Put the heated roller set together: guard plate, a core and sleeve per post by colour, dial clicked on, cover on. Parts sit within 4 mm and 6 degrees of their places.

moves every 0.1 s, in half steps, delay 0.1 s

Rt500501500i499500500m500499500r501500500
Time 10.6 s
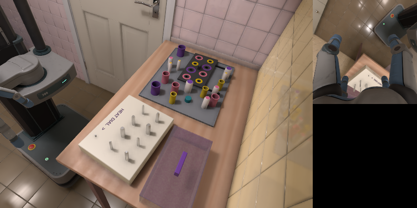C549 R402615321500600500554500584161t500407658i593500658m500593658r407500658e353558369

R509510508500494500500t500512500i488500500m500488500r512500500
R524530522500486500500
R532542532500482500500t500511499i489500499m500489499r511500499
R534544536500480500500t500511499i490500499m500490499r510500499
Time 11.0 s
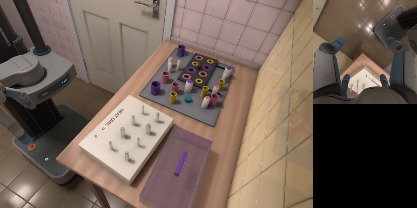C549 R406620325500600500547500588144t500419658i582500658m500582658r418500658e354564368

R526532526500484500500t500511500i489500500m500489500r511500500
R511516512t500513500i488500500m500488500r512500500
Rt500513500i488500500m500488500r512500500
R500500500501500498500t500512500i488500500m500488500r512500500
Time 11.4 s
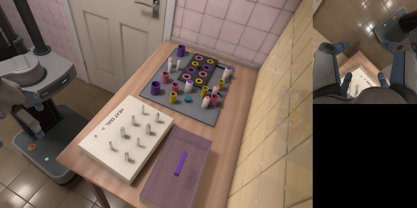C549 R410624328499600499540501591120t500432657i570500658m500570658r430500658e355568368

Rt500512500i488500500m500488500r512500500
Rt500512500i488500500m500488500r512500500
Rt500512500i488500500m500488500r512500500
R498502499t500512500i488500500m500488500r512500500e503500492
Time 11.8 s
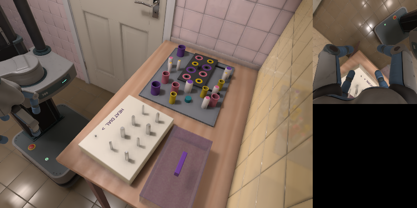C549 R410624328500600500540500592087t500449657i555500658m500555658r445500658e355568368

Rt500512500i488500500m500488500r512500500
Rt500512500i488500500m500488500r512500500e504500498
Rt500512500i488500500m500488500r512500500e504500498
Rt500505500i487500500m500487500r513500500e506500499
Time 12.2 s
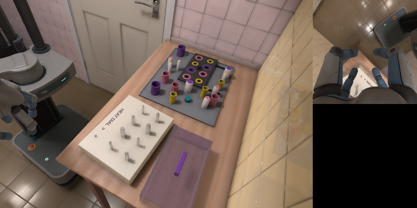C549 R410624328500600500540500592058t500464658i541500658m500541658r459500658e356568367

Rt500505500i493500500m500493500r507500500e504502500
Rt500503500i494500500m500494500r506500500e504500500
Rt500505499i493500498m500493498r507500498e504500500
Rt500515494i477500491m500477491r523500491e504500500
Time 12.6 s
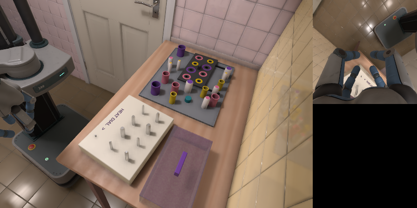C549 R410624328500600500540500592043t500470657i532500657m500532657r468500657e357568367

Rt500500501i499500500m500499500r501500500e504500500
Rt500496502
R500498500t500492503e502498501
hold
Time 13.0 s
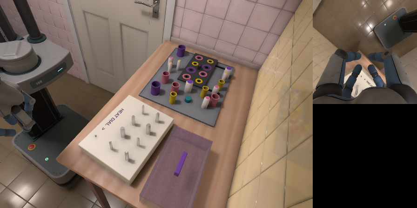C549 R410624328500600500540500592038t500471657i527500656m500527656r473500656e358568367

R500498500
hold
hold
hold
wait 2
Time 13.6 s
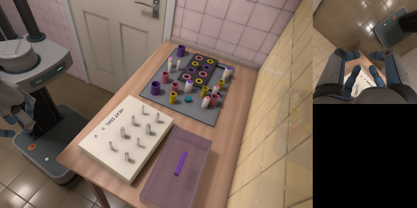C549 R410624328500600500540500592042t500469658i530500657m500530657r470500657e358568367

Re502498489
hold
hold
hold
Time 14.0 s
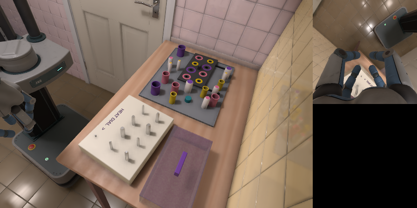C549 R410624328500600500540500591042t500469658i530500657m500530657r470500657e358568366

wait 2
B500500501
B500500506
B500500515
B500500527
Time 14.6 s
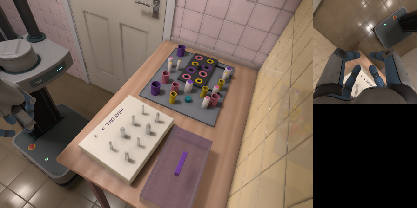C549 R410624328500600500540500592042t500469658i530500657m500530657r470500657e358568366

R502500501 B500500537
B500500546
R502500501 B500500553
B500500560
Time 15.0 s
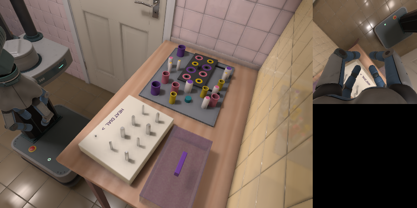C549 R423624337500600500528500596042t500469658i530500657m500530657r470500657e368568368

R502500501 B500500566
B500500571
B500500575
B500500578
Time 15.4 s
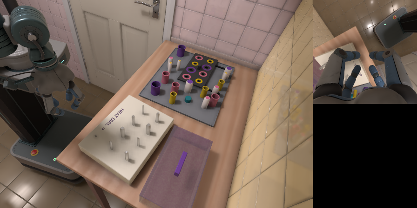C549 R438624352500600500510500599042t500469658i530500657m500530657r470500657e377568371

B500500579
B500500579
B500500577
B500500574
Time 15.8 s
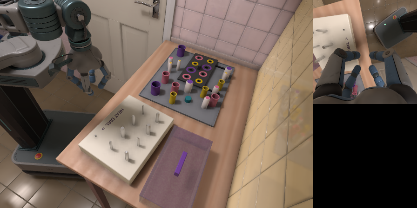C549 R455624378500600500483500599042t500469658i530500657m500530657r470500657e393568382

B500500569
B500500564
B500500557
B500500549
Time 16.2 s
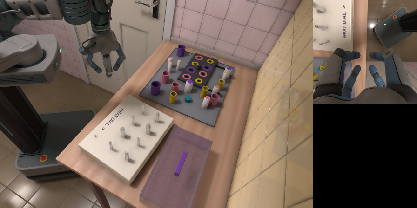C549 R463624399500600500465500594042t500469658i530500657m500530657r470500657e400568389

B500500540
B500500531
B500500521
R499500497 B500500510
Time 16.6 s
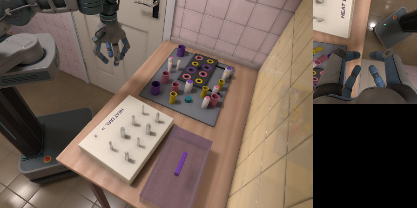C549 R466624415500600500452500588042t500469658i530500657m500530657r470500657e405568397

B503500502
B510500499
R502500501 B521500499
B533500500
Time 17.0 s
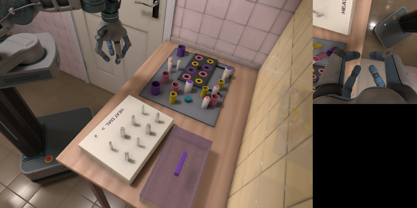C549 R469624416500600500452500588042t500469658i530500657m500530657r470500657e409568399

B543500500
B550500500
B557500500
B561500500
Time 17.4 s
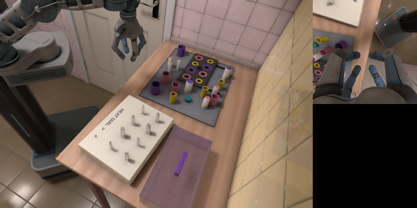C549 R485624422500600500452500588042t500469658i530500657m500530657r470500657e423568404

B564500500
B564500500
B562500500
B559500500
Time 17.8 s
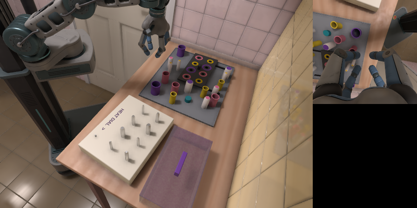C549 R511624432500600500452500588042t500469658i530500657m500530657r470500657e450568413

B553500500
B545500500
B536500500
B526500500
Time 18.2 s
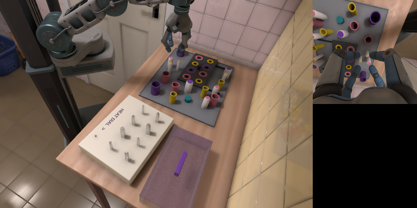C549 R535624441500600500452500588042t500469658i530500657m500530657r470500657e476568423

B515500500
B505500498
B500500492
B499500482
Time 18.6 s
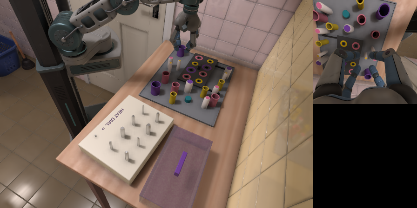C549 R541624443500600500452500588042t500469658i530500657m500530657r470500657e479568424

B500500471
R501500498 B500500461
B500500452
B500500444
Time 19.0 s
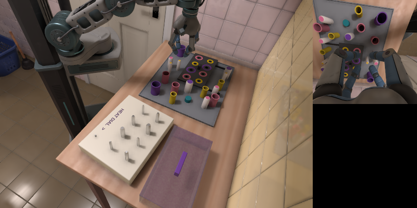C549 R539624433500600500459500591042t500469658i530500657m500530657r470500657e476568420

B500500438
B500500432
R498500499 B500500428
B500500424
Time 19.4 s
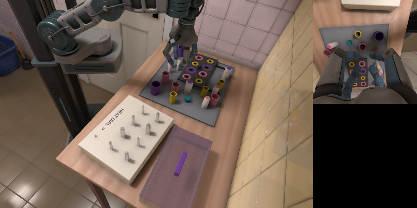C549 R533624412500600500477500597042t500469658i530500657m500530657r470500657e469568410

B500500422
B500500421
B500500423
B500500425
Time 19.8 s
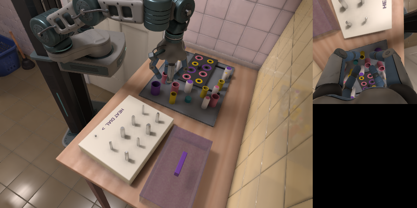C549 R517624384500600500503500600042t500469658i530500657m500530657r470500657e453568399

B500500429
B500500434
B500500441
B500500448
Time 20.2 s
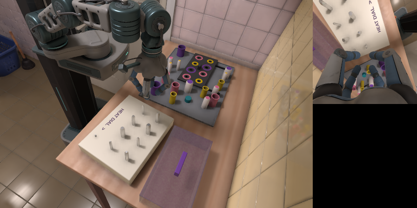C549 R502624368500600500522500597042t500469658i530500657m500530657r470500657e444568395

B500500456
B500500465
R502500501 B500500476
B500500486
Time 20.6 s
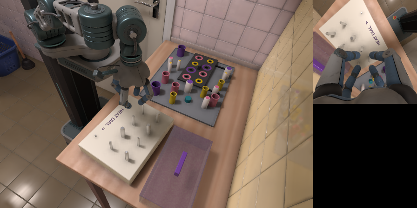C549 R489624358500600500536500593042t500469658i530500657m500530657r470500657e435568393

R503500502
hold
hold
hold
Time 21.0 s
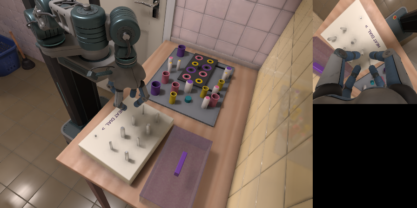C549 R486624357500600500538500592042t500469658i530500657m500530657r470500657e434568393

R518504521500490500500
R537508545500480500500
R555512566498474499500
R564514574498470499500
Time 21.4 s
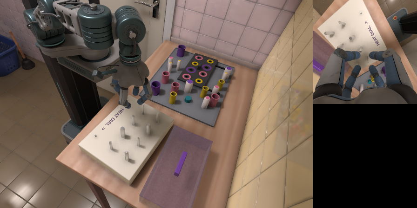C549 R492625363500600500529500596042t500469658i530500657m500530657r470500657e438570396

R568514579500466500500
R569516582500464500500
R569516582500466500500
R567516581500466500500
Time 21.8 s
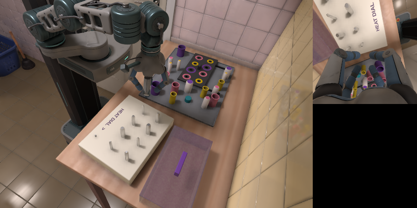C549 R505628378500600499507501600042t500469658i530500657m500530657r470500657e446573399

R568514579498466499500
R569516582498466499500
R569514582499466497500e549518524
R568516579501466498500
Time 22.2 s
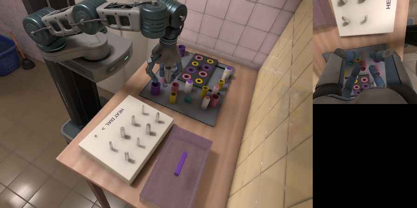C549 R520631395501600498482502598042t500469658i530500657m500530657r470500657e457576403

R568514579500466500500
R570516580498466499500
R570516583499466497500
R569514582499466497500
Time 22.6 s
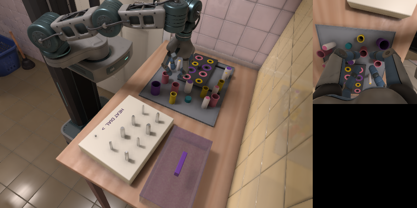C549 R535635413501600498457502590042t500469658i530500657m500530657r470500657e470580407

R570514580499466497500
R570516580498466499500
R567514581498466499500
R567514581499466497500
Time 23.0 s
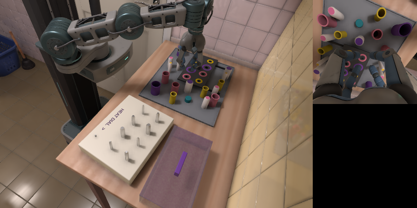C549 R550638430502600498435503576042t500469658i530500657m500530657r470500657e487584412

R568514579499466497500
R566514578499466497500
R557514567499470497500
R544510550499478497500
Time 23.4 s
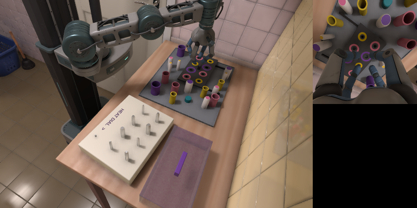C549 R564641448503600498418503557042t500469658i530500657m500530657r470500657e504588421

R524504522
R508500505
hold
hold
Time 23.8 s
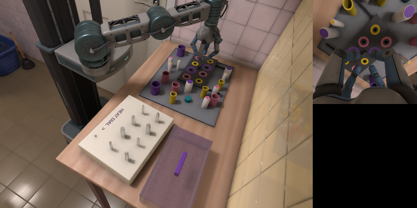C549 R571642454504600498413504549042t500469658i530500657m500530657r470500657e510590425

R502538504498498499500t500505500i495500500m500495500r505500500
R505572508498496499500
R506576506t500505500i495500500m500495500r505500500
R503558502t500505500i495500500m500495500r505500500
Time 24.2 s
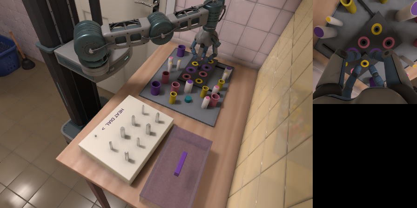C549 R571650455504600497412505547036t500473658i527500657m500527657r473500657e511598426

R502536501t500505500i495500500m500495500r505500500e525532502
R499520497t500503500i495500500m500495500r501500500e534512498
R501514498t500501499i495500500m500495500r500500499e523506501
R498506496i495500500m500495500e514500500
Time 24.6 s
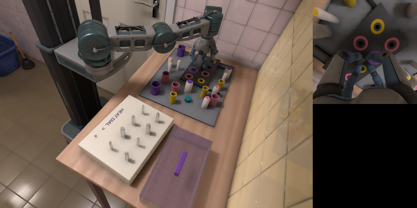C549 R572659456505600497412506547028t500475659i522500657m500522657r475500658e515606426

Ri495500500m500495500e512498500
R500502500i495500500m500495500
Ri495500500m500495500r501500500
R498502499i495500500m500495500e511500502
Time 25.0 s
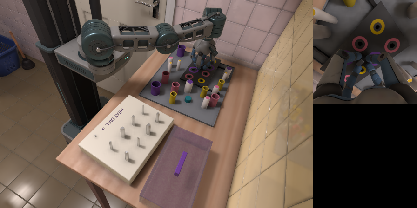C549 R572660456505600497412505547023t500474658i515500657m500515657r473500658e518606426

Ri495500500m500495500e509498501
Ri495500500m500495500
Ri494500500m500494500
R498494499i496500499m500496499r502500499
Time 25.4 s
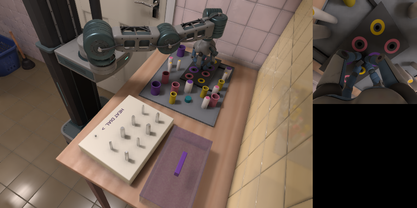C549 R572660455504600497412505547019t500474658i512500658m500512658r472500658e519606426

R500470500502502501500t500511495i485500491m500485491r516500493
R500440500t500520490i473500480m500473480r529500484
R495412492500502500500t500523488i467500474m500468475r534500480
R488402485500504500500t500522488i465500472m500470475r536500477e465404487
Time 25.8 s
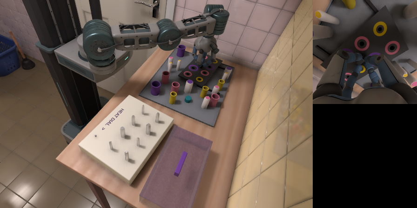C549 R571651455504600498412504548009t500477656i507500656m500505655r481500654e518595425

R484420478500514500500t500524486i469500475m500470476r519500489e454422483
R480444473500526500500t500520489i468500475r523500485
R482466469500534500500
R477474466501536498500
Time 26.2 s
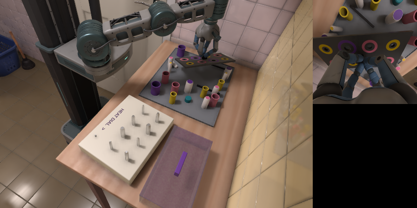C549 R568637451503600498418504557006t500481655i508500656m500506655r486500653e512584422

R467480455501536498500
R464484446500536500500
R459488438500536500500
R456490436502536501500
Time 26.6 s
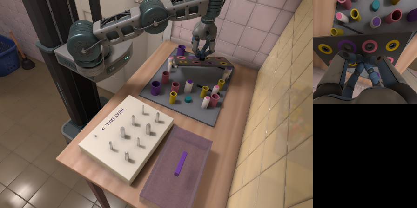C549 R562633442504600497436505577007t500481655i509500657m500507656r486500653e503580417

R464494448502536501500
R478496467500536500500
R482498476500536500500
R480498473500536500500
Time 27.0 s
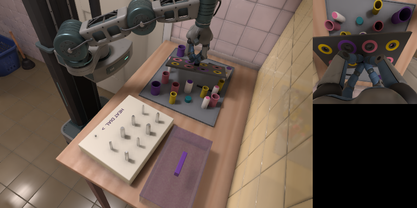C549 R554632431503600497460504591007t500481655i509500657m500507656r486500653e494578411

R476498463500536500500
R474498459500534500500
R470498457500536500500
R469498456502536501500
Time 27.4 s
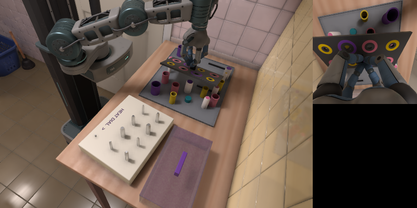C549 R549631422502600496489504599007t500481655i509500657m500507656r486500653e485578408

R469500456502536501500
R470500454500536500500
R470498454500536500500
R469498456500536500500
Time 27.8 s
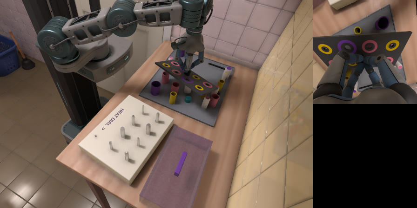C549 R542631413502600497517503599007t500481655i509500657m500507656r486500653e477578404

R469498456500536500500
R469498456500536500500
R470498454500536500500
R470500454500536500500
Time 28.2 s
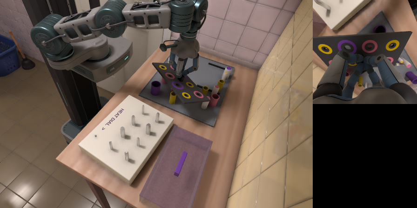C549 R536631405501600497540503592007t500481655i509500657m500507656r486500653e472577403

R469500456500536500500
R469498456500536500500
R470498454500536500500
R470498454500534500500
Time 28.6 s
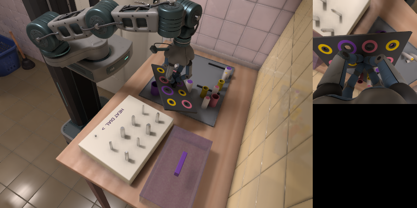C549 R529631395501600497563502578007t500481655i509500657m500507656r486500653e465577400

R469500456500536500500
R469498456500536500500
R469498456500536500500
R470498454500536500500
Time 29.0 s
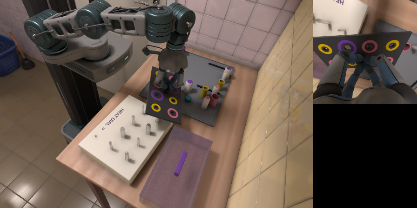C549 R521631384500600497583501555007t500481655i509500657m500507656r486500653e457577398

R469500456500536500500
R469498456500536500500
R469498456500536500500
R470498454501536498500
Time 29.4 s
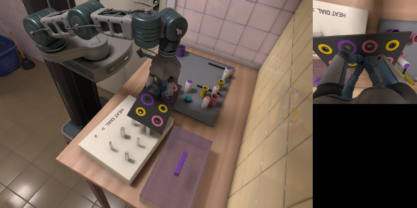C549 R515631376500600498594501534007t500481655i509500657m500507656r486500653e453577396

R470498454501536498500
R470498454500536500500
R469500456500536500500
R469500456500536500500
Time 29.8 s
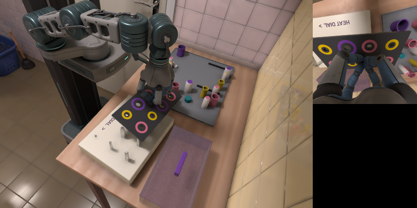C549 R509631366500600499600500507007t500481655i509500657m500507656r486500653e448576394

R469500456500536500500
R470500454502536501500
R468502453502536501500t500516491i468500476m500472479r520500487
R469502456500536500500t500511495i476500484m500479486r513500493
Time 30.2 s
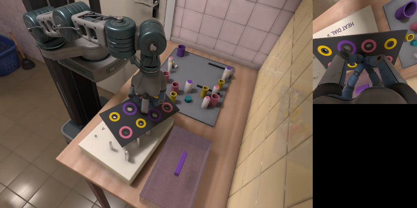C549 R502631356500600499598500480006t500481655i509500657m500507656r486500653e444576391

R469502459500536500500t500505498i483500490m500486492r506500497
R471500460500534500500t500507497i481500488m500484490r508500496
R477502462500528500500t500509496i477500485m500481487r511500494
R480506464500522500500t500513494i474500482m500477484r513500492
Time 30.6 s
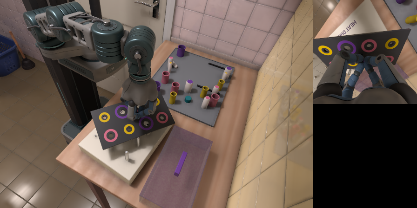C549 R496631348500600499589500455008t500481655i510500658m500507656r486500653e441575388

R491510473500512500500t500515493i471500479m500474481r516500490
R501510484t500518491i468500476m500471478r519500487
Rt500520489i465500473m500468475r521500485
hold
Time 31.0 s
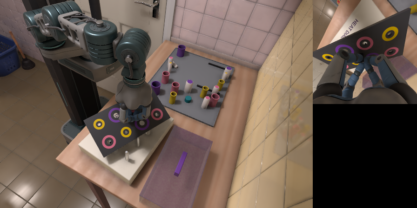C549 R492630345499600500584501446009t500479655i510500657m500507656r488500652e439574386

R506508490499498497500t500516492i473500481m500475482r516500489
R504506493t500505498i490500495m500491495r506500497
R501504498499500497500t500499500i501500500m500501500r499500500
R501502503499502497500t500497501i503500500m500503500r497500501
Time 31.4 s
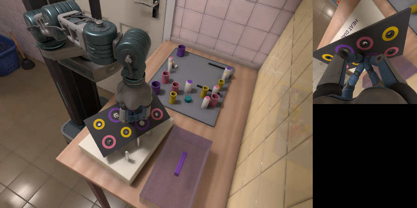C549 R492630345499600500584501446010t500479655i511500658m500508656r488500652e439574387

R500502504498506499500t500495500i504500499m500504499r494500500
R496502507498512499500t500486502i518500499m500520500r487500503
R495500508500518500500t500485501m500520500r487500503
R492500509500524500500t500491502i514500500m500517501r488500504
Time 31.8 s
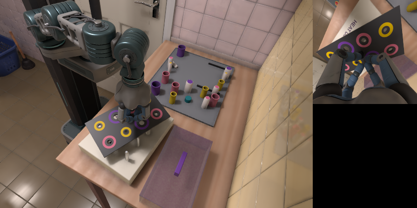C549 R491630346500600500579500439032t500469656i521500658m500519657r479500654e438574389

R490502508500526500500t500501501
R494500506500516500500t500506501i503500500r495500502
hold
Rt500503500
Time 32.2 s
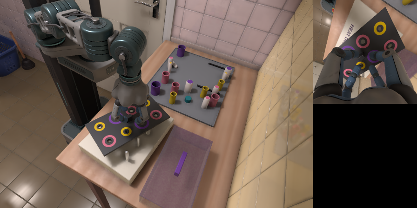C549 R490630347500600500570500428045t500467658i531500658m500531657r470500657e437575391

Rr499500500
hold
hold
Re500500486
R498500499e500502474
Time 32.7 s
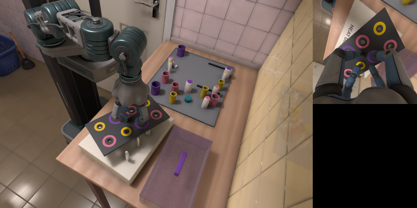C549 R490630347500600500570500429044t500468658i532500658m500531657r469500658e437575390

Re501498472
Re504496472
R498506503500506500500t500505500i494500500m500496500r505500500
R487516506500518500500e494512498
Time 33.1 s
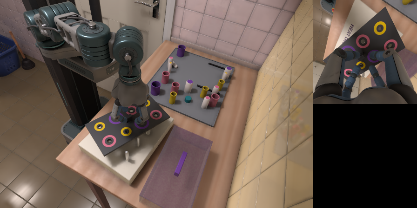C549 R490630347500600500570500429044t500468658i532500658m500531657r469500658e437575386

R480524509500526500500t500505500m500495500r505500500e491524503
R487522506t500506500i494500500m500495500r505500500
R496516502t500505500i494500500m500495500r505500500
R500508500t500506500i494500500m500495500r505500500
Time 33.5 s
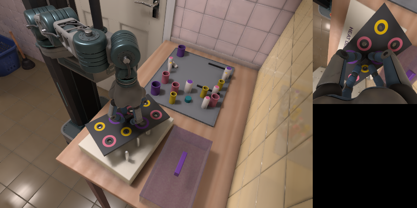C549 R487635348500600499560499420033t500475658i525500658m500526657r474500658e436579386

R498506499t500506500i494500500m500495500r505500500
Rt500506500i494500500m500495500r505500500
R500502500t500506500i500500499m500495500r505500500
Rt500506500i501500499m500495500r500500499
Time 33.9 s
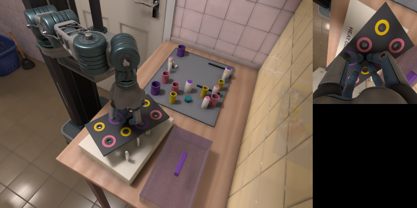C549 R487636348500600499560500420019t500482658i520500658m500520657r479500658e436580386

R500502500t500506500m500495500r500500499
R500504500t500500499m500495500
Rt500507496i490500496m500491496r511500496
Rt500515491i477500488m500478487r524500488
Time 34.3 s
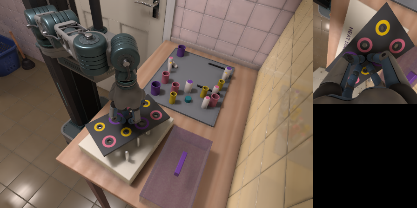C549 R487636348500600499560500420011t500487658i521500658m500517658r479500658e436581386

R500502500t500524485i466500478m500467476r534500478
R500502500t500524484i465500476m500466474r535500476
R500502500t500523485i466500477r534500477
Rm500467475
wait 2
R504488498502498501500
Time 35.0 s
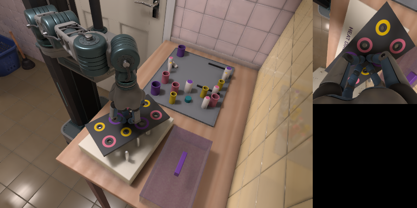C549 R487637348500600499560500420007t500488657i518500657m500514657r482500657e436581386

R508478495500494500500
R513478491500482500500
R513486491500472500500
R518492487500468500500
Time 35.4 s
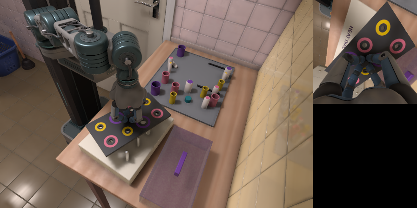C549 R489633347500600500567500426008t500488657i518500657m500514657r482500657e437577384

R518496487498470499500
R516496489498472499500
R515496491500474500500
R509496494500484500500
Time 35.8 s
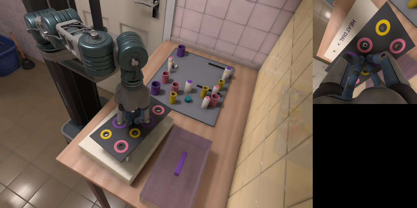C549 R492632344500600499582499443008t500488657i518500657m500514657r482500657e440577380

R504498498
hold
hold
R500510500
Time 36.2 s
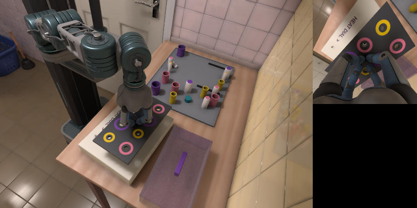C549 R493632344500600499585499447008t500488657i518500657m500514657r482500657e441577379

R497518501
R497520501
R500518500t500522486m501466474
R502520501
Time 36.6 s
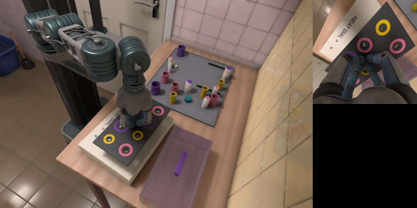C549 R493635344500600499585499447008t500488657i518500657m500514657r482500657e441580379

R500522500
R500532500
R500540500
R500544500
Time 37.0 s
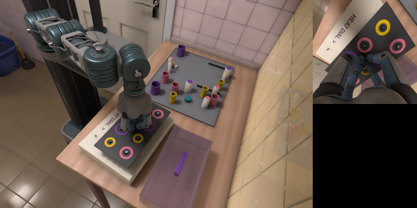C549 R493642344500600499585500447008t500488657i518500657m500514657r482500657e441588379

R499542502
R499534502
R500522500
R500510500
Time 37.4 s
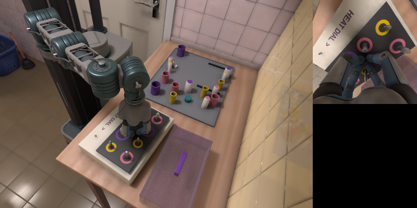C549 R493650344500600499585500447008t500488657i518500657m500514657r482500657e441594379

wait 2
Rt500511494i482500491m501481489r519500490
R500502500t500501500i501500500m500501500r501500500
R500500500t500498500i502500500m500502500r498500500
R500494500t500496500i504500500m500504500r496500500
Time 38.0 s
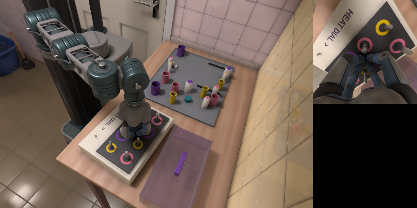C549 R493651344500600499585499447010t500487657i520500657m500516657r481500657e441595379

R500474500t500487500i510500500m500510500r490500500
R502450501t500484500i512500500m500512500r488500500
R506430509t500489500i506500500m500509500r493500500
R512420515t500496500i500500501m500504500r499500500
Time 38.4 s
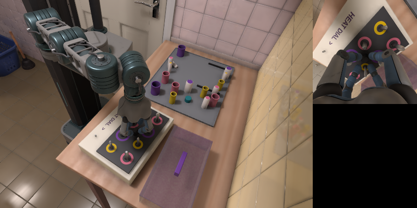C549 R493643344500600499585499447034t500473657i530500657m500526658r471500657e441590379

R516432522i498500500
R518454524i498500500r502500500
R513476518
hold
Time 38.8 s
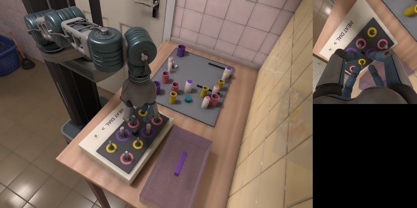C549 R497630349500600499585499447038t500472657i528500657m500528657r472500657e443575382

hold
hold
R502500501
R508500505500498500500
R520500513503494499500
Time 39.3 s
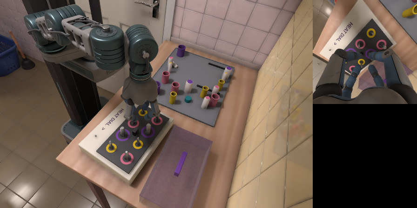C549 R497630349500600499585499447037t500472657i528500657m500528657r472500657e443575382

R534498524506490499500
R547498537508488498500
R560498551509484497500
R569496563511482498500e540468511
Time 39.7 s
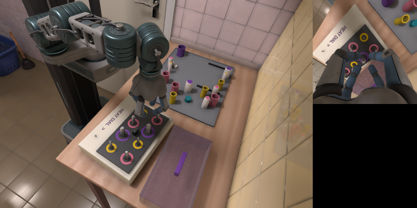C549 R507630357502600505589501455037t500472657i528500657m500528657r472500657e449571382

R574496574511478498500e543464518
R578498586511476498500e547462523
R579500596512474496500e549460524
R575500605512472496500
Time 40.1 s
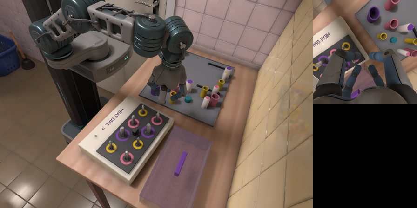C549 R524629375501599514596503472037t500472657i528500657m500528657r472500657e459563387

R568502613509470497500e551458532
R561506620507470497500e547454542
R552510623505470496500
R540514623505468496500
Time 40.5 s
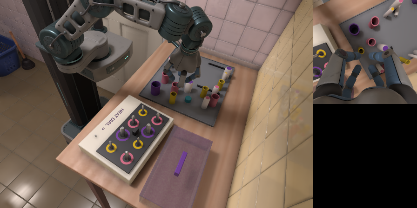C549 R537631401499598520600502494037t500472657i528500657m500528657r472500657e470556395

R529518618502466497500
R515520614498466496500
R503524606496466495500e527412562
R493524596493468496500e526396559
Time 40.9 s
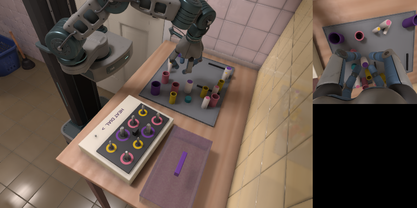C549 R541635422497598520599500516037t500472657i528500657m500528657r472500657e475557402

R484534595489462495500e522420566
R474532588485462493500e511456561
R469526563487468494500e505476548
R472524544489472495500e501482539
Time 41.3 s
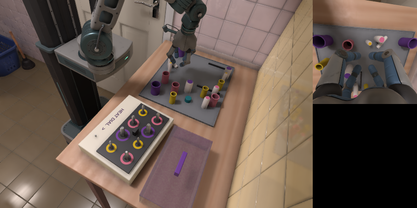C549 R538640440497599512592498540037t500472657i528500657m500528657r472500657e480542414

R478522538489472495500e500488533
R478518531489476495500e499490531
R480514520491480496500e498492525
R483512515492484497500e498494518
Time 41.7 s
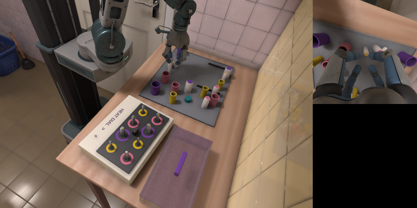C549 R533645447499600504582499557037t500472657i528500657m500528657r472500657e480539422

R488508511494488498500e499496513
R491506506497492498500
R498502503498496499500
hold
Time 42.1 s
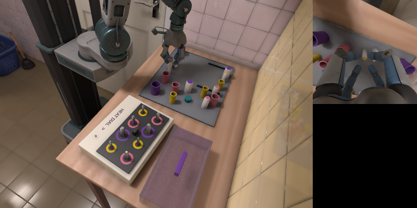C549 R531647449500600500577500564037t500472657i528500657m500528657r472500657e479538425

R500500500
hold
Ri499500500m500499500r501500500
R498512499t500504500i495500500m500495500r505500500
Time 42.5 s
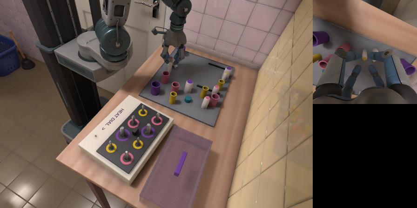C549 R531647449500600500577500564037t500472657i528500657m500528657r472500657e479538425

R497530498
R497536498t500504500i495500500m500495500r505500500
R498532499t500504500i495500500m500495500r505500500
R498524499t500504500i495500500m500495500r505500500
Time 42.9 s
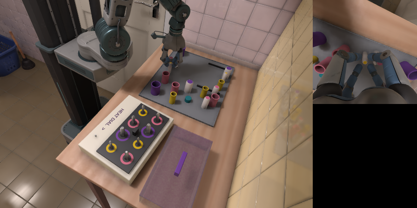C549 R531654448500600500577500564027t500477657i522500657m500522658r478500657e483539426

R498514499t500504500i495500500m500495500r505500500
R500506500t500505500i495500500m500495500r505500500
R500504500t500505500i495500500m500495500r505500500
Rt500505500i495500500m500495500r505500500
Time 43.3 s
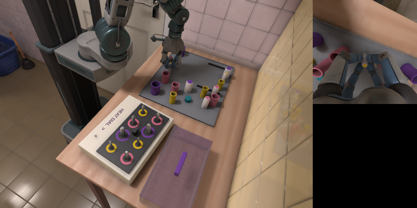C549 R531656448500600500577500564017t500481657i518500658m500517658r482500658e484539427

R500498500t500501500i499500499m500499499r501500499
R498480496t500505497i490500495m500490495r510500495
R497452491t500511494i482500490m500482490r518500490
R488430474500504500500t500514492i477500486m500477486r523500486
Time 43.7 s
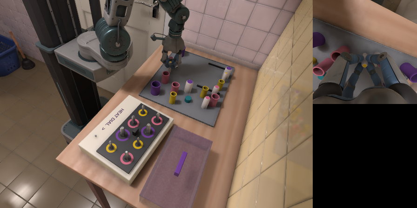C549 R530653448500600500577500564013t500484657i516500658m500516657r484500658e483539426

R477422450500508500500m500478487
R468424432500510500500r522500487
R463428421499510502500
R461440416499510502500
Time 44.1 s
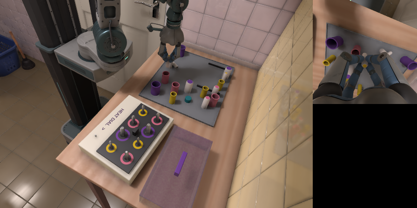C549 R524635435501600500581499559012t500484656i515500657m500515657r485500657e463536415

R458456409501512503500
R453474403501512503500
R452488400499512502500
R453496399497512501500
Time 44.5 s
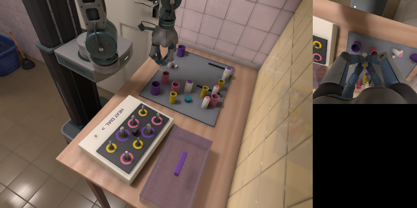C549 R514628414500600501586500551012t500484656i515500657m500515657r485500657e447537410

R455500400500512500500
R453500399500510500500
R453500399497510501500
R452500400497512501500
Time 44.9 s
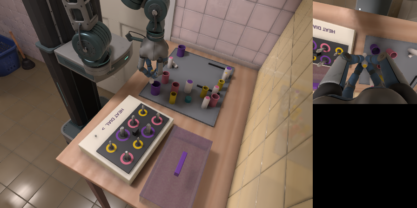C549 R504628392500600500590500544012t500484656i515500657m500515657r485500657e439537410

R454500402499512502500
R453500399500510500500
R453500399498510499500
R452500400497510501500
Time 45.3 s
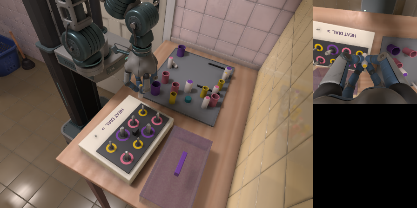C549 R495628373500600501593499538012t500484656i515500657m500515657r485500657e438537409

R454500402497510501500
R455500400499512502500
R455500400499512502500
R455500400498510499500
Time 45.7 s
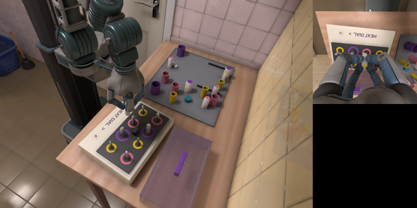C549 R484628352500600501595500530012t500484656i515500657m500515657r485500657e440537403

R454500402498510499500
R457500411497510501500
R467502426497508501500
R481500455
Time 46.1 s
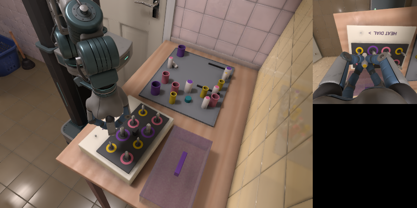C549 R474628332500600501597500523012t500484656i515500657m500515657r485500657e441539392

R492500483
R501500498
hold
hold
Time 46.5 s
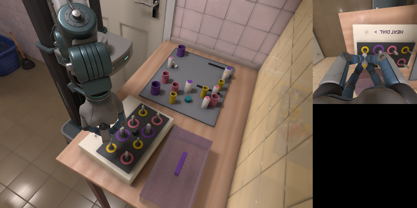C549 R473628328500600500597500522012t500484656i515500657m500515657r485500657e442540388

hold
R502506501500502500500
R503512499
R503520499
R500526500
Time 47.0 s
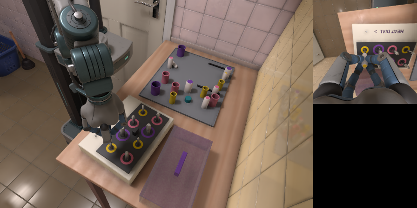C549 R473630328500600500598500521012t500484656i515500657m500515657r485500657e443540388

R499540502
R497554501
R500550500e501510479
R500538500
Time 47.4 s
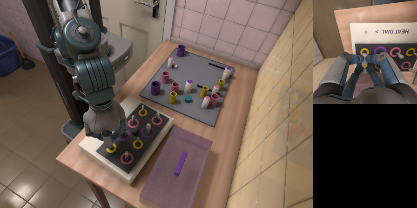C549 R473640328500600500598500522012t500484656i515500657m500515657r485500657e444542384

R499520502
R500506500
hold
hold
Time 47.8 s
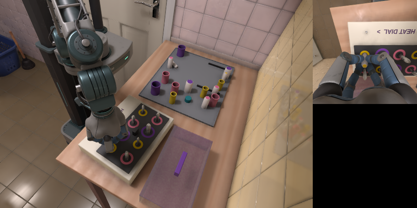C549 R473643328500600500598500521011t500484656i515500657m500515657r485500657e444542383

R500500500t500509495i483500491m500484491r517500491
R500498500t500503498i494500497m500494497r506500497
Rt500499500i501500500m500501500r499500500
R500494500t500497500i503500500m500503500r497500500
R501470503t500495500i505500500m500505500r495500500
R503446509t500484500i516500499m500517499r484500499
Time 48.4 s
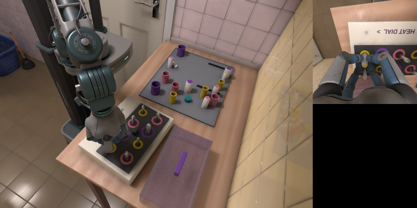C549 R473640328500600500598500521018t500481657i519500657m500518657r481500657e443541384

R517444537t500487501i514500500m500515500r486500500
R531458567i510500500m500511500r490500500
R539482587
R543502596
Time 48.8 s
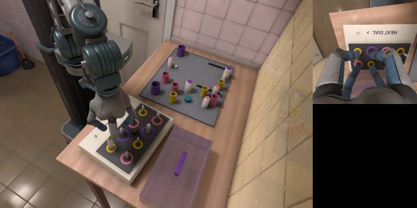C549 R478632338500600499598500521045t500468657i532500657m500532657r468500657e441539392

R544512597
R544512597
R542512598
R542512598
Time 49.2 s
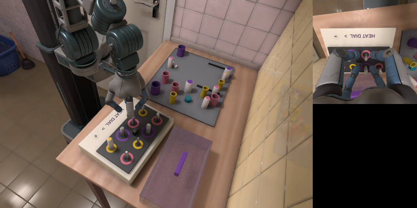C549 R488634361500600499598500521046t500468657i532500657m500532657r468500657e440536404

R543512596
R543512596
R543514596e507502507
R542514598e510500495
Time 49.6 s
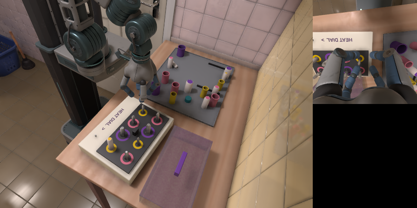C549 R497637380500600499598500521046t500468657i532500657m500532657r468500657e440536409

R542512598e518500490
R544512597e529500492
R544512597e540500497
R543512599e546500506
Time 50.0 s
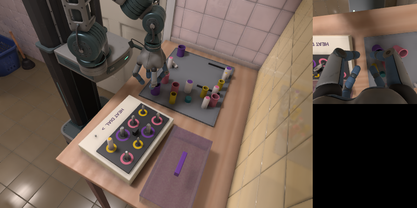C549 R507640404500600499598500521046t500468657i532500657m500532657r468500657e447536407

R543512599e553502513
R543512599
R543512596
R543512596
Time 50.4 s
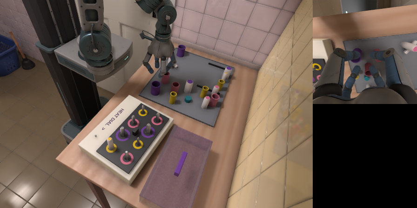C549 R515642422500600499598500521046t500468657i532500657m500532657r468500657e456536410

R542512598
R542512598
R543512596
R542512594
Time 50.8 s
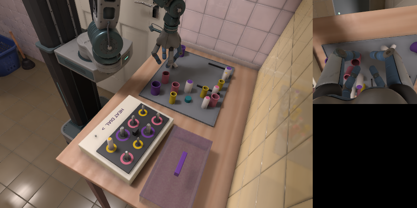C549 R526645446500600500598500521046t500468657i532500657m500532657r468500657e474538421

R535510579
R526508559
R516504531
R505502510
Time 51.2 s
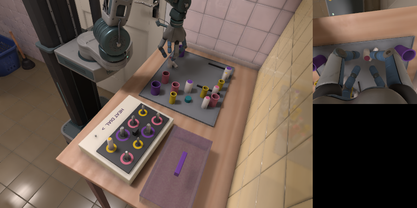C549 R532647459500600500598500521046t500468657i532500657m500532657r468500657e483539429

hold
hold
hold
R498518499t500505500i495500500m500495500r505500500
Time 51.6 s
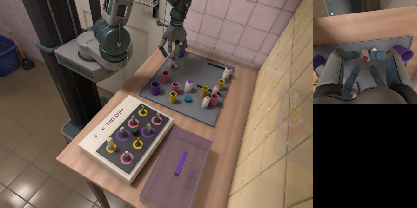C549 R532647459500600500598500521046t500468657i532500657m500532657r468500657e483539429

R497536501
R499538502t500505500i495500500r505500500
R499530502t500505500i495500500m500495500r505500500
R500518500t500505500i495500500m500495500r505500500
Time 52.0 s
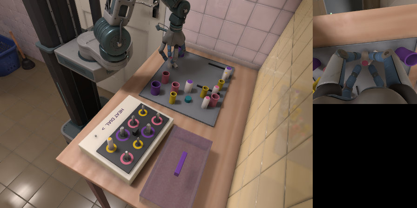C549 R532654460500600500598500521035t500474658i527500657m500527657r473500657e486541431

R500510500t500505500i495500500r505500500
R500506500t500505500i495500500m500495500r505500500
Rt500505500i495500500m500495500r505500500
Rt500505500i495500500m500495500r505500500
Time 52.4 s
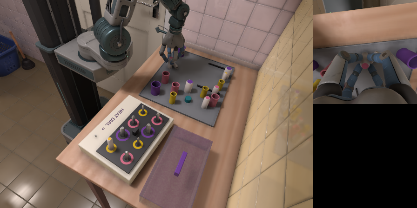C549 R532656460500600500598500521024t500479658i522500657m500522657r478500657e487541432

R499494497t500501499i499500499m500499499r501500499
R497470491t500506496i491500495m500490495r509500495
R493448477t500512493i482500490m500482490r518500490
R484440447t500515492i478500488m500477488r522500488
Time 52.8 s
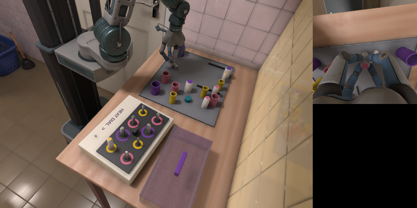C549 R531650457500600500598500522021t500481657i520500657m500521657r480500657e483540428

R477446421
R471450408
R471450405
R471450405
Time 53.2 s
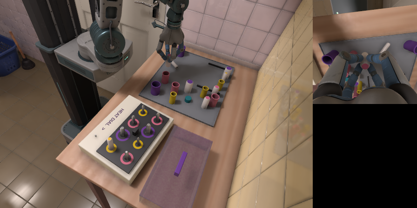C549 R525639439501600500598499522020t500482656i519500657m500520657r481500657e467537416

R471452405
R471454405
R472458403
R471464401
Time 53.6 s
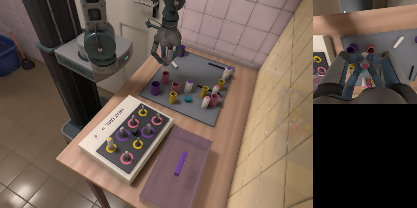C549 R519630421501600501598499522020t500482656i519500657m500520657r481500657e455536411

R470472398
R467484396
R468492394
R468500394e486498484
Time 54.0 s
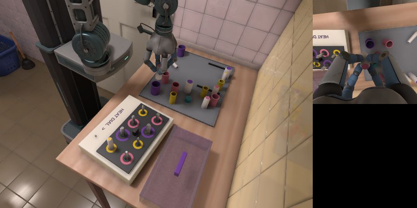C549 R512625399500600501598500522020t500482656i519500657m500520657r481500657e445536409

R467504396
R465506395
R468506394
R470506395
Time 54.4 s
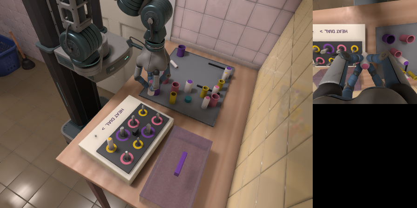C549 R505625376500600501598500522020t500482656i519500657m500520657r481500657e443536405

R468504394
R468504394
R470506395
R469506397
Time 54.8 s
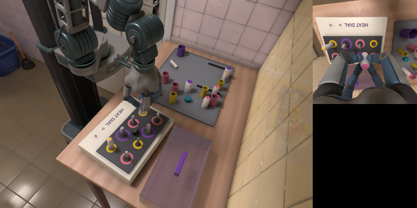C549 R497627350500600501598500522020t500482656i519500657m500520657r481500657e447538396

R467506396
R468506394
R470506398
R475504413
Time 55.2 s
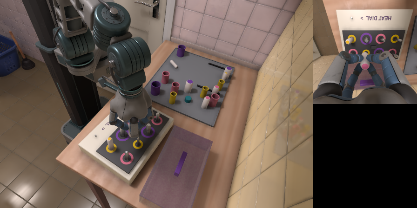C549 R490628330500600501598500522020t500482656i519500657m500520657r481500657e449541387

R481502433
R490502463
hold
Rt500513494m500478488
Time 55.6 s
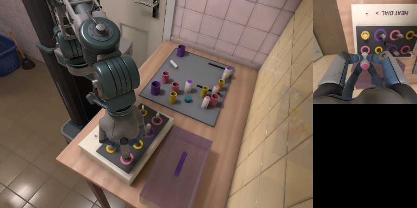C549 R487629318500600501598500522020t500482656i519500657m500520657r481500657e451545378

R503498502
R502500501
R502506501501500498500
R501512503500500496500
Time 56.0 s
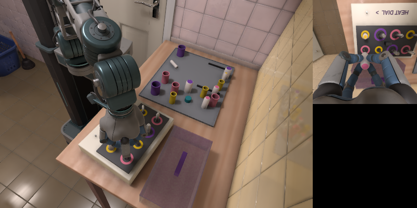C549 R487629318500600500598500522020t500482657i519500657m500520657r481500657e451545378

R499518502
R499524502e493508493
R500542500
R498554499
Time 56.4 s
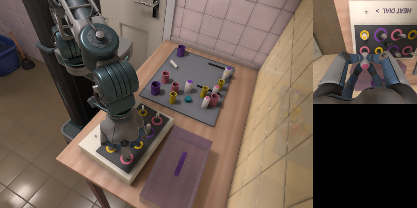C549 R487633319502600500598498522020t500482657i519500657m500520657r481500657e450546377

R500550500
R500536500
R499518502
R499506502
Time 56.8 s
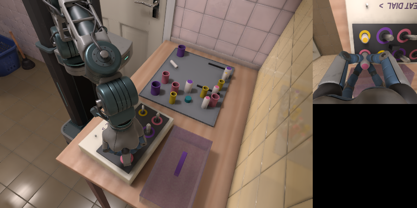C549 R487643319502600500598498522020t500482657i519500657m500520657r481500657e451548374

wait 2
Rt500506497i489500495m500489495r511500495
R498498499t500499500i501500500m500499500r499500500
Rt500498500i502500500m500502500r498500500
R500494500t500496500i504500500m500504500r496500500
R500470500t500492500i507500500m500507500r493500500
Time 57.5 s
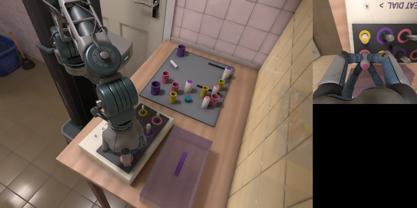C549 R487643319502600500598498522024t500480657i521500657m500523657r478500657e451548374

R506446506t500492500i507500500m500508499r492500500
R523432524m500505500r495500500
R544436542m500501500
R563460562
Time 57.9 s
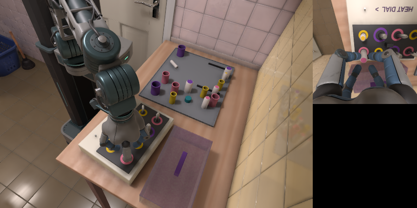C549 R490631322502600500598498521039t500471657i528500657m500530657r471500657e451544380

R571486571
R573502575
R573508575
R573510575
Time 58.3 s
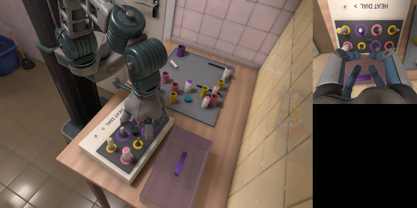C549 R503628335502600500598498521039t500471657i528500657m500529657r471500657e455542386

R575512576502500501500
R575514576
R574514574
R572514572
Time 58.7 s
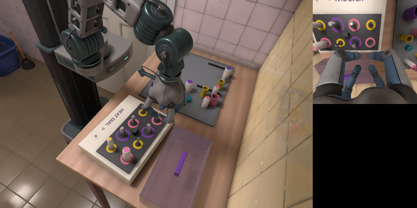C549 R519631351501600500598499521039t500471657i528500657m500529657r471500657e464542391

R571514574
R573514575500500500500e546510517
R573514575
R571514574
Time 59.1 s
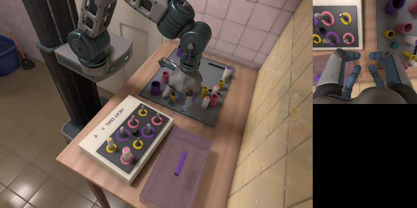C549 R535634367501600500598499521039t500471657i529500657m500529657r471500657e474543395

R573516575
R573516575
R573514575500500500500
R573514575
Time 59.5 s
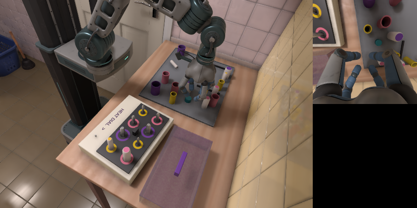C549 R553638385501600500598499521039t500471657i529500657m500529657r471500657e489547402

R573514575
R574514574
R572514572
R572516572500500500500
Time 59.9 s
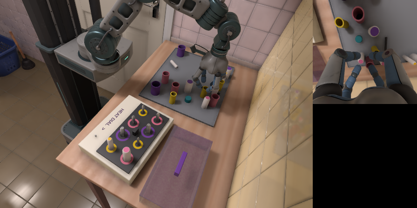C549 R567640400500600500598500521039t500471657i529500657m500529657r471500657e500550408

R571516574
R573514575
R573514575e563546543
R573514575
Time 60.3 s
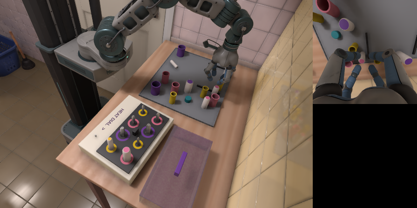C549 R583644416500600500598500521039t500471657i529500657m500529657r471500657e514557417

R569514570
R558512561500500500500
R545510548
R524506525
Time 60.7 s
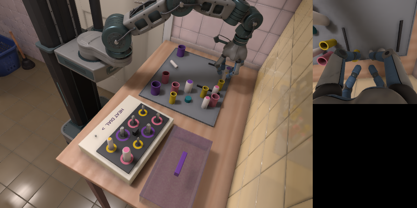C549 R599647432499600500598501521039t500471657i529500657m500529657r471500657e530570429

hold
hold
hold
R499518502t500503500i496500500m500496500r504500500
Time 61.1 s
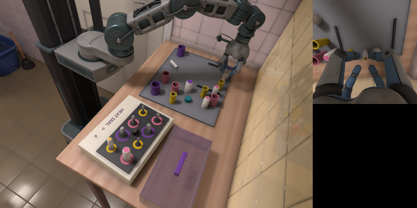C549 R601647434499600500598501521039t500471657i529500657m500529657r471500657e530570430

R499536502
R497538501t500503500m500496500
R499528502t500503500i496500500m500496500r504500500
R499518502t500503500i496500500m500496500r504500500
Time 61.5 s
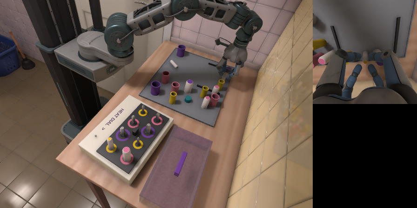C549 R601653434499600500598501521032t500474657i525500657m500525657r475500657e531572430

R499510502t500503500i496500500m500496500r504500500
R500504500t500504500i496500500m500496500r504500500
R500502500i496500500m500496500r504500500
Rt500504500i496500500m500496500r504500500
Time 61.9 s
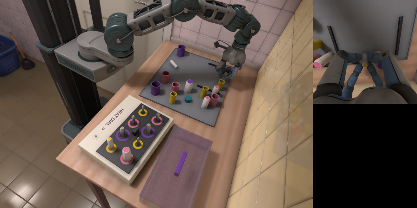C549 R601656434499600500598500521023t500478657i520500657m500520657r480500657e531573430

R500502500t500504500i496500500m500496500r504500500
R500500500i496500500m500495500r504500500
R500492500t500504500i501500500m500495500r499500500
R498468496t500500501i499500500m500499500r501500500
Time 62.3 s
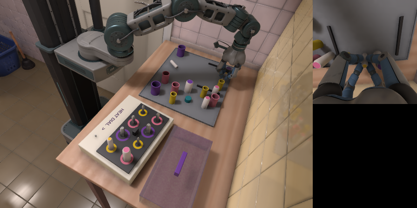C549 R601656434500600500598500521016t500482657i517500657m500517658r483500658e531573430

R492440490t500504497i491500495m500492495r509500495
R474424474t500510494i482500491m500483490r518500491
R457420456t500514492i478500487m500478486r522500487
R444424443i479500488r521500488
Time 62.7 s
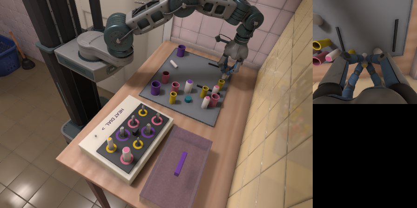C549 R598645432500600500598500521013t500483656i516500657m500515657r484500657e527567428

R436434437m500480488
R430450431
R424464425e428462449
R422480422
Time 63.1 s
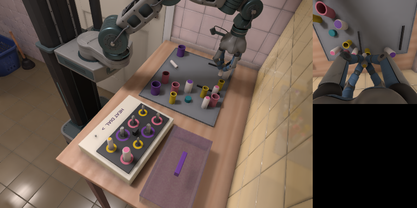C549 R585631419500600500598500521012t500484656i516500656m500514656r485500656e513555419

R420490420
R423496424
R421498423
R420500420
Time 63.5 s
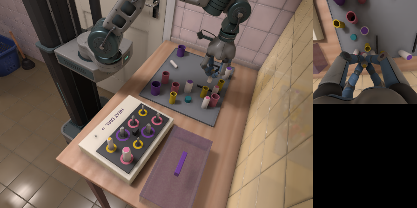C549 R566628400500600500598500521012t500484656i516500656m500514656r485500656e494547408

R420500420
R422500422
R422498422
R422498422
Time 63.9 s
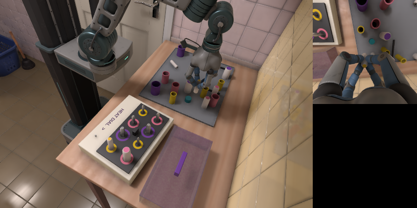C549 R550628385500600500598500521012t500484656i516500656m500514656r485500656e483544402

R420500420
R420500420
R420500420
R420500420
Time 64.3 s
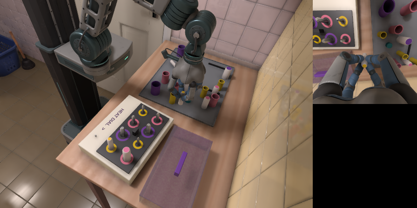C549 R533628368500600500598500521012t500484656i516500656m500514656r485500656e471541397

R422500422
R421500423i480499489m500481489r520499489e455504474
R421500423
R420500420i480499489r520499489
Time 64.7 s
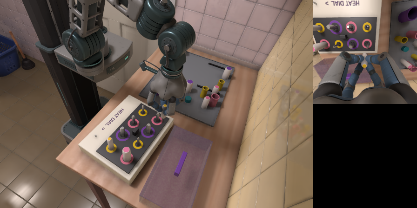C549 R513628349500600500598500521012t500484656i516500657m500514656r485500656e458541390

R425500424i480499489r520499489
R437500436i480499489r520499489
R449500450i480499489r520499489
R472500473i480498489r520498489
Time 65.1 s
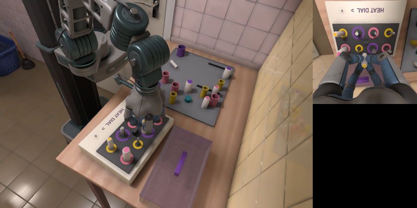C549 R498628334500600500598500521012t500484656i516500657m500514656r485500657e453542385

Ri480498489r520498489
Ri480498489r520498489
Ri480498489r520498489
Ri480498489r520498489
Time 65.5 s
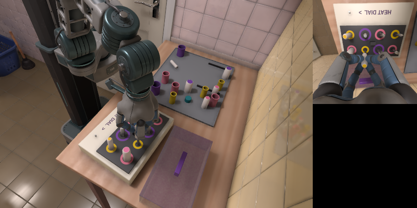C549 R496628332500600500598500521012t500484656i516500657m500514656r485500657e452542385

R502506501i480498489r520498489
R501512503i480498489r520498489
R501518503i480498489r520498489
R500526500i480498489r520498489
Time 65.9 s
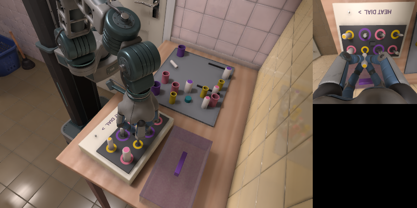C549 R496630332499600500598501521012t500484656i516500657m500514656r485500657e453543385

R500542500i480498489r520498489
R500554500i480498489r520498489
R500550500i480498489r520498489
R500536500i480498489r520498489
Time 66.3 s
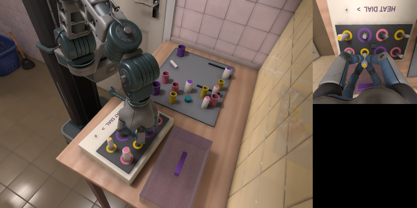C549 R496640332499600500598501521012t500484656i516500657m500514656r485500657e455545382

R500518500i480498489r520498489
R500506500i480498489r520498489
Ri480498489r520498489
Ri480498489r520498489
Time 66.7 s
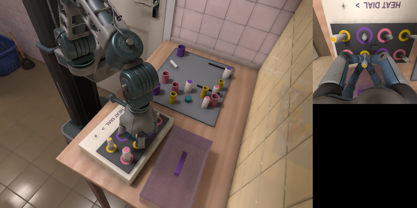C549 R496643332500600500598500521012t500484656i516500657m500514656r485500657e456545381

Rt500510495i485498492m500485492r515498492
R500498500t500503499i495499498m500495498r505499498
Rt500499500i501500500m500501500r499500500
R500498500t500497500i503500500m500503500r497500500
R500494500t500495500i505500500m500505500r495500500
R500470500t500485500i515500500m500517500r484500500
R507446504500498500500t500488501m500515500r486500500
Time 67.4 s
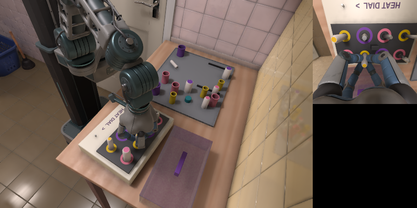C549 R496643332499600500598501521018t500480656i519500657m500517657r481500657e455545382

R523432520500496500500i510500500m500511500r490500500
R543436537500494500500
R563462554500494500500
R574492566502494501500
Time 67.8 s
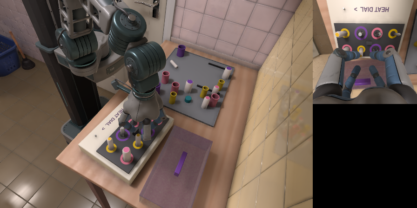C549 R503629338500600500597500524044t500469657i532500657m500532657r468500657e456542388

R579510570502492501500
R579516570500488500500
R579518570501488498500e540508511
R577520569501490498500
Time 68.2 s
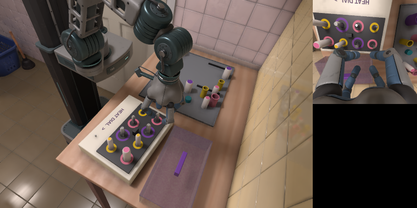C549 R518630351499600500595501530045t500469657i532500657m500532657r468500657e463542391

R576520567500490500500
R577520569500490500500
R579520570501490498500
R577520569501490498500
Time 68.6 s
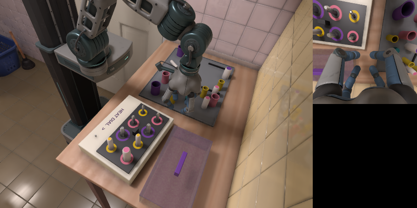C549 R537635367499600500593501538045t500469657i532500657m500532657r468500657e477545395

R577520569500492500500
R579520570500492500500
R578520571501490498500
R576520570499490497500
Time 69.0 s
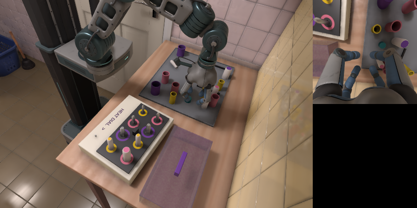C549 R554639382499600500590501544045t500469657i532500657m500532657r468500657e491548401

R576520567498490499500
R578520567500490500500
R577520569501490498500
R574520566501490498500
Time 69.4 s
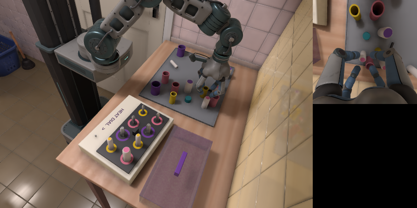C549 R569643395499600500587501550045t500469657i532500657m500532657r468500657e503553406

R563516557499492497500
R548512543498494499500e538532522
R526506522e520522510
R508502505501500498500e506504502
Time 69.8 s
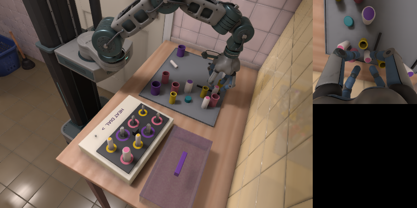C549 R582647408499600500584501555045t500469657i532500657m500532657r468500657e514560412

hold
hold
R497518501t500505500i496500500m500496500r504500500
R497536501
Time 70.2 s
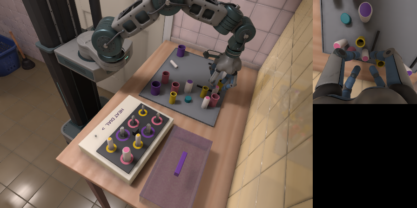C549 R583647408500600500584500555045t500469657i532500657m500532657r468500657e515560413

R499538502t500505500i496500500m500496500r504500500
R501530503t500505500i496500500m500496500r504500500
R499518502t500505500i496500500m500496500r504500500
R500512500t500505500i496500500m500496500r504500500
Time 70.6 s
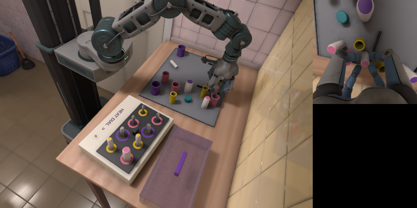C549 R583654409500600500584500555034t500474657i528500657m500528657r472500657e517563413

Rt500505500i496500500m500496500r504500500
R500502500t500505500i496500500m500496500r504500500
Rt500505500i496500500m500496500r504500500
R500494500t500501500i496500500m500499500r504500500
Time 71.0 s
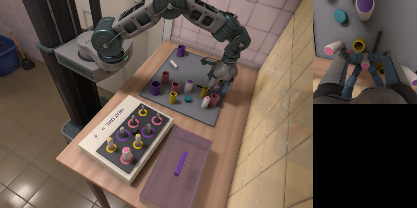C549 R583656409500600500584500555024t500481658i523500657m500523657r477500657e517563413

R497468498i496500500m500501500r504500500
R492440495i501500500r502500500
R475418484500504500500t500507497i492500496m500490496r508500496
R456412472500508500500t500513494i483500492m500481492r516500492
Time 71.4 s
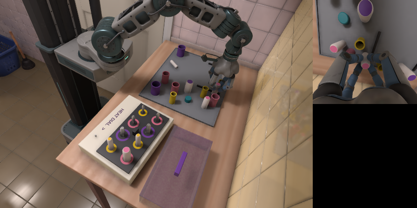C549 R583649408500600500584500555024t500481658i521500658m500524658r479500658e515560413

R438420463500508500500t500516492i477500488m500476488r522500488
R425432457499508502500i478500488r521500488
R417452452501510503500
R410468447502512501500
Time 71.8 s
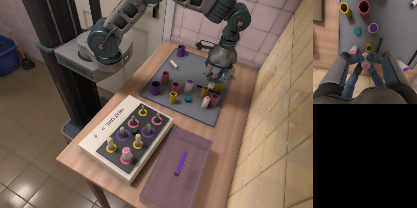C549 R568631400501600500587500549019t500484657i519500657m500522657r481500657e496548408

R406484442502512501500
R404494443501510503500
R407498445499510502500
R406500447499510502500e420486480
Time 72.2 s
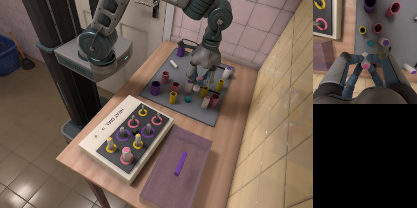C549 R550628389500600500591500542019t500484657i519500657m500522657r482500657e482543404

R405500444500510500500
R404498443502510501500t500511494i482500490m500480490r517500491
R404498443501510503500t500513493i480500489m500478488r519500489
R405500444499510502500
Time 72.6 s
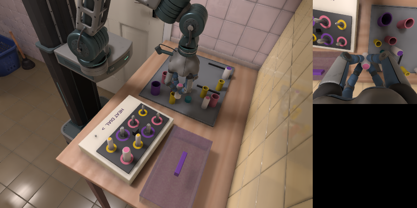C549 R529628377501600500593499536019t500484657i520500657m500522657r481500657e465540400

R405500444500510500500i479500488m500477487r520500488
R405500444502510501500
R404500443501510503500
R407500445499510502500
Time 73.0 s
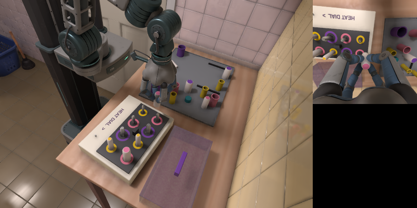C549 R509628365501600500596499528019t500484657i519500657m500522657r482500656e450538399

R420498454500508500500
R438500463500508500500
R468500479
hold
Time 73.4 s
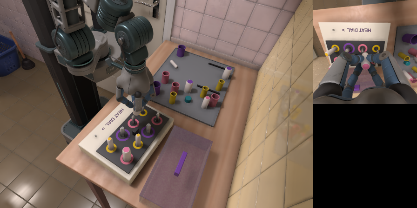C549 R491628355501600501598499522019t500484657i519500657m500522657r482500656e441537400

hold
hold
R498506499
R496514500
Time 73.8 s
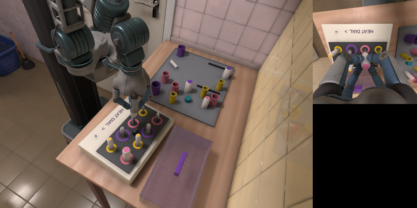C549 R490628355500600500598500522019t500484657i519500657m500522657r482500656e440537400

R497520501
R499524502
R500540500
R500554500
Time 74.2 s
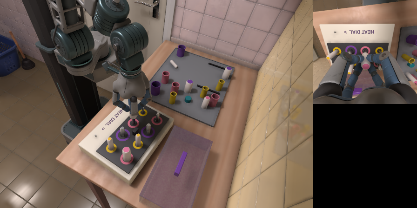C549 R490632355500600500598500522019t500484657i519500657m500522657r482500656e441537399

R500550500
R500538500
R500520500
hold
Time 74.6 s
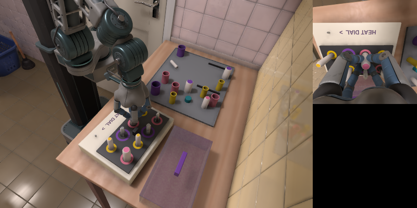C549 R490642355500600500598500522019t500484657i519500657m500522657r482500656e445538395

R500500500
hold
Rt500510495i484500491m501482491r515500492
Rt500503499i494500498m500494498r505500498
R502498501t500499500i501500500m500501500r499500500
Rt500497500i503500500m500503500r497500500
R502494501t500495500i505500500m500505500r495500500
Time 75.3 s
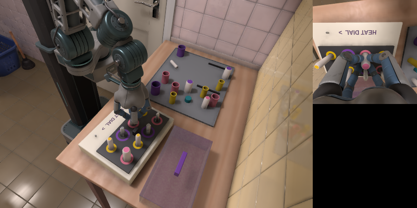C549 R490643355500600500598500521021t500483657i521500657m500523657r480500657e445538395

R502470501t500485500i513500500m500512500r487500500
R509446504i510500500m500510500r489500500
R534446517500506500500t500491500i506500500m500504500r493500500
R564464529500512500500
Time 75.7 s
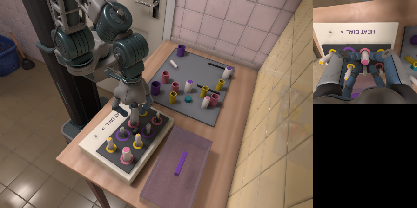C549 R490637355500600500598500521043t500470657i530500657m500532658r470500657e443538398

R585492538501516503500
R593512543501518503500
R600522545500518500500e568512491
R598522547499518497500
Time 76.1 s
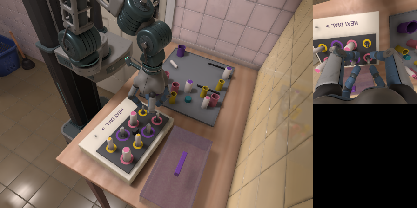C549 R510634364499600500600501509046t500468657i532500657m500532657r468500657e457539398

R595522544501518498500
R598522544500518500500
R598522544500518500500
R597522545499518497500
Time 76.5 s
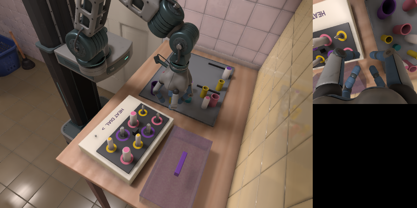C549 R528638372499600500600501497046t500468657i532500657m500532657r468500657e470541397

R597522545499518497500
R597522545500518500500
R598522544500518500500
R593520543499518497500
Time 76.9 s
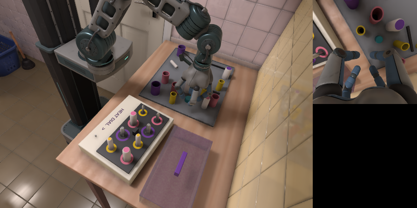C549 R552644383499600500598501481046t500468657i532500657m500532657r468500657e493549401

R581518537499516497500
R563514528498512499500
R534508514
hold
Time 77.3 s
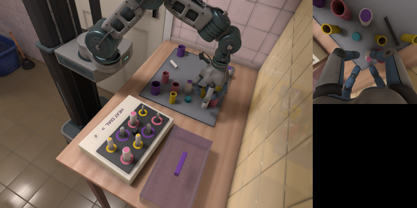C549 R568647390499600500596501471046t500468657i532500657m500532657r468500657e504554404

R498498499
R500498500501500498500
hold
hold
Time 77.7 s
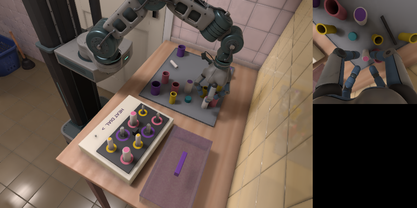C549 R569647390500600500596500471046t500468657i532500657m500532657r468500657e504554404

hold
hold
R501520503t500504500i496500500m500495500r504500500
R501536503
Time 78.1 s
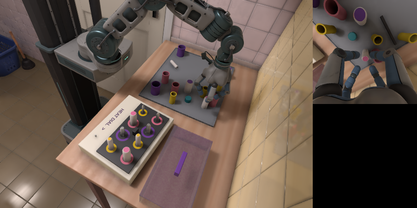C549 R569647390500600500596500471045t500468657i532500657m500532657r468500657e505554404

R501538503t500504500i496500500m500495500
R500530500t500505500i496500500m500495500r504500500
R500520500i496500500m500495500
R500510500t500505500i496500500m500495500r504500501
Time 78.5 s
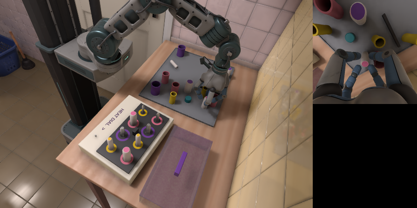C549 R569654391500600500596500471035t500473657i527500657m500527657r472500657e507556404

R500504500t500505500i496500500m500495500r504500501
R498502499t500505500i496500500m500495500r504500500
Rt500505500i496500500m500495500r505500500
R498494499t500499500i496500500m500499500r505500500
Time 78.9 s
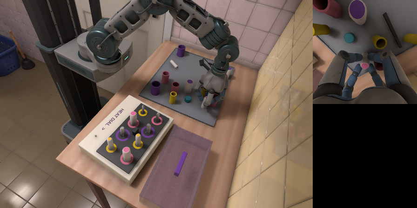C549 R569656390500600500596500471024t500479657i523500657m500521658r477500658e507556404

R493472496t500499500i498500500r505500500
R481448488500498500500t500504498i495500498m500493497r505500498
R455442474500490500500t500511496i487500494m500484493r513500493
R430450460500480500500t500516493i479500489m500477488r521500488
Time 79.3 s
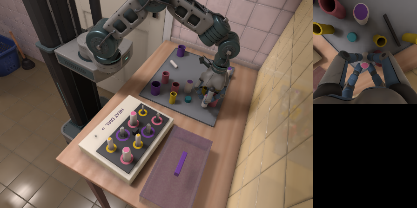C549 R567650389500600500596500471023t500479658i521500658m500521658r479500658e504554404

R419456453500474500500t500515492i477500487m500476487r522500487
R415456450502474501500e418472476
R413454451501476503500r521500488
R411454450499476502500t500514493
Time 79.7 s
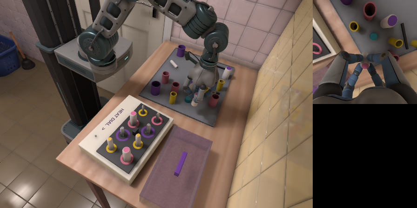C549 R551640380501600500599499488019t500481657i520500657m500519658r481500657e487546400

R414460452500472500500i479500488
R413466451502470501500
R410472447501474503500
R410478447499480502500
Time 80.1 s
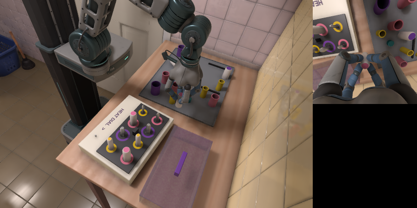C549 R531631369501600500600499508019t500481657i520500657m500519658r481500657e469541397

R421486456499484502500
R439494466502488501500
R468498479502494501500
R490500494499498502500
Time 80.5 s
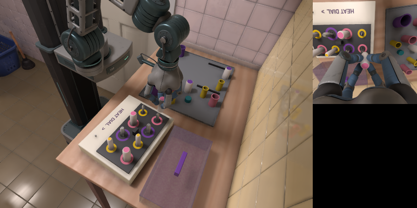C549 R514628360500600500598500521019t500481657i520500657m500519658r481500657e457539396

hold
R502500501
hold
R501506498
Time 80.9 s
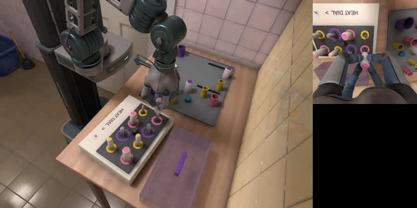C549 R513628359500600500597500522019t500481657i520500657m500519658r481500657e456539396

R503514499
R501520498
R500526500i479501488m500476486r520501488
R500540500
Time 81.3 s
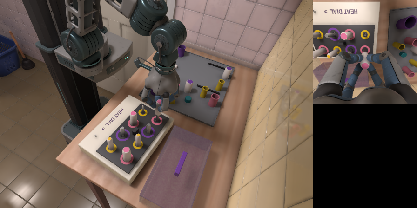C549 R513631359499600500598501522019t500481657i520500657m500519658r481500657e458539396

R500554500
R500550500i479501488r520501489
R500536500
R500520500
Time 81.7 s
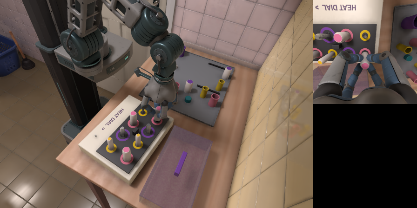C549 R513641359499600500598501522019t500481657i520500657m500519657r481500657e461541393

hold
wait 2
R500498500t500507497i489501495m500487494r510501495
Rt500501500i499500500m500501500r499500500
Rt500498500i502500500m500502500r498500500
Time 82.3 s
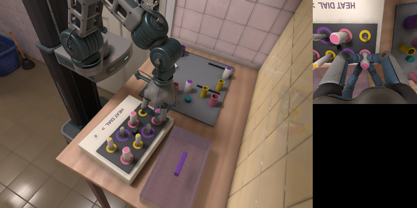C549 R513643359500600500598500522021t500481657i521500657m500520658r480500657e462541393

R500494500t500496500i504500500m500504500r496500500
R502470501t500489500i510500500m500511500r490500500
R504444505t500484500i515500500m500516499r485500500
R515432521500496500500t500488500i511500500m500512499r488500500
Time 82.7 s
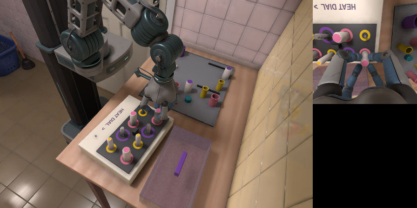C549 R513639359500600500598500522035t500473657i527500657m500527658r474500657e461541394

R528438542500492500500m500507500
R544470564500488500500m500502500
R555506578502484501500
R558528584502482501500e537506512
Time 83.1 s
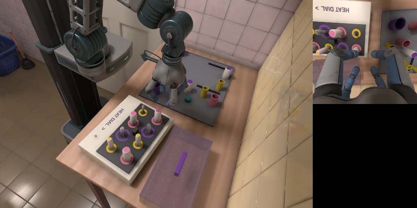C549 R521629370500600500596500529053t500464657i535500657m500536657r464500657e459539399

R558532584500480500500e540508511
R554532582500480500500
R556534583501482498500
R558534584501482498500
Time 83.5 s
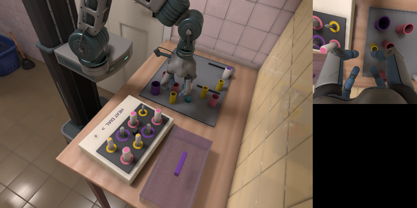C549 R533636388499600500591501542053t500464657i536500657m500536657r464500657e469540402

R556532583501482498500
R557534582500482500500
R555534581500482500500
R548528569501484498500
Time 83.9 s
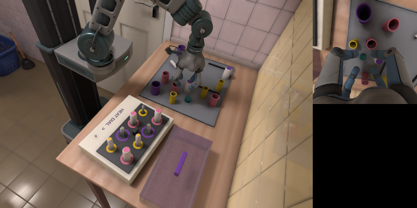C549 R547644408499600500583501555053t500464657i536500657m500536657r464500657e485544410

R535520553501488498500
R518510528
hold
hold
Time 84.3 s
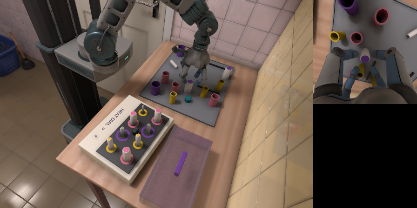C549 R552647415500600500580500560053t500464657i536500657m500536657r464500657e490545413

hold
R500520500t500504500i495500500m500495500r504500500
R500536500
R500538500t500504500i495500500r504500500
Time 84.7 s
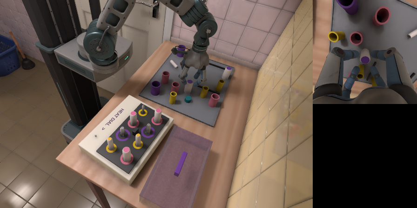C549 R552650415500600500580500560050t500466657i534500657m500534657r466500657e491546413

R500530500t500504500i495500500m500495500r504500500
R500520500t500504500i495500500m500495500r504500500
R500512500t500504500i495500500m500495500r504500500
Rt500504500i495500500m500495500r504500500
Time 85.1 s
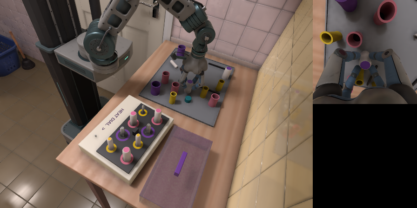C549 R552656415500600500580500560038t500471657i527500657m500528657r471500657e494548413

Rt500504500i495500500m500495500r504500500
Rt500504500i495500500m500495500r504500500
R500494500t500504500i499500500m500499500r504500500
R500470500t500499500m500500499r504500500
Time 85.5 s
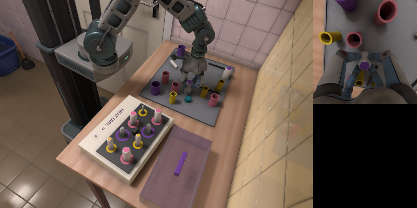C549 R552656415500600500580500560032t500475658i524500658m500525658r475500657e494548413

R501442498t500503498i493500497m500493497r504500498
R498414496t500508496i484500493m500484493r512500494
R491400492t500514494i478500489m500478490r518500491
R481398481t500515493i476500487m500477488r521500489
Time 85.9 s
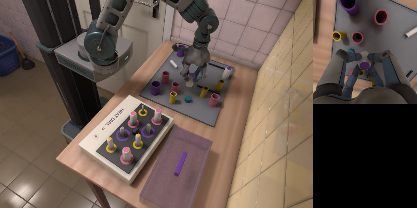C549 R552642414500600500580500560029t500475657i523500657m500524657r476500657e489544413

R469406466i477500488
R454424449499504502500t500514494
R443442437499510502500
R434462429502514501500
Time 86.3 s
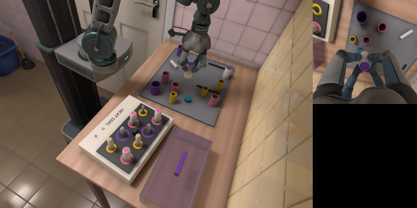C549 R544623406500600500581500558028t500476656i522500657m500523657r476500657e476539410

R428480423502516501500
R426492422499514502500
R426498422499514502500
R426500422500512500500e444500480
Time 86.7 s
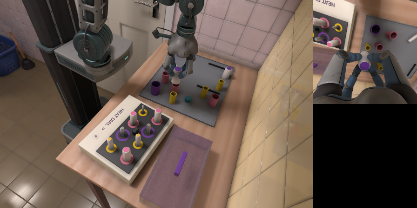C549 R526619388500600500588500548028t500476656i522500657m500523657r476500657e459537406

R426500422500512500500
R426500422499512502500
R428500423499512502500
R428500423499512502500
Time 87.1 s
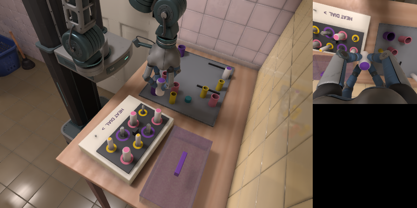C549 R512619373500600500591500541028t500476656i522500657m500523657r476500657e450537403

R426500422500512500500
R426500422500514500500
R428504420499516502500
R428514423499514502500
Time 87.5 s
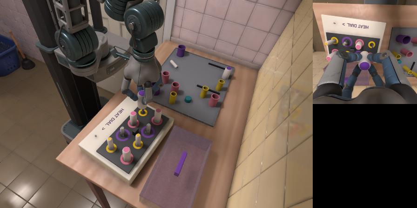C549 R494620354500600500595500530028t500476656i522500657m500523657r476500657e442537400

R432526428500512500500
R446536444498510499500
R463540462497508501500
R483526482
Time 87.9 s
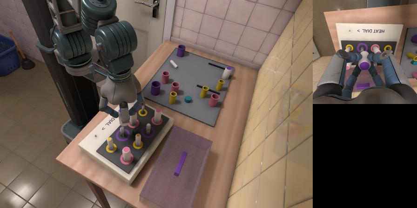C549 R483626342500600500597500523028t500476656i522500657m500523657r476500657e440538396

hold
Rt500511495i481500490m501481491r518500491
Rt500509497i484500493m501484493r514500494
R503500502
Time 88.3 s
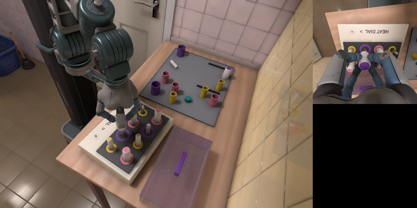C549 R481628341500600500598500522029t500476657i522500657m500523657r476500657e440538395

R502506501r514500493
R501512503m501484493
R501518503
R501524503
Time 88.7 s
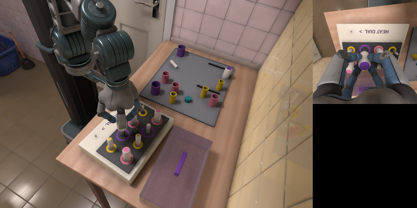C549 R482631341500600500598500522029t500476657i522500658m500523657r476500657e441538394

R502540501
R500554500
R500550500t500510495i482500491m501483492r516500493
R500536500t500512495i480500490m501480491r518500492
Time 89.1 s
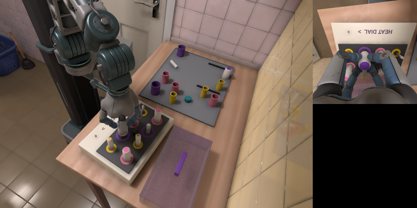C549 R482640342499600500597501522029t500476657i522500658m500523657r476500657e443539392

R500518500t500513494i478500488m501478489r520500490
R500506500t500509496i483500492m501484493r514500493
Rm501484493
Ri484500492m501484493
Rt500507497i488500494m501488495r511500495
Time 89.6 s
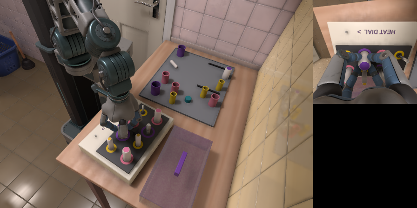C549 R482643342500600500598500522029t500476657i522500657m500523657r476500657e444540390

Rt500502499i496500498m500496498r504500498
R500498500t500499500i501500500m500501500r499500500
Rt500497500i503500500m500503500r497500500
R502494501t500495500i505500500m500505500r495500500
R502470501t500488500i514500499m500512499r488500500
R505444503t500491501i511500500m500510500r490500501e479494518
R520432517t500495500r494500500
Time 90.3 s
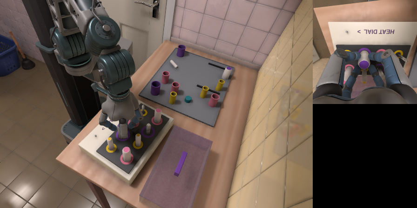C549 R482640342500600500598500522042t500469657i529500658m500529657r470500657e444539391

R539434535m500502500
R564460553
R578490564
R581510566
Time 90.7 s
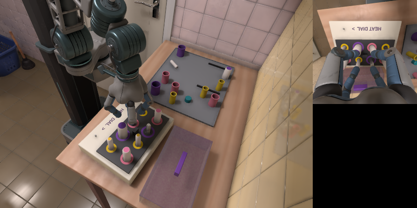C549 R490628348500600499598500522053t500464657i536500657m500536657r464500657e442538397

R581514566
R580514568
R580514568
R580514568
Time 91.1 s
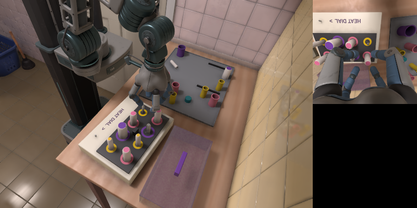C549 R510630365499600499598501522053t500464657i536500657m500536657r464500657e455538399

R581514566
R581514566501500498500
R581514566
R578514567
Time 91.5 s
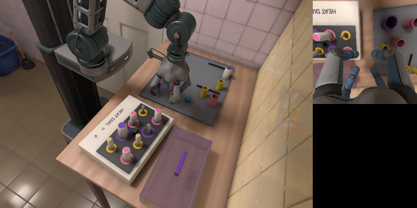C549 R528633379500600500598500522053t500464657i536500657m500536657r464500657e468540402

R578514567
R580514568
R581514566
R581514566
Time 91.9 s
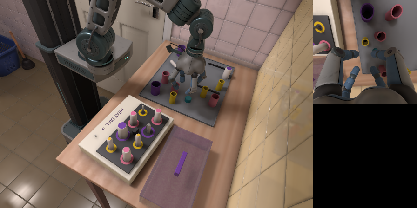C549 R543636392500600500598500522053t500464657i536500657m500536657r464500657e479542405

R580512568
R580514568e568528527
R581514566
R578514564
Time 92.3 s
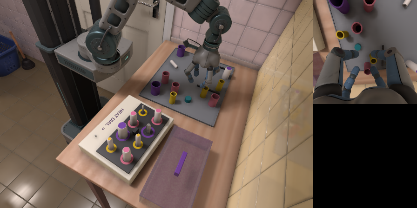C549 R563640408499600500598501522053t500464657i536500657m500536657r464500657e498548412

R579514565
R580514568
R580514568
R580514568
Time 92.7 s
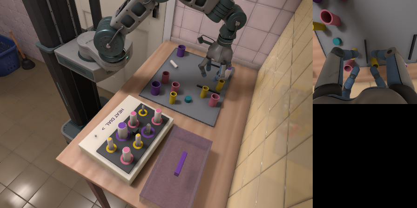C549 R578642420499600500598501522053t500464657i536500657m500536657r464500657e510554419

R579514565
R579514565
R578514564
R567512555
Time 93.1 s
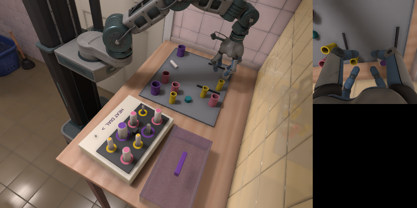C549 R595645435499600500598501522053t500464657i536500657m500536657r464500657e526564429

R551508542
R528504523
hold
hold
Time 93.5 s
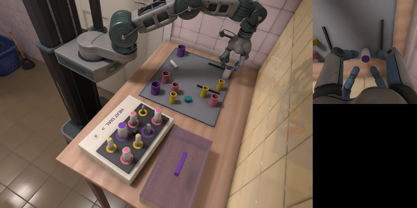C549 R607647444499600500598501522053t500464657i536500657m500536657r464500657e535575438

hold
R500518500t500504500i495500500m500496500r504500500
R500536500
R500538500i495500500m500496500
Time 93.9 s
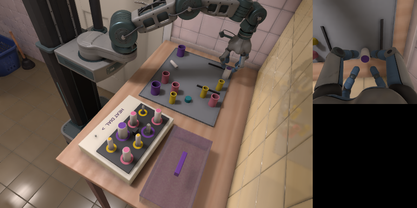C549 R607650444500600500598500522049t500466657i534500658m500534657r466500657e536576438

R499530502t500504500i495500500m500496500r504500500
R499518502t500504500i495500500m500496500
R500510500t500504500i495500500m500496500r504500500
R500506500t500504500i495500500m500496500r504500500
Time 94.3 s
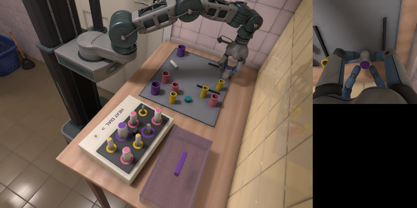C549 R607655444500600500598500522040t500471657i528500658m500529657r470500657e536577438

Rt500504500i495500500m500496500
Rt500504500i495500500m500496500r504500500
R498492499t500504501i495500500m500496501r504500501
R498468499t500499500i500500499m500496500r501500500
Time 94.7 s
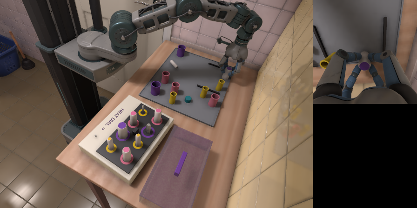C549 R607656444500600500598500522031t500475657i524500658m500525657r473500657e536577438

R499438497t500502499i495500498m500496499r503500499
R498412496t500508496i486500493m500488494r512500494
R492398490t500514493i478500489m500481489r520500490e489474495
R478396479t500515493i477500488m500479488r522500489
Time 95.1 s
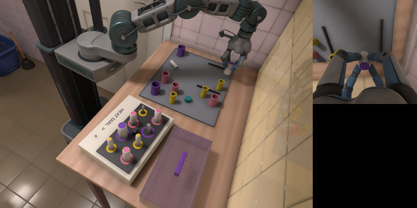C549 R606644444500600500598500522029t500476657i522500657m500524658r474500657e534573438

R465404466m500480489
R450422449t500513494
R436444437
R426466426
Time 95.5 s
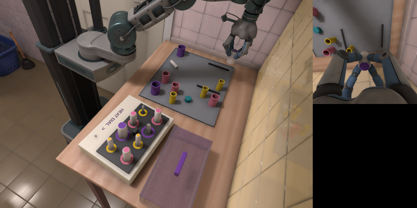C549 R599624437501600500598499522027t500477656i522500657m500523657r475500657e527563433

R423482424
R423494424
R422498426
R421498423
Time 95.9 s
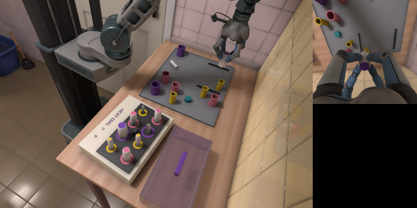C549 R583619421501600500598499522027t500477656i521500657m500523657r475500657e510551421

R421498423
R421500423e429480455
R421500423
R422498422
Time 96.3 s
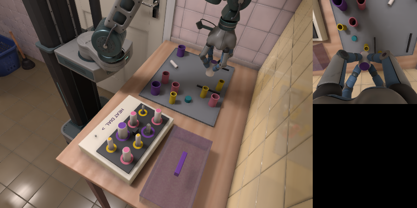C549 R563619402501600500598499522027t500477656i521500657m500523657r475500657e490544410

R422498422
R421498423
R421498423
R421500423
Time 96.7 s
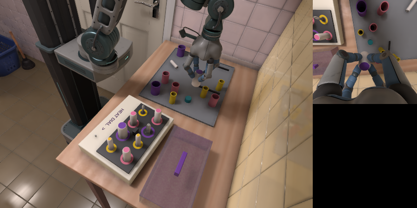C549 R548619388501600500598499522027t500477656i521500657m500523657r475500657e479541405

R421500423
R422500422
R422500422
R423500424
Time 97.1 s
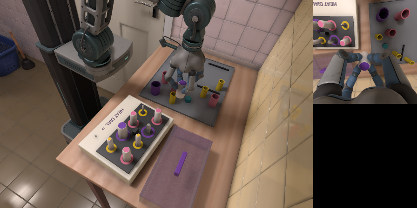C549 R531619371500600500598500522027t500477656i521500657m500523657r475500657e467539400

R423504424
R424516425i478499489r521499489
R427528429
R441536443
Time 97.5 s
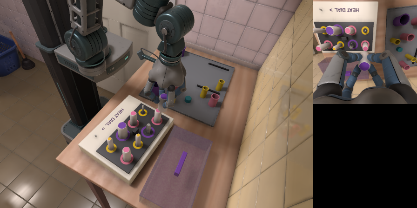C549 R514621355500600500598500522027t500477656i521500657m500523657r475500657e458539396

R459536460
R480524480i478499489r521499490
Ri478499489r521499490
Ri478499489r521499490
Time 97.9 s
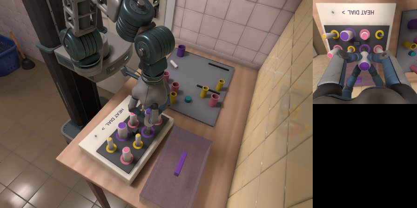C549 R504628345500600500598500522027t500477656i522500657m500523657r475500656e455540392

Ri478499489r521499490
Ri478499489r521499490
R499506502i478499489r521499490
R500514504i478499489r521499490
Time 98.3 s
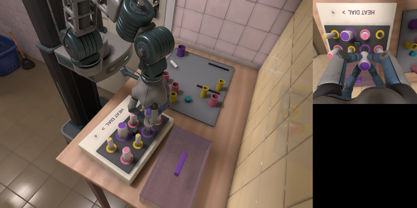C549 R505628346500600500598500522027t500477656i522500657m500523657r475500656e455540393

R501520503i478498489r521498490
R500524500i478498489r521498490
R500540500i478498489r521498490e505508484
R499554502i479498489r521498490
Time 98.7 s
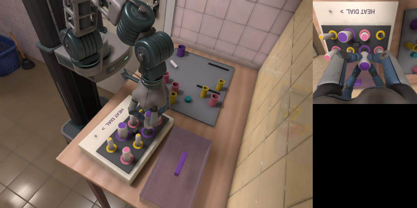C549 R505632346500600500598500522027t500477656i522500657m500523657r475500656e456540392

R500550500i479498489r521498489
R500536500i479498489r521498489
R500520500i478498489r521498489
Ri478498489r521498490
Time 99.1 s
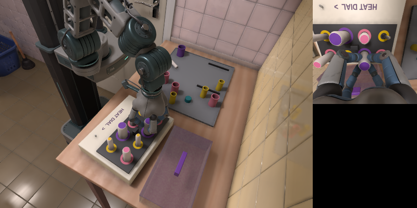C549 R505642346500600500598500522027t500477656i522500657m500523657r475500656e458542388

Ri479498489r521498490
Ri479498489r521498490
Rt500510496i484498493m500485493r516499493
R500498500t500503499i494499498m500495498r506499498
Rt500499500i501500500m500501500r499500500
R500496500t500497500i503500500m500503500r497500500
R500492500t500495500i505500500m500505500r495500500
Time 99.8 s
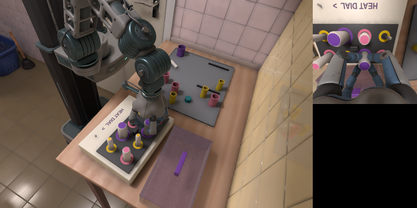C549 R505643346500600500598500522031t500475657i523500658m500524657r474500657e458542388

R501470503t500483500i519500499m500517500r483500500
R503446507t500485500i517500499m500515500r486500500
R509432527t500490500i512500500m500511500r491500500
R516434553
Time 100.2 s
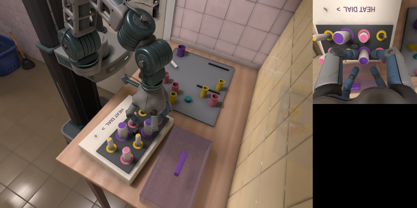C549 R505633348500600500598500522061t500459657i540500657m500539657r460500657e455540392

R523462579
R528494594
R531512600
R532516602
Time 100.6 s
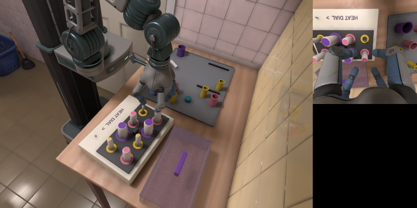C549 R511629367500600499598500522063t500459657i541500658m500541657r459500657e453537401

R531516600
R529516599
R529516599
R531516600
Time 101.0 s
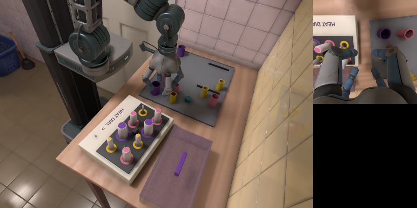C549 R517632386500600499598500522063t500459657i541500658m500541657r459500657e454537405

R531516600
R531516600
R531516600
R531516600
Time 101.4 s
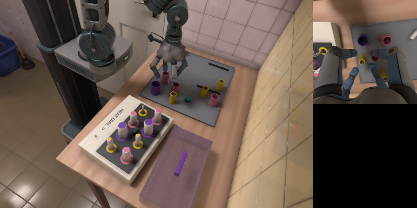C549 R524636408500600499598500522063t500459657i541500658m500541657r459500657e460537410

R532516599
R531516600
R531516600
R531516600e552508533
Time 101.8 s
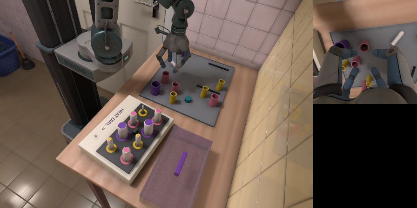C549 R531639430500600500598500522063t500459657i541500658m500541657r459500657e469537416

R531516600e554510537
R530514598
R531514600
R530516602
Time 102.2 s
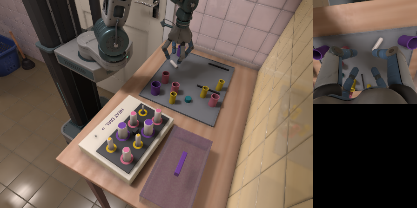C549 R538643451500600500598500522063t500459657i541500658m500541657r459500657e481539425

R531516600
R532516599
R530516598
R529516595
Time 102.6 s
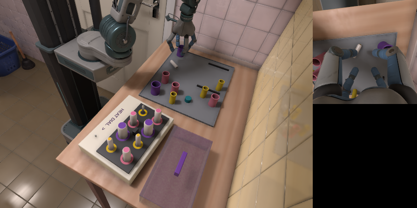C549 R545646473500600500598501522063t500459657i541500658m500541657r459500657e493542438

R525514580
R519510562
R509504534
R502500511
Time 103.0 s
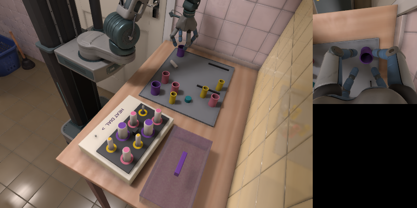C549 R550649490500600500598500522063t500459657i541500658m500541657r459500657e502546451

hold
hold
R499518497t500504500i495500500m500496500r504500500
R498534496
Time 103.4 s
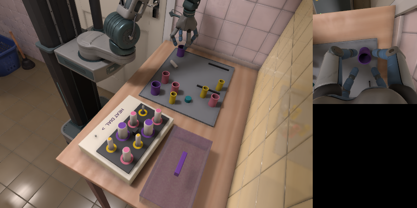C549 R550649490500600500598500522063t500459657i541500658m500541657r459500657e501546451

R498536496i495500500m500496500r504500500
R498526499t500504500i495500500m500496500r504500500
R499516502i495500500m500496500r504500500
R500510500t500504500i495500500m500496500r504500500
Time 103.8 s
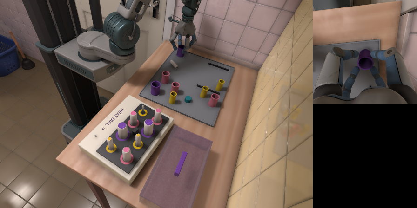C549 R549656489500600500598500522053t500464657i535500658m500536657r464500657e504548453

R500506500t500504500i495500500m500496500r504500500
Ri495500500m500496500r504500500
Rt500504501i495500500m500496501r504500501
R499494497t500504501i498500500m500496501r504500501
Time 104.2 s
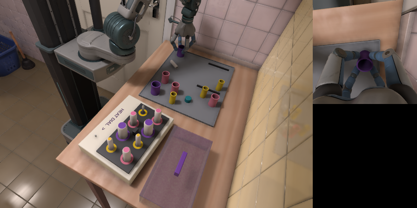C549 R549657489500600500598500522044t500469657i529500658m500531657r469500657e504549453

R498472489t500504500i500500499m500499500r499500500
R491452473t500503499i493500498m500494498r506500498
R483454441t500510495i481500492m500482492r518500492
R473466412t500517492i471500486m500472486r529500486
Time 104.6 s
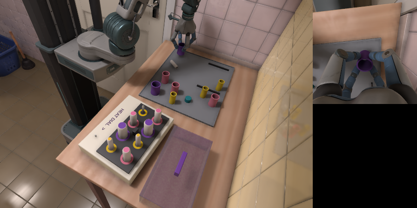C549 R548650485500600500597500522040t500471658i528500658m500530658r469500658e501546450

R470474398t500519491i469500484m500469484r532500484
R469474397r531500484
R469476397
R468476398
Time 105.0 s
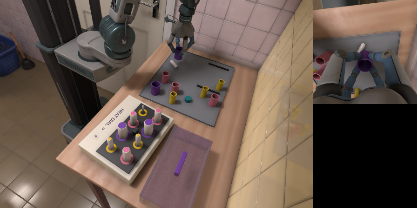C549 R541644461501600501598499522037t500473657i527500657m500528657r471500657e487540431

R468476398
R469476397
R469476397
R469476397
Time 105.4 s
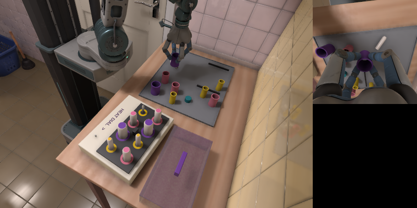C549 R534639439501600501598499522037t500473657i527500657m500528657r471500657e474537419

R470476398
R469476397
R469476397
R469476397
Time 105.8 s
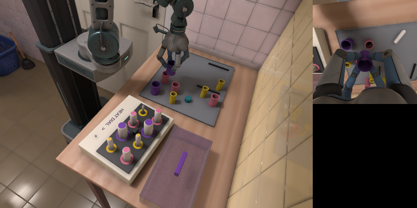C549 R526633416500600501598500522037t500473657i527500657m500528657r471500657e462536412

R470476398
R470476398e466502476
R469478397
R467480396
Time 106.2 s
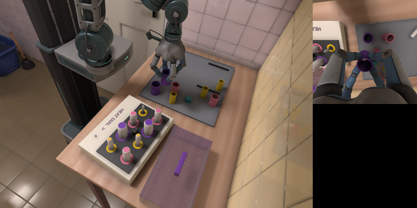C549 R521629397500600500597500522037t500473657i527500657m500528657r471500657e455536408

R469484397
R470488398
R470492395
R470496395
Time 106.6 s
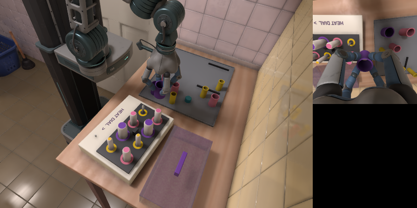C549 R513625371500600501597500522037t500473657i527500657m500528657r471500657e452537403

R468498394
R468500398
R472500413
R481500433
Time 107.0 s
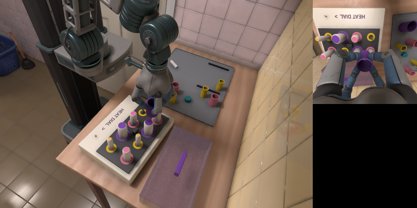C549 R506625352500600501598500522037t500473657i527500657m500528657r471500657e453538397

R490500463
hold
hold
hold
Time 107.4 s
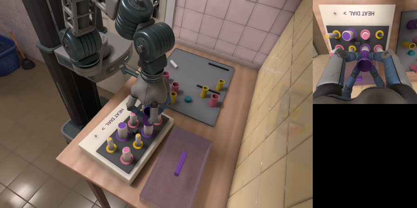C549 R504625345500600500598500522037t500473657i527500657m500528657r471500657e454540393

R502506501
R503514502
R502520501
R500526500
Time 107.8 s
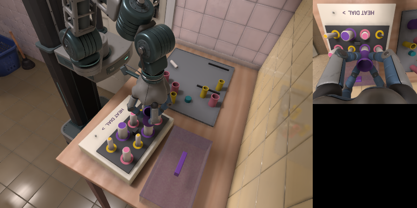C549 R505627346500600500598500522037t500473657i527500657m500528657r471500657e455540393

R500542500
R500558500
R500566500
R500564500
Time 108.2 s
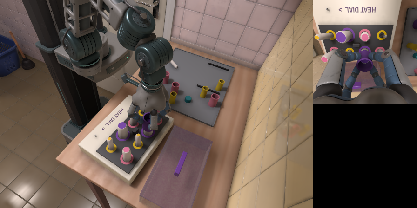C549 R505637346500600500598500522037t500473657i527500657m500528657r471500657e457541390

R500550500i470501484m500470484r530501484
R500534500i470501484r530501484
R502518501i470501484r530501485
Ri470501484r530501485
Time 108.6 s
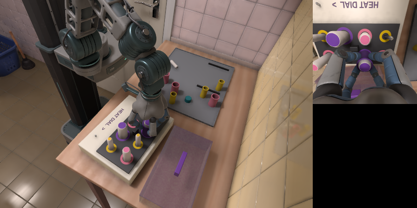C549 R504644346500600500598500522037t500473657i527500657m500528657r471500657e460542388

Ri470501484r530501485
hold
Rt500514494i477500489m500477490r523500490
R502510501t500505498i492500497m500492497r508500497
R502506501t500499500i501500500m500501500r499500500
R502502501t500497500i503500500m500503500r497500500
R502494501t500495500i505500500m500505500r495500500
R500468500t500491500i510500500m500509500r492500500
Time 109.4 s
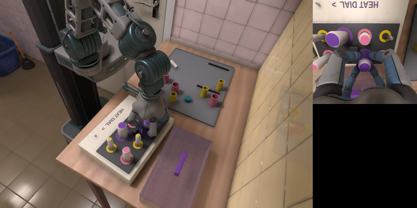C549 R505644346500600500598500522041t500470657i529500658m500530657r469500657e459542388

R501438503m500507500r494500500
R504418517498500499500t500496500i505500500m500504500
R510414537496500500500r499500500e464482541
R516440567491498496500
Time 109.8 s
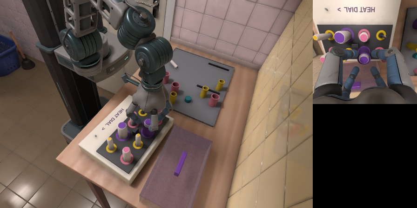C549 R505631348501600499598500522057t500462657i538500658m500538657r462500657e454539395

R522476592486494496500
R525502606484494495500
R526514607484494495500
R525522606483494494500
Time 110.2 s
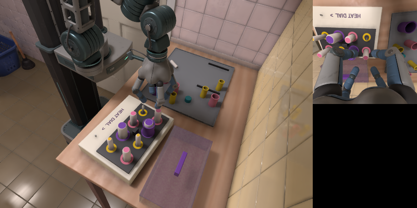C549 R510626365504599489597499525057t500462657i538500658m500538657r462500657e448537404

R525526606481494493500
R525526606483492494500
R523526605483492494500
R524528603483494494500
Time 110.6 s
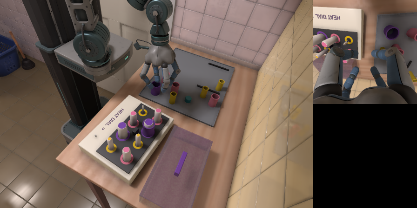C549 R515631387510597476595498530057t500462657i538500658m500538657r462500657e445537409

R526528604484494495500
R525528606484494495500
R525528606483494494500e582500557
R525528606483494494500e585502576
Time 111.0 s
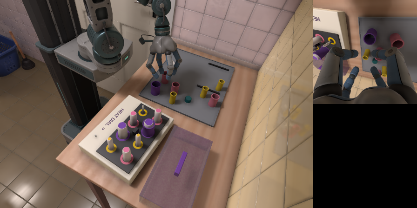C549 R521636410516592464594497535057t500462657i538500658m500538657r462500657e458537412

R526528607484494495500
R523528605484494495500
R523528605483494494500
R525528606483492494500
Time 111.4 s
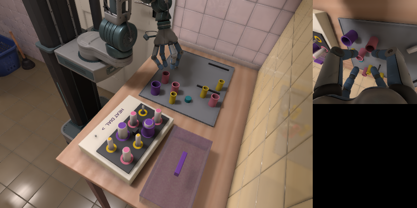C549 R527642432521586453592498539057t500462657i538500658m500538657r462500657e476537431

R523528605483492494500
R522528602483494494500
R523528601485494493500
R520524587487494494500
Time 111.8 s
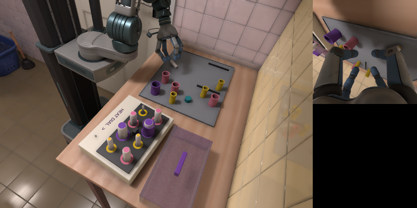C549 R533649457528576442590500543057t500462657i538500658m500538657r462500657e489545468

R515516566491496496500
R508508536495496497500
Re489538484
R499500497
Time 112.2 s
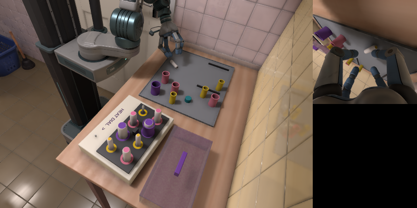C549 R536652469532572438589500546057t500462657i538500658m500538657r462500657e490550480

Re490532467
hold
R500500500
Rt500507500i495500501m500494500r503500500
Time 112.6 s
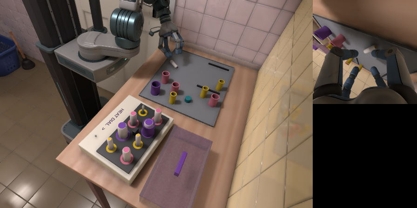C549 R536652469532572438589500546057t500462657i538500658m500538657r462500657e490550479

hold
Ri488500496m500494500r503500500
Ri488500496
Ri488500496m500498500
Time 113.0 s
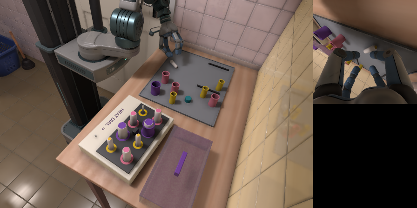C549 R536652469532572438589500546044t500469657i528500656m500532657r465500657e490550479

Ri489500495
Ri489500495
Ri489500495
Ri490500494
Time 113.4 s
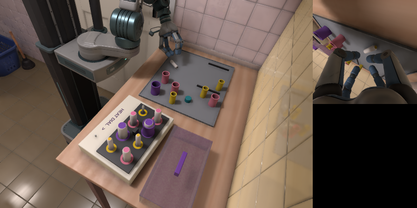C549 R536652469532572438589500546043t500469657i517500651m500531657r465500657e490550479

Ri490500494
Ri490500493
Ri490500493
Ri491500493
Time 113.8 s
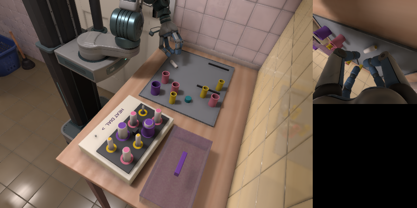C549 R536652469532572438589500546043t500469657i505500644m500531657r465500657e490550479

Ri491500492
R500506500i491500492
R498512499i492500492
R498516499i492500492
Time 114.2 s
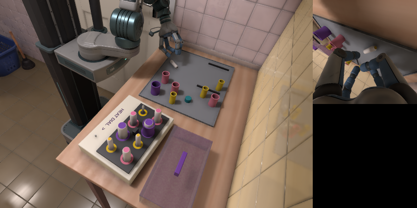C549 R536653469532572438589500546043t500469657i494500635m500531657r465500657e490550480

R500516500i493500491
R500514500i493500491
R498514499i493500491
R498516499i494500491
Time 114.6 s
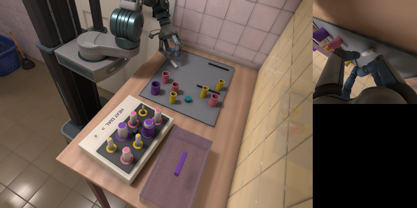C549 R536657469532572438589500546043t500469657i485500624m500531657r465500657e491552482

R499516502i494500490
R499514502i495500490
R500514500i495500490
R500514500i496500491
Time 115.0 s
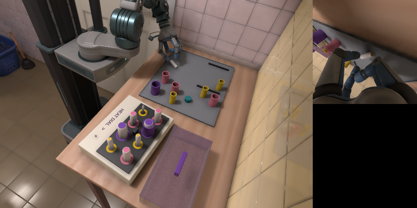C549 R535660469532572438589500546043t500469657i478500613m500531657r465500657e492554484

R500514500i497500492
R500514500i499500493
R500514500
R500514500i500500495
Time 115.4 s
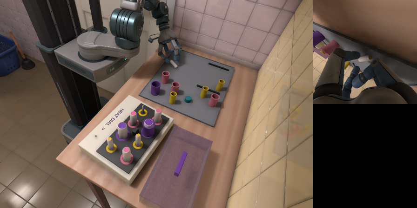C549 R535663469532572438589500546043t500469657i476500605m500531657r465500657e493555485

R498514499i500500495
R500508500
Ri500500497
R500500500
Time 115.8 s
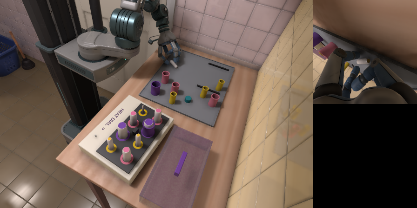C549 R535665469532572438589500546043t500469657i476500599m500531657r465500657e493557487

hold
Rt500508501m500495501
Rt500507502
Rt500507502m500495501
Rt500507501m500495500
Rt500509500m500495500
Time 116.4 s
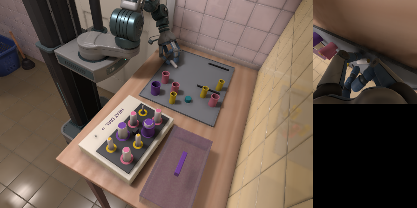C549 R535665469532572438589500546032t500476659i476500599m500526658r465500657e493557487

Rt500510498m500495500
Rt500508498m500495500
Rm500495500
Rm500495500
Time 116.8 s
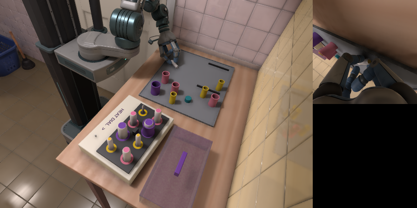C549 R535665469532572438589500546016t500486658i476500599m500521658r465500657e493557487

Rt500503499m500495500
Rt500504499m500495500
Rt500505499m500495500
Rt500506498m500494499
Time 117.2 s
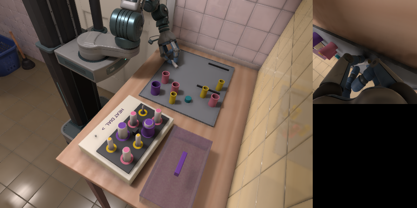C549 R535665469532572438589500546013t500488658i476500599m500520660r465500657e493557487

R501498498m500493498
R503480495502500501500m500493498
R503462492505500503500t500499499
R503468492516500508500t500497499
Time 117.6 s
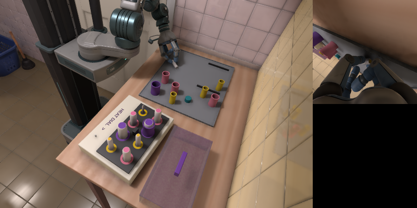C549 R536662468532573439589500546011t500490658i476500599m500520661r465500657e493553483

R503484492525500513500t500497499
R503492495530500517500m500495499
R503492495531500518500t500502499m500496499
R503492495531500518500t500502500
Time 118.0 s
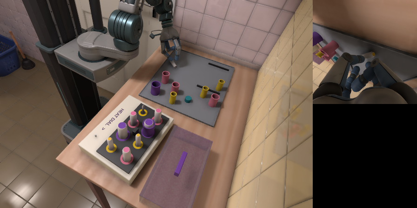C549 R536659468526584452588500547009t500486657i476500599m500514660r465500657e493547470

R504492493531500518500t500502501
R502494497521500511500
hold
hold
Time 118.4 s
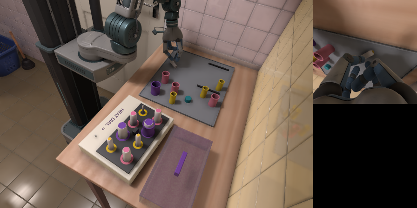C549 R536657467516594470588500547006t500488657i476500599m500513659r465500657e492543454

hold
hold
Rt500493499m500505500
hold
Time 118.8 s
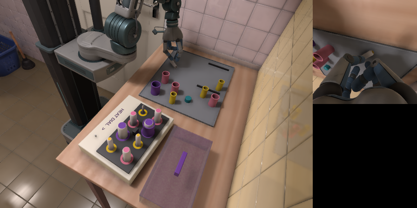C549 R536657467516594470588500547005t500488658i476500599m500513659r465500657e492543454

Rt500493499m500505500
Rt500491500m500505500
Rt500490501m500505500
Rm500505500
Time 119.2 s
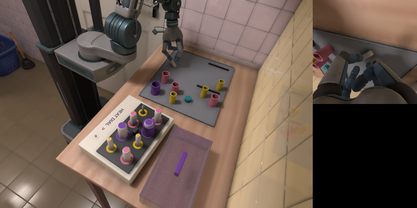C549 R536657467516594470588500547022t500478657i476500599m500519659r465500657e492543454

Rm500505499
Rm500505499
Rm500505499
Rm500505499
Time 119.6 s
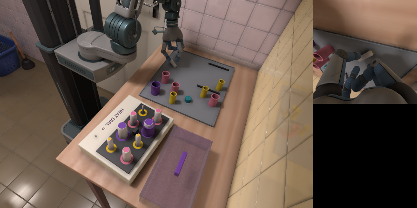C549 R536657467516594470588500547033t500472658i476500599m500524659r465500657e492543454

hold
hold
R498504503489502495500
R496508507476504489500
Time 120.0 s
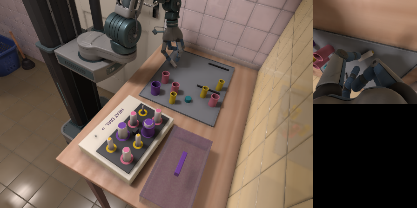C549 R536657467516594470588500547038t500472658i476500599m500528658r465500657e492543454

R494510513471506486500
R494510510469506485500
R496510507470506483500
R496510509472506484500
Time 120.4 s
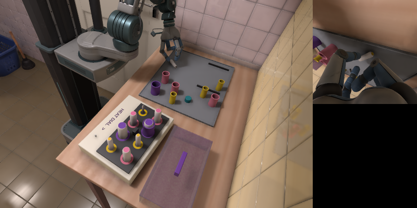C549 R535659468522585452590501543038t500472658i476500599m500529658r465500657e494548470

R496512507477504488500
R497514505482502491500
R499520502
R499522502
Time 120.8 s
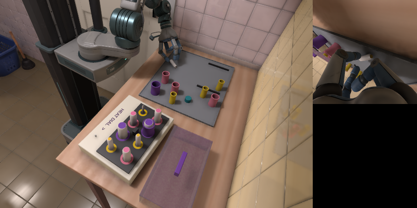C549 R535662470528572437592500540038t500472658i476500599m500529658r465500657e494556487

R498514499500500500500
hold
hold
R500500500
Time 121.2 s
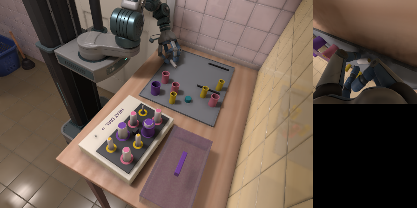C549 R535664470528572436592500540038t500472658i476500599m500529658r465500657e495557488

Rt500504501m500497500
hold
Rt500504501
Rt500504501m500497500
Rt500504501m500497500
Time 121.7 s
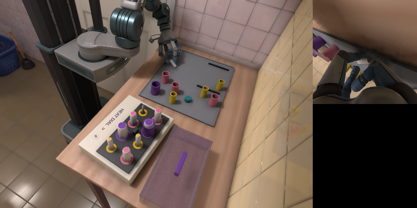C549 R535664470528572437592500540032t500476659i476500599m500526658r465500657e495557488

Rt500505500m500497500
Rt500506499m500497500
Rt500507498m500497500
Rt500507498m500497500
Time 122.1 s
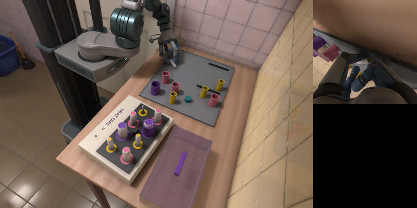C549 R535664470528572437592500540023t500481659i476500599m500523658r465500657e495557488

Rt500505499m500497500
Rm500497500
Rt500502500m500497500
Rm500497500
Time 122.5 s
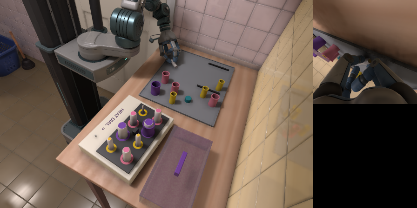C549 R535664470528572437592500540014t500488658i476500599m500520658r465500657e495557488

Rt500503499m500497500
R501502498t500504498
R501504498m500497500
R500504500t500504498
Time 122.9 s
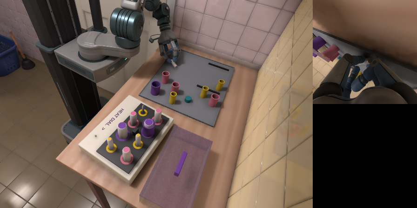C549 R535664470528572437592500540013t500488658i476500599m500520659r465500657e495557488

hold
hold
R500506500
R500508500
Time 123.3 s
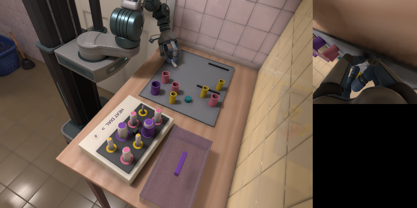C549 R535665470528572436592500540013t500489657i476500599m500521660r465500657e495558488

R502510501
Rt500499500
hold
hold
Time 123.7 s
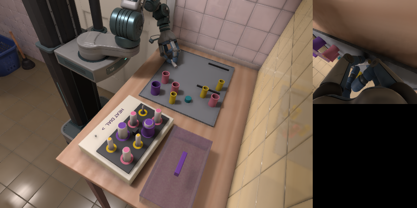C549 R535665470528572436592499540014t500487658i476500599m500520660r465500657e495558489

R500510500
R500500500500500500500t500503499
Rt500505498
Rt500507498
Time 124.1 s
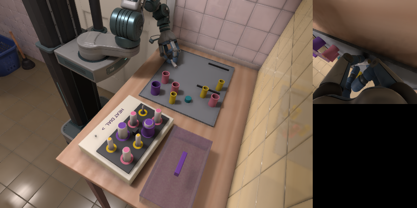C549 R535665470529571436592498539014t500487658i476500599m500520659r465500657e495558489

Rt500507497
Rt500507497m500497499
hold
R503500499m500497499
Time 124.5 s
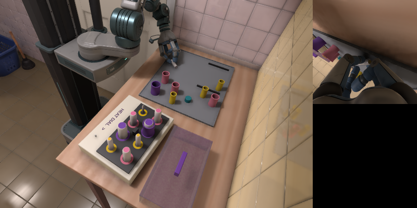C549 R535665470528571436592499539013t500489658i476500599m500521660r465500657e495558489

R502498501t500505497
R502494501t500503497
R500490500t500501498m500496499
R499488497t500499500m500496499
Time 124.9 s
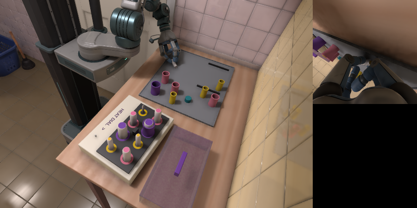C549 R535664470528572436592499540013t500491656i476500599m500523661r465500657e495557488

R500486500
R500482500
R500482500
R500488500t500500501
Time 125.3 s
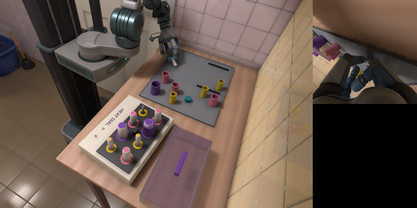C549 R535661470528572436592499539014t500489657i476500599m500522661r465500657e494555487

R500494500t500499502
hold
hold
Rt500501499
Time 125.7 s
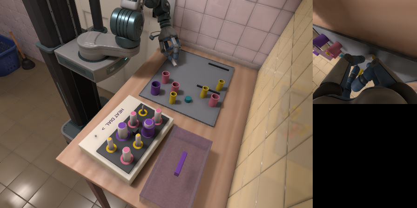C549 R535660470528572436592499540013t500488659i476500599m500520660r465500657e493554486

hold
Rt500496500m500503500
Rt500496500
Rm500503500
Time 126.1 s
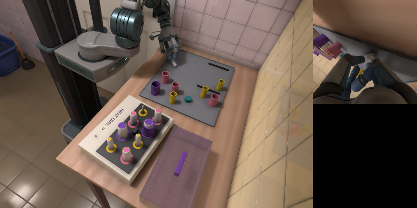C549 R535660470528572436592499540015t500486658i476500599m500520660r465500657e493554486

Rm500503500
Rm500503499
Rm500503499
Rm500503499
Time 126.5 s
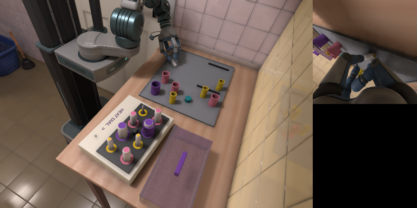C549 R535660470528572436592499539021t500485658i476500599m500524659r465500657e493554486

Rm500503499
Rm500503499
Rm500503499
hold
hold
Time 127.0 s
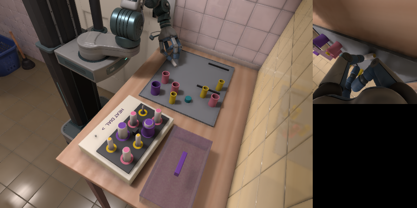C549 R535660470528572436592499539025t500485658i476500599m500528658r465500657e493554486

R500508504503504502500
R499516509507508507500
R500520507
R501520503
R502516501
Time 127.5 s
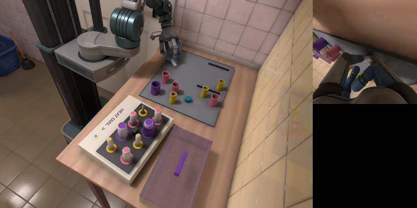C549 R535662471524574437593501536025t500485658i476500599m500528658r465500657e495555486

R502510501
R502504501
R502502501
hold
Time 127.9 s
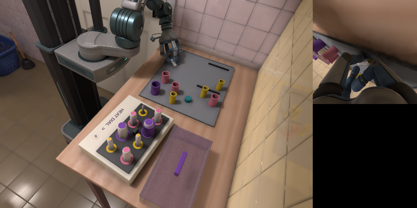C549 R535665471524574438593501536025t500485658i476500599m500528658r465500657e496557487

hold
hold
Rt500499499m500495500
Rt500500499
hold
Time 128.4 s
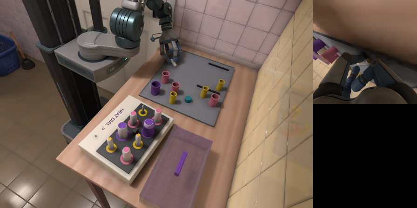C549 R535665471524574438593500536024t500484657i476500599m500527658r465500657e496557487

Rm500495500
Rm500495500
Rm500495500
Rm500495500
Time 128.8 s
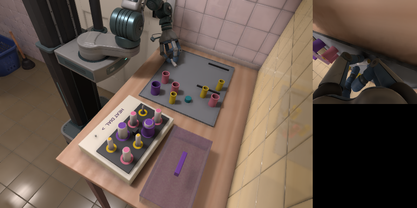C549 R535665471524574438593500536019t500484657i476500599m500522658r465500657e496557487

Rm500495500
Rm500495500
Rm500495500
Rt500500501m500495500
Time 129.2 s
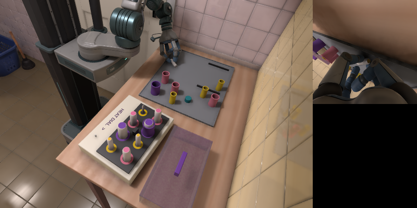C549 R535665471524574438593500536015t500484657i476500599m500518659r465500657e496557487

Rm500495500
Rt500501501m500494499
Rt500502500m500493498
R499500497t500503499
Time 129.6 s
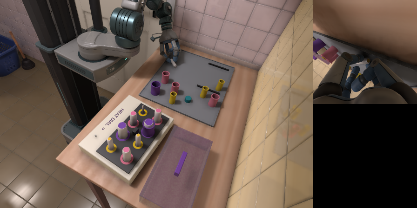C549 R536665472524574438593500536015t500483658i476500599m500517660r465500657e496557487

R499498497t500503498m500494498
Rt500504496
Rm500494498
Rt500504496
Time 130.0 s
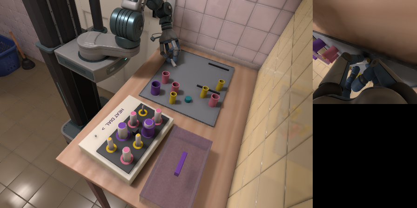C549 R535665471524574438593500536013t500484657i476500599m500516660r465500657e496557487

hold
Rt500503499
R500498500t500502501m500493498
R500494500
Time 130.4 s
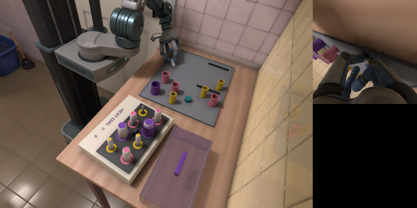C549 R535665471524574438593500536012t500485656i476500599m500516661r465500657e496557487

R500490500
R500488500
R500486500
R498484499
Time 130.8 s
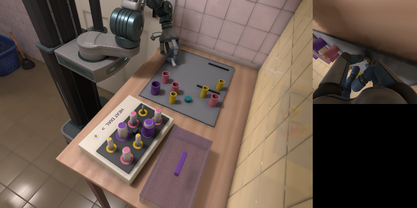C549 R536663471524574438593500536012t500484658i476500599m500515661r465500657e496556486

R500488500
hold
R500500500
hold
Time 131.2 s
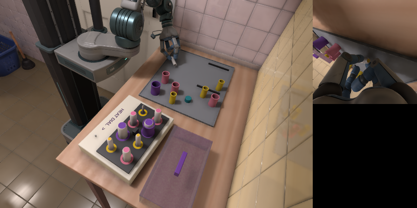C549 R536660471524575438593500536012t500484658i476500599m500515661r465500657e495554485

hold
R501502498506500502500
R504504498514500504500
R504498493522500507500
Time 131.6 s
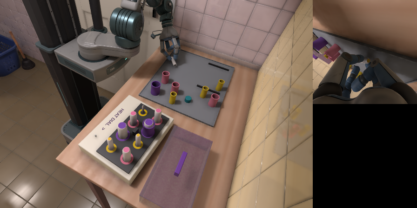C549 R536661471523578441593500536012t500484658i476500599m500515661r465500657e495553482

R504488493530500509500
R504482491534500510500
R505480489536500511500
R504482491535500513500
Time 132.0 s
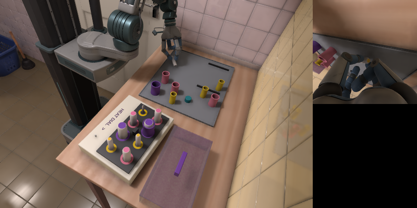C549 R536659470518589458593498536012t500484658i476500599m500515661r465500657e495547468

R504484491535502513500
R505486489536502511500
R505488489536500511500
R505490489536500511500
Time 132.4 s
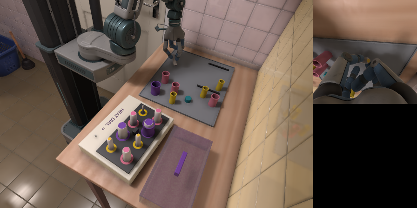C549 R537656469510598483594496535012t500484658i476500599m500515661r465500657e492542449

R505492489536500511500
R504492486535500513500
R506494487535500513500
R505496489536500511500
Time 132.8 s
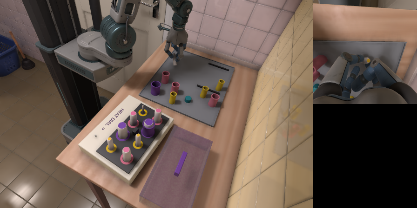C549 R538654467501599511594495534012t500484658i476500599m500515661r465500657e491541433

R505498489536500511500
R504498486536500511500
R506500487536500511500
R505502489536500511500
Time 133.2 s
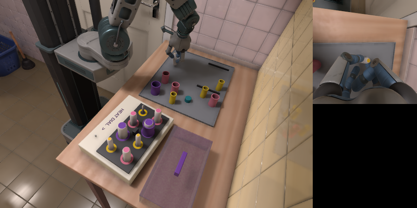C549 R538653465494593536594493532012t500484658i476500599m500515661r465500657e495543424

R505504489536500511500
R505506489535500513500
R505506489533500512500
R503506492528500508500
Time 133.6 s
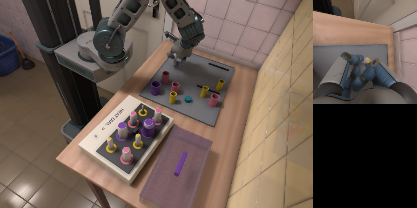C549 R539654464487580558595493531012t500484658i476500599m500515661r465500657e504550415

R502504494522502507500
R500502496512500503500
R501502498504500500500
hold
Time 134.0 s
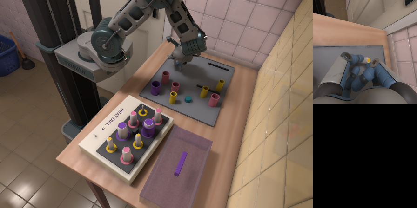C549 R540654463485573566595493530012t500484658i476500599m500515661r465500657e508555410

hold
R498504499504500500500
R498508499507500500500
R499508497507500500500
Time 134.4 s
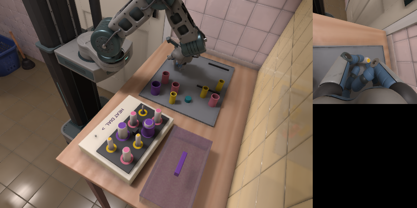C549 R539655463485571568595492529012t500484658i476500599m500515661r465500657e509556409

R498508499
R500506500
hold
hold
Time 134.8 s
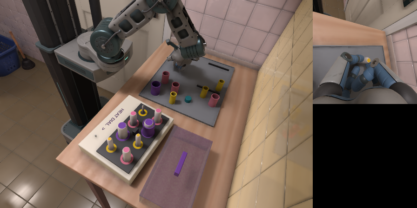C549 R539656463485570570595491529012t500484658i476500599m500515661r465500657e510557408

Rt500483499m500509500r494500500
Rt500487496
R500500500t500487496m500509500
Rt500495500m500509499
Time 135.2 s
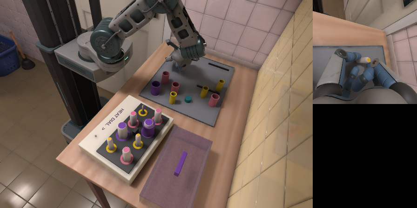C549 R539656463485570570595491529031t500472655i476500599m500521661r461500657e511557408

Rt500499503m500508499
Rt500502503m500505498
Rm500502498
Rm500500498
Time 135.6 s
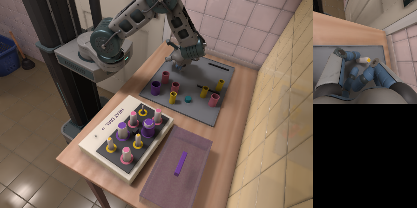C549 R539656463485570570595491529040t500470657i476500599m500529659r459500657e510557408

hold
hold
hold
R499476502t500501500i541500554r512500500
R500456504498500499500i552500559
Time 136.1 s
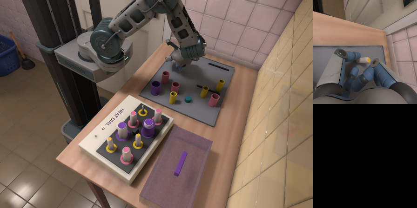C549 R539656463485570570595492529038t500471657i476500600m500528658r460500657e510557408

R498462506488502497500i549500548m500499499r505500500
R498482506476502497500r505500500
R498492506472504496500
R498494506469504497500
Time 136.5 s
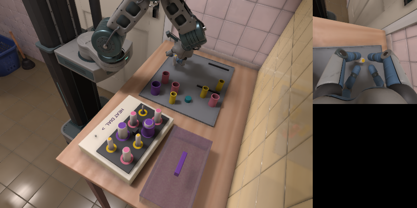C549 R539649464488580559596493528037t500472657i526500657m500527657r470500658e502548414

R500494504467504496500m500501501
R498494506466504495500
R498494506466504495500
R498494506468504494500
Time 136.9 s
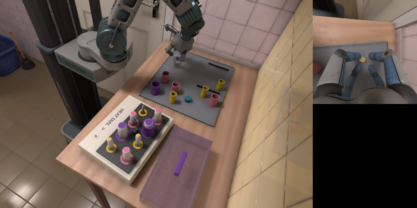C549 R539648464492591541596496527037t500472657i527500657m500528658r472500658e495544421

R498494506468504494500
R498496506467504496500
R500496507467504496500
R500498507468504494500
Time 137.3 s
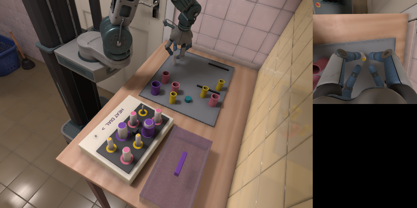C549 R539648465497599516597499524038t500472657i527500657m500528658r472500658e489540430

R498498506473504494500
R497498505479502496500
R499498502487502499500
hold
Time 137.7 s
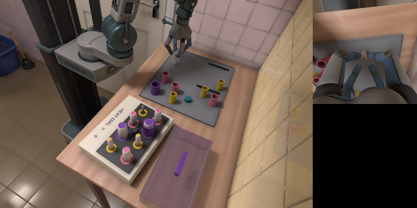C549 R539647465500600500598500522038t500472657i527500657m500528658r472500658e489540436

R500500500500500500500
hold
R500504500t500504500i495500500m500494500r505500500
R498520499
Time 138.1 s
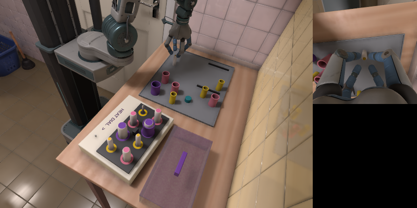C549 R539647465500600500598500522037t500472657i527500657m500528658r472500658e489540436

R497534498t500504500i495500500m500494500r505500500
R497536498t500504500i495500500m500494500r505500500
R498530499t500504500i495500500m500494500r505500500
R500520500t500504500i495500500m500494500r505500500
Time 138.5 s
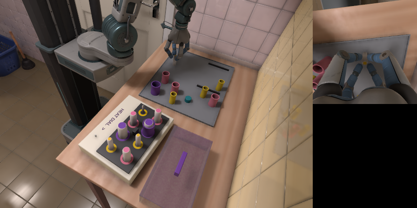C549 R538654465499600500598501522025t500478657i521500657m500521658r478500658e492541437

R500512500t500505500i495500500m500494499r505500500
Rt500505500i495500500m500494499r505500500
R500502500t500505500i495500500m500494500r505500500
R500500500t500502499i495500498m500495498r505500498
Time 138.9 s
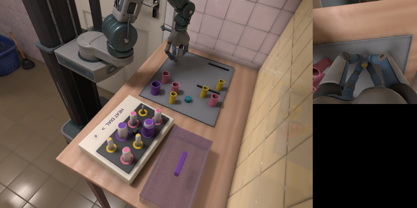C549 R538656465500600500598500522015t500482658i517500658m500516658r483500658e493542438

R498494499t500507495i487500492m500486492r513500492
R497474493t500513492i479500487m500479486r521500487
R493454481t500514492i478500486m500478486r522500486
R483450453i479500487r521500487
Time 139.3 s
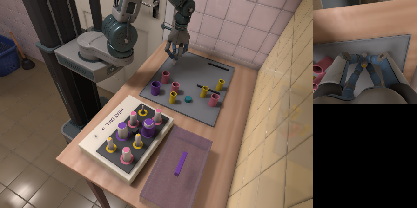C549 R538651464500600500598500522012t500483657i515500657m500513657r485500657e489540436

R471456427r521500488
R465460414
R463464410
R465466411
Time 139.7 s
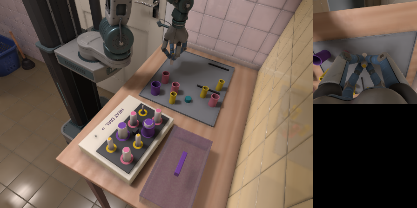C549 R531642446500600501598500522012t500483656i515500657m500513657r485500657e475537423

R465466411
R465464411
R465464411
R466468409e441500467
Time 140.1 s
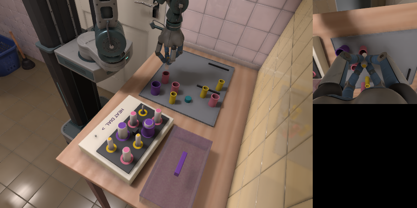C549 R523634427500600501598500522012t500483656i515500657m500513657r485500657e459537415

R464472408
R462478407
R464482408
R464488408
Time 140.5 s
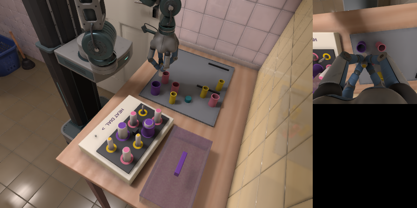C549 R515629407500600501598500522012t500483656i515500657m500513657r485500657e448537410

R463494405
R462498404
R463500405
R463500405
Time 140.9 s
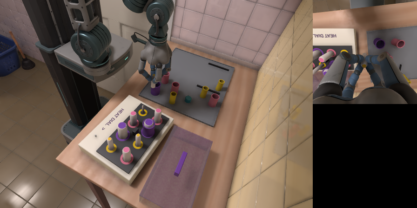C549 R507628389500600501598500522012t500483656i515500657m500513657r485500657e444537409

R464500408
R469500423
R476500442
R487500468
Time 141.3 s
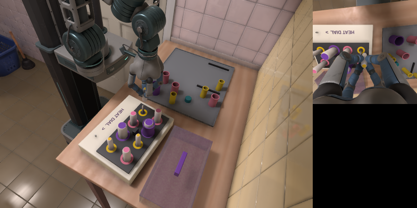C549 R499628370500600501598500522012t500483656i515500657m500513657r485500657e443537406

hold
hold
hold
hold
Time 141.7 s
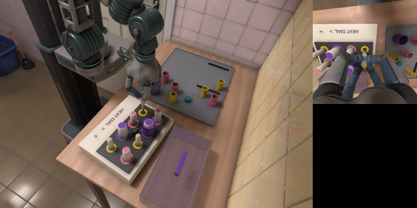C549 R499628368500600500598500522012t500483656i515500657m500513657r485500657e444537405

R502506501
R504514500
R503520499i479499488r521499488
R500526500i479499488r521499488
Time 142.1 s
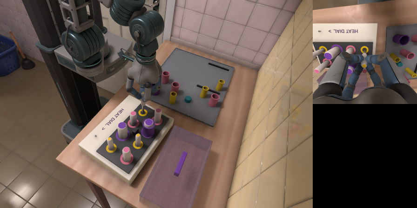C549 R499630368500600500598500522012t500483656i515500657m500513657r485500657e444537405

R499540502i479499488r521499488
R500554500i479499488r521499488
R500550500i479499488r521499488
R500536500i479499488r521499488
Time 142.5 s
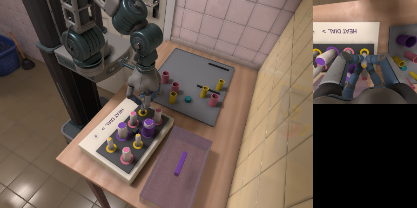C549 R499640368499600500598501522012t500483656i515500657m500513657r485500657e448537403

R500518500i479498488r521498488
R500506500i479498488r521498488
Ri479498488r521498488
Ri479498488r521498488
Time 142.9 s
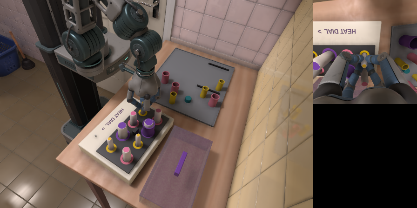C549 R499643368500600500598500522012t500483656i515500657m500513657r485500657e450537401

Rt500510495i484499491m500484491r516499491
Rt500503498i494500497m500495497r506500497
R500498500t500499500i501500500m500501500r499500500
Rt500497500i503500500m500503500r497500500
R500494500t500495500i505500500m500505500r495500500
R500470500t500484500i517500499m500519499r483500499
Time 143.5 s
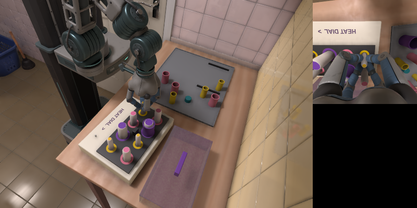C549 R499643368500600500598500522018t500480657i518500657m500517657r481500657e450537402

R503444502t500487501i516500500m500517500r485500500
R518434516500498500500i511500500r489500500
R535444530m500505500
R555484547500496500500
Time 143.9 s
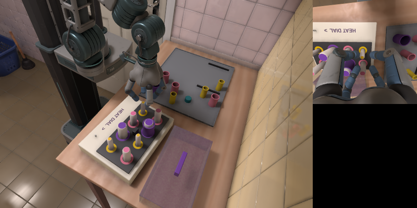C549 R502632371500600500597500523047t500467657i533500657m500533657r467500657e446537405

R567528559502494501500
R572550563502492501500
R572554563500492500500
R569554563498494499500
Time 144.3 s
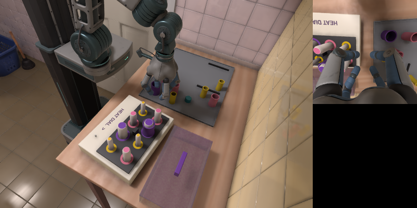C549 R516637383499600500596501527048t500467658i533500657m500533657r467500657e456537405

R567552559501494498500
R558544551501494498500
R545534538
R525518521499498497500
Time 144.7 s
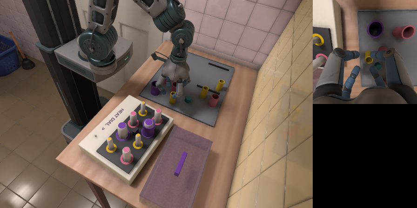C549 R529648395499600500595501531048t500467658i533500657m500533657r467500657e472539406

hold
hold
hold
R501516498t500505500i496500500m500496500r504500500
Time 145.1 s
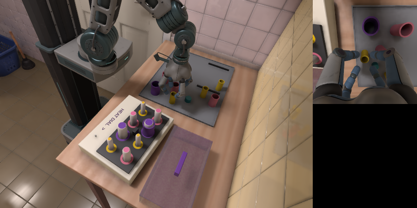C549 R531649396500600500595500532048t500467658i533500657m500533657r467500657e476540407

R500532496
R499534497t500505500i496500500m500496500r504500500
R498528499t500505500i496500500m500496500r504500500
R500518500t500505500i496500500m500496500r504500500
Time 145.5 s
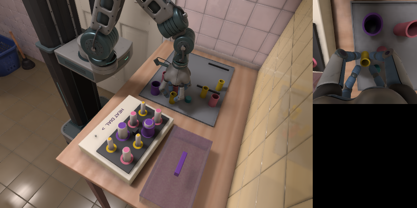C549 R531656396500600500595500532038t500473658i528500657m500529657r471500657e480541406

R500510500t500505500i496500500m500496500r504500500
R500504500t500505500i496500500m500496500r504500500
Rt500505500i496500500m500496500r504500500
Rt500505500i496500500m500496500r504500500
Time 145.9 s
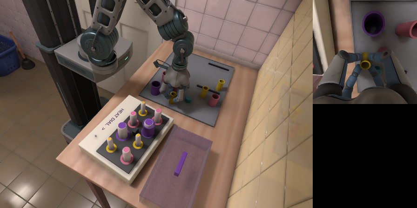C549 R532657396500600500595500532028t500478658i524500657m500525657r475500657e481542406

R500494500t500506499i496500500m500496500r504500500
R498472499t500500499i496500500m500501500r504500500
R493446493t500502499i499500500m500498499r501500500
R477434473t500509496i489500495m500486494r511500495e441488493
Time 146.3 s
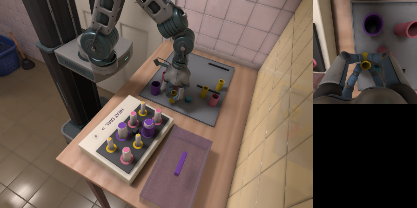C549 R531651395500600500595500532026t500480658i522500658m500525658r478500658e476540407

R461432454t500516492i478500488m500475488r522500488
R448438436502504501500t500520489i471500482m500469482r529500482
R443448433r527500483
R443452430499504502500
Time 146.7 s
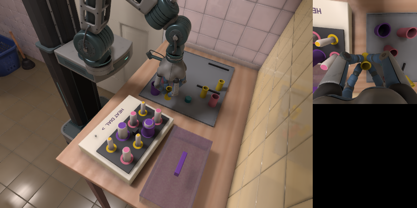C549 R521638383500600500595500530021t500483656i520500657m500523657r480500656e461538404

R441452429m500469482
R438452430500504500500r526500484
R439454428
R438460427499504502500
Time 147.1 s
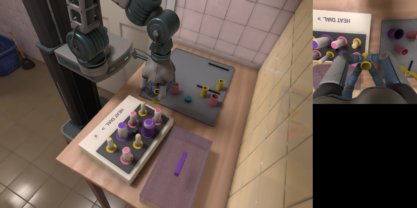C549 R509629370501600500596499528021t500483656i520500657m500523657r480500656e452537404

R439470425499504502500
R437480424
R434488422500502500500
R432498421500504500500
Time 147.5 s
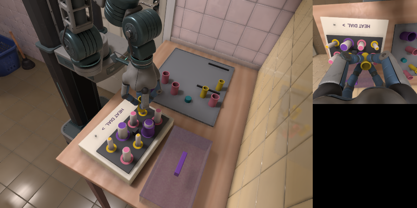C549 R493623351500600500597500526021t500483656i520500657m500523657r480500656e445537400

R434506422499504502500
R435510420499504502500
R435512423
R444510436
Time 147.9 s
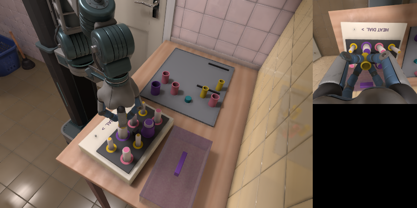C549 R479624334500600501597500523021t500483656i520500657m500523657r480500656e443539393

R458506451497504501500
R478504474t500517491i473501483m500469481r526501484
R494502491i473501483r526501484
R500500500500500500500i473501483r526501484
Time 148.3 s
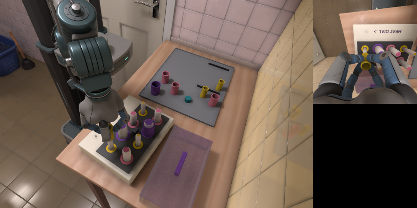C549 R473625328500600500598500522021t500483656i520500657m500523657r480500656e442540389

Ri473502483m500470482r526502484
Ri473502483r526502484
Ri473502483r526502484
R498508499499500497500i473502483r526502484
R496516500502500494500i473502483r526502484
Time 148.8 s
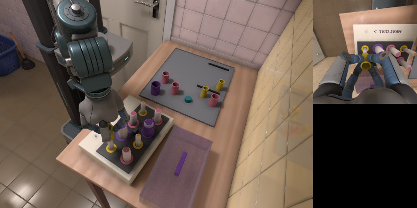C549 R473626328501600500598499522021t500483656i520500657m500523657r480500656e441540389

R496520500i473502483r526502484
R498526499i473502483m500469482r526502484
R500542500i473502483r526502484
R500558500i473502483r526502484e501510479
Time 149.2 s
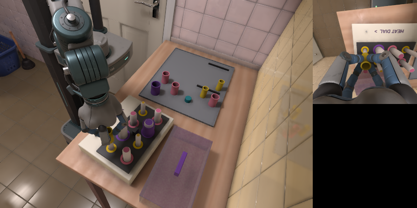C549 R472631327503600501598497522021t500483656i520500656m500523657r480500656e441540388

R500566500i473502483r526502484
R500564500i473502483r526502484
R500550500i473502483r526502484
R500534500i473502483r526502484
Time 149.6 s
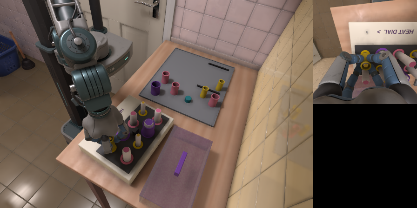C549 R472643327503600501598497522021t500483656i520500656m500523657r480500656e442542383

R500518500i473502483r526502484
Ri473502483r526502484
Ri473503484r526503485
Ri473503484r526503485
Rt500512494i479502489m500476487r520502489
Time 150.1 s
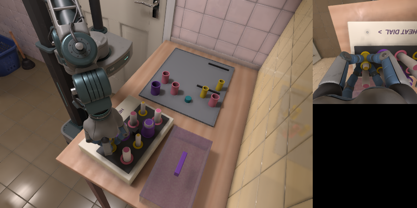C549 R472645327503600500598497522021t500483656i520500656m500523657r480500656e443543382

R500510500t500504498i493501497m500491496r507501497
R500506500t500499500i501500500m500501500r499500500
R500502500t500497500i503500500m500503500r497500500
R500494500t500495500i505500500m500505500r495500500
R502470501t500485500i513500500m500512499r487500500
R507444504m500510500r489500501
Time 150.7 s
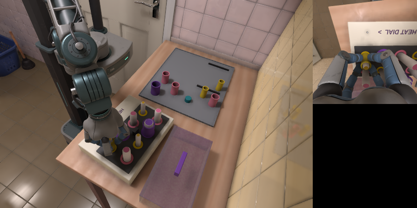C549 R472642327503600501598497522035t500476657i526500657m500529657r474500657e442542383

R523432520t500491501i507500501m500504500r493500501
R545436538500502500500
R565458554500504500500
R578484564502504501500
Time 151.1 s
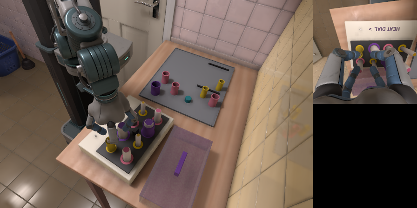C549 R481629335503600500598497520048t500467658i534500658m500534657r467500657e443539391

R581498566502504501500
R583502567500506500500
R580504568
R580506568500504500500
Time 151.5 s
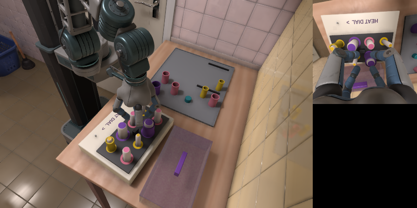C549 R499630349502600500599498517048t500467658i533500658m500533657r467500658e450538397

R580510568502504501500
R580514568502506501500
R579520565500506500500
R579522565500504500500
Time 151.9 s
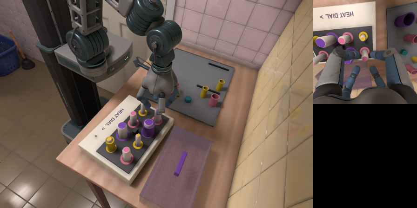C549 R514632362501600500599499513048t500467658i533500658m500533657r467500658e457538399

R578522567500504500500
R578524567500504500500e558510506
R577524566500504500500
R578524564500504500500
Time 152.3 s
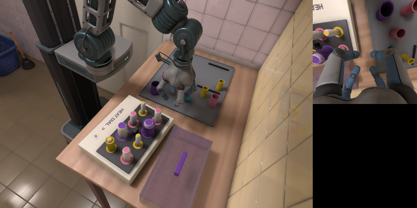C549 R533638378500600500600500509048t500467658i533500658m500533657r467500658e473540401

R579524565500506500500
R579526565500506500500
R577524566501504498500
R577524566501504498500
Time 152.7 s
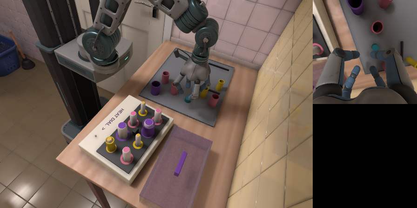C549 R550643392500600500600500505048t500467658i533500658m500533657r467500658e489544406

R577524566500504500500
R576524563500504500500
R565520554500504500500
R548516540
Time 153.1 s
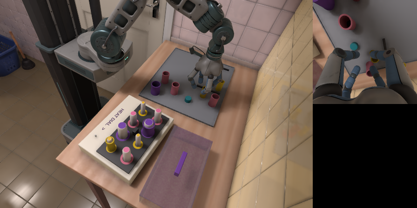C549 R565648404499600500600501502048t500467658i533500658m500533657r467500658e500548411

R526508522499502497500
hold
hold
R498500499
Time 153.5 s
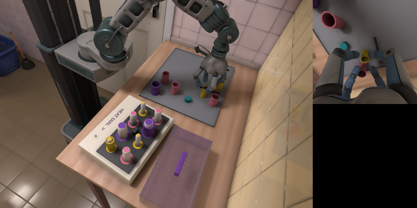C549 R570649408500600500600500501048t500467658i533500658m500533657r467500658e506551414

R500504500t500505500i494500500m500495500r505500500
R499518497
R500530496t500506500r505500500
R500534496t500506500i494500500m500495500r505500500
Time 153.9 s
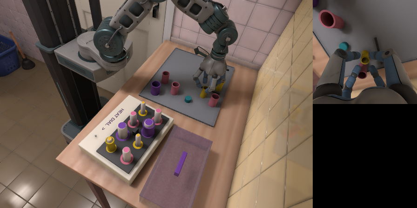C549 R570652408500600500600500501040t500471658i529500658m500530657r471500658e507551414

R500528500t500506500i494500500m500495500r505500500
R500518500t500506500i494500500r505500500
R500510500t500506500i494500500m500495500r505500500
Rt500506500i494500500m500495500r505500500
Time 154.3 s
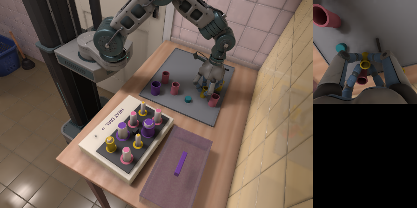C549 R570657407500600500600500501027t500479658i522500658m500524657r477500658e509554413

R498502499t500501500i499500500m500498500r505500500
R500500500t500507496i489500494m500490495r511500495
R498496499t500514491i478500487m500479488r521500488
R494474494t500518490i473500484m500475486r525500485
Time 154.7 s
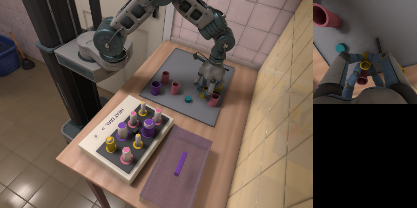C549 R570657407500600500600500501023t500481657i521500658m500523657r479500658e509553413

R485452486t500513494i479500489m500480490r520500489
R466446464500498500500
R446450444502494501500
R434454432502494501500
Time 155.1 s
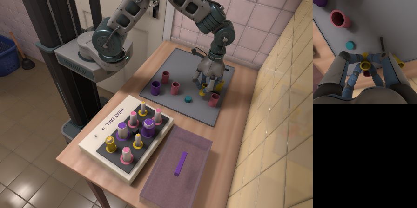C549 R563646400500600500600500503022t500482657i520500657m500522657r479500657e500548410

R433456431499494502500t500514493i478500488m500478489r521500488
R434458432499494502500t500513494i479500489m500480490r520500489
R434460432500494500500t500514493i477500487m500477488r523500487
R433460431500494500500t500513493i478500488m500479489r521500488e435486472
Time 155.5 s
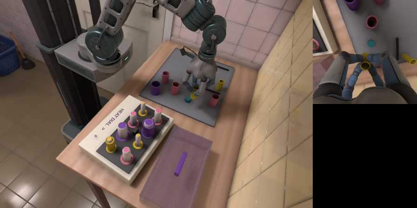C549 R550638387500600500600500507022t500482657i520500657m500522657r479500657e489544406

R433458431499494502500t500514493i477500487m500477488r523500487
R433460431501494503500t500512494i479500489m500480490r520500489
R433466431501496503500t500514493i477500487m500477488r523500487
R430472427500496500500t500516492i474500485m500474486r525500485
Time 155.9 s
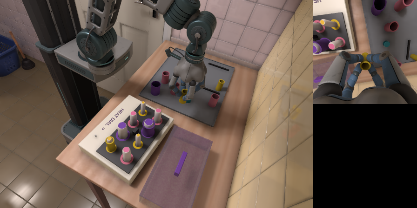C549 R534629370500600500599500512022t500482657i520500657m500522657r479500657e472540400

R429478426500494500500t500518490i471500483m500472483r528500483
R429486426500494500500
R429492426499494502500
R427496425499494502500
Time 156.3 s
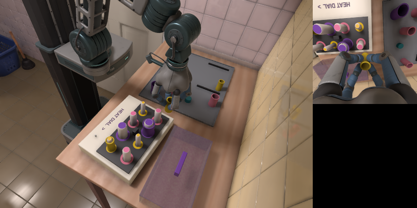C549 R520626356500600500599499516021t500482656i520500657m500522657r480500657e465540397

R427500425500496500500
R429500426500496500500
R430500427499494502500
R440500438
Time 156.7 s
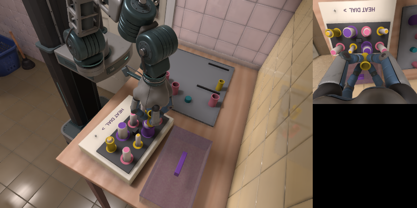C549 R502625338500600500598500520021t500482656i520500657m500522657r480500657e456540390

R455500452500498500500
R476500475t500515492i475501485m500475486r525501485
R493500493t500511494i479501489m500480489r520501489
Ri479501489r520501489
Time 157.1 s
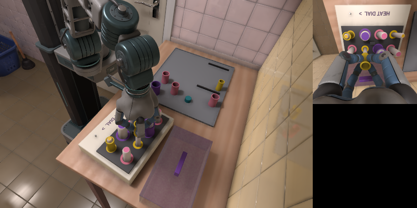C549 R496625332500600501598500521022t500482657i520500657m500522657r480500657e454541387

Ri479501489r520501489
Ri479501489r520501489
R499508502497500498500
R499516502496500495500
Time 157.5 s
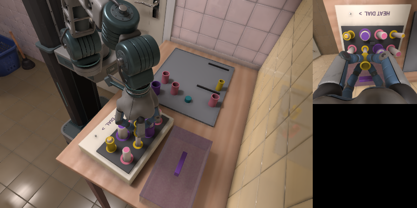C549 R496626332500600500598500521022t500482656i520500657m500522657r479500657e454541388

R497520501
R497526501
R500542500
R500558500
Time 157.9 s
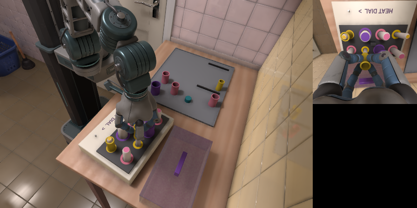C549 R495631332502600499598498521022t500482656i520500657m500522657r479500657e453541387

R500566500t500512495i478501488m501478489r522501488
R500564500t500514493i475501486m501476487r524501486
R500550500t500516492i472501484m501473485r527501484
R500534500t500517491i471501482m501472483r528501482
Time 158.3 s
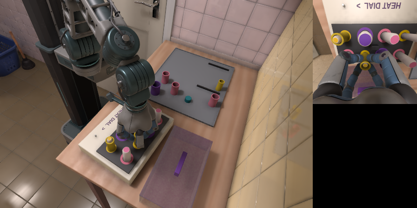C549 R496643332502600499598498521022t500482656i520500657m500522657r480500657e456543384

R500518500i471501482r528501482
Ri471501483m501472484r528501483
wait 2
R500508500t500509496i485501493m500485493r515501493
R500504500t500499500i501500500m500500499r500500499e493504496
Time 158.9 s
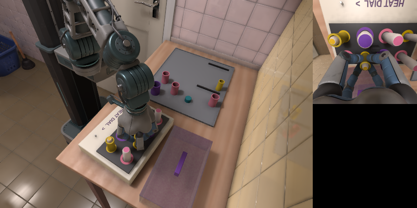C549 R496645332502600498598498521021t500482656i520500657m500522656r480500657e457544383

R500502500t500498500i502500500m500502500r498500500
R500494500t500496500i504500500m500504500r496500500
R502468501t500488500i511500500m500510500r490500500
R505440503t500487500i512500499m500512500r489500500
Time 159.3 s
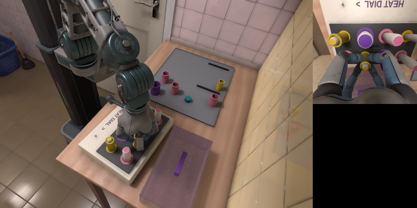C549 R496644332502600499598498521029t500478657i523500657m500526657r476500657e455543383

R519424519t500491501i508500500m500506501r492500501
R538426536
R561454556
R574486569
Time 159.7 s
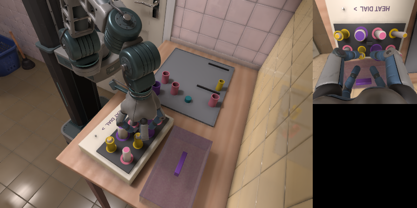C549 R500630336502600498598498521048t500467657i533500657m500534657r467500657e454541389

R580508572502498501500
R580514575
R578518574
R578520574
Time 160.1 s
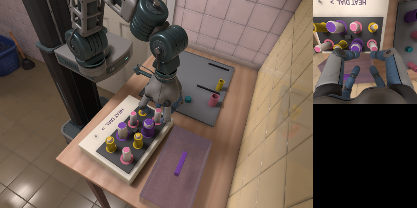C549 R516629351502600499598499522047t500467658i533500657m500533658r467500658e462540394

R578522574502500501500
R578522574
R581520573
R581520573
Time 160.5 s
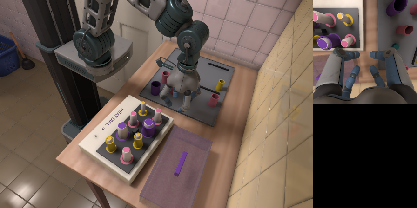C549 R536635369501600499598499522047t500467658i533500657m500533658r467500658e477542399

R578520574500500500500
R578522574
R578522574
R578520574
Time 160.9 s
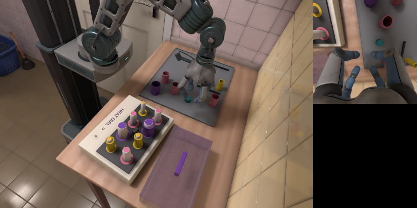C549 R551638383500600499598500522047t500467658i533500657m500533658r467500658e488544403

R577520573
R577522573e564532529
R580522572500500500500
R580520572
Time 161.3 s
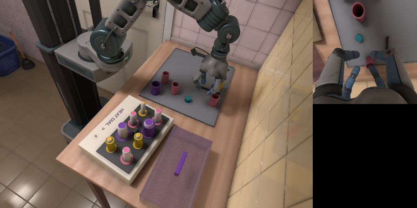C549 R568643399500600499598500522047t500467658i533500657m500533658r467500658e503550410

R578520574
R575520572
R564518560
R551514547501500498500
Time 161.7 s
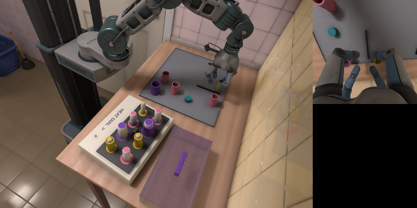C549 R585647415500600499598501522047t500467658i533500657m500533658r467500658e518558419

R527508524
R507502507
R500498500
hold
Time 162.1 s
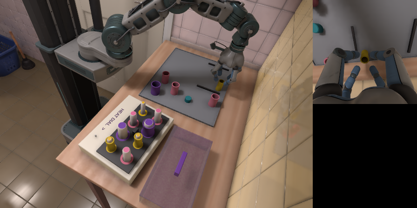C549 R592650421500600500598500522047t500467658i533500657m500533658r467500658e523563423

R500502500t500505500i496500500m500495500r506500500
R499516497
R500532496t500505500i496500500m500495500r506500500
R502534497t500505500i496500500m500495500r506500500
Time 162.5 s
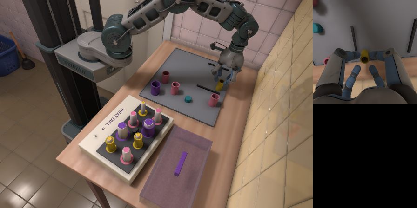C549 R592651421500600500598500522041t500471658i530500657m500530658r470500658e524563423

R501528498t500505500i496500500m500495500r506500500
R500516500t500505500i496500500m500495500r506500500
R500510500t500505500i496500500m500495500r506500500
R500506500t500505500i496500500m500495500r506500500
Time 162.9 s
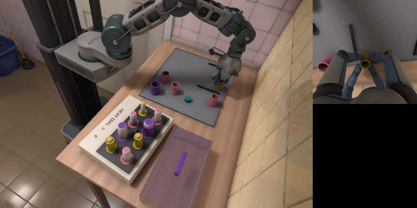C549 R592657421500600500598500522029t500477658i526500657m500525658r477500658e525565422

Rt500505500i496500501m500495500r506500500
Rt500504498i496500498m500494497r506500497
R498496499t500511494i484500492m500483491r517500491
R492474495t500517490i474500485m500473484r527500483
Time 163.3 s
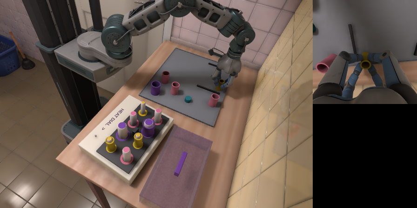C549 R592657421500600500598500522023t500480657i523500657m500522658r481500658e525565422

R480452490t500519489i471500483m500470482r529500481
R452452474r528500482
R427464458
R415472448r527500483
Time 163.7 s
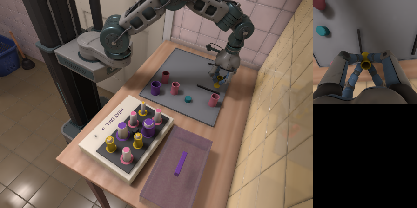C549 R585649417501600500598500522021t500481656i523500657m500521657r482500657e519560421

R412474448
R413474451
R413474451501500503500
R411474450
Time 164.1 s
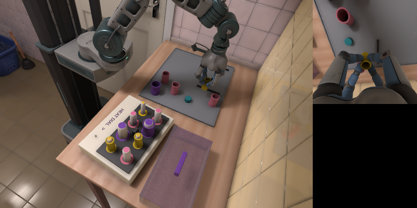C549 R566643406501600500598499522021t500481656i523500657m500521657r482500657e503549414

R412474448e420474470
R412474448
R412474448
R413474451
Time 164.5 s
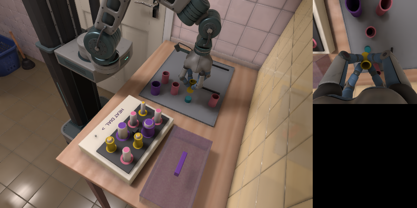C549 R545637394501600500598499522021t500481656i523500657m500521657r482500657e480541407

R413474451
R414474449
R414474449
R413476451
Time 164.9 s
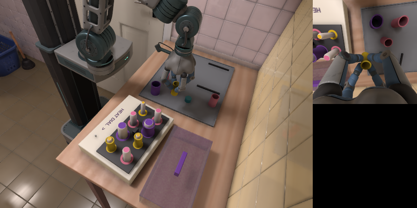C549 R526631383501600500598500522021t500481656i523500657m500521657r482500657e463538405

R411476450
R414476449
R415478450
R427484458t500517491i471501483m501470482r527501483
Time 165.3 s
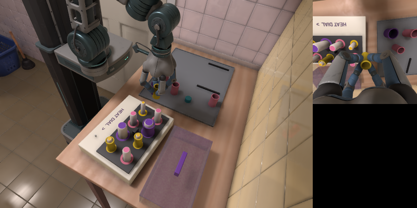C549 R509627374500600500598500522021t500481656i523500657m500521657r482500657e451537405

R444490469
R470496483i471501483m501470482
Ri471501483m501470482
Ri471501483m501470482r527501484
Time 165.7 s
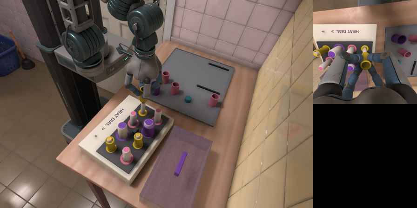C549 R499625368500600500598500522021t500481657i523500657m500521657r482500657e442537407

Ri471501483m501470482r527501484
R501502498i471501483m501470482r527501484
R499508497501500498500i471501483m502470482r527501484
R498514496500500496500i471501483m502470482r527501484
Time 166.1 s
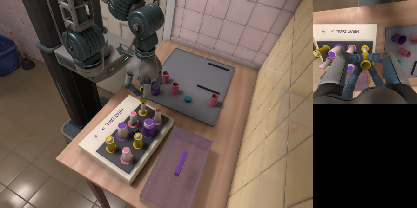C549 R499626368500600500598500522021t500481657i523500657m500521657r482500657e443537406

R498520496500500496500i471501483m502470482r527501484
R498526499i471501483m502470482r527501484
R500544500i471501483m502470482r527501484
R500558500i471501482m502470481r527501483
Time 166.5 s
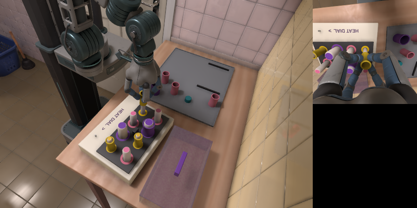C549 R499631367502600500598498522021t500481657i522500657m500521657r482500657e443537406

R500564500i471501482m502470481r527501483
R500564500i471501483m502470482r527501484
R500550500i472501483m502471482r527501483
R500534500i471501483m502471482r527501483
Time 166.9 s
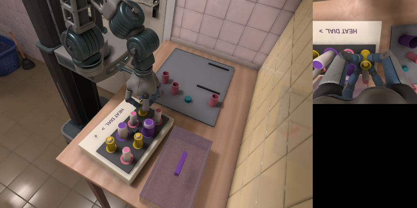C549 R499643368502600501598498522021t500481657i522500657m500521657r482500657e448537402

R500518500i471501483m502471482r527501483
Rt500518490i472500484m500471483r528500482
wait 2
R500508500t500509495i485500493m500485492r515500492
R500504500t500500501i499500500m500500499r499500500
R500502500t500498500i502500500m500502500r498500500
R500494500t500496500i504500500m500504500r496500500
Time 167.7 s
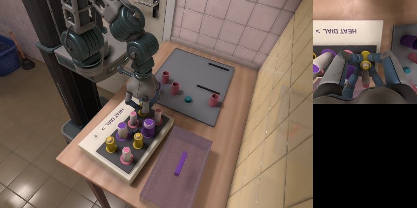C549 R499645368502600500598498522023t500480656i523500657m500522657r482500657e450538401

R500470500t500489500i510500500m500510500r487500500
R502442504t500483500i517500500m500515500r481500500
R516432520t500487500i510500500m500511500r486500500e472496518
R533440540t500494500
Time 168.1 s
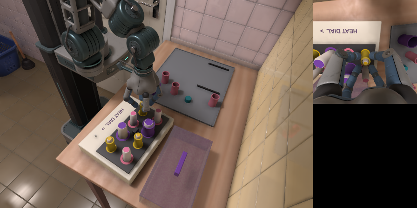C549 R499639368502600500598498522043t500469657i533500657m500531657r470500657e446537403

R549476560
R562512573
R566534578501500503500
R564540579
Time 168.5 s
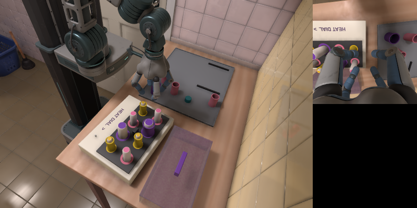C549 R509633380502600500598498522055t500463657i538500657m500537657r463500657e448537406

R564540579
R564540579500500500500
R562540578
R561538575500498500500
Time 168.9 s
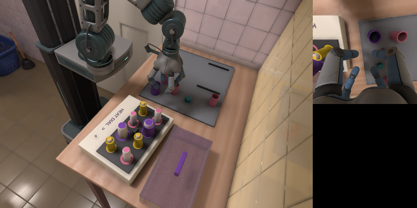C549 R524643399500600500598500522055t500463657i538500657m500537657r463500657e467538409

R553532565
R540526549500500500500
R522514526
R507504507
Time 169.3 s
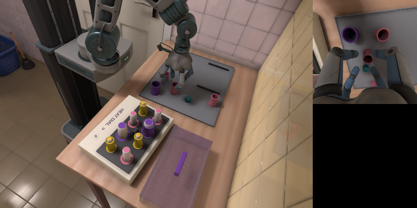C549 R535649411499600499598501522055t500463657i538500657m500537657r463500657e479540413

hold
hold
hold
R500516500t500504500i496500500m500496500r505500500
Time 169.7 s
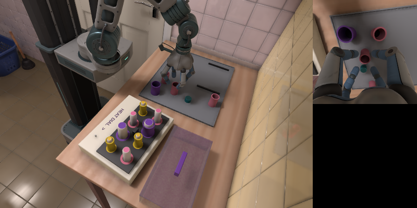C549 R535649411500600500598500522055t500463657i538500657m500537657r463500657e478540413

R499534497
R501536498i496500500m500496500
R500526500t500504500i496500500m500496500r505500500
R500516500i496500500m500496500r504500500
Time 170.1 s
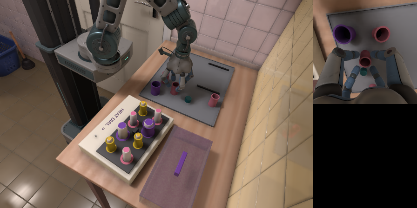C549 R535655411500600500598500522048t500467657i534500657m500533657r467500657e482541412

R500510500t500504500i496500500m500496500r504500500
R500506500t500504500i496500500m500496500r505500500
Ri496500500m500496500
Rt500504500i496500500m500496500r504500500
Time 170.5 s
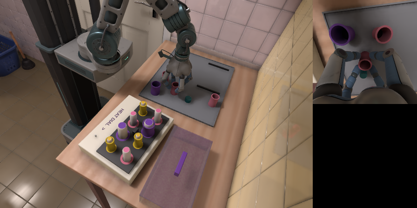C549 R535657411500600500598500522038t500472657i529500657m500528657r473500657e484541413

R499494497t500504500i496500500m500496500r505500500
R497472493i496500500m500496500r502500500
R492450483t500502499i495500498m500494498r506500498
R478442457t500510495i483500492m500483492r517500491
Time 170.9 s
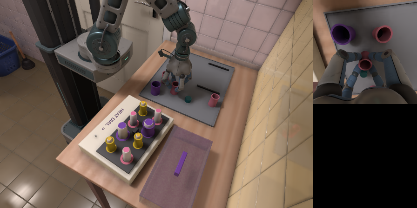C549 R535655411500600500598500522033t500475657i527500658m500526658r475500658e482541412

R466446431t500517491i473500485m500473485r527500484
R459450419t500518490i472500484m500471483r529500483
R457450418t500517492m500472484r528500484
R459452416t500516492
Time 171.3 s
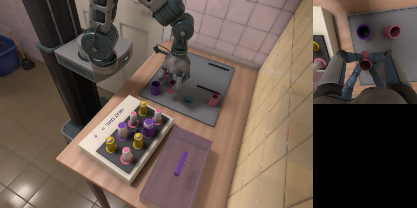C549 R528643398500600500598500522029t500476656i525500657m500524657r477500657e469538408

R459452416i473500485
R459452416
R459452416
R459456416
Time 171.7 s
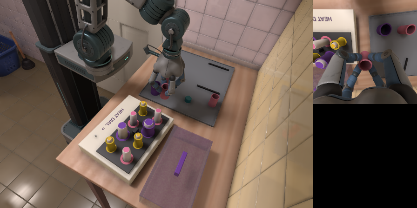C549 R519632380500600500598500522029t500476656i525500657m500524657r477500657e458537405

R458462414e475502477
R455470411
R454478409
R455490407
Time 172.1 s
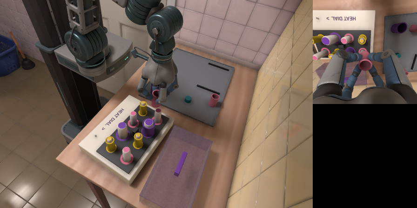C549 R509624361500600500598500522029t500476656i525500657m500524657r477500657e453538401

R455500407
R452506408
R452508408
R452510408
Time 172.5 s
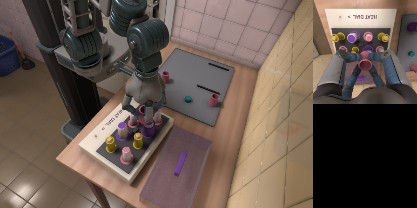C549 R499623341500600500598500522029t500476656i525500657m500524657r477500657e452539393

R456510410
R461508423
R471506441
R484502469
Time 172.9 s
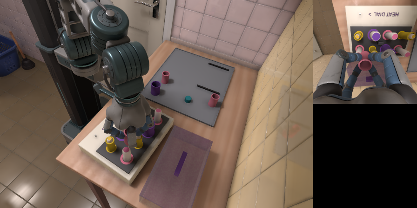C549 R489625322500600500598500522029t500476656i525500657m500524657r477500657e453543382

hold
hold
R502500501
R500502500
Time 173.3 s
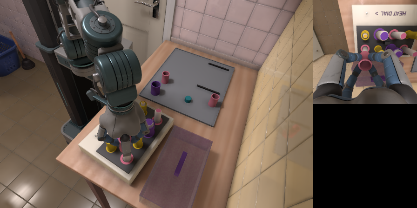C549 R487625318500600500598500522029t500476656i525500657m500524657r477500657e453544380

R502508501
R504516500
R503522499
R500528500
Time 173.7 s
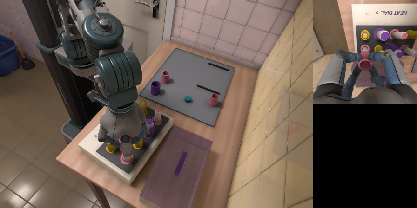C549 R488627318500600500598500522029t500476656i525500657m500524657r477500657e453545379

R499542502
R500556500
R500566500
R500566500
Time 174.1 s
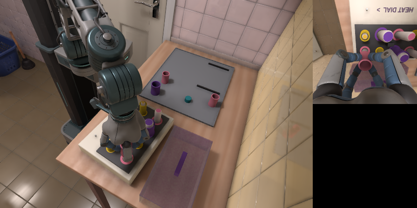C549 R488635318500600500598500522029t500476656i525500656m500524657r477500657e454546377

R500550500
R500534500
R500518500
hold
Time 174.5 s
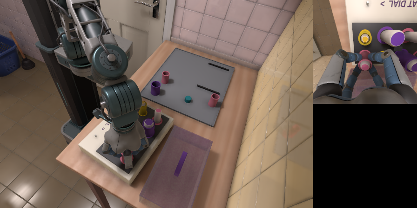C549 R488645318500600500598500522029t500476656i525500656m500524656r477500657e455548374

hold
R500510500t500508496i486500493m500485493r514500493
R500506500t500501500i499500500m500500501r499500500
R500502500t500498500i502500500m500502500r498500500
R500494500t500496500i504500500m500504500r496500500
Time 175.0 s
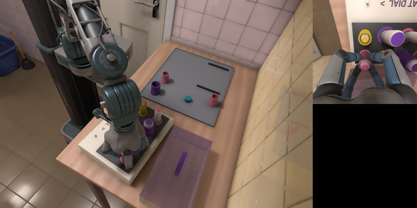C549 R488645318500600499598500522031t500475656i526500656m500525657r476500657e455548375

R500468500t500490500i510500500m500510499r489500500
R502440504t500488501i511500500m500511500r488500500
R508420522t500492501i507500500m500508500r491500500
R516418546t500497501i503500501
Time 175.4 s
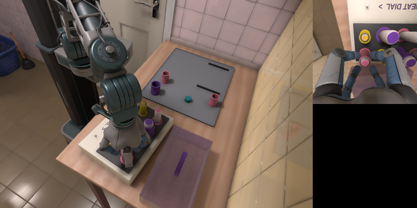C549 R488636319500600499598500522052t500464657i536500657m500535657r465500657e454545379

R524440574e482474555
R529468595m500500501r500500501
R531488603
R536500606
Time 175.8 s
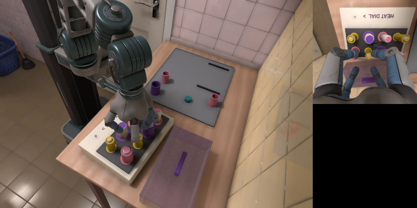C549 R492625333500600499598500522055t500463657i537500658m500537657r463500657e451540389

R536508606
R533512604
R533516604
R533522604
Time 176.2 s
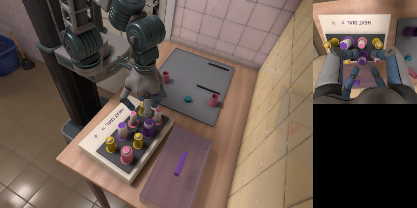C549 R500626356500600499598500522055t500463657i537500658m500537658r463500658e448537400

R533528604
R532530602
R533532600
R533532600
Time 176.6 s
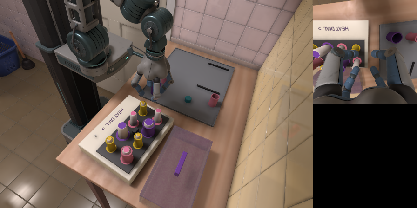C549 R507632378500600499598501522055t500463657i537500658m500537658r463500658e448537407

R531534600
R531532600
R531532600
R532534602
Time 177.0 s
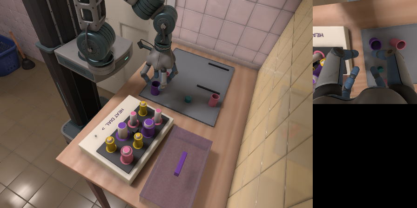C549 R514639400500600499598500522055t500463657i537500658m500537658r463500658e454537410

R532534599e555502511
R531532596e556504512
R525526583
R522520566
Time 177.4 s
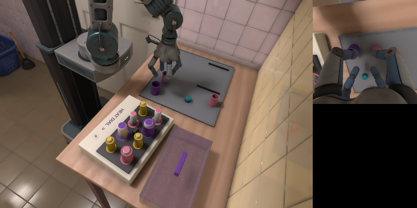C549 R521646421499600499598501522055t500463657i537500658m500537658r463500658e465537413

R512512536
hold
hold
hold
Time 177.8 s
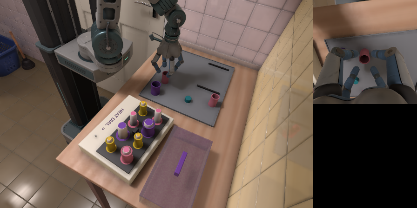C549 R524649430500600500598500522055t500463657i537500658m500537658r463500658e471538417

R499516497t500505500i494500500m500494500r506500500
R499532497
R501534498t500505500m500494500r506500500
R500526500t500505500i494500500m500494500r506500500
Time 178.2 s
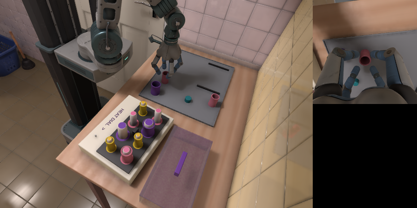C549 R524654430500600500598500522046t500467657i533500658m500532658r468500658e475538418

R498518499t500505500i495500500m500494500r506500500
R498510499t500505500i494500500m500494500r506500500
R500506500t500505500i494500500m500494500r506500500
Rt500505500i494500500m500494500r506500500
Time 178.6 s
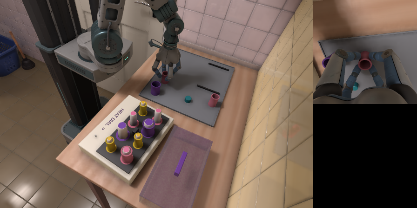C549 R524657430500600500598500522034t500473657i527500658m500526658r474500658e477539418

R500500500t500503498i494500497m500493497r506500497
R501494498t500510495i483500492m500482491r518500491
R497472493t500517491i473500485m500472484r528500484
R494446484t500519490i470500483m500470482r530500482
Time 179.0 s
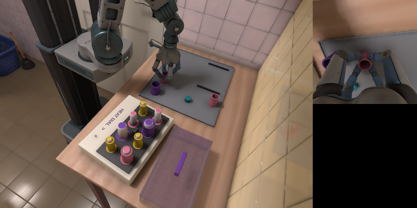C549 R524657430500600500598500522031t500474657i525500658m500524658r476500658e477539418

R483430463t500518491r529500483
R474428441
R467428426
R466430423e421498471
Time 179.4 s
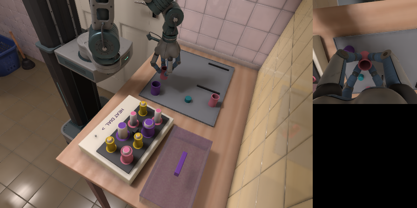C549 R520641420500600500598500522029t500475656i525500657m500523657r477500657e457537412

R465438421
R462446414
R461458409
R458470406
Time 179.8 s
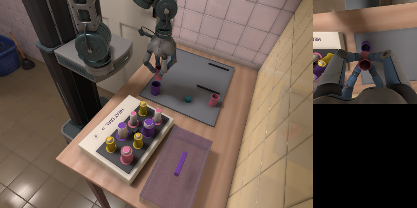C549 R512628402500600500598500522029t500475656i525500657m500523657r477500657e444537409

R456484403
R457494401
R458498402
R458500402
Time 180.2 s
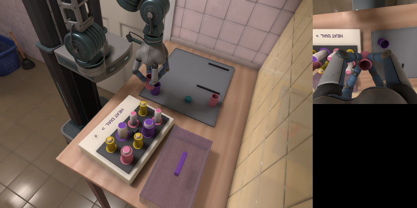C549 R503625384500600500598500522029t500475656i525500657m500523657r477500657e440537408

R456502403
R457500404
R465500418
R473500438
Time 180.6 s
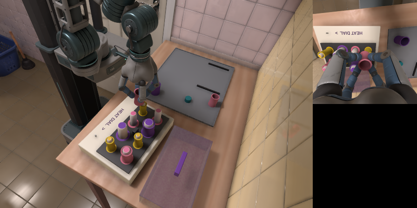C549 R494625363500600500598500522029t500475656i525500657m500523657r477500657e440537404

R486500467
R495500490
hold
hold
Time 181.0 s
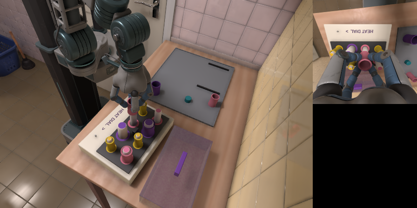C549 R490625354500600500598500522029t500475656i525500657m500523657r477500657e441537401

R503506499
R504514500
R504522500
R502528501
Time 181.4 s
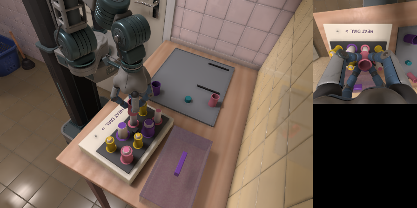C549 R490627355500600500598500522029t500475656i525500657m500523657r477500657e441537401

R500542500
R499558502
R500566500
R500564500
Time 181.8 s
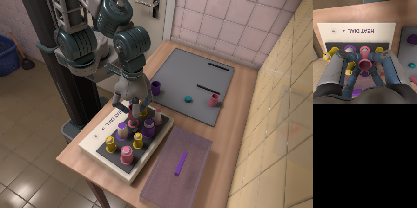C549 R491635355500600500598500522029t500475656i524500657m500523657r477500657e444538398

R500548500
R500532500
R500518500
hold
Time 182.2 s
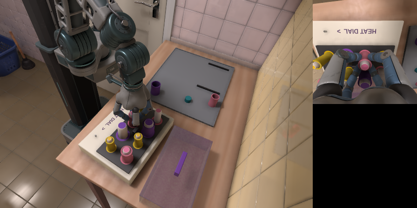C549 R491645355500600500598500522029t500475656i524500657m500523657r477500657e447539395

hold
R500508500t500509496i485500493m500485493r515500493
R500506500t500500501i499500500m500500501r499500500
R500502500t500498500i502500500m500502500r498500500
R500494500t500496500i504500500m500504500r496500500
R501472498t500489500i511500500m500512499r489500500
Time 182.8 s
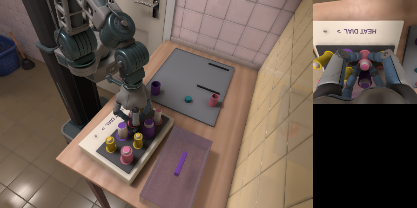C549 R491645355500600500598500522033t500474657i526500657m500525658r474500657e447539395

R503442499t500488500i511500500m500513499r488500500
R511420505t500493501i508500500m500509500r491500500e474494522
R527414513i503500500r497500500
R553440525
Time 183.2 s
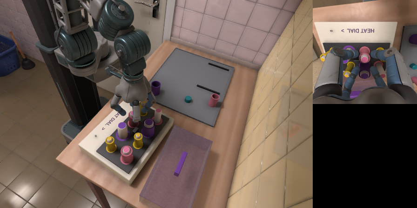C549 R492634355500600499598500522056t500462657i536500657m500537657r464500658e443538399

R581476537
R593504543
R595518544
R592524545
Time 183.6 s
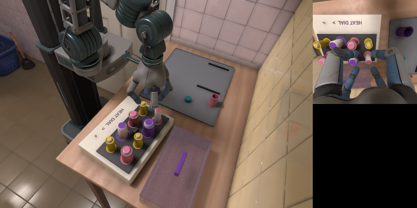C549 R509627363500600500598501522056t500463658i537500657m500537657r463500657e454538400

R593528543
R592530542
R592530542
R591530544
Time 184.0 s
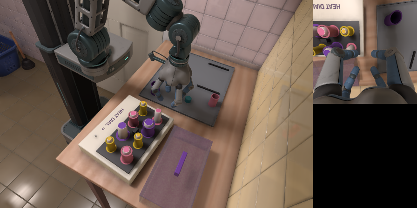C549 R527632371499600500598501522056t500463658i537500657m500538657r463500657e467540399

R591530544
R592530542
R592528542
R589528543
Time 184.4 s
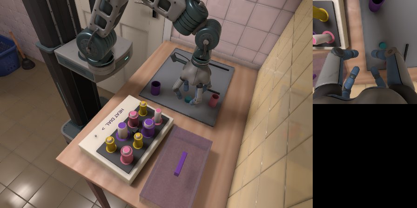C549 R547639380499600500598501522056t500463658i537500657m500538657r463500657e484545400

R589530543
R590530541
R588528540
R574524536
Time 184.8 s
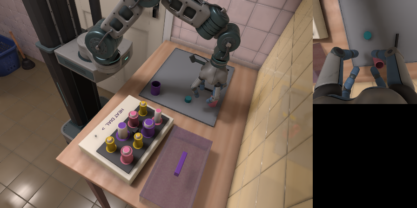C549 R566645389499600500598501522056t500463658i537500657m500538657r463500657e502552404

R557518527
R531510515
hold
hold
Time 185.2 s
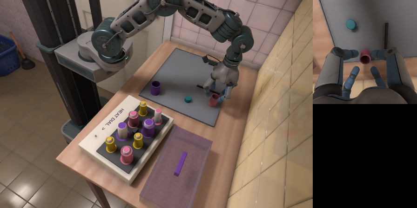C549 R579649395499600500598501522056t500463658i537500657m500538657r463500657e513559408

hold
R501516498t500505500i495500500m500495500r505500500e500512493
R500532496
R500534496t500506500i495500500m500495500r505500500
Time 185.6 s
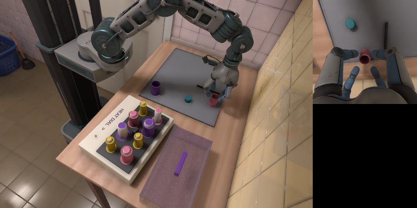C549 R579650395500600500598500522054t500464658i536500657m500537657r464500657e513560407

R501528498t500506500i495500500m500495500r505500500
R500518500t500506500i495500500m500495500r505500500
R498510499t500506500i495500500m500495500r505500500
R500504500t500506500i495500500m500495500r505500500
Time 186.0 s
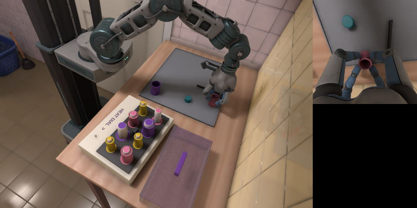C549 R579657395500600500598500522040t500472658i530500657m500530657r471500657e515562406

R500502500t500506500i495500500m500495500r505500500
Rt500501500i495500500m500499500r505500500
R498494499t500504498i494500498m500494498r505500498
R493472496t500512494i483500492m500482492r516500492
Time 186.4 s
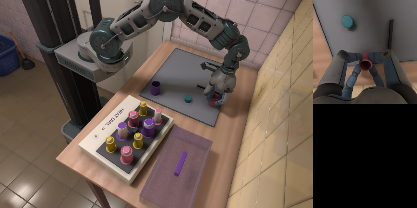C549 R579657395500600500598500522033t500476658i526500658m500527658r475500658e515563406

R480450490t500519490i473500485m500472485r526500485
R452444474t500520489i470500483m500470483r529500483
R426448460t500519490i471500483
R414452452r528500484
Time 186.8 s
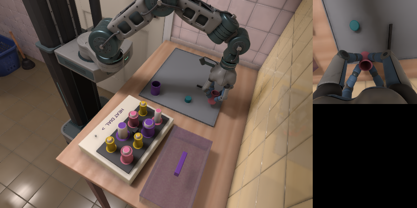C549 R574649392500600500598500522029t500478657i525500657m500526657r476500657e508557405

R411454453
R413456454
R413456454
R413456451
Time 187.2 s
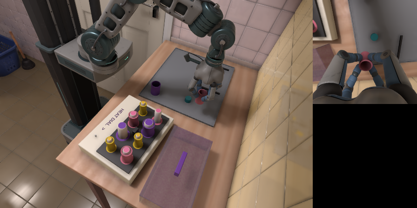C549 R556639382501600500598500522029t500478657i524500657m500526657r476500657e491547401

R413458451
R411462450
R410468452
R408476451
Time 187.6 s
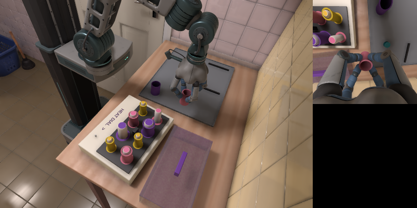C549 R534629370501600500598500522029t500478657i524500657m500526657r476500657e469541399

R408482451
R421490456
R441496467
R470498481
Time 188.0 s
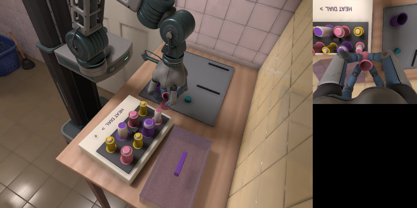C549 R516625361500600500598500522029t500478657i524500657m500526657r476500657e457539398

R490500494
hold
hold
R498506499501500498500
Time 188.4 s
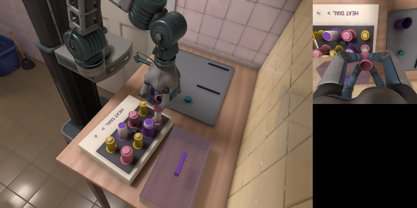C549 R513625359500600500598500522029t500478657i524500657m500526657r476500657e456539398

R497514498503500495500
R497522498t500518491i471501483m500470483r528501484
R498528499
R502542501
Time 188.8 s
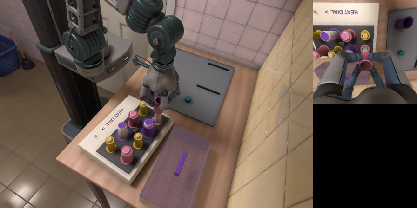C549 R512628359502600501598498522029t500478657i524500657m500526657r476500657e456539397

R502556501
R500566500e515510481
R500564500
R498550499
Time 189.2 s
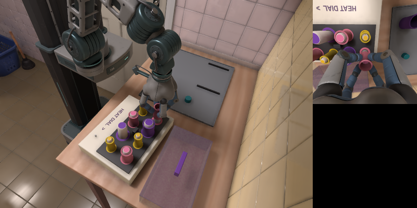C549 R513640359502600501597498522029t500478657i524500657m500526657r476500657e460541393

R500534500
R500518500
R498514499
R500514500500500500500
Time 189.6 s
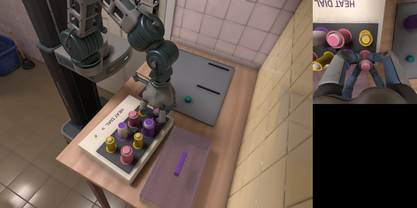C549 R513645359503600501597497522029t500478656i524500657m500526657r477500657e461541392

hold
hold
R500510500t500514493i478500489m500477489r522500489
R498506499t500505498i492500497m500492497r508500497
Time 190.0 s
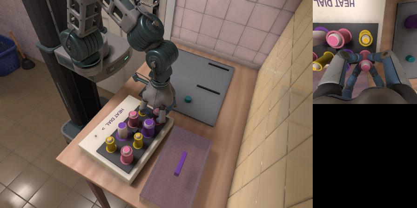C549 R513645359503600501597497522029t500478656i524500657m500526657r476500657e461541393

R500502500t500499500i501500500m500501500r499500500
R500494500t500497500i503500500m500503500r497500500
R500472500t500495500i505500500m500505500r495500500
R499444502t500482500i516500500m500516500r484500500
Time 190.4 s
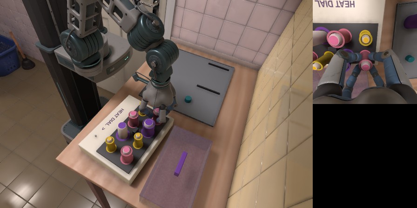C549 R513643359503600501597497522035t500475657i527500657m500529658r474500657e460541393

R500422514m500513500
R500422533t500489500i510500500m500508500r489500500
R499464564i503500500r496500500
R499510587501500503500
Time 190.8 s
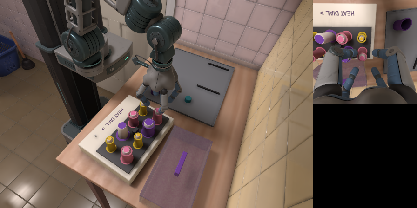C549 R513629366503600501598497522063t500459657i541500657m500541658r459500657e453538400

R498536596
R498544596
R498546596499500502500
R498546596
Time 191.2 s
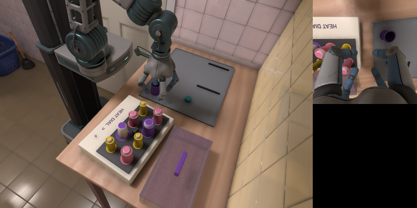C549 R512636384502600500598498522063t500459657i541500657m500541658r459500657e451537405

R499546594
R497544590502500501500
R498538577t500500501e521504501
R500530559e518506497
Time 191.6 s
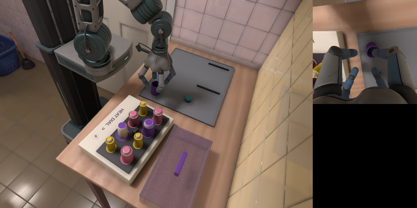C549 R512646404501600499598500522063t500459657i541500657m500541658r459500657e454537408

R497516531502500501500e510504499
R500504512e503500499
hold
hold
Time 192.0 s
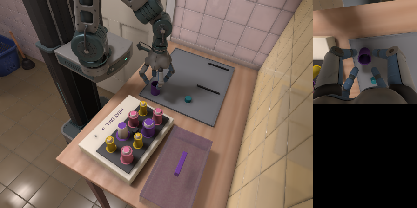C549 R512649410500600500598500522063t500459658i541500657m500541658r459500657e457538408

hold
hold
R499516497t500506500i495500500m500495500r505500500
R500534496
R501536498t500506500i495500500m500495500r505500500
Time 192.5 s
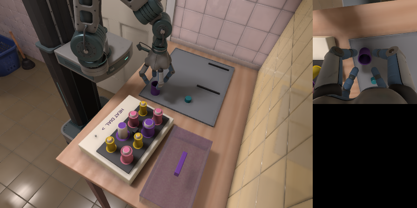C549 R512650410500600500598500522061t500460658i540500657m500540658r460500657e458538408

R500526500t500506500i495500500m500495500r505500500
R500516500t500506500i495500500m500495500r505500500
R500510500t500506500i495500500m500495500r505500500
R500506500t500506500i495500500m500495500r505500500
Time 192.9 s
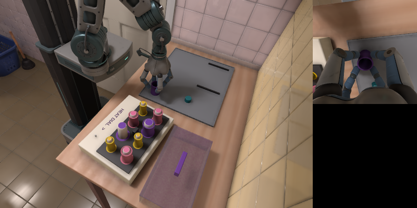C549 R512656410500600500598500522047t500468658i534500657m500534658r466500657e463539408

Rt500506500i495500500m500495500r505500500
Rt500501499i495500500m500499500r505500500
R500494500t500505498i495500498m500494498r505500498
R499474497t500513494i484500493m500482492r516500493
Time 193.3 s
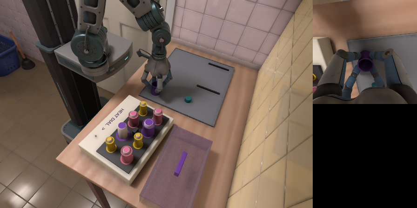C549 R512657410500600500598500522040t500472659i530500658m500531658r470500658e463539408

R497450491t500520491i473500486m500471486r526500487
R488432471t500521489i470500484m500468483r529500484
R477428450t500520490m500469484r528500485
R471434434
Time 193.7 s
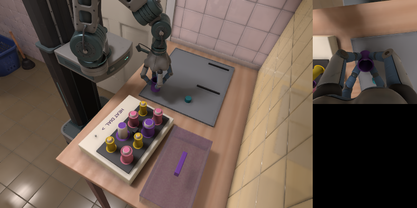C549 R511648407500600500598500522037t500474657i528500657m500530657r472500657e454537407

R468442425
R465446421
R465448421
R465450418e467500493
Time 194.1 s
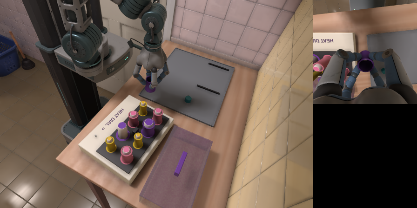C549 R504634392500600500598499522037t500475657i528500657m500530657r472500657e441537406

R464456415
R461466413
R463476412
R463488410
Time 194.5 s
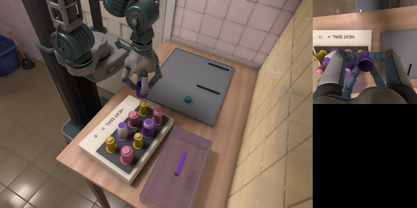C549 R496625373500600501598500522037t500475657i528500657m500530657r472500657e435537405

R461498406
R460506408
R462512411
R468512425
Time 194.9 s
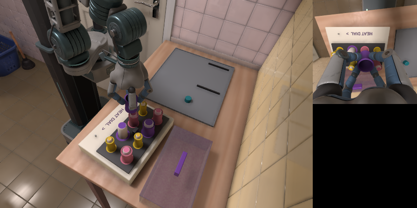C549 R486624351500600501598500522037t500475657i528500657m500530657r472500657e437538398

R476510442
R487504468
hold
hold
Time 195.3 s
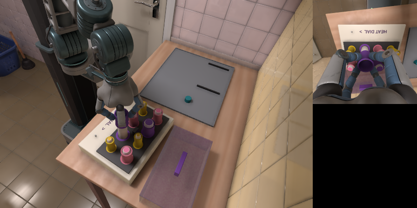C549 R481626341500600501598500522037t500475657i528500657m500530657r472500657e438539394

hold
hold
hold
R500508500
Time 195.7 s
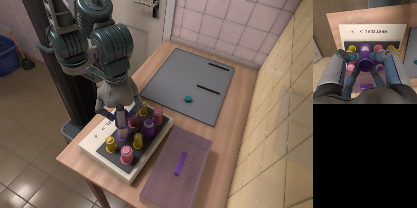C549 R481625341500600500598500522037t500475657i528500657m500530657r472500657e438539394

R499516502
R499520502t500519491i471501484m500468483r528501485
R499526502i471501484r528501485
R500542500i471501484r528501485
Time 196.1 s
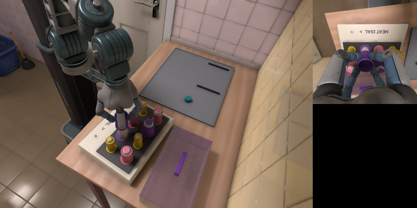C549 R481629341500600500598500522037t500475657i528500657m500530657r472500657e438539394

R500558500i471501485r528501485
R500566500i471501485m500469484r528501485
R500566500i471502485r528502485
R500552500i471502485r528502485
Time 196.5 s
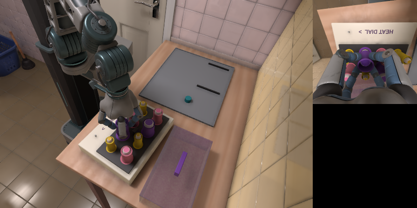C549 R481640341500600500598500522037t500474657i528500657m500530657r472500657e441540390

R500534500t500519492i471502485r528502485
R500518500i471502485r528502485
Ri471502485r528502485
Ri471502485r528502485
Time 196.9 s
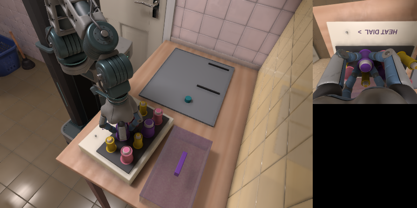C549 R481645341500600500598500522037t500474657i528500657m500530657r472500657e443541388

Rt500520490
Rt500515493i478500490m500477490r522500490
R500510500t500505498i492500497m500492497r508500497
R500506500t500499500i501500500m500501500r499500500
R500502500t500497500i503500500m500503500r497500500
R502494501t500495500i505500500m500505500r495500500
R502468501t500488500i510500500m500509500r490500500
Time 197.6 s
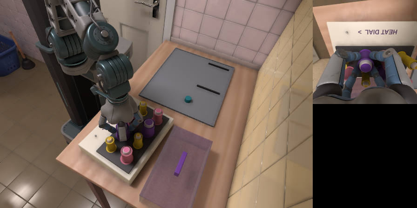C549 R481645341500600500598500522042t500472657i531500657m500533657r470500657e443541388

R505438503t500490500i507500500m500507500r492500500
R518420516t500494500i504500500m500502500r495500500
R536418533t500499500e489490528
R560440551
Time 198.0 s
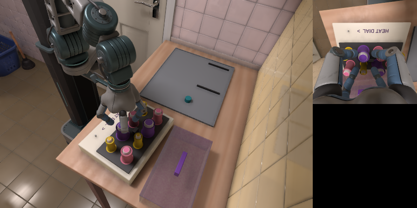C549 R485629344500600500598500522058t500461657i538500657m500539657r462500657e440539395

R575472565
R587498572
R586512574
R581524571
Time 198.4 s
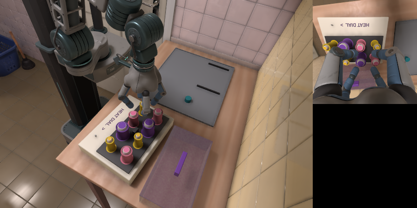C549 R500626357500600500598500522057t500462657i538500657m500538657r462500657e444538397

R579534570
R578544567
R577550566
R574554566
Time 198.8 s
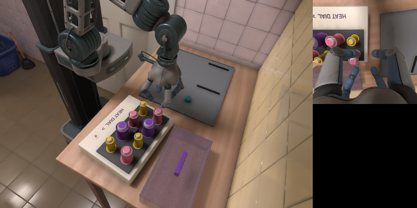C549 R520635374500600500598501522057t500462657i538500657m500538657r462500657e460540399

R573556564
R573556564
R573554564
R573554564
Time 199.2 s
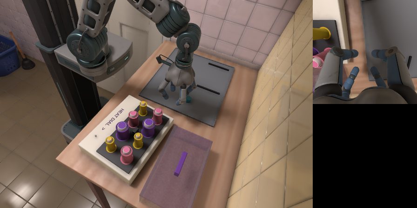C549 R536647387499600500598501522057t500462657i538500657m500538657r462500657e477544401

R570552561e572534518
R562546552
R546534539
R526518522
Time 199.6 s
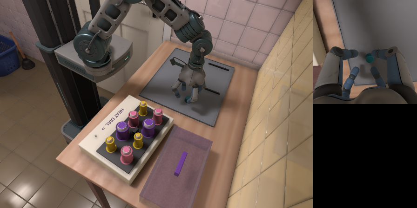C549 R548657398499600500598501522057t500462657i538500657m500538657r462500657e489549404

R507506507
hold
hold
R504512498t500504500i496500500m500495500r504500500
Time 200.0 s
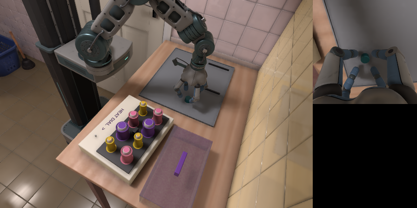C549 R550658400500600500598500522057t500462657i538500657m500538657r462500657e492551405

R505524496
R502524497t500504500i496500500m500495500
R500518500t500504500i496500500m500495500r504500500
R500510500t500504500i496500500m500495500
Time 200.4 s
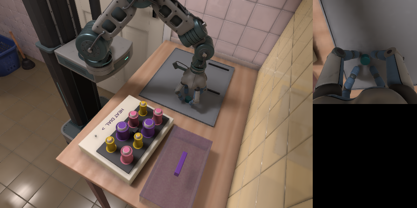C549 R551662399500600500598500522048t500466657i534500657m500533657r465500657e494552405

R500506500t500504500i496500500m500495500r504500500
R500504500t500504500i496500500m500495500r504500500
Rt500504500i496500500m500495500
R500502500t500504500i496500500m500495500r504500500
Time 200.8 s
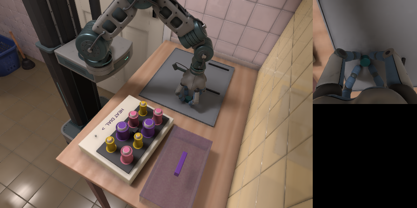C549 R551664399500600500598500522037t500471657i530500657m500527657r470500657e495553405

Rt500504500i496500500m500495500r504500500
R500502500t500504500i496500500m500495500
Rt500504500i496500500m500495500r504500500
Rt500499500i496500500m500499500
R500494500t500499500i496500501r504500501
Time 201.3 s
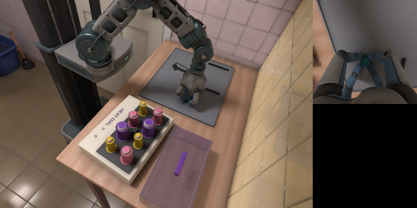C549 R551664399500600500598500522027t500476658i524500657m500522658r475500657e495553405

R498468499i499500501r504500501
R498438499i501500500m500500499r504500500
R495412497t500506498i490500496m500490496r508500496
R490398494t500517492i474500485m500474486r524500486
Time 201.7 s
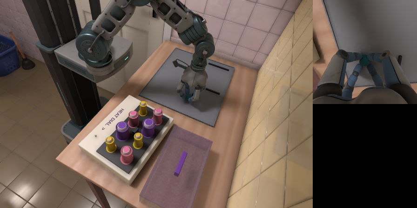C549 R551657399500600500598500522029t500475658i524500658m500522658r477500658e492550405

R475398484t500526485i461500473m500462474r536500474
R459406471t500527484i459500470m500460471r539500472
R439424458500498500500
R423444450500494500500t500525485i460500471r537500473
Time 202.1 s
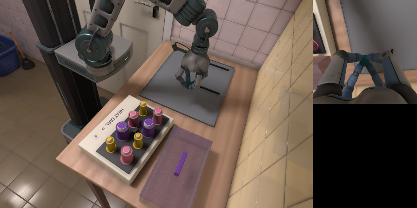C549 R545636396501600500598499522023t500478656i521500657m500519657r480500656e479543405

R411466443501494503500
R408484439501494503500
R408496439499494502500
R406500440500494500500
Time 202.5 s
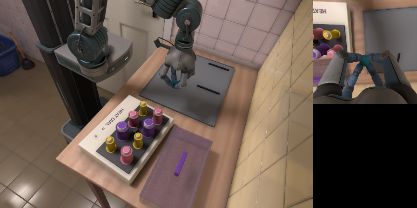C549 R527628384501600500597499526023t500478656i521500657m500519657r480500656e461539403

R406500440500494500500
R406500440501494503500
R407500441501496503500
R407500441499496502500
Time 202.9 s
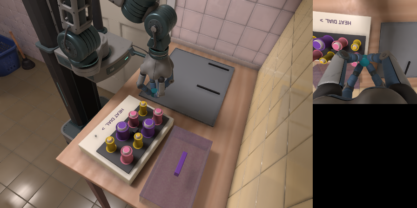C549 R507628371501600500595499530023t500478656i521500657m500519657r480500656e446538402

R407500441500494500500e446500496
R407500441500494500500
R406500440499496502500
R408502439499496502500
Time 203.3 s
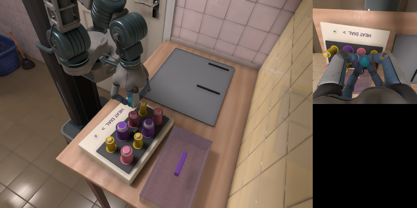C549 R484628357501600500594499535023t500478656i521500657m500519657r480500656e432537402

R412514441499494502500m500460470
R412532444500492500500
R426556453500494500500
R441574462499496502500
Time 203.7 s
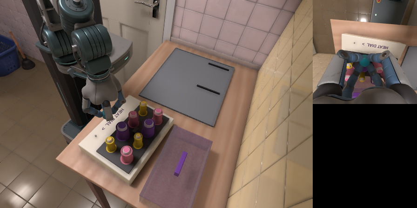C549 R464633345501600501592499539022t500478656i521500657m500519657r480500656e428538398

R461576475497496501500
R478566486
R492538495
R498512499
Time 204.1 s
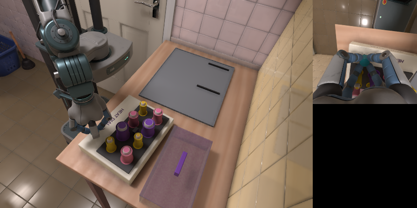C549 R457648340500600501591499541022t500478656i521500657m500519657r480500656e429540391

hold
R500498500500498500500
R500500500
hold
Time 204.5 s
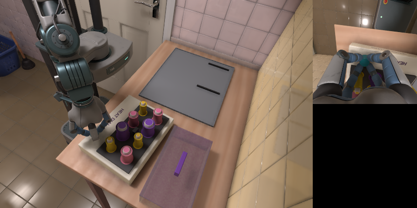C549 R457648340500600500591500542022t500478656i521500657m500519657r480500656e429540391

R502500501
R504506500
R504512500
R503514502
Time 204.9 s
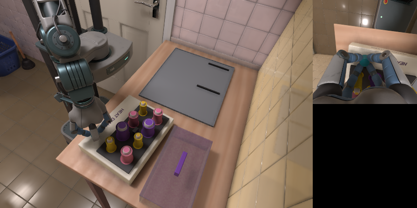C549 R457649340500600500591500542022t500478656i521500657m500519657r480500656e430541390

R502512501
R500512500
R500512500
Rt500524486m499459469r537501474
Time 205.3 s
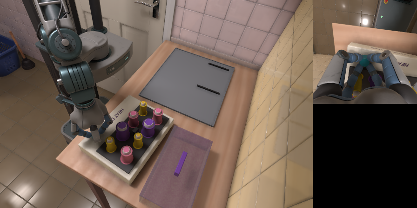C549 R458651340501600500591500542022t500478656i521500657m500519657r480500656e431541389

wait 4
R500508500
R500506500
R502504501
R501502498
R499502497
R498502499
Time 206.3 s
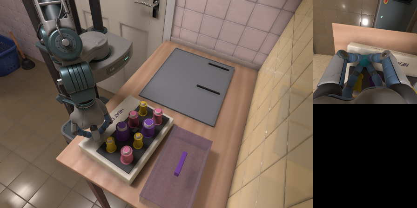C549 R458651340500600500591500542022t500478656i521500657m500519657r480500656e431541390

R497500501
R498500503
R499502502
R500504500m499459468r536501474
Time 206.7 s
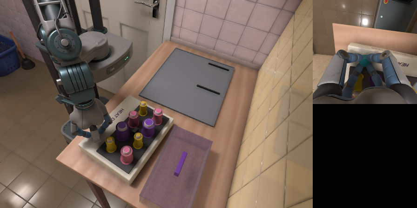C549 R457651340500600500591500542022t500478656i521500657m500519657r480500656e430541390

R500506500
R500506500
R500506500
R500506500
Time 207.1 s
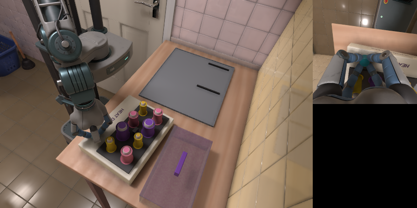C549 R457652340500600500591500542022t500478656i521500657m500519657r480500656e431541389

R500506500498500499500
R500506500
R500504500499500497500
R500506500499500497500
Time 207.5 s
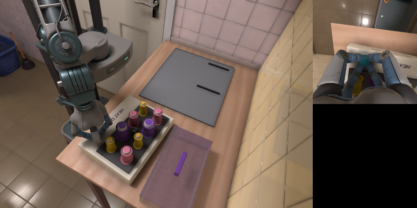C549 R457653340501600499591499542022t500478656i521500657m500519657r480500656e431541389

R500508500498500496500
hold
hold
R500506500t500524487m499459468r536501475
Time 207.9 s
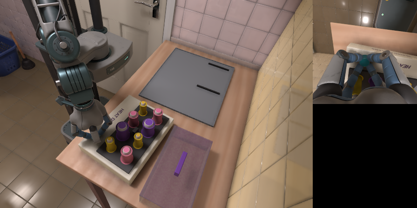C549 R457653340503600498591498542022t500478656i521500657m500519657r480500656e430541389

Rm499459468r536501475
Ri460501470m499459467r536501475
R500500500i460501470m499459467r536501475
Ri460501471m499459468r536501475
Ri460501471m499459468r536501475
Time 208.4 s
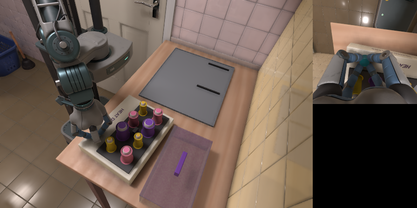C549 R457653340503600498591498542022t500478656i521500657m500519656r480500656e430541390

Ri460501471m499459468r536501475
Rm499459468r536501475
R501504498t500530481i452501459m499452456r544501464
R501508498t500535476i448501451m499448447r549501456
R500514500i448501450m499448446r549501455
R500522500m499448446r549501455
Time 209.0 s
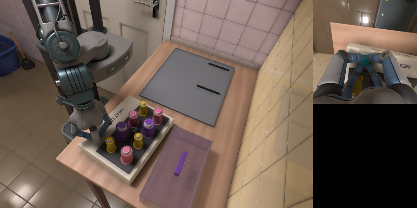C549 R457653340503600498591498542022t500478656i521500657m500519656r480500656e430541389

R500526500m499448446r549501455
R501526498t500536474m500449450r550500452
hold
hold
R501510498
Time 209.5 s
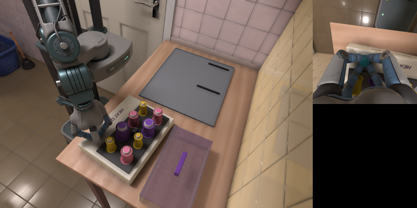C549 R457653340503600498591498542022t500478655i521500656m500519656r480500656e430541389

R501498498
R501496498
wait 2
Rt500520489i468500480m500469479r530500480
R501498498t500501500i499500500m500501500r499500500
Rt500498500i502500500m500502500r498500500
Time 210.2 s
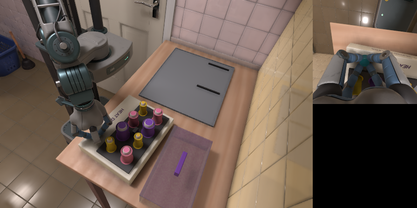C549 R457653340503600499591498542023t500478655i521500657m500519656r480500656e430541389

R501494498t500496500i504500500m500504500r496500500
R500472500t500490500i511500499m500512500r489500500
R503442499t500487501i512500499m500514500r488500500
R512418496t500493502i509500500m500510501r491500501
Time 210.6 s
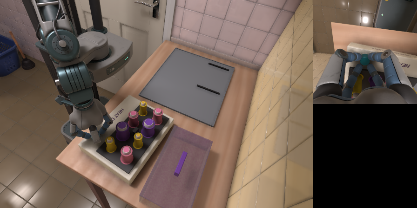C549 R457650340503600498591498542033t500473656i526500657m500524657r475500656e429540391

R531410489i504500500
R558428480502502501500i500500501
R582454469501504503500
R598480463501504503500
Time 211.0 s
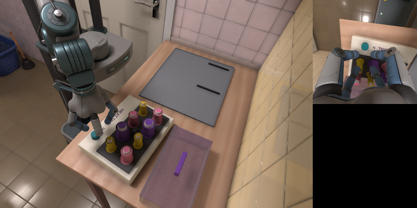C549 R466632337503600498591498541050t500466658i535500657m500534658r466500657e432539394

R602498463
R602508463500504500500
R601512460
R601514460498504499500
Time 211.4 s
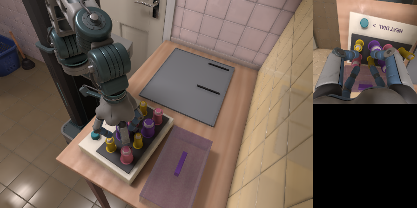C549 R485631329502600499592499539050t500466658i534500658m500535658r466500657e445542386

R600516462498504499500
R599518464500504500500
R602518463499504502500e581552459
R602518463
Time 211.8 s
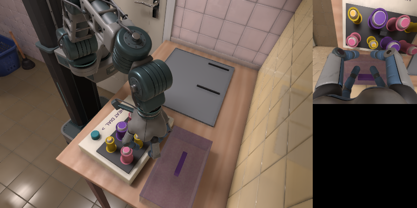C549 R509635320501600499593499536050t500466658i534500658m500535658r466500657e467553373

R596518464498504499500
R583514467
R564510474498502499500
R535506487
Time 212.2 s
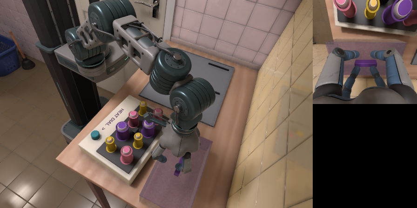C549 R527638313501600499594500534050t500466658i534500658m500535658r466500657e480563367

hold
hold
hold
R503516499t500505500i495500500m500494500r505500500
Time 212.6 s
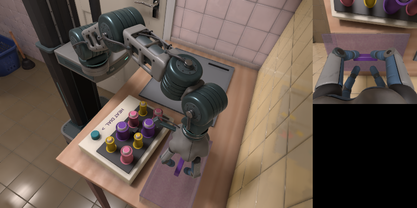C549 R531639311501600499594500533050t500466658i534500658m500535658r466500657e484566366

R502530501
R500530500t500505500i494500500m500494500r505500500
R500522500t500505500i494500500m500494500r505500500
R500514500t500505500i495500500m500494500r505500500
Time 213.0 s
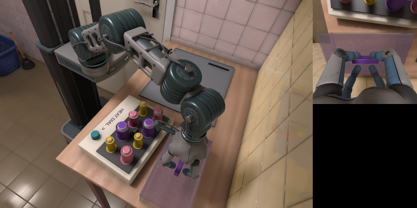C549 R532644311501600499594500533039t500471658i529500658m500529658r471500657e484568366

R500506500t500505500i494500500m500494500r505500500
R500502500t500505500i494500500m500494500r505500500
R500502500t500506500i494500500m500494500r505500500
Rt500500499i500500499m500499500r505500500
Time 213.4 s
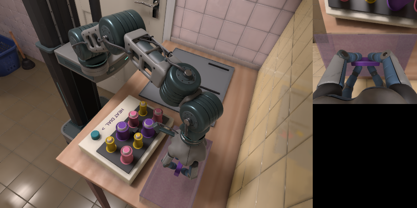C549 R531645311501600499594500533028t500476658i524500658m500523658r476500657e484568365

Rt500502499i497500498m500497498r502500499
R500504500t500509496i486500494m500487494r511500495
R500504500t500516493i476500489m500477488r520500489
Rt500519490i471500484m500472484r526500485
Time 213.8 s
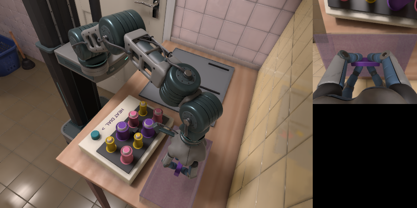C549 R531646311501600499594500533023t500479657i521500657m500520657r479500657e484568365

Rt500516492i475500487m500475486r523500487
Rt500517491i474500485m500473484r524500486
R501496498
R501478498
R500456500t500515493i476500487m500476487r522500488
R499430502t500516492i474500485m500473485r524500486
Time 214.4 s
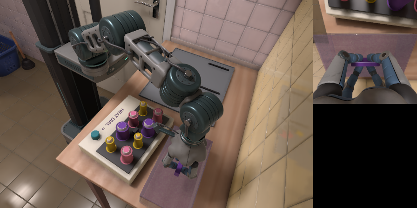C549 R532644311501600499594500533022t500479657i521500657m500520657r480500657e484568365

R499414502m500473484
R502408501
R500414500
R500432500e534488517
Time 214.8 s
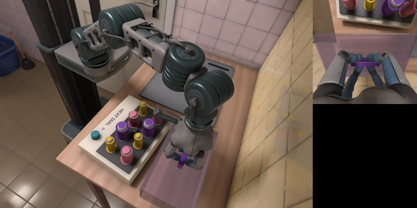C549 R531628311501600498594499533022t500479657i521500657m500520657r480500657e484564367

R501454498e542488527
R504472505e533492526
R498488506e515492517
Re502494508
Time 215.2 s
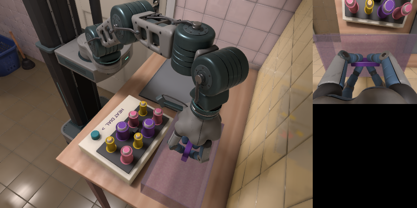C549 R532616311501600499594499534022t500479657i521500657m500520657r480500657e492563371

hold
hold
R485486512500502500500e494478520
R467472526500504500500e482454539
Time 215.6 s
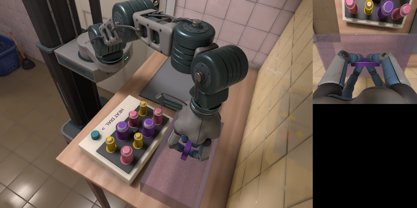C549 R531616312501600499594500533022t500479657i521500657m500520657r480500656e491560373

R450462544500504500500
R438464553500506500500
R429468555500506500500
R429476559502506501500
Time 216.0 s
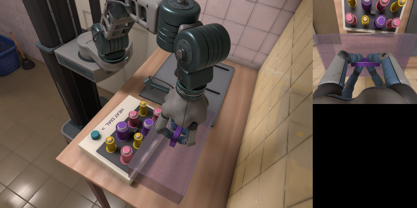C549 R522610319501600498595500530022t500479657i521500657m500520657r480500656e485550383

R428488561502506501500
R428498561502506501500
R428504561502506501500
R430508557502506501500e454482561
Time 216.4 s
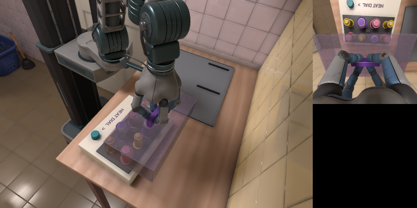C549 R506607332501600498597499526022t500479657i521500657m500520657r480500656e474540398

R441508548502506501500
R457504534
R478502519
hold
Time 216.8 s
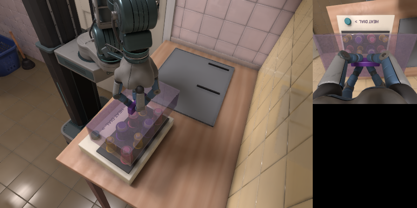C549 R494609343501600498598499522022t500479657i521500657m500520657r480500656e466537410

R498498499502502501500
hold
R500498500
R502504501
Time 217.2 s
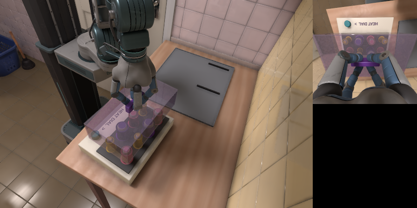C549 R493609343501600499598499521022t500479657i521500657m500520657r480500656e466537411

R500528500
R500556500
R498576499502500501500
R500582500
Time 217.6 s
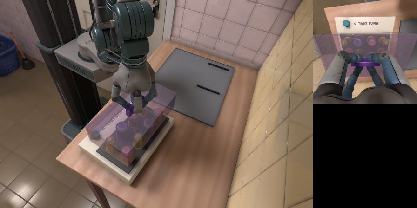C549 R493616343501600499598499521022t500479657i521500657m500520657r480500656e466537410

R500564500
R499542502
R499528502
R499524502
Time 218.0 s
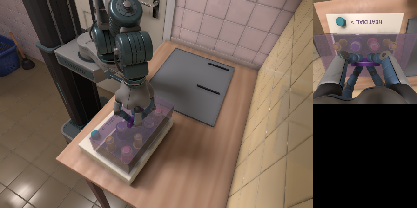C549 R493630343500600500598500521022t500479657i521500657m500520657r480500656e468538405

R500512500
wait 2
R500502500t500508496i486500493m501486493r513500494
R500500500t500499500i499500500m500501500r499500500
Rt500498500i502500500m500502500r498500500
R500494500t500496500i504500500m500504500r496500500
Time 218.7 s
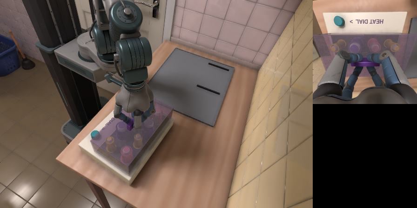C549 R493633343500600499598500521024t500478657i522500657m500521657r479500657e468538404

R500470500t500490500i511500500m500511500r490500500
R497442505t500476500i524500499m500525499r475500500
R483432530t500480500i521500499m500521499r479500500
R469440556t500488500i513500500m500513500r487500500
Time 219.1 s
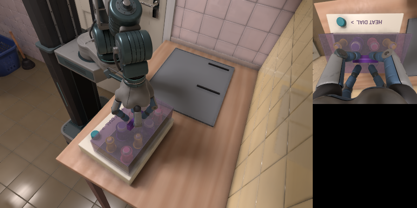C549 R492625344500600499598500521057t500461657i537500658m500537658r463500657e466537410

R458460580t500498500i504500500
R453482589
R455494581i499500500
R465496563
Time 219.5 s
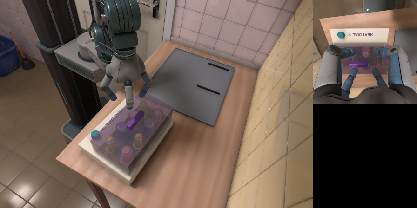C549 R485618359501600499598500521071t500455657i545500657m500545658r455500657e460538426

R480498535
R494500513
hold
hold
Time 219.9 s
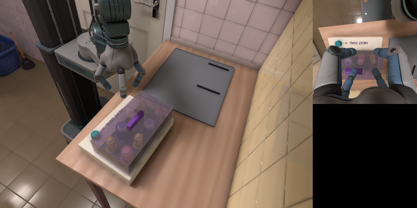C549 R480617368501600499598500521071t500455657i545500657m500545658r455500657e457540436

hold
hold
hold
hold
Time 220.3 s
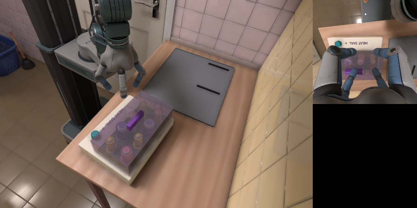C549 R480617368500600500598500521071t500455657i545500657m500545658r455500657e457540435

hold
hold
hold
hold
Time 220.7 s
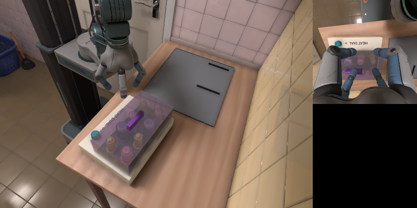C549 R480617368500600499598500521071t500455657i545500657m500545658r455500657e457540435

done
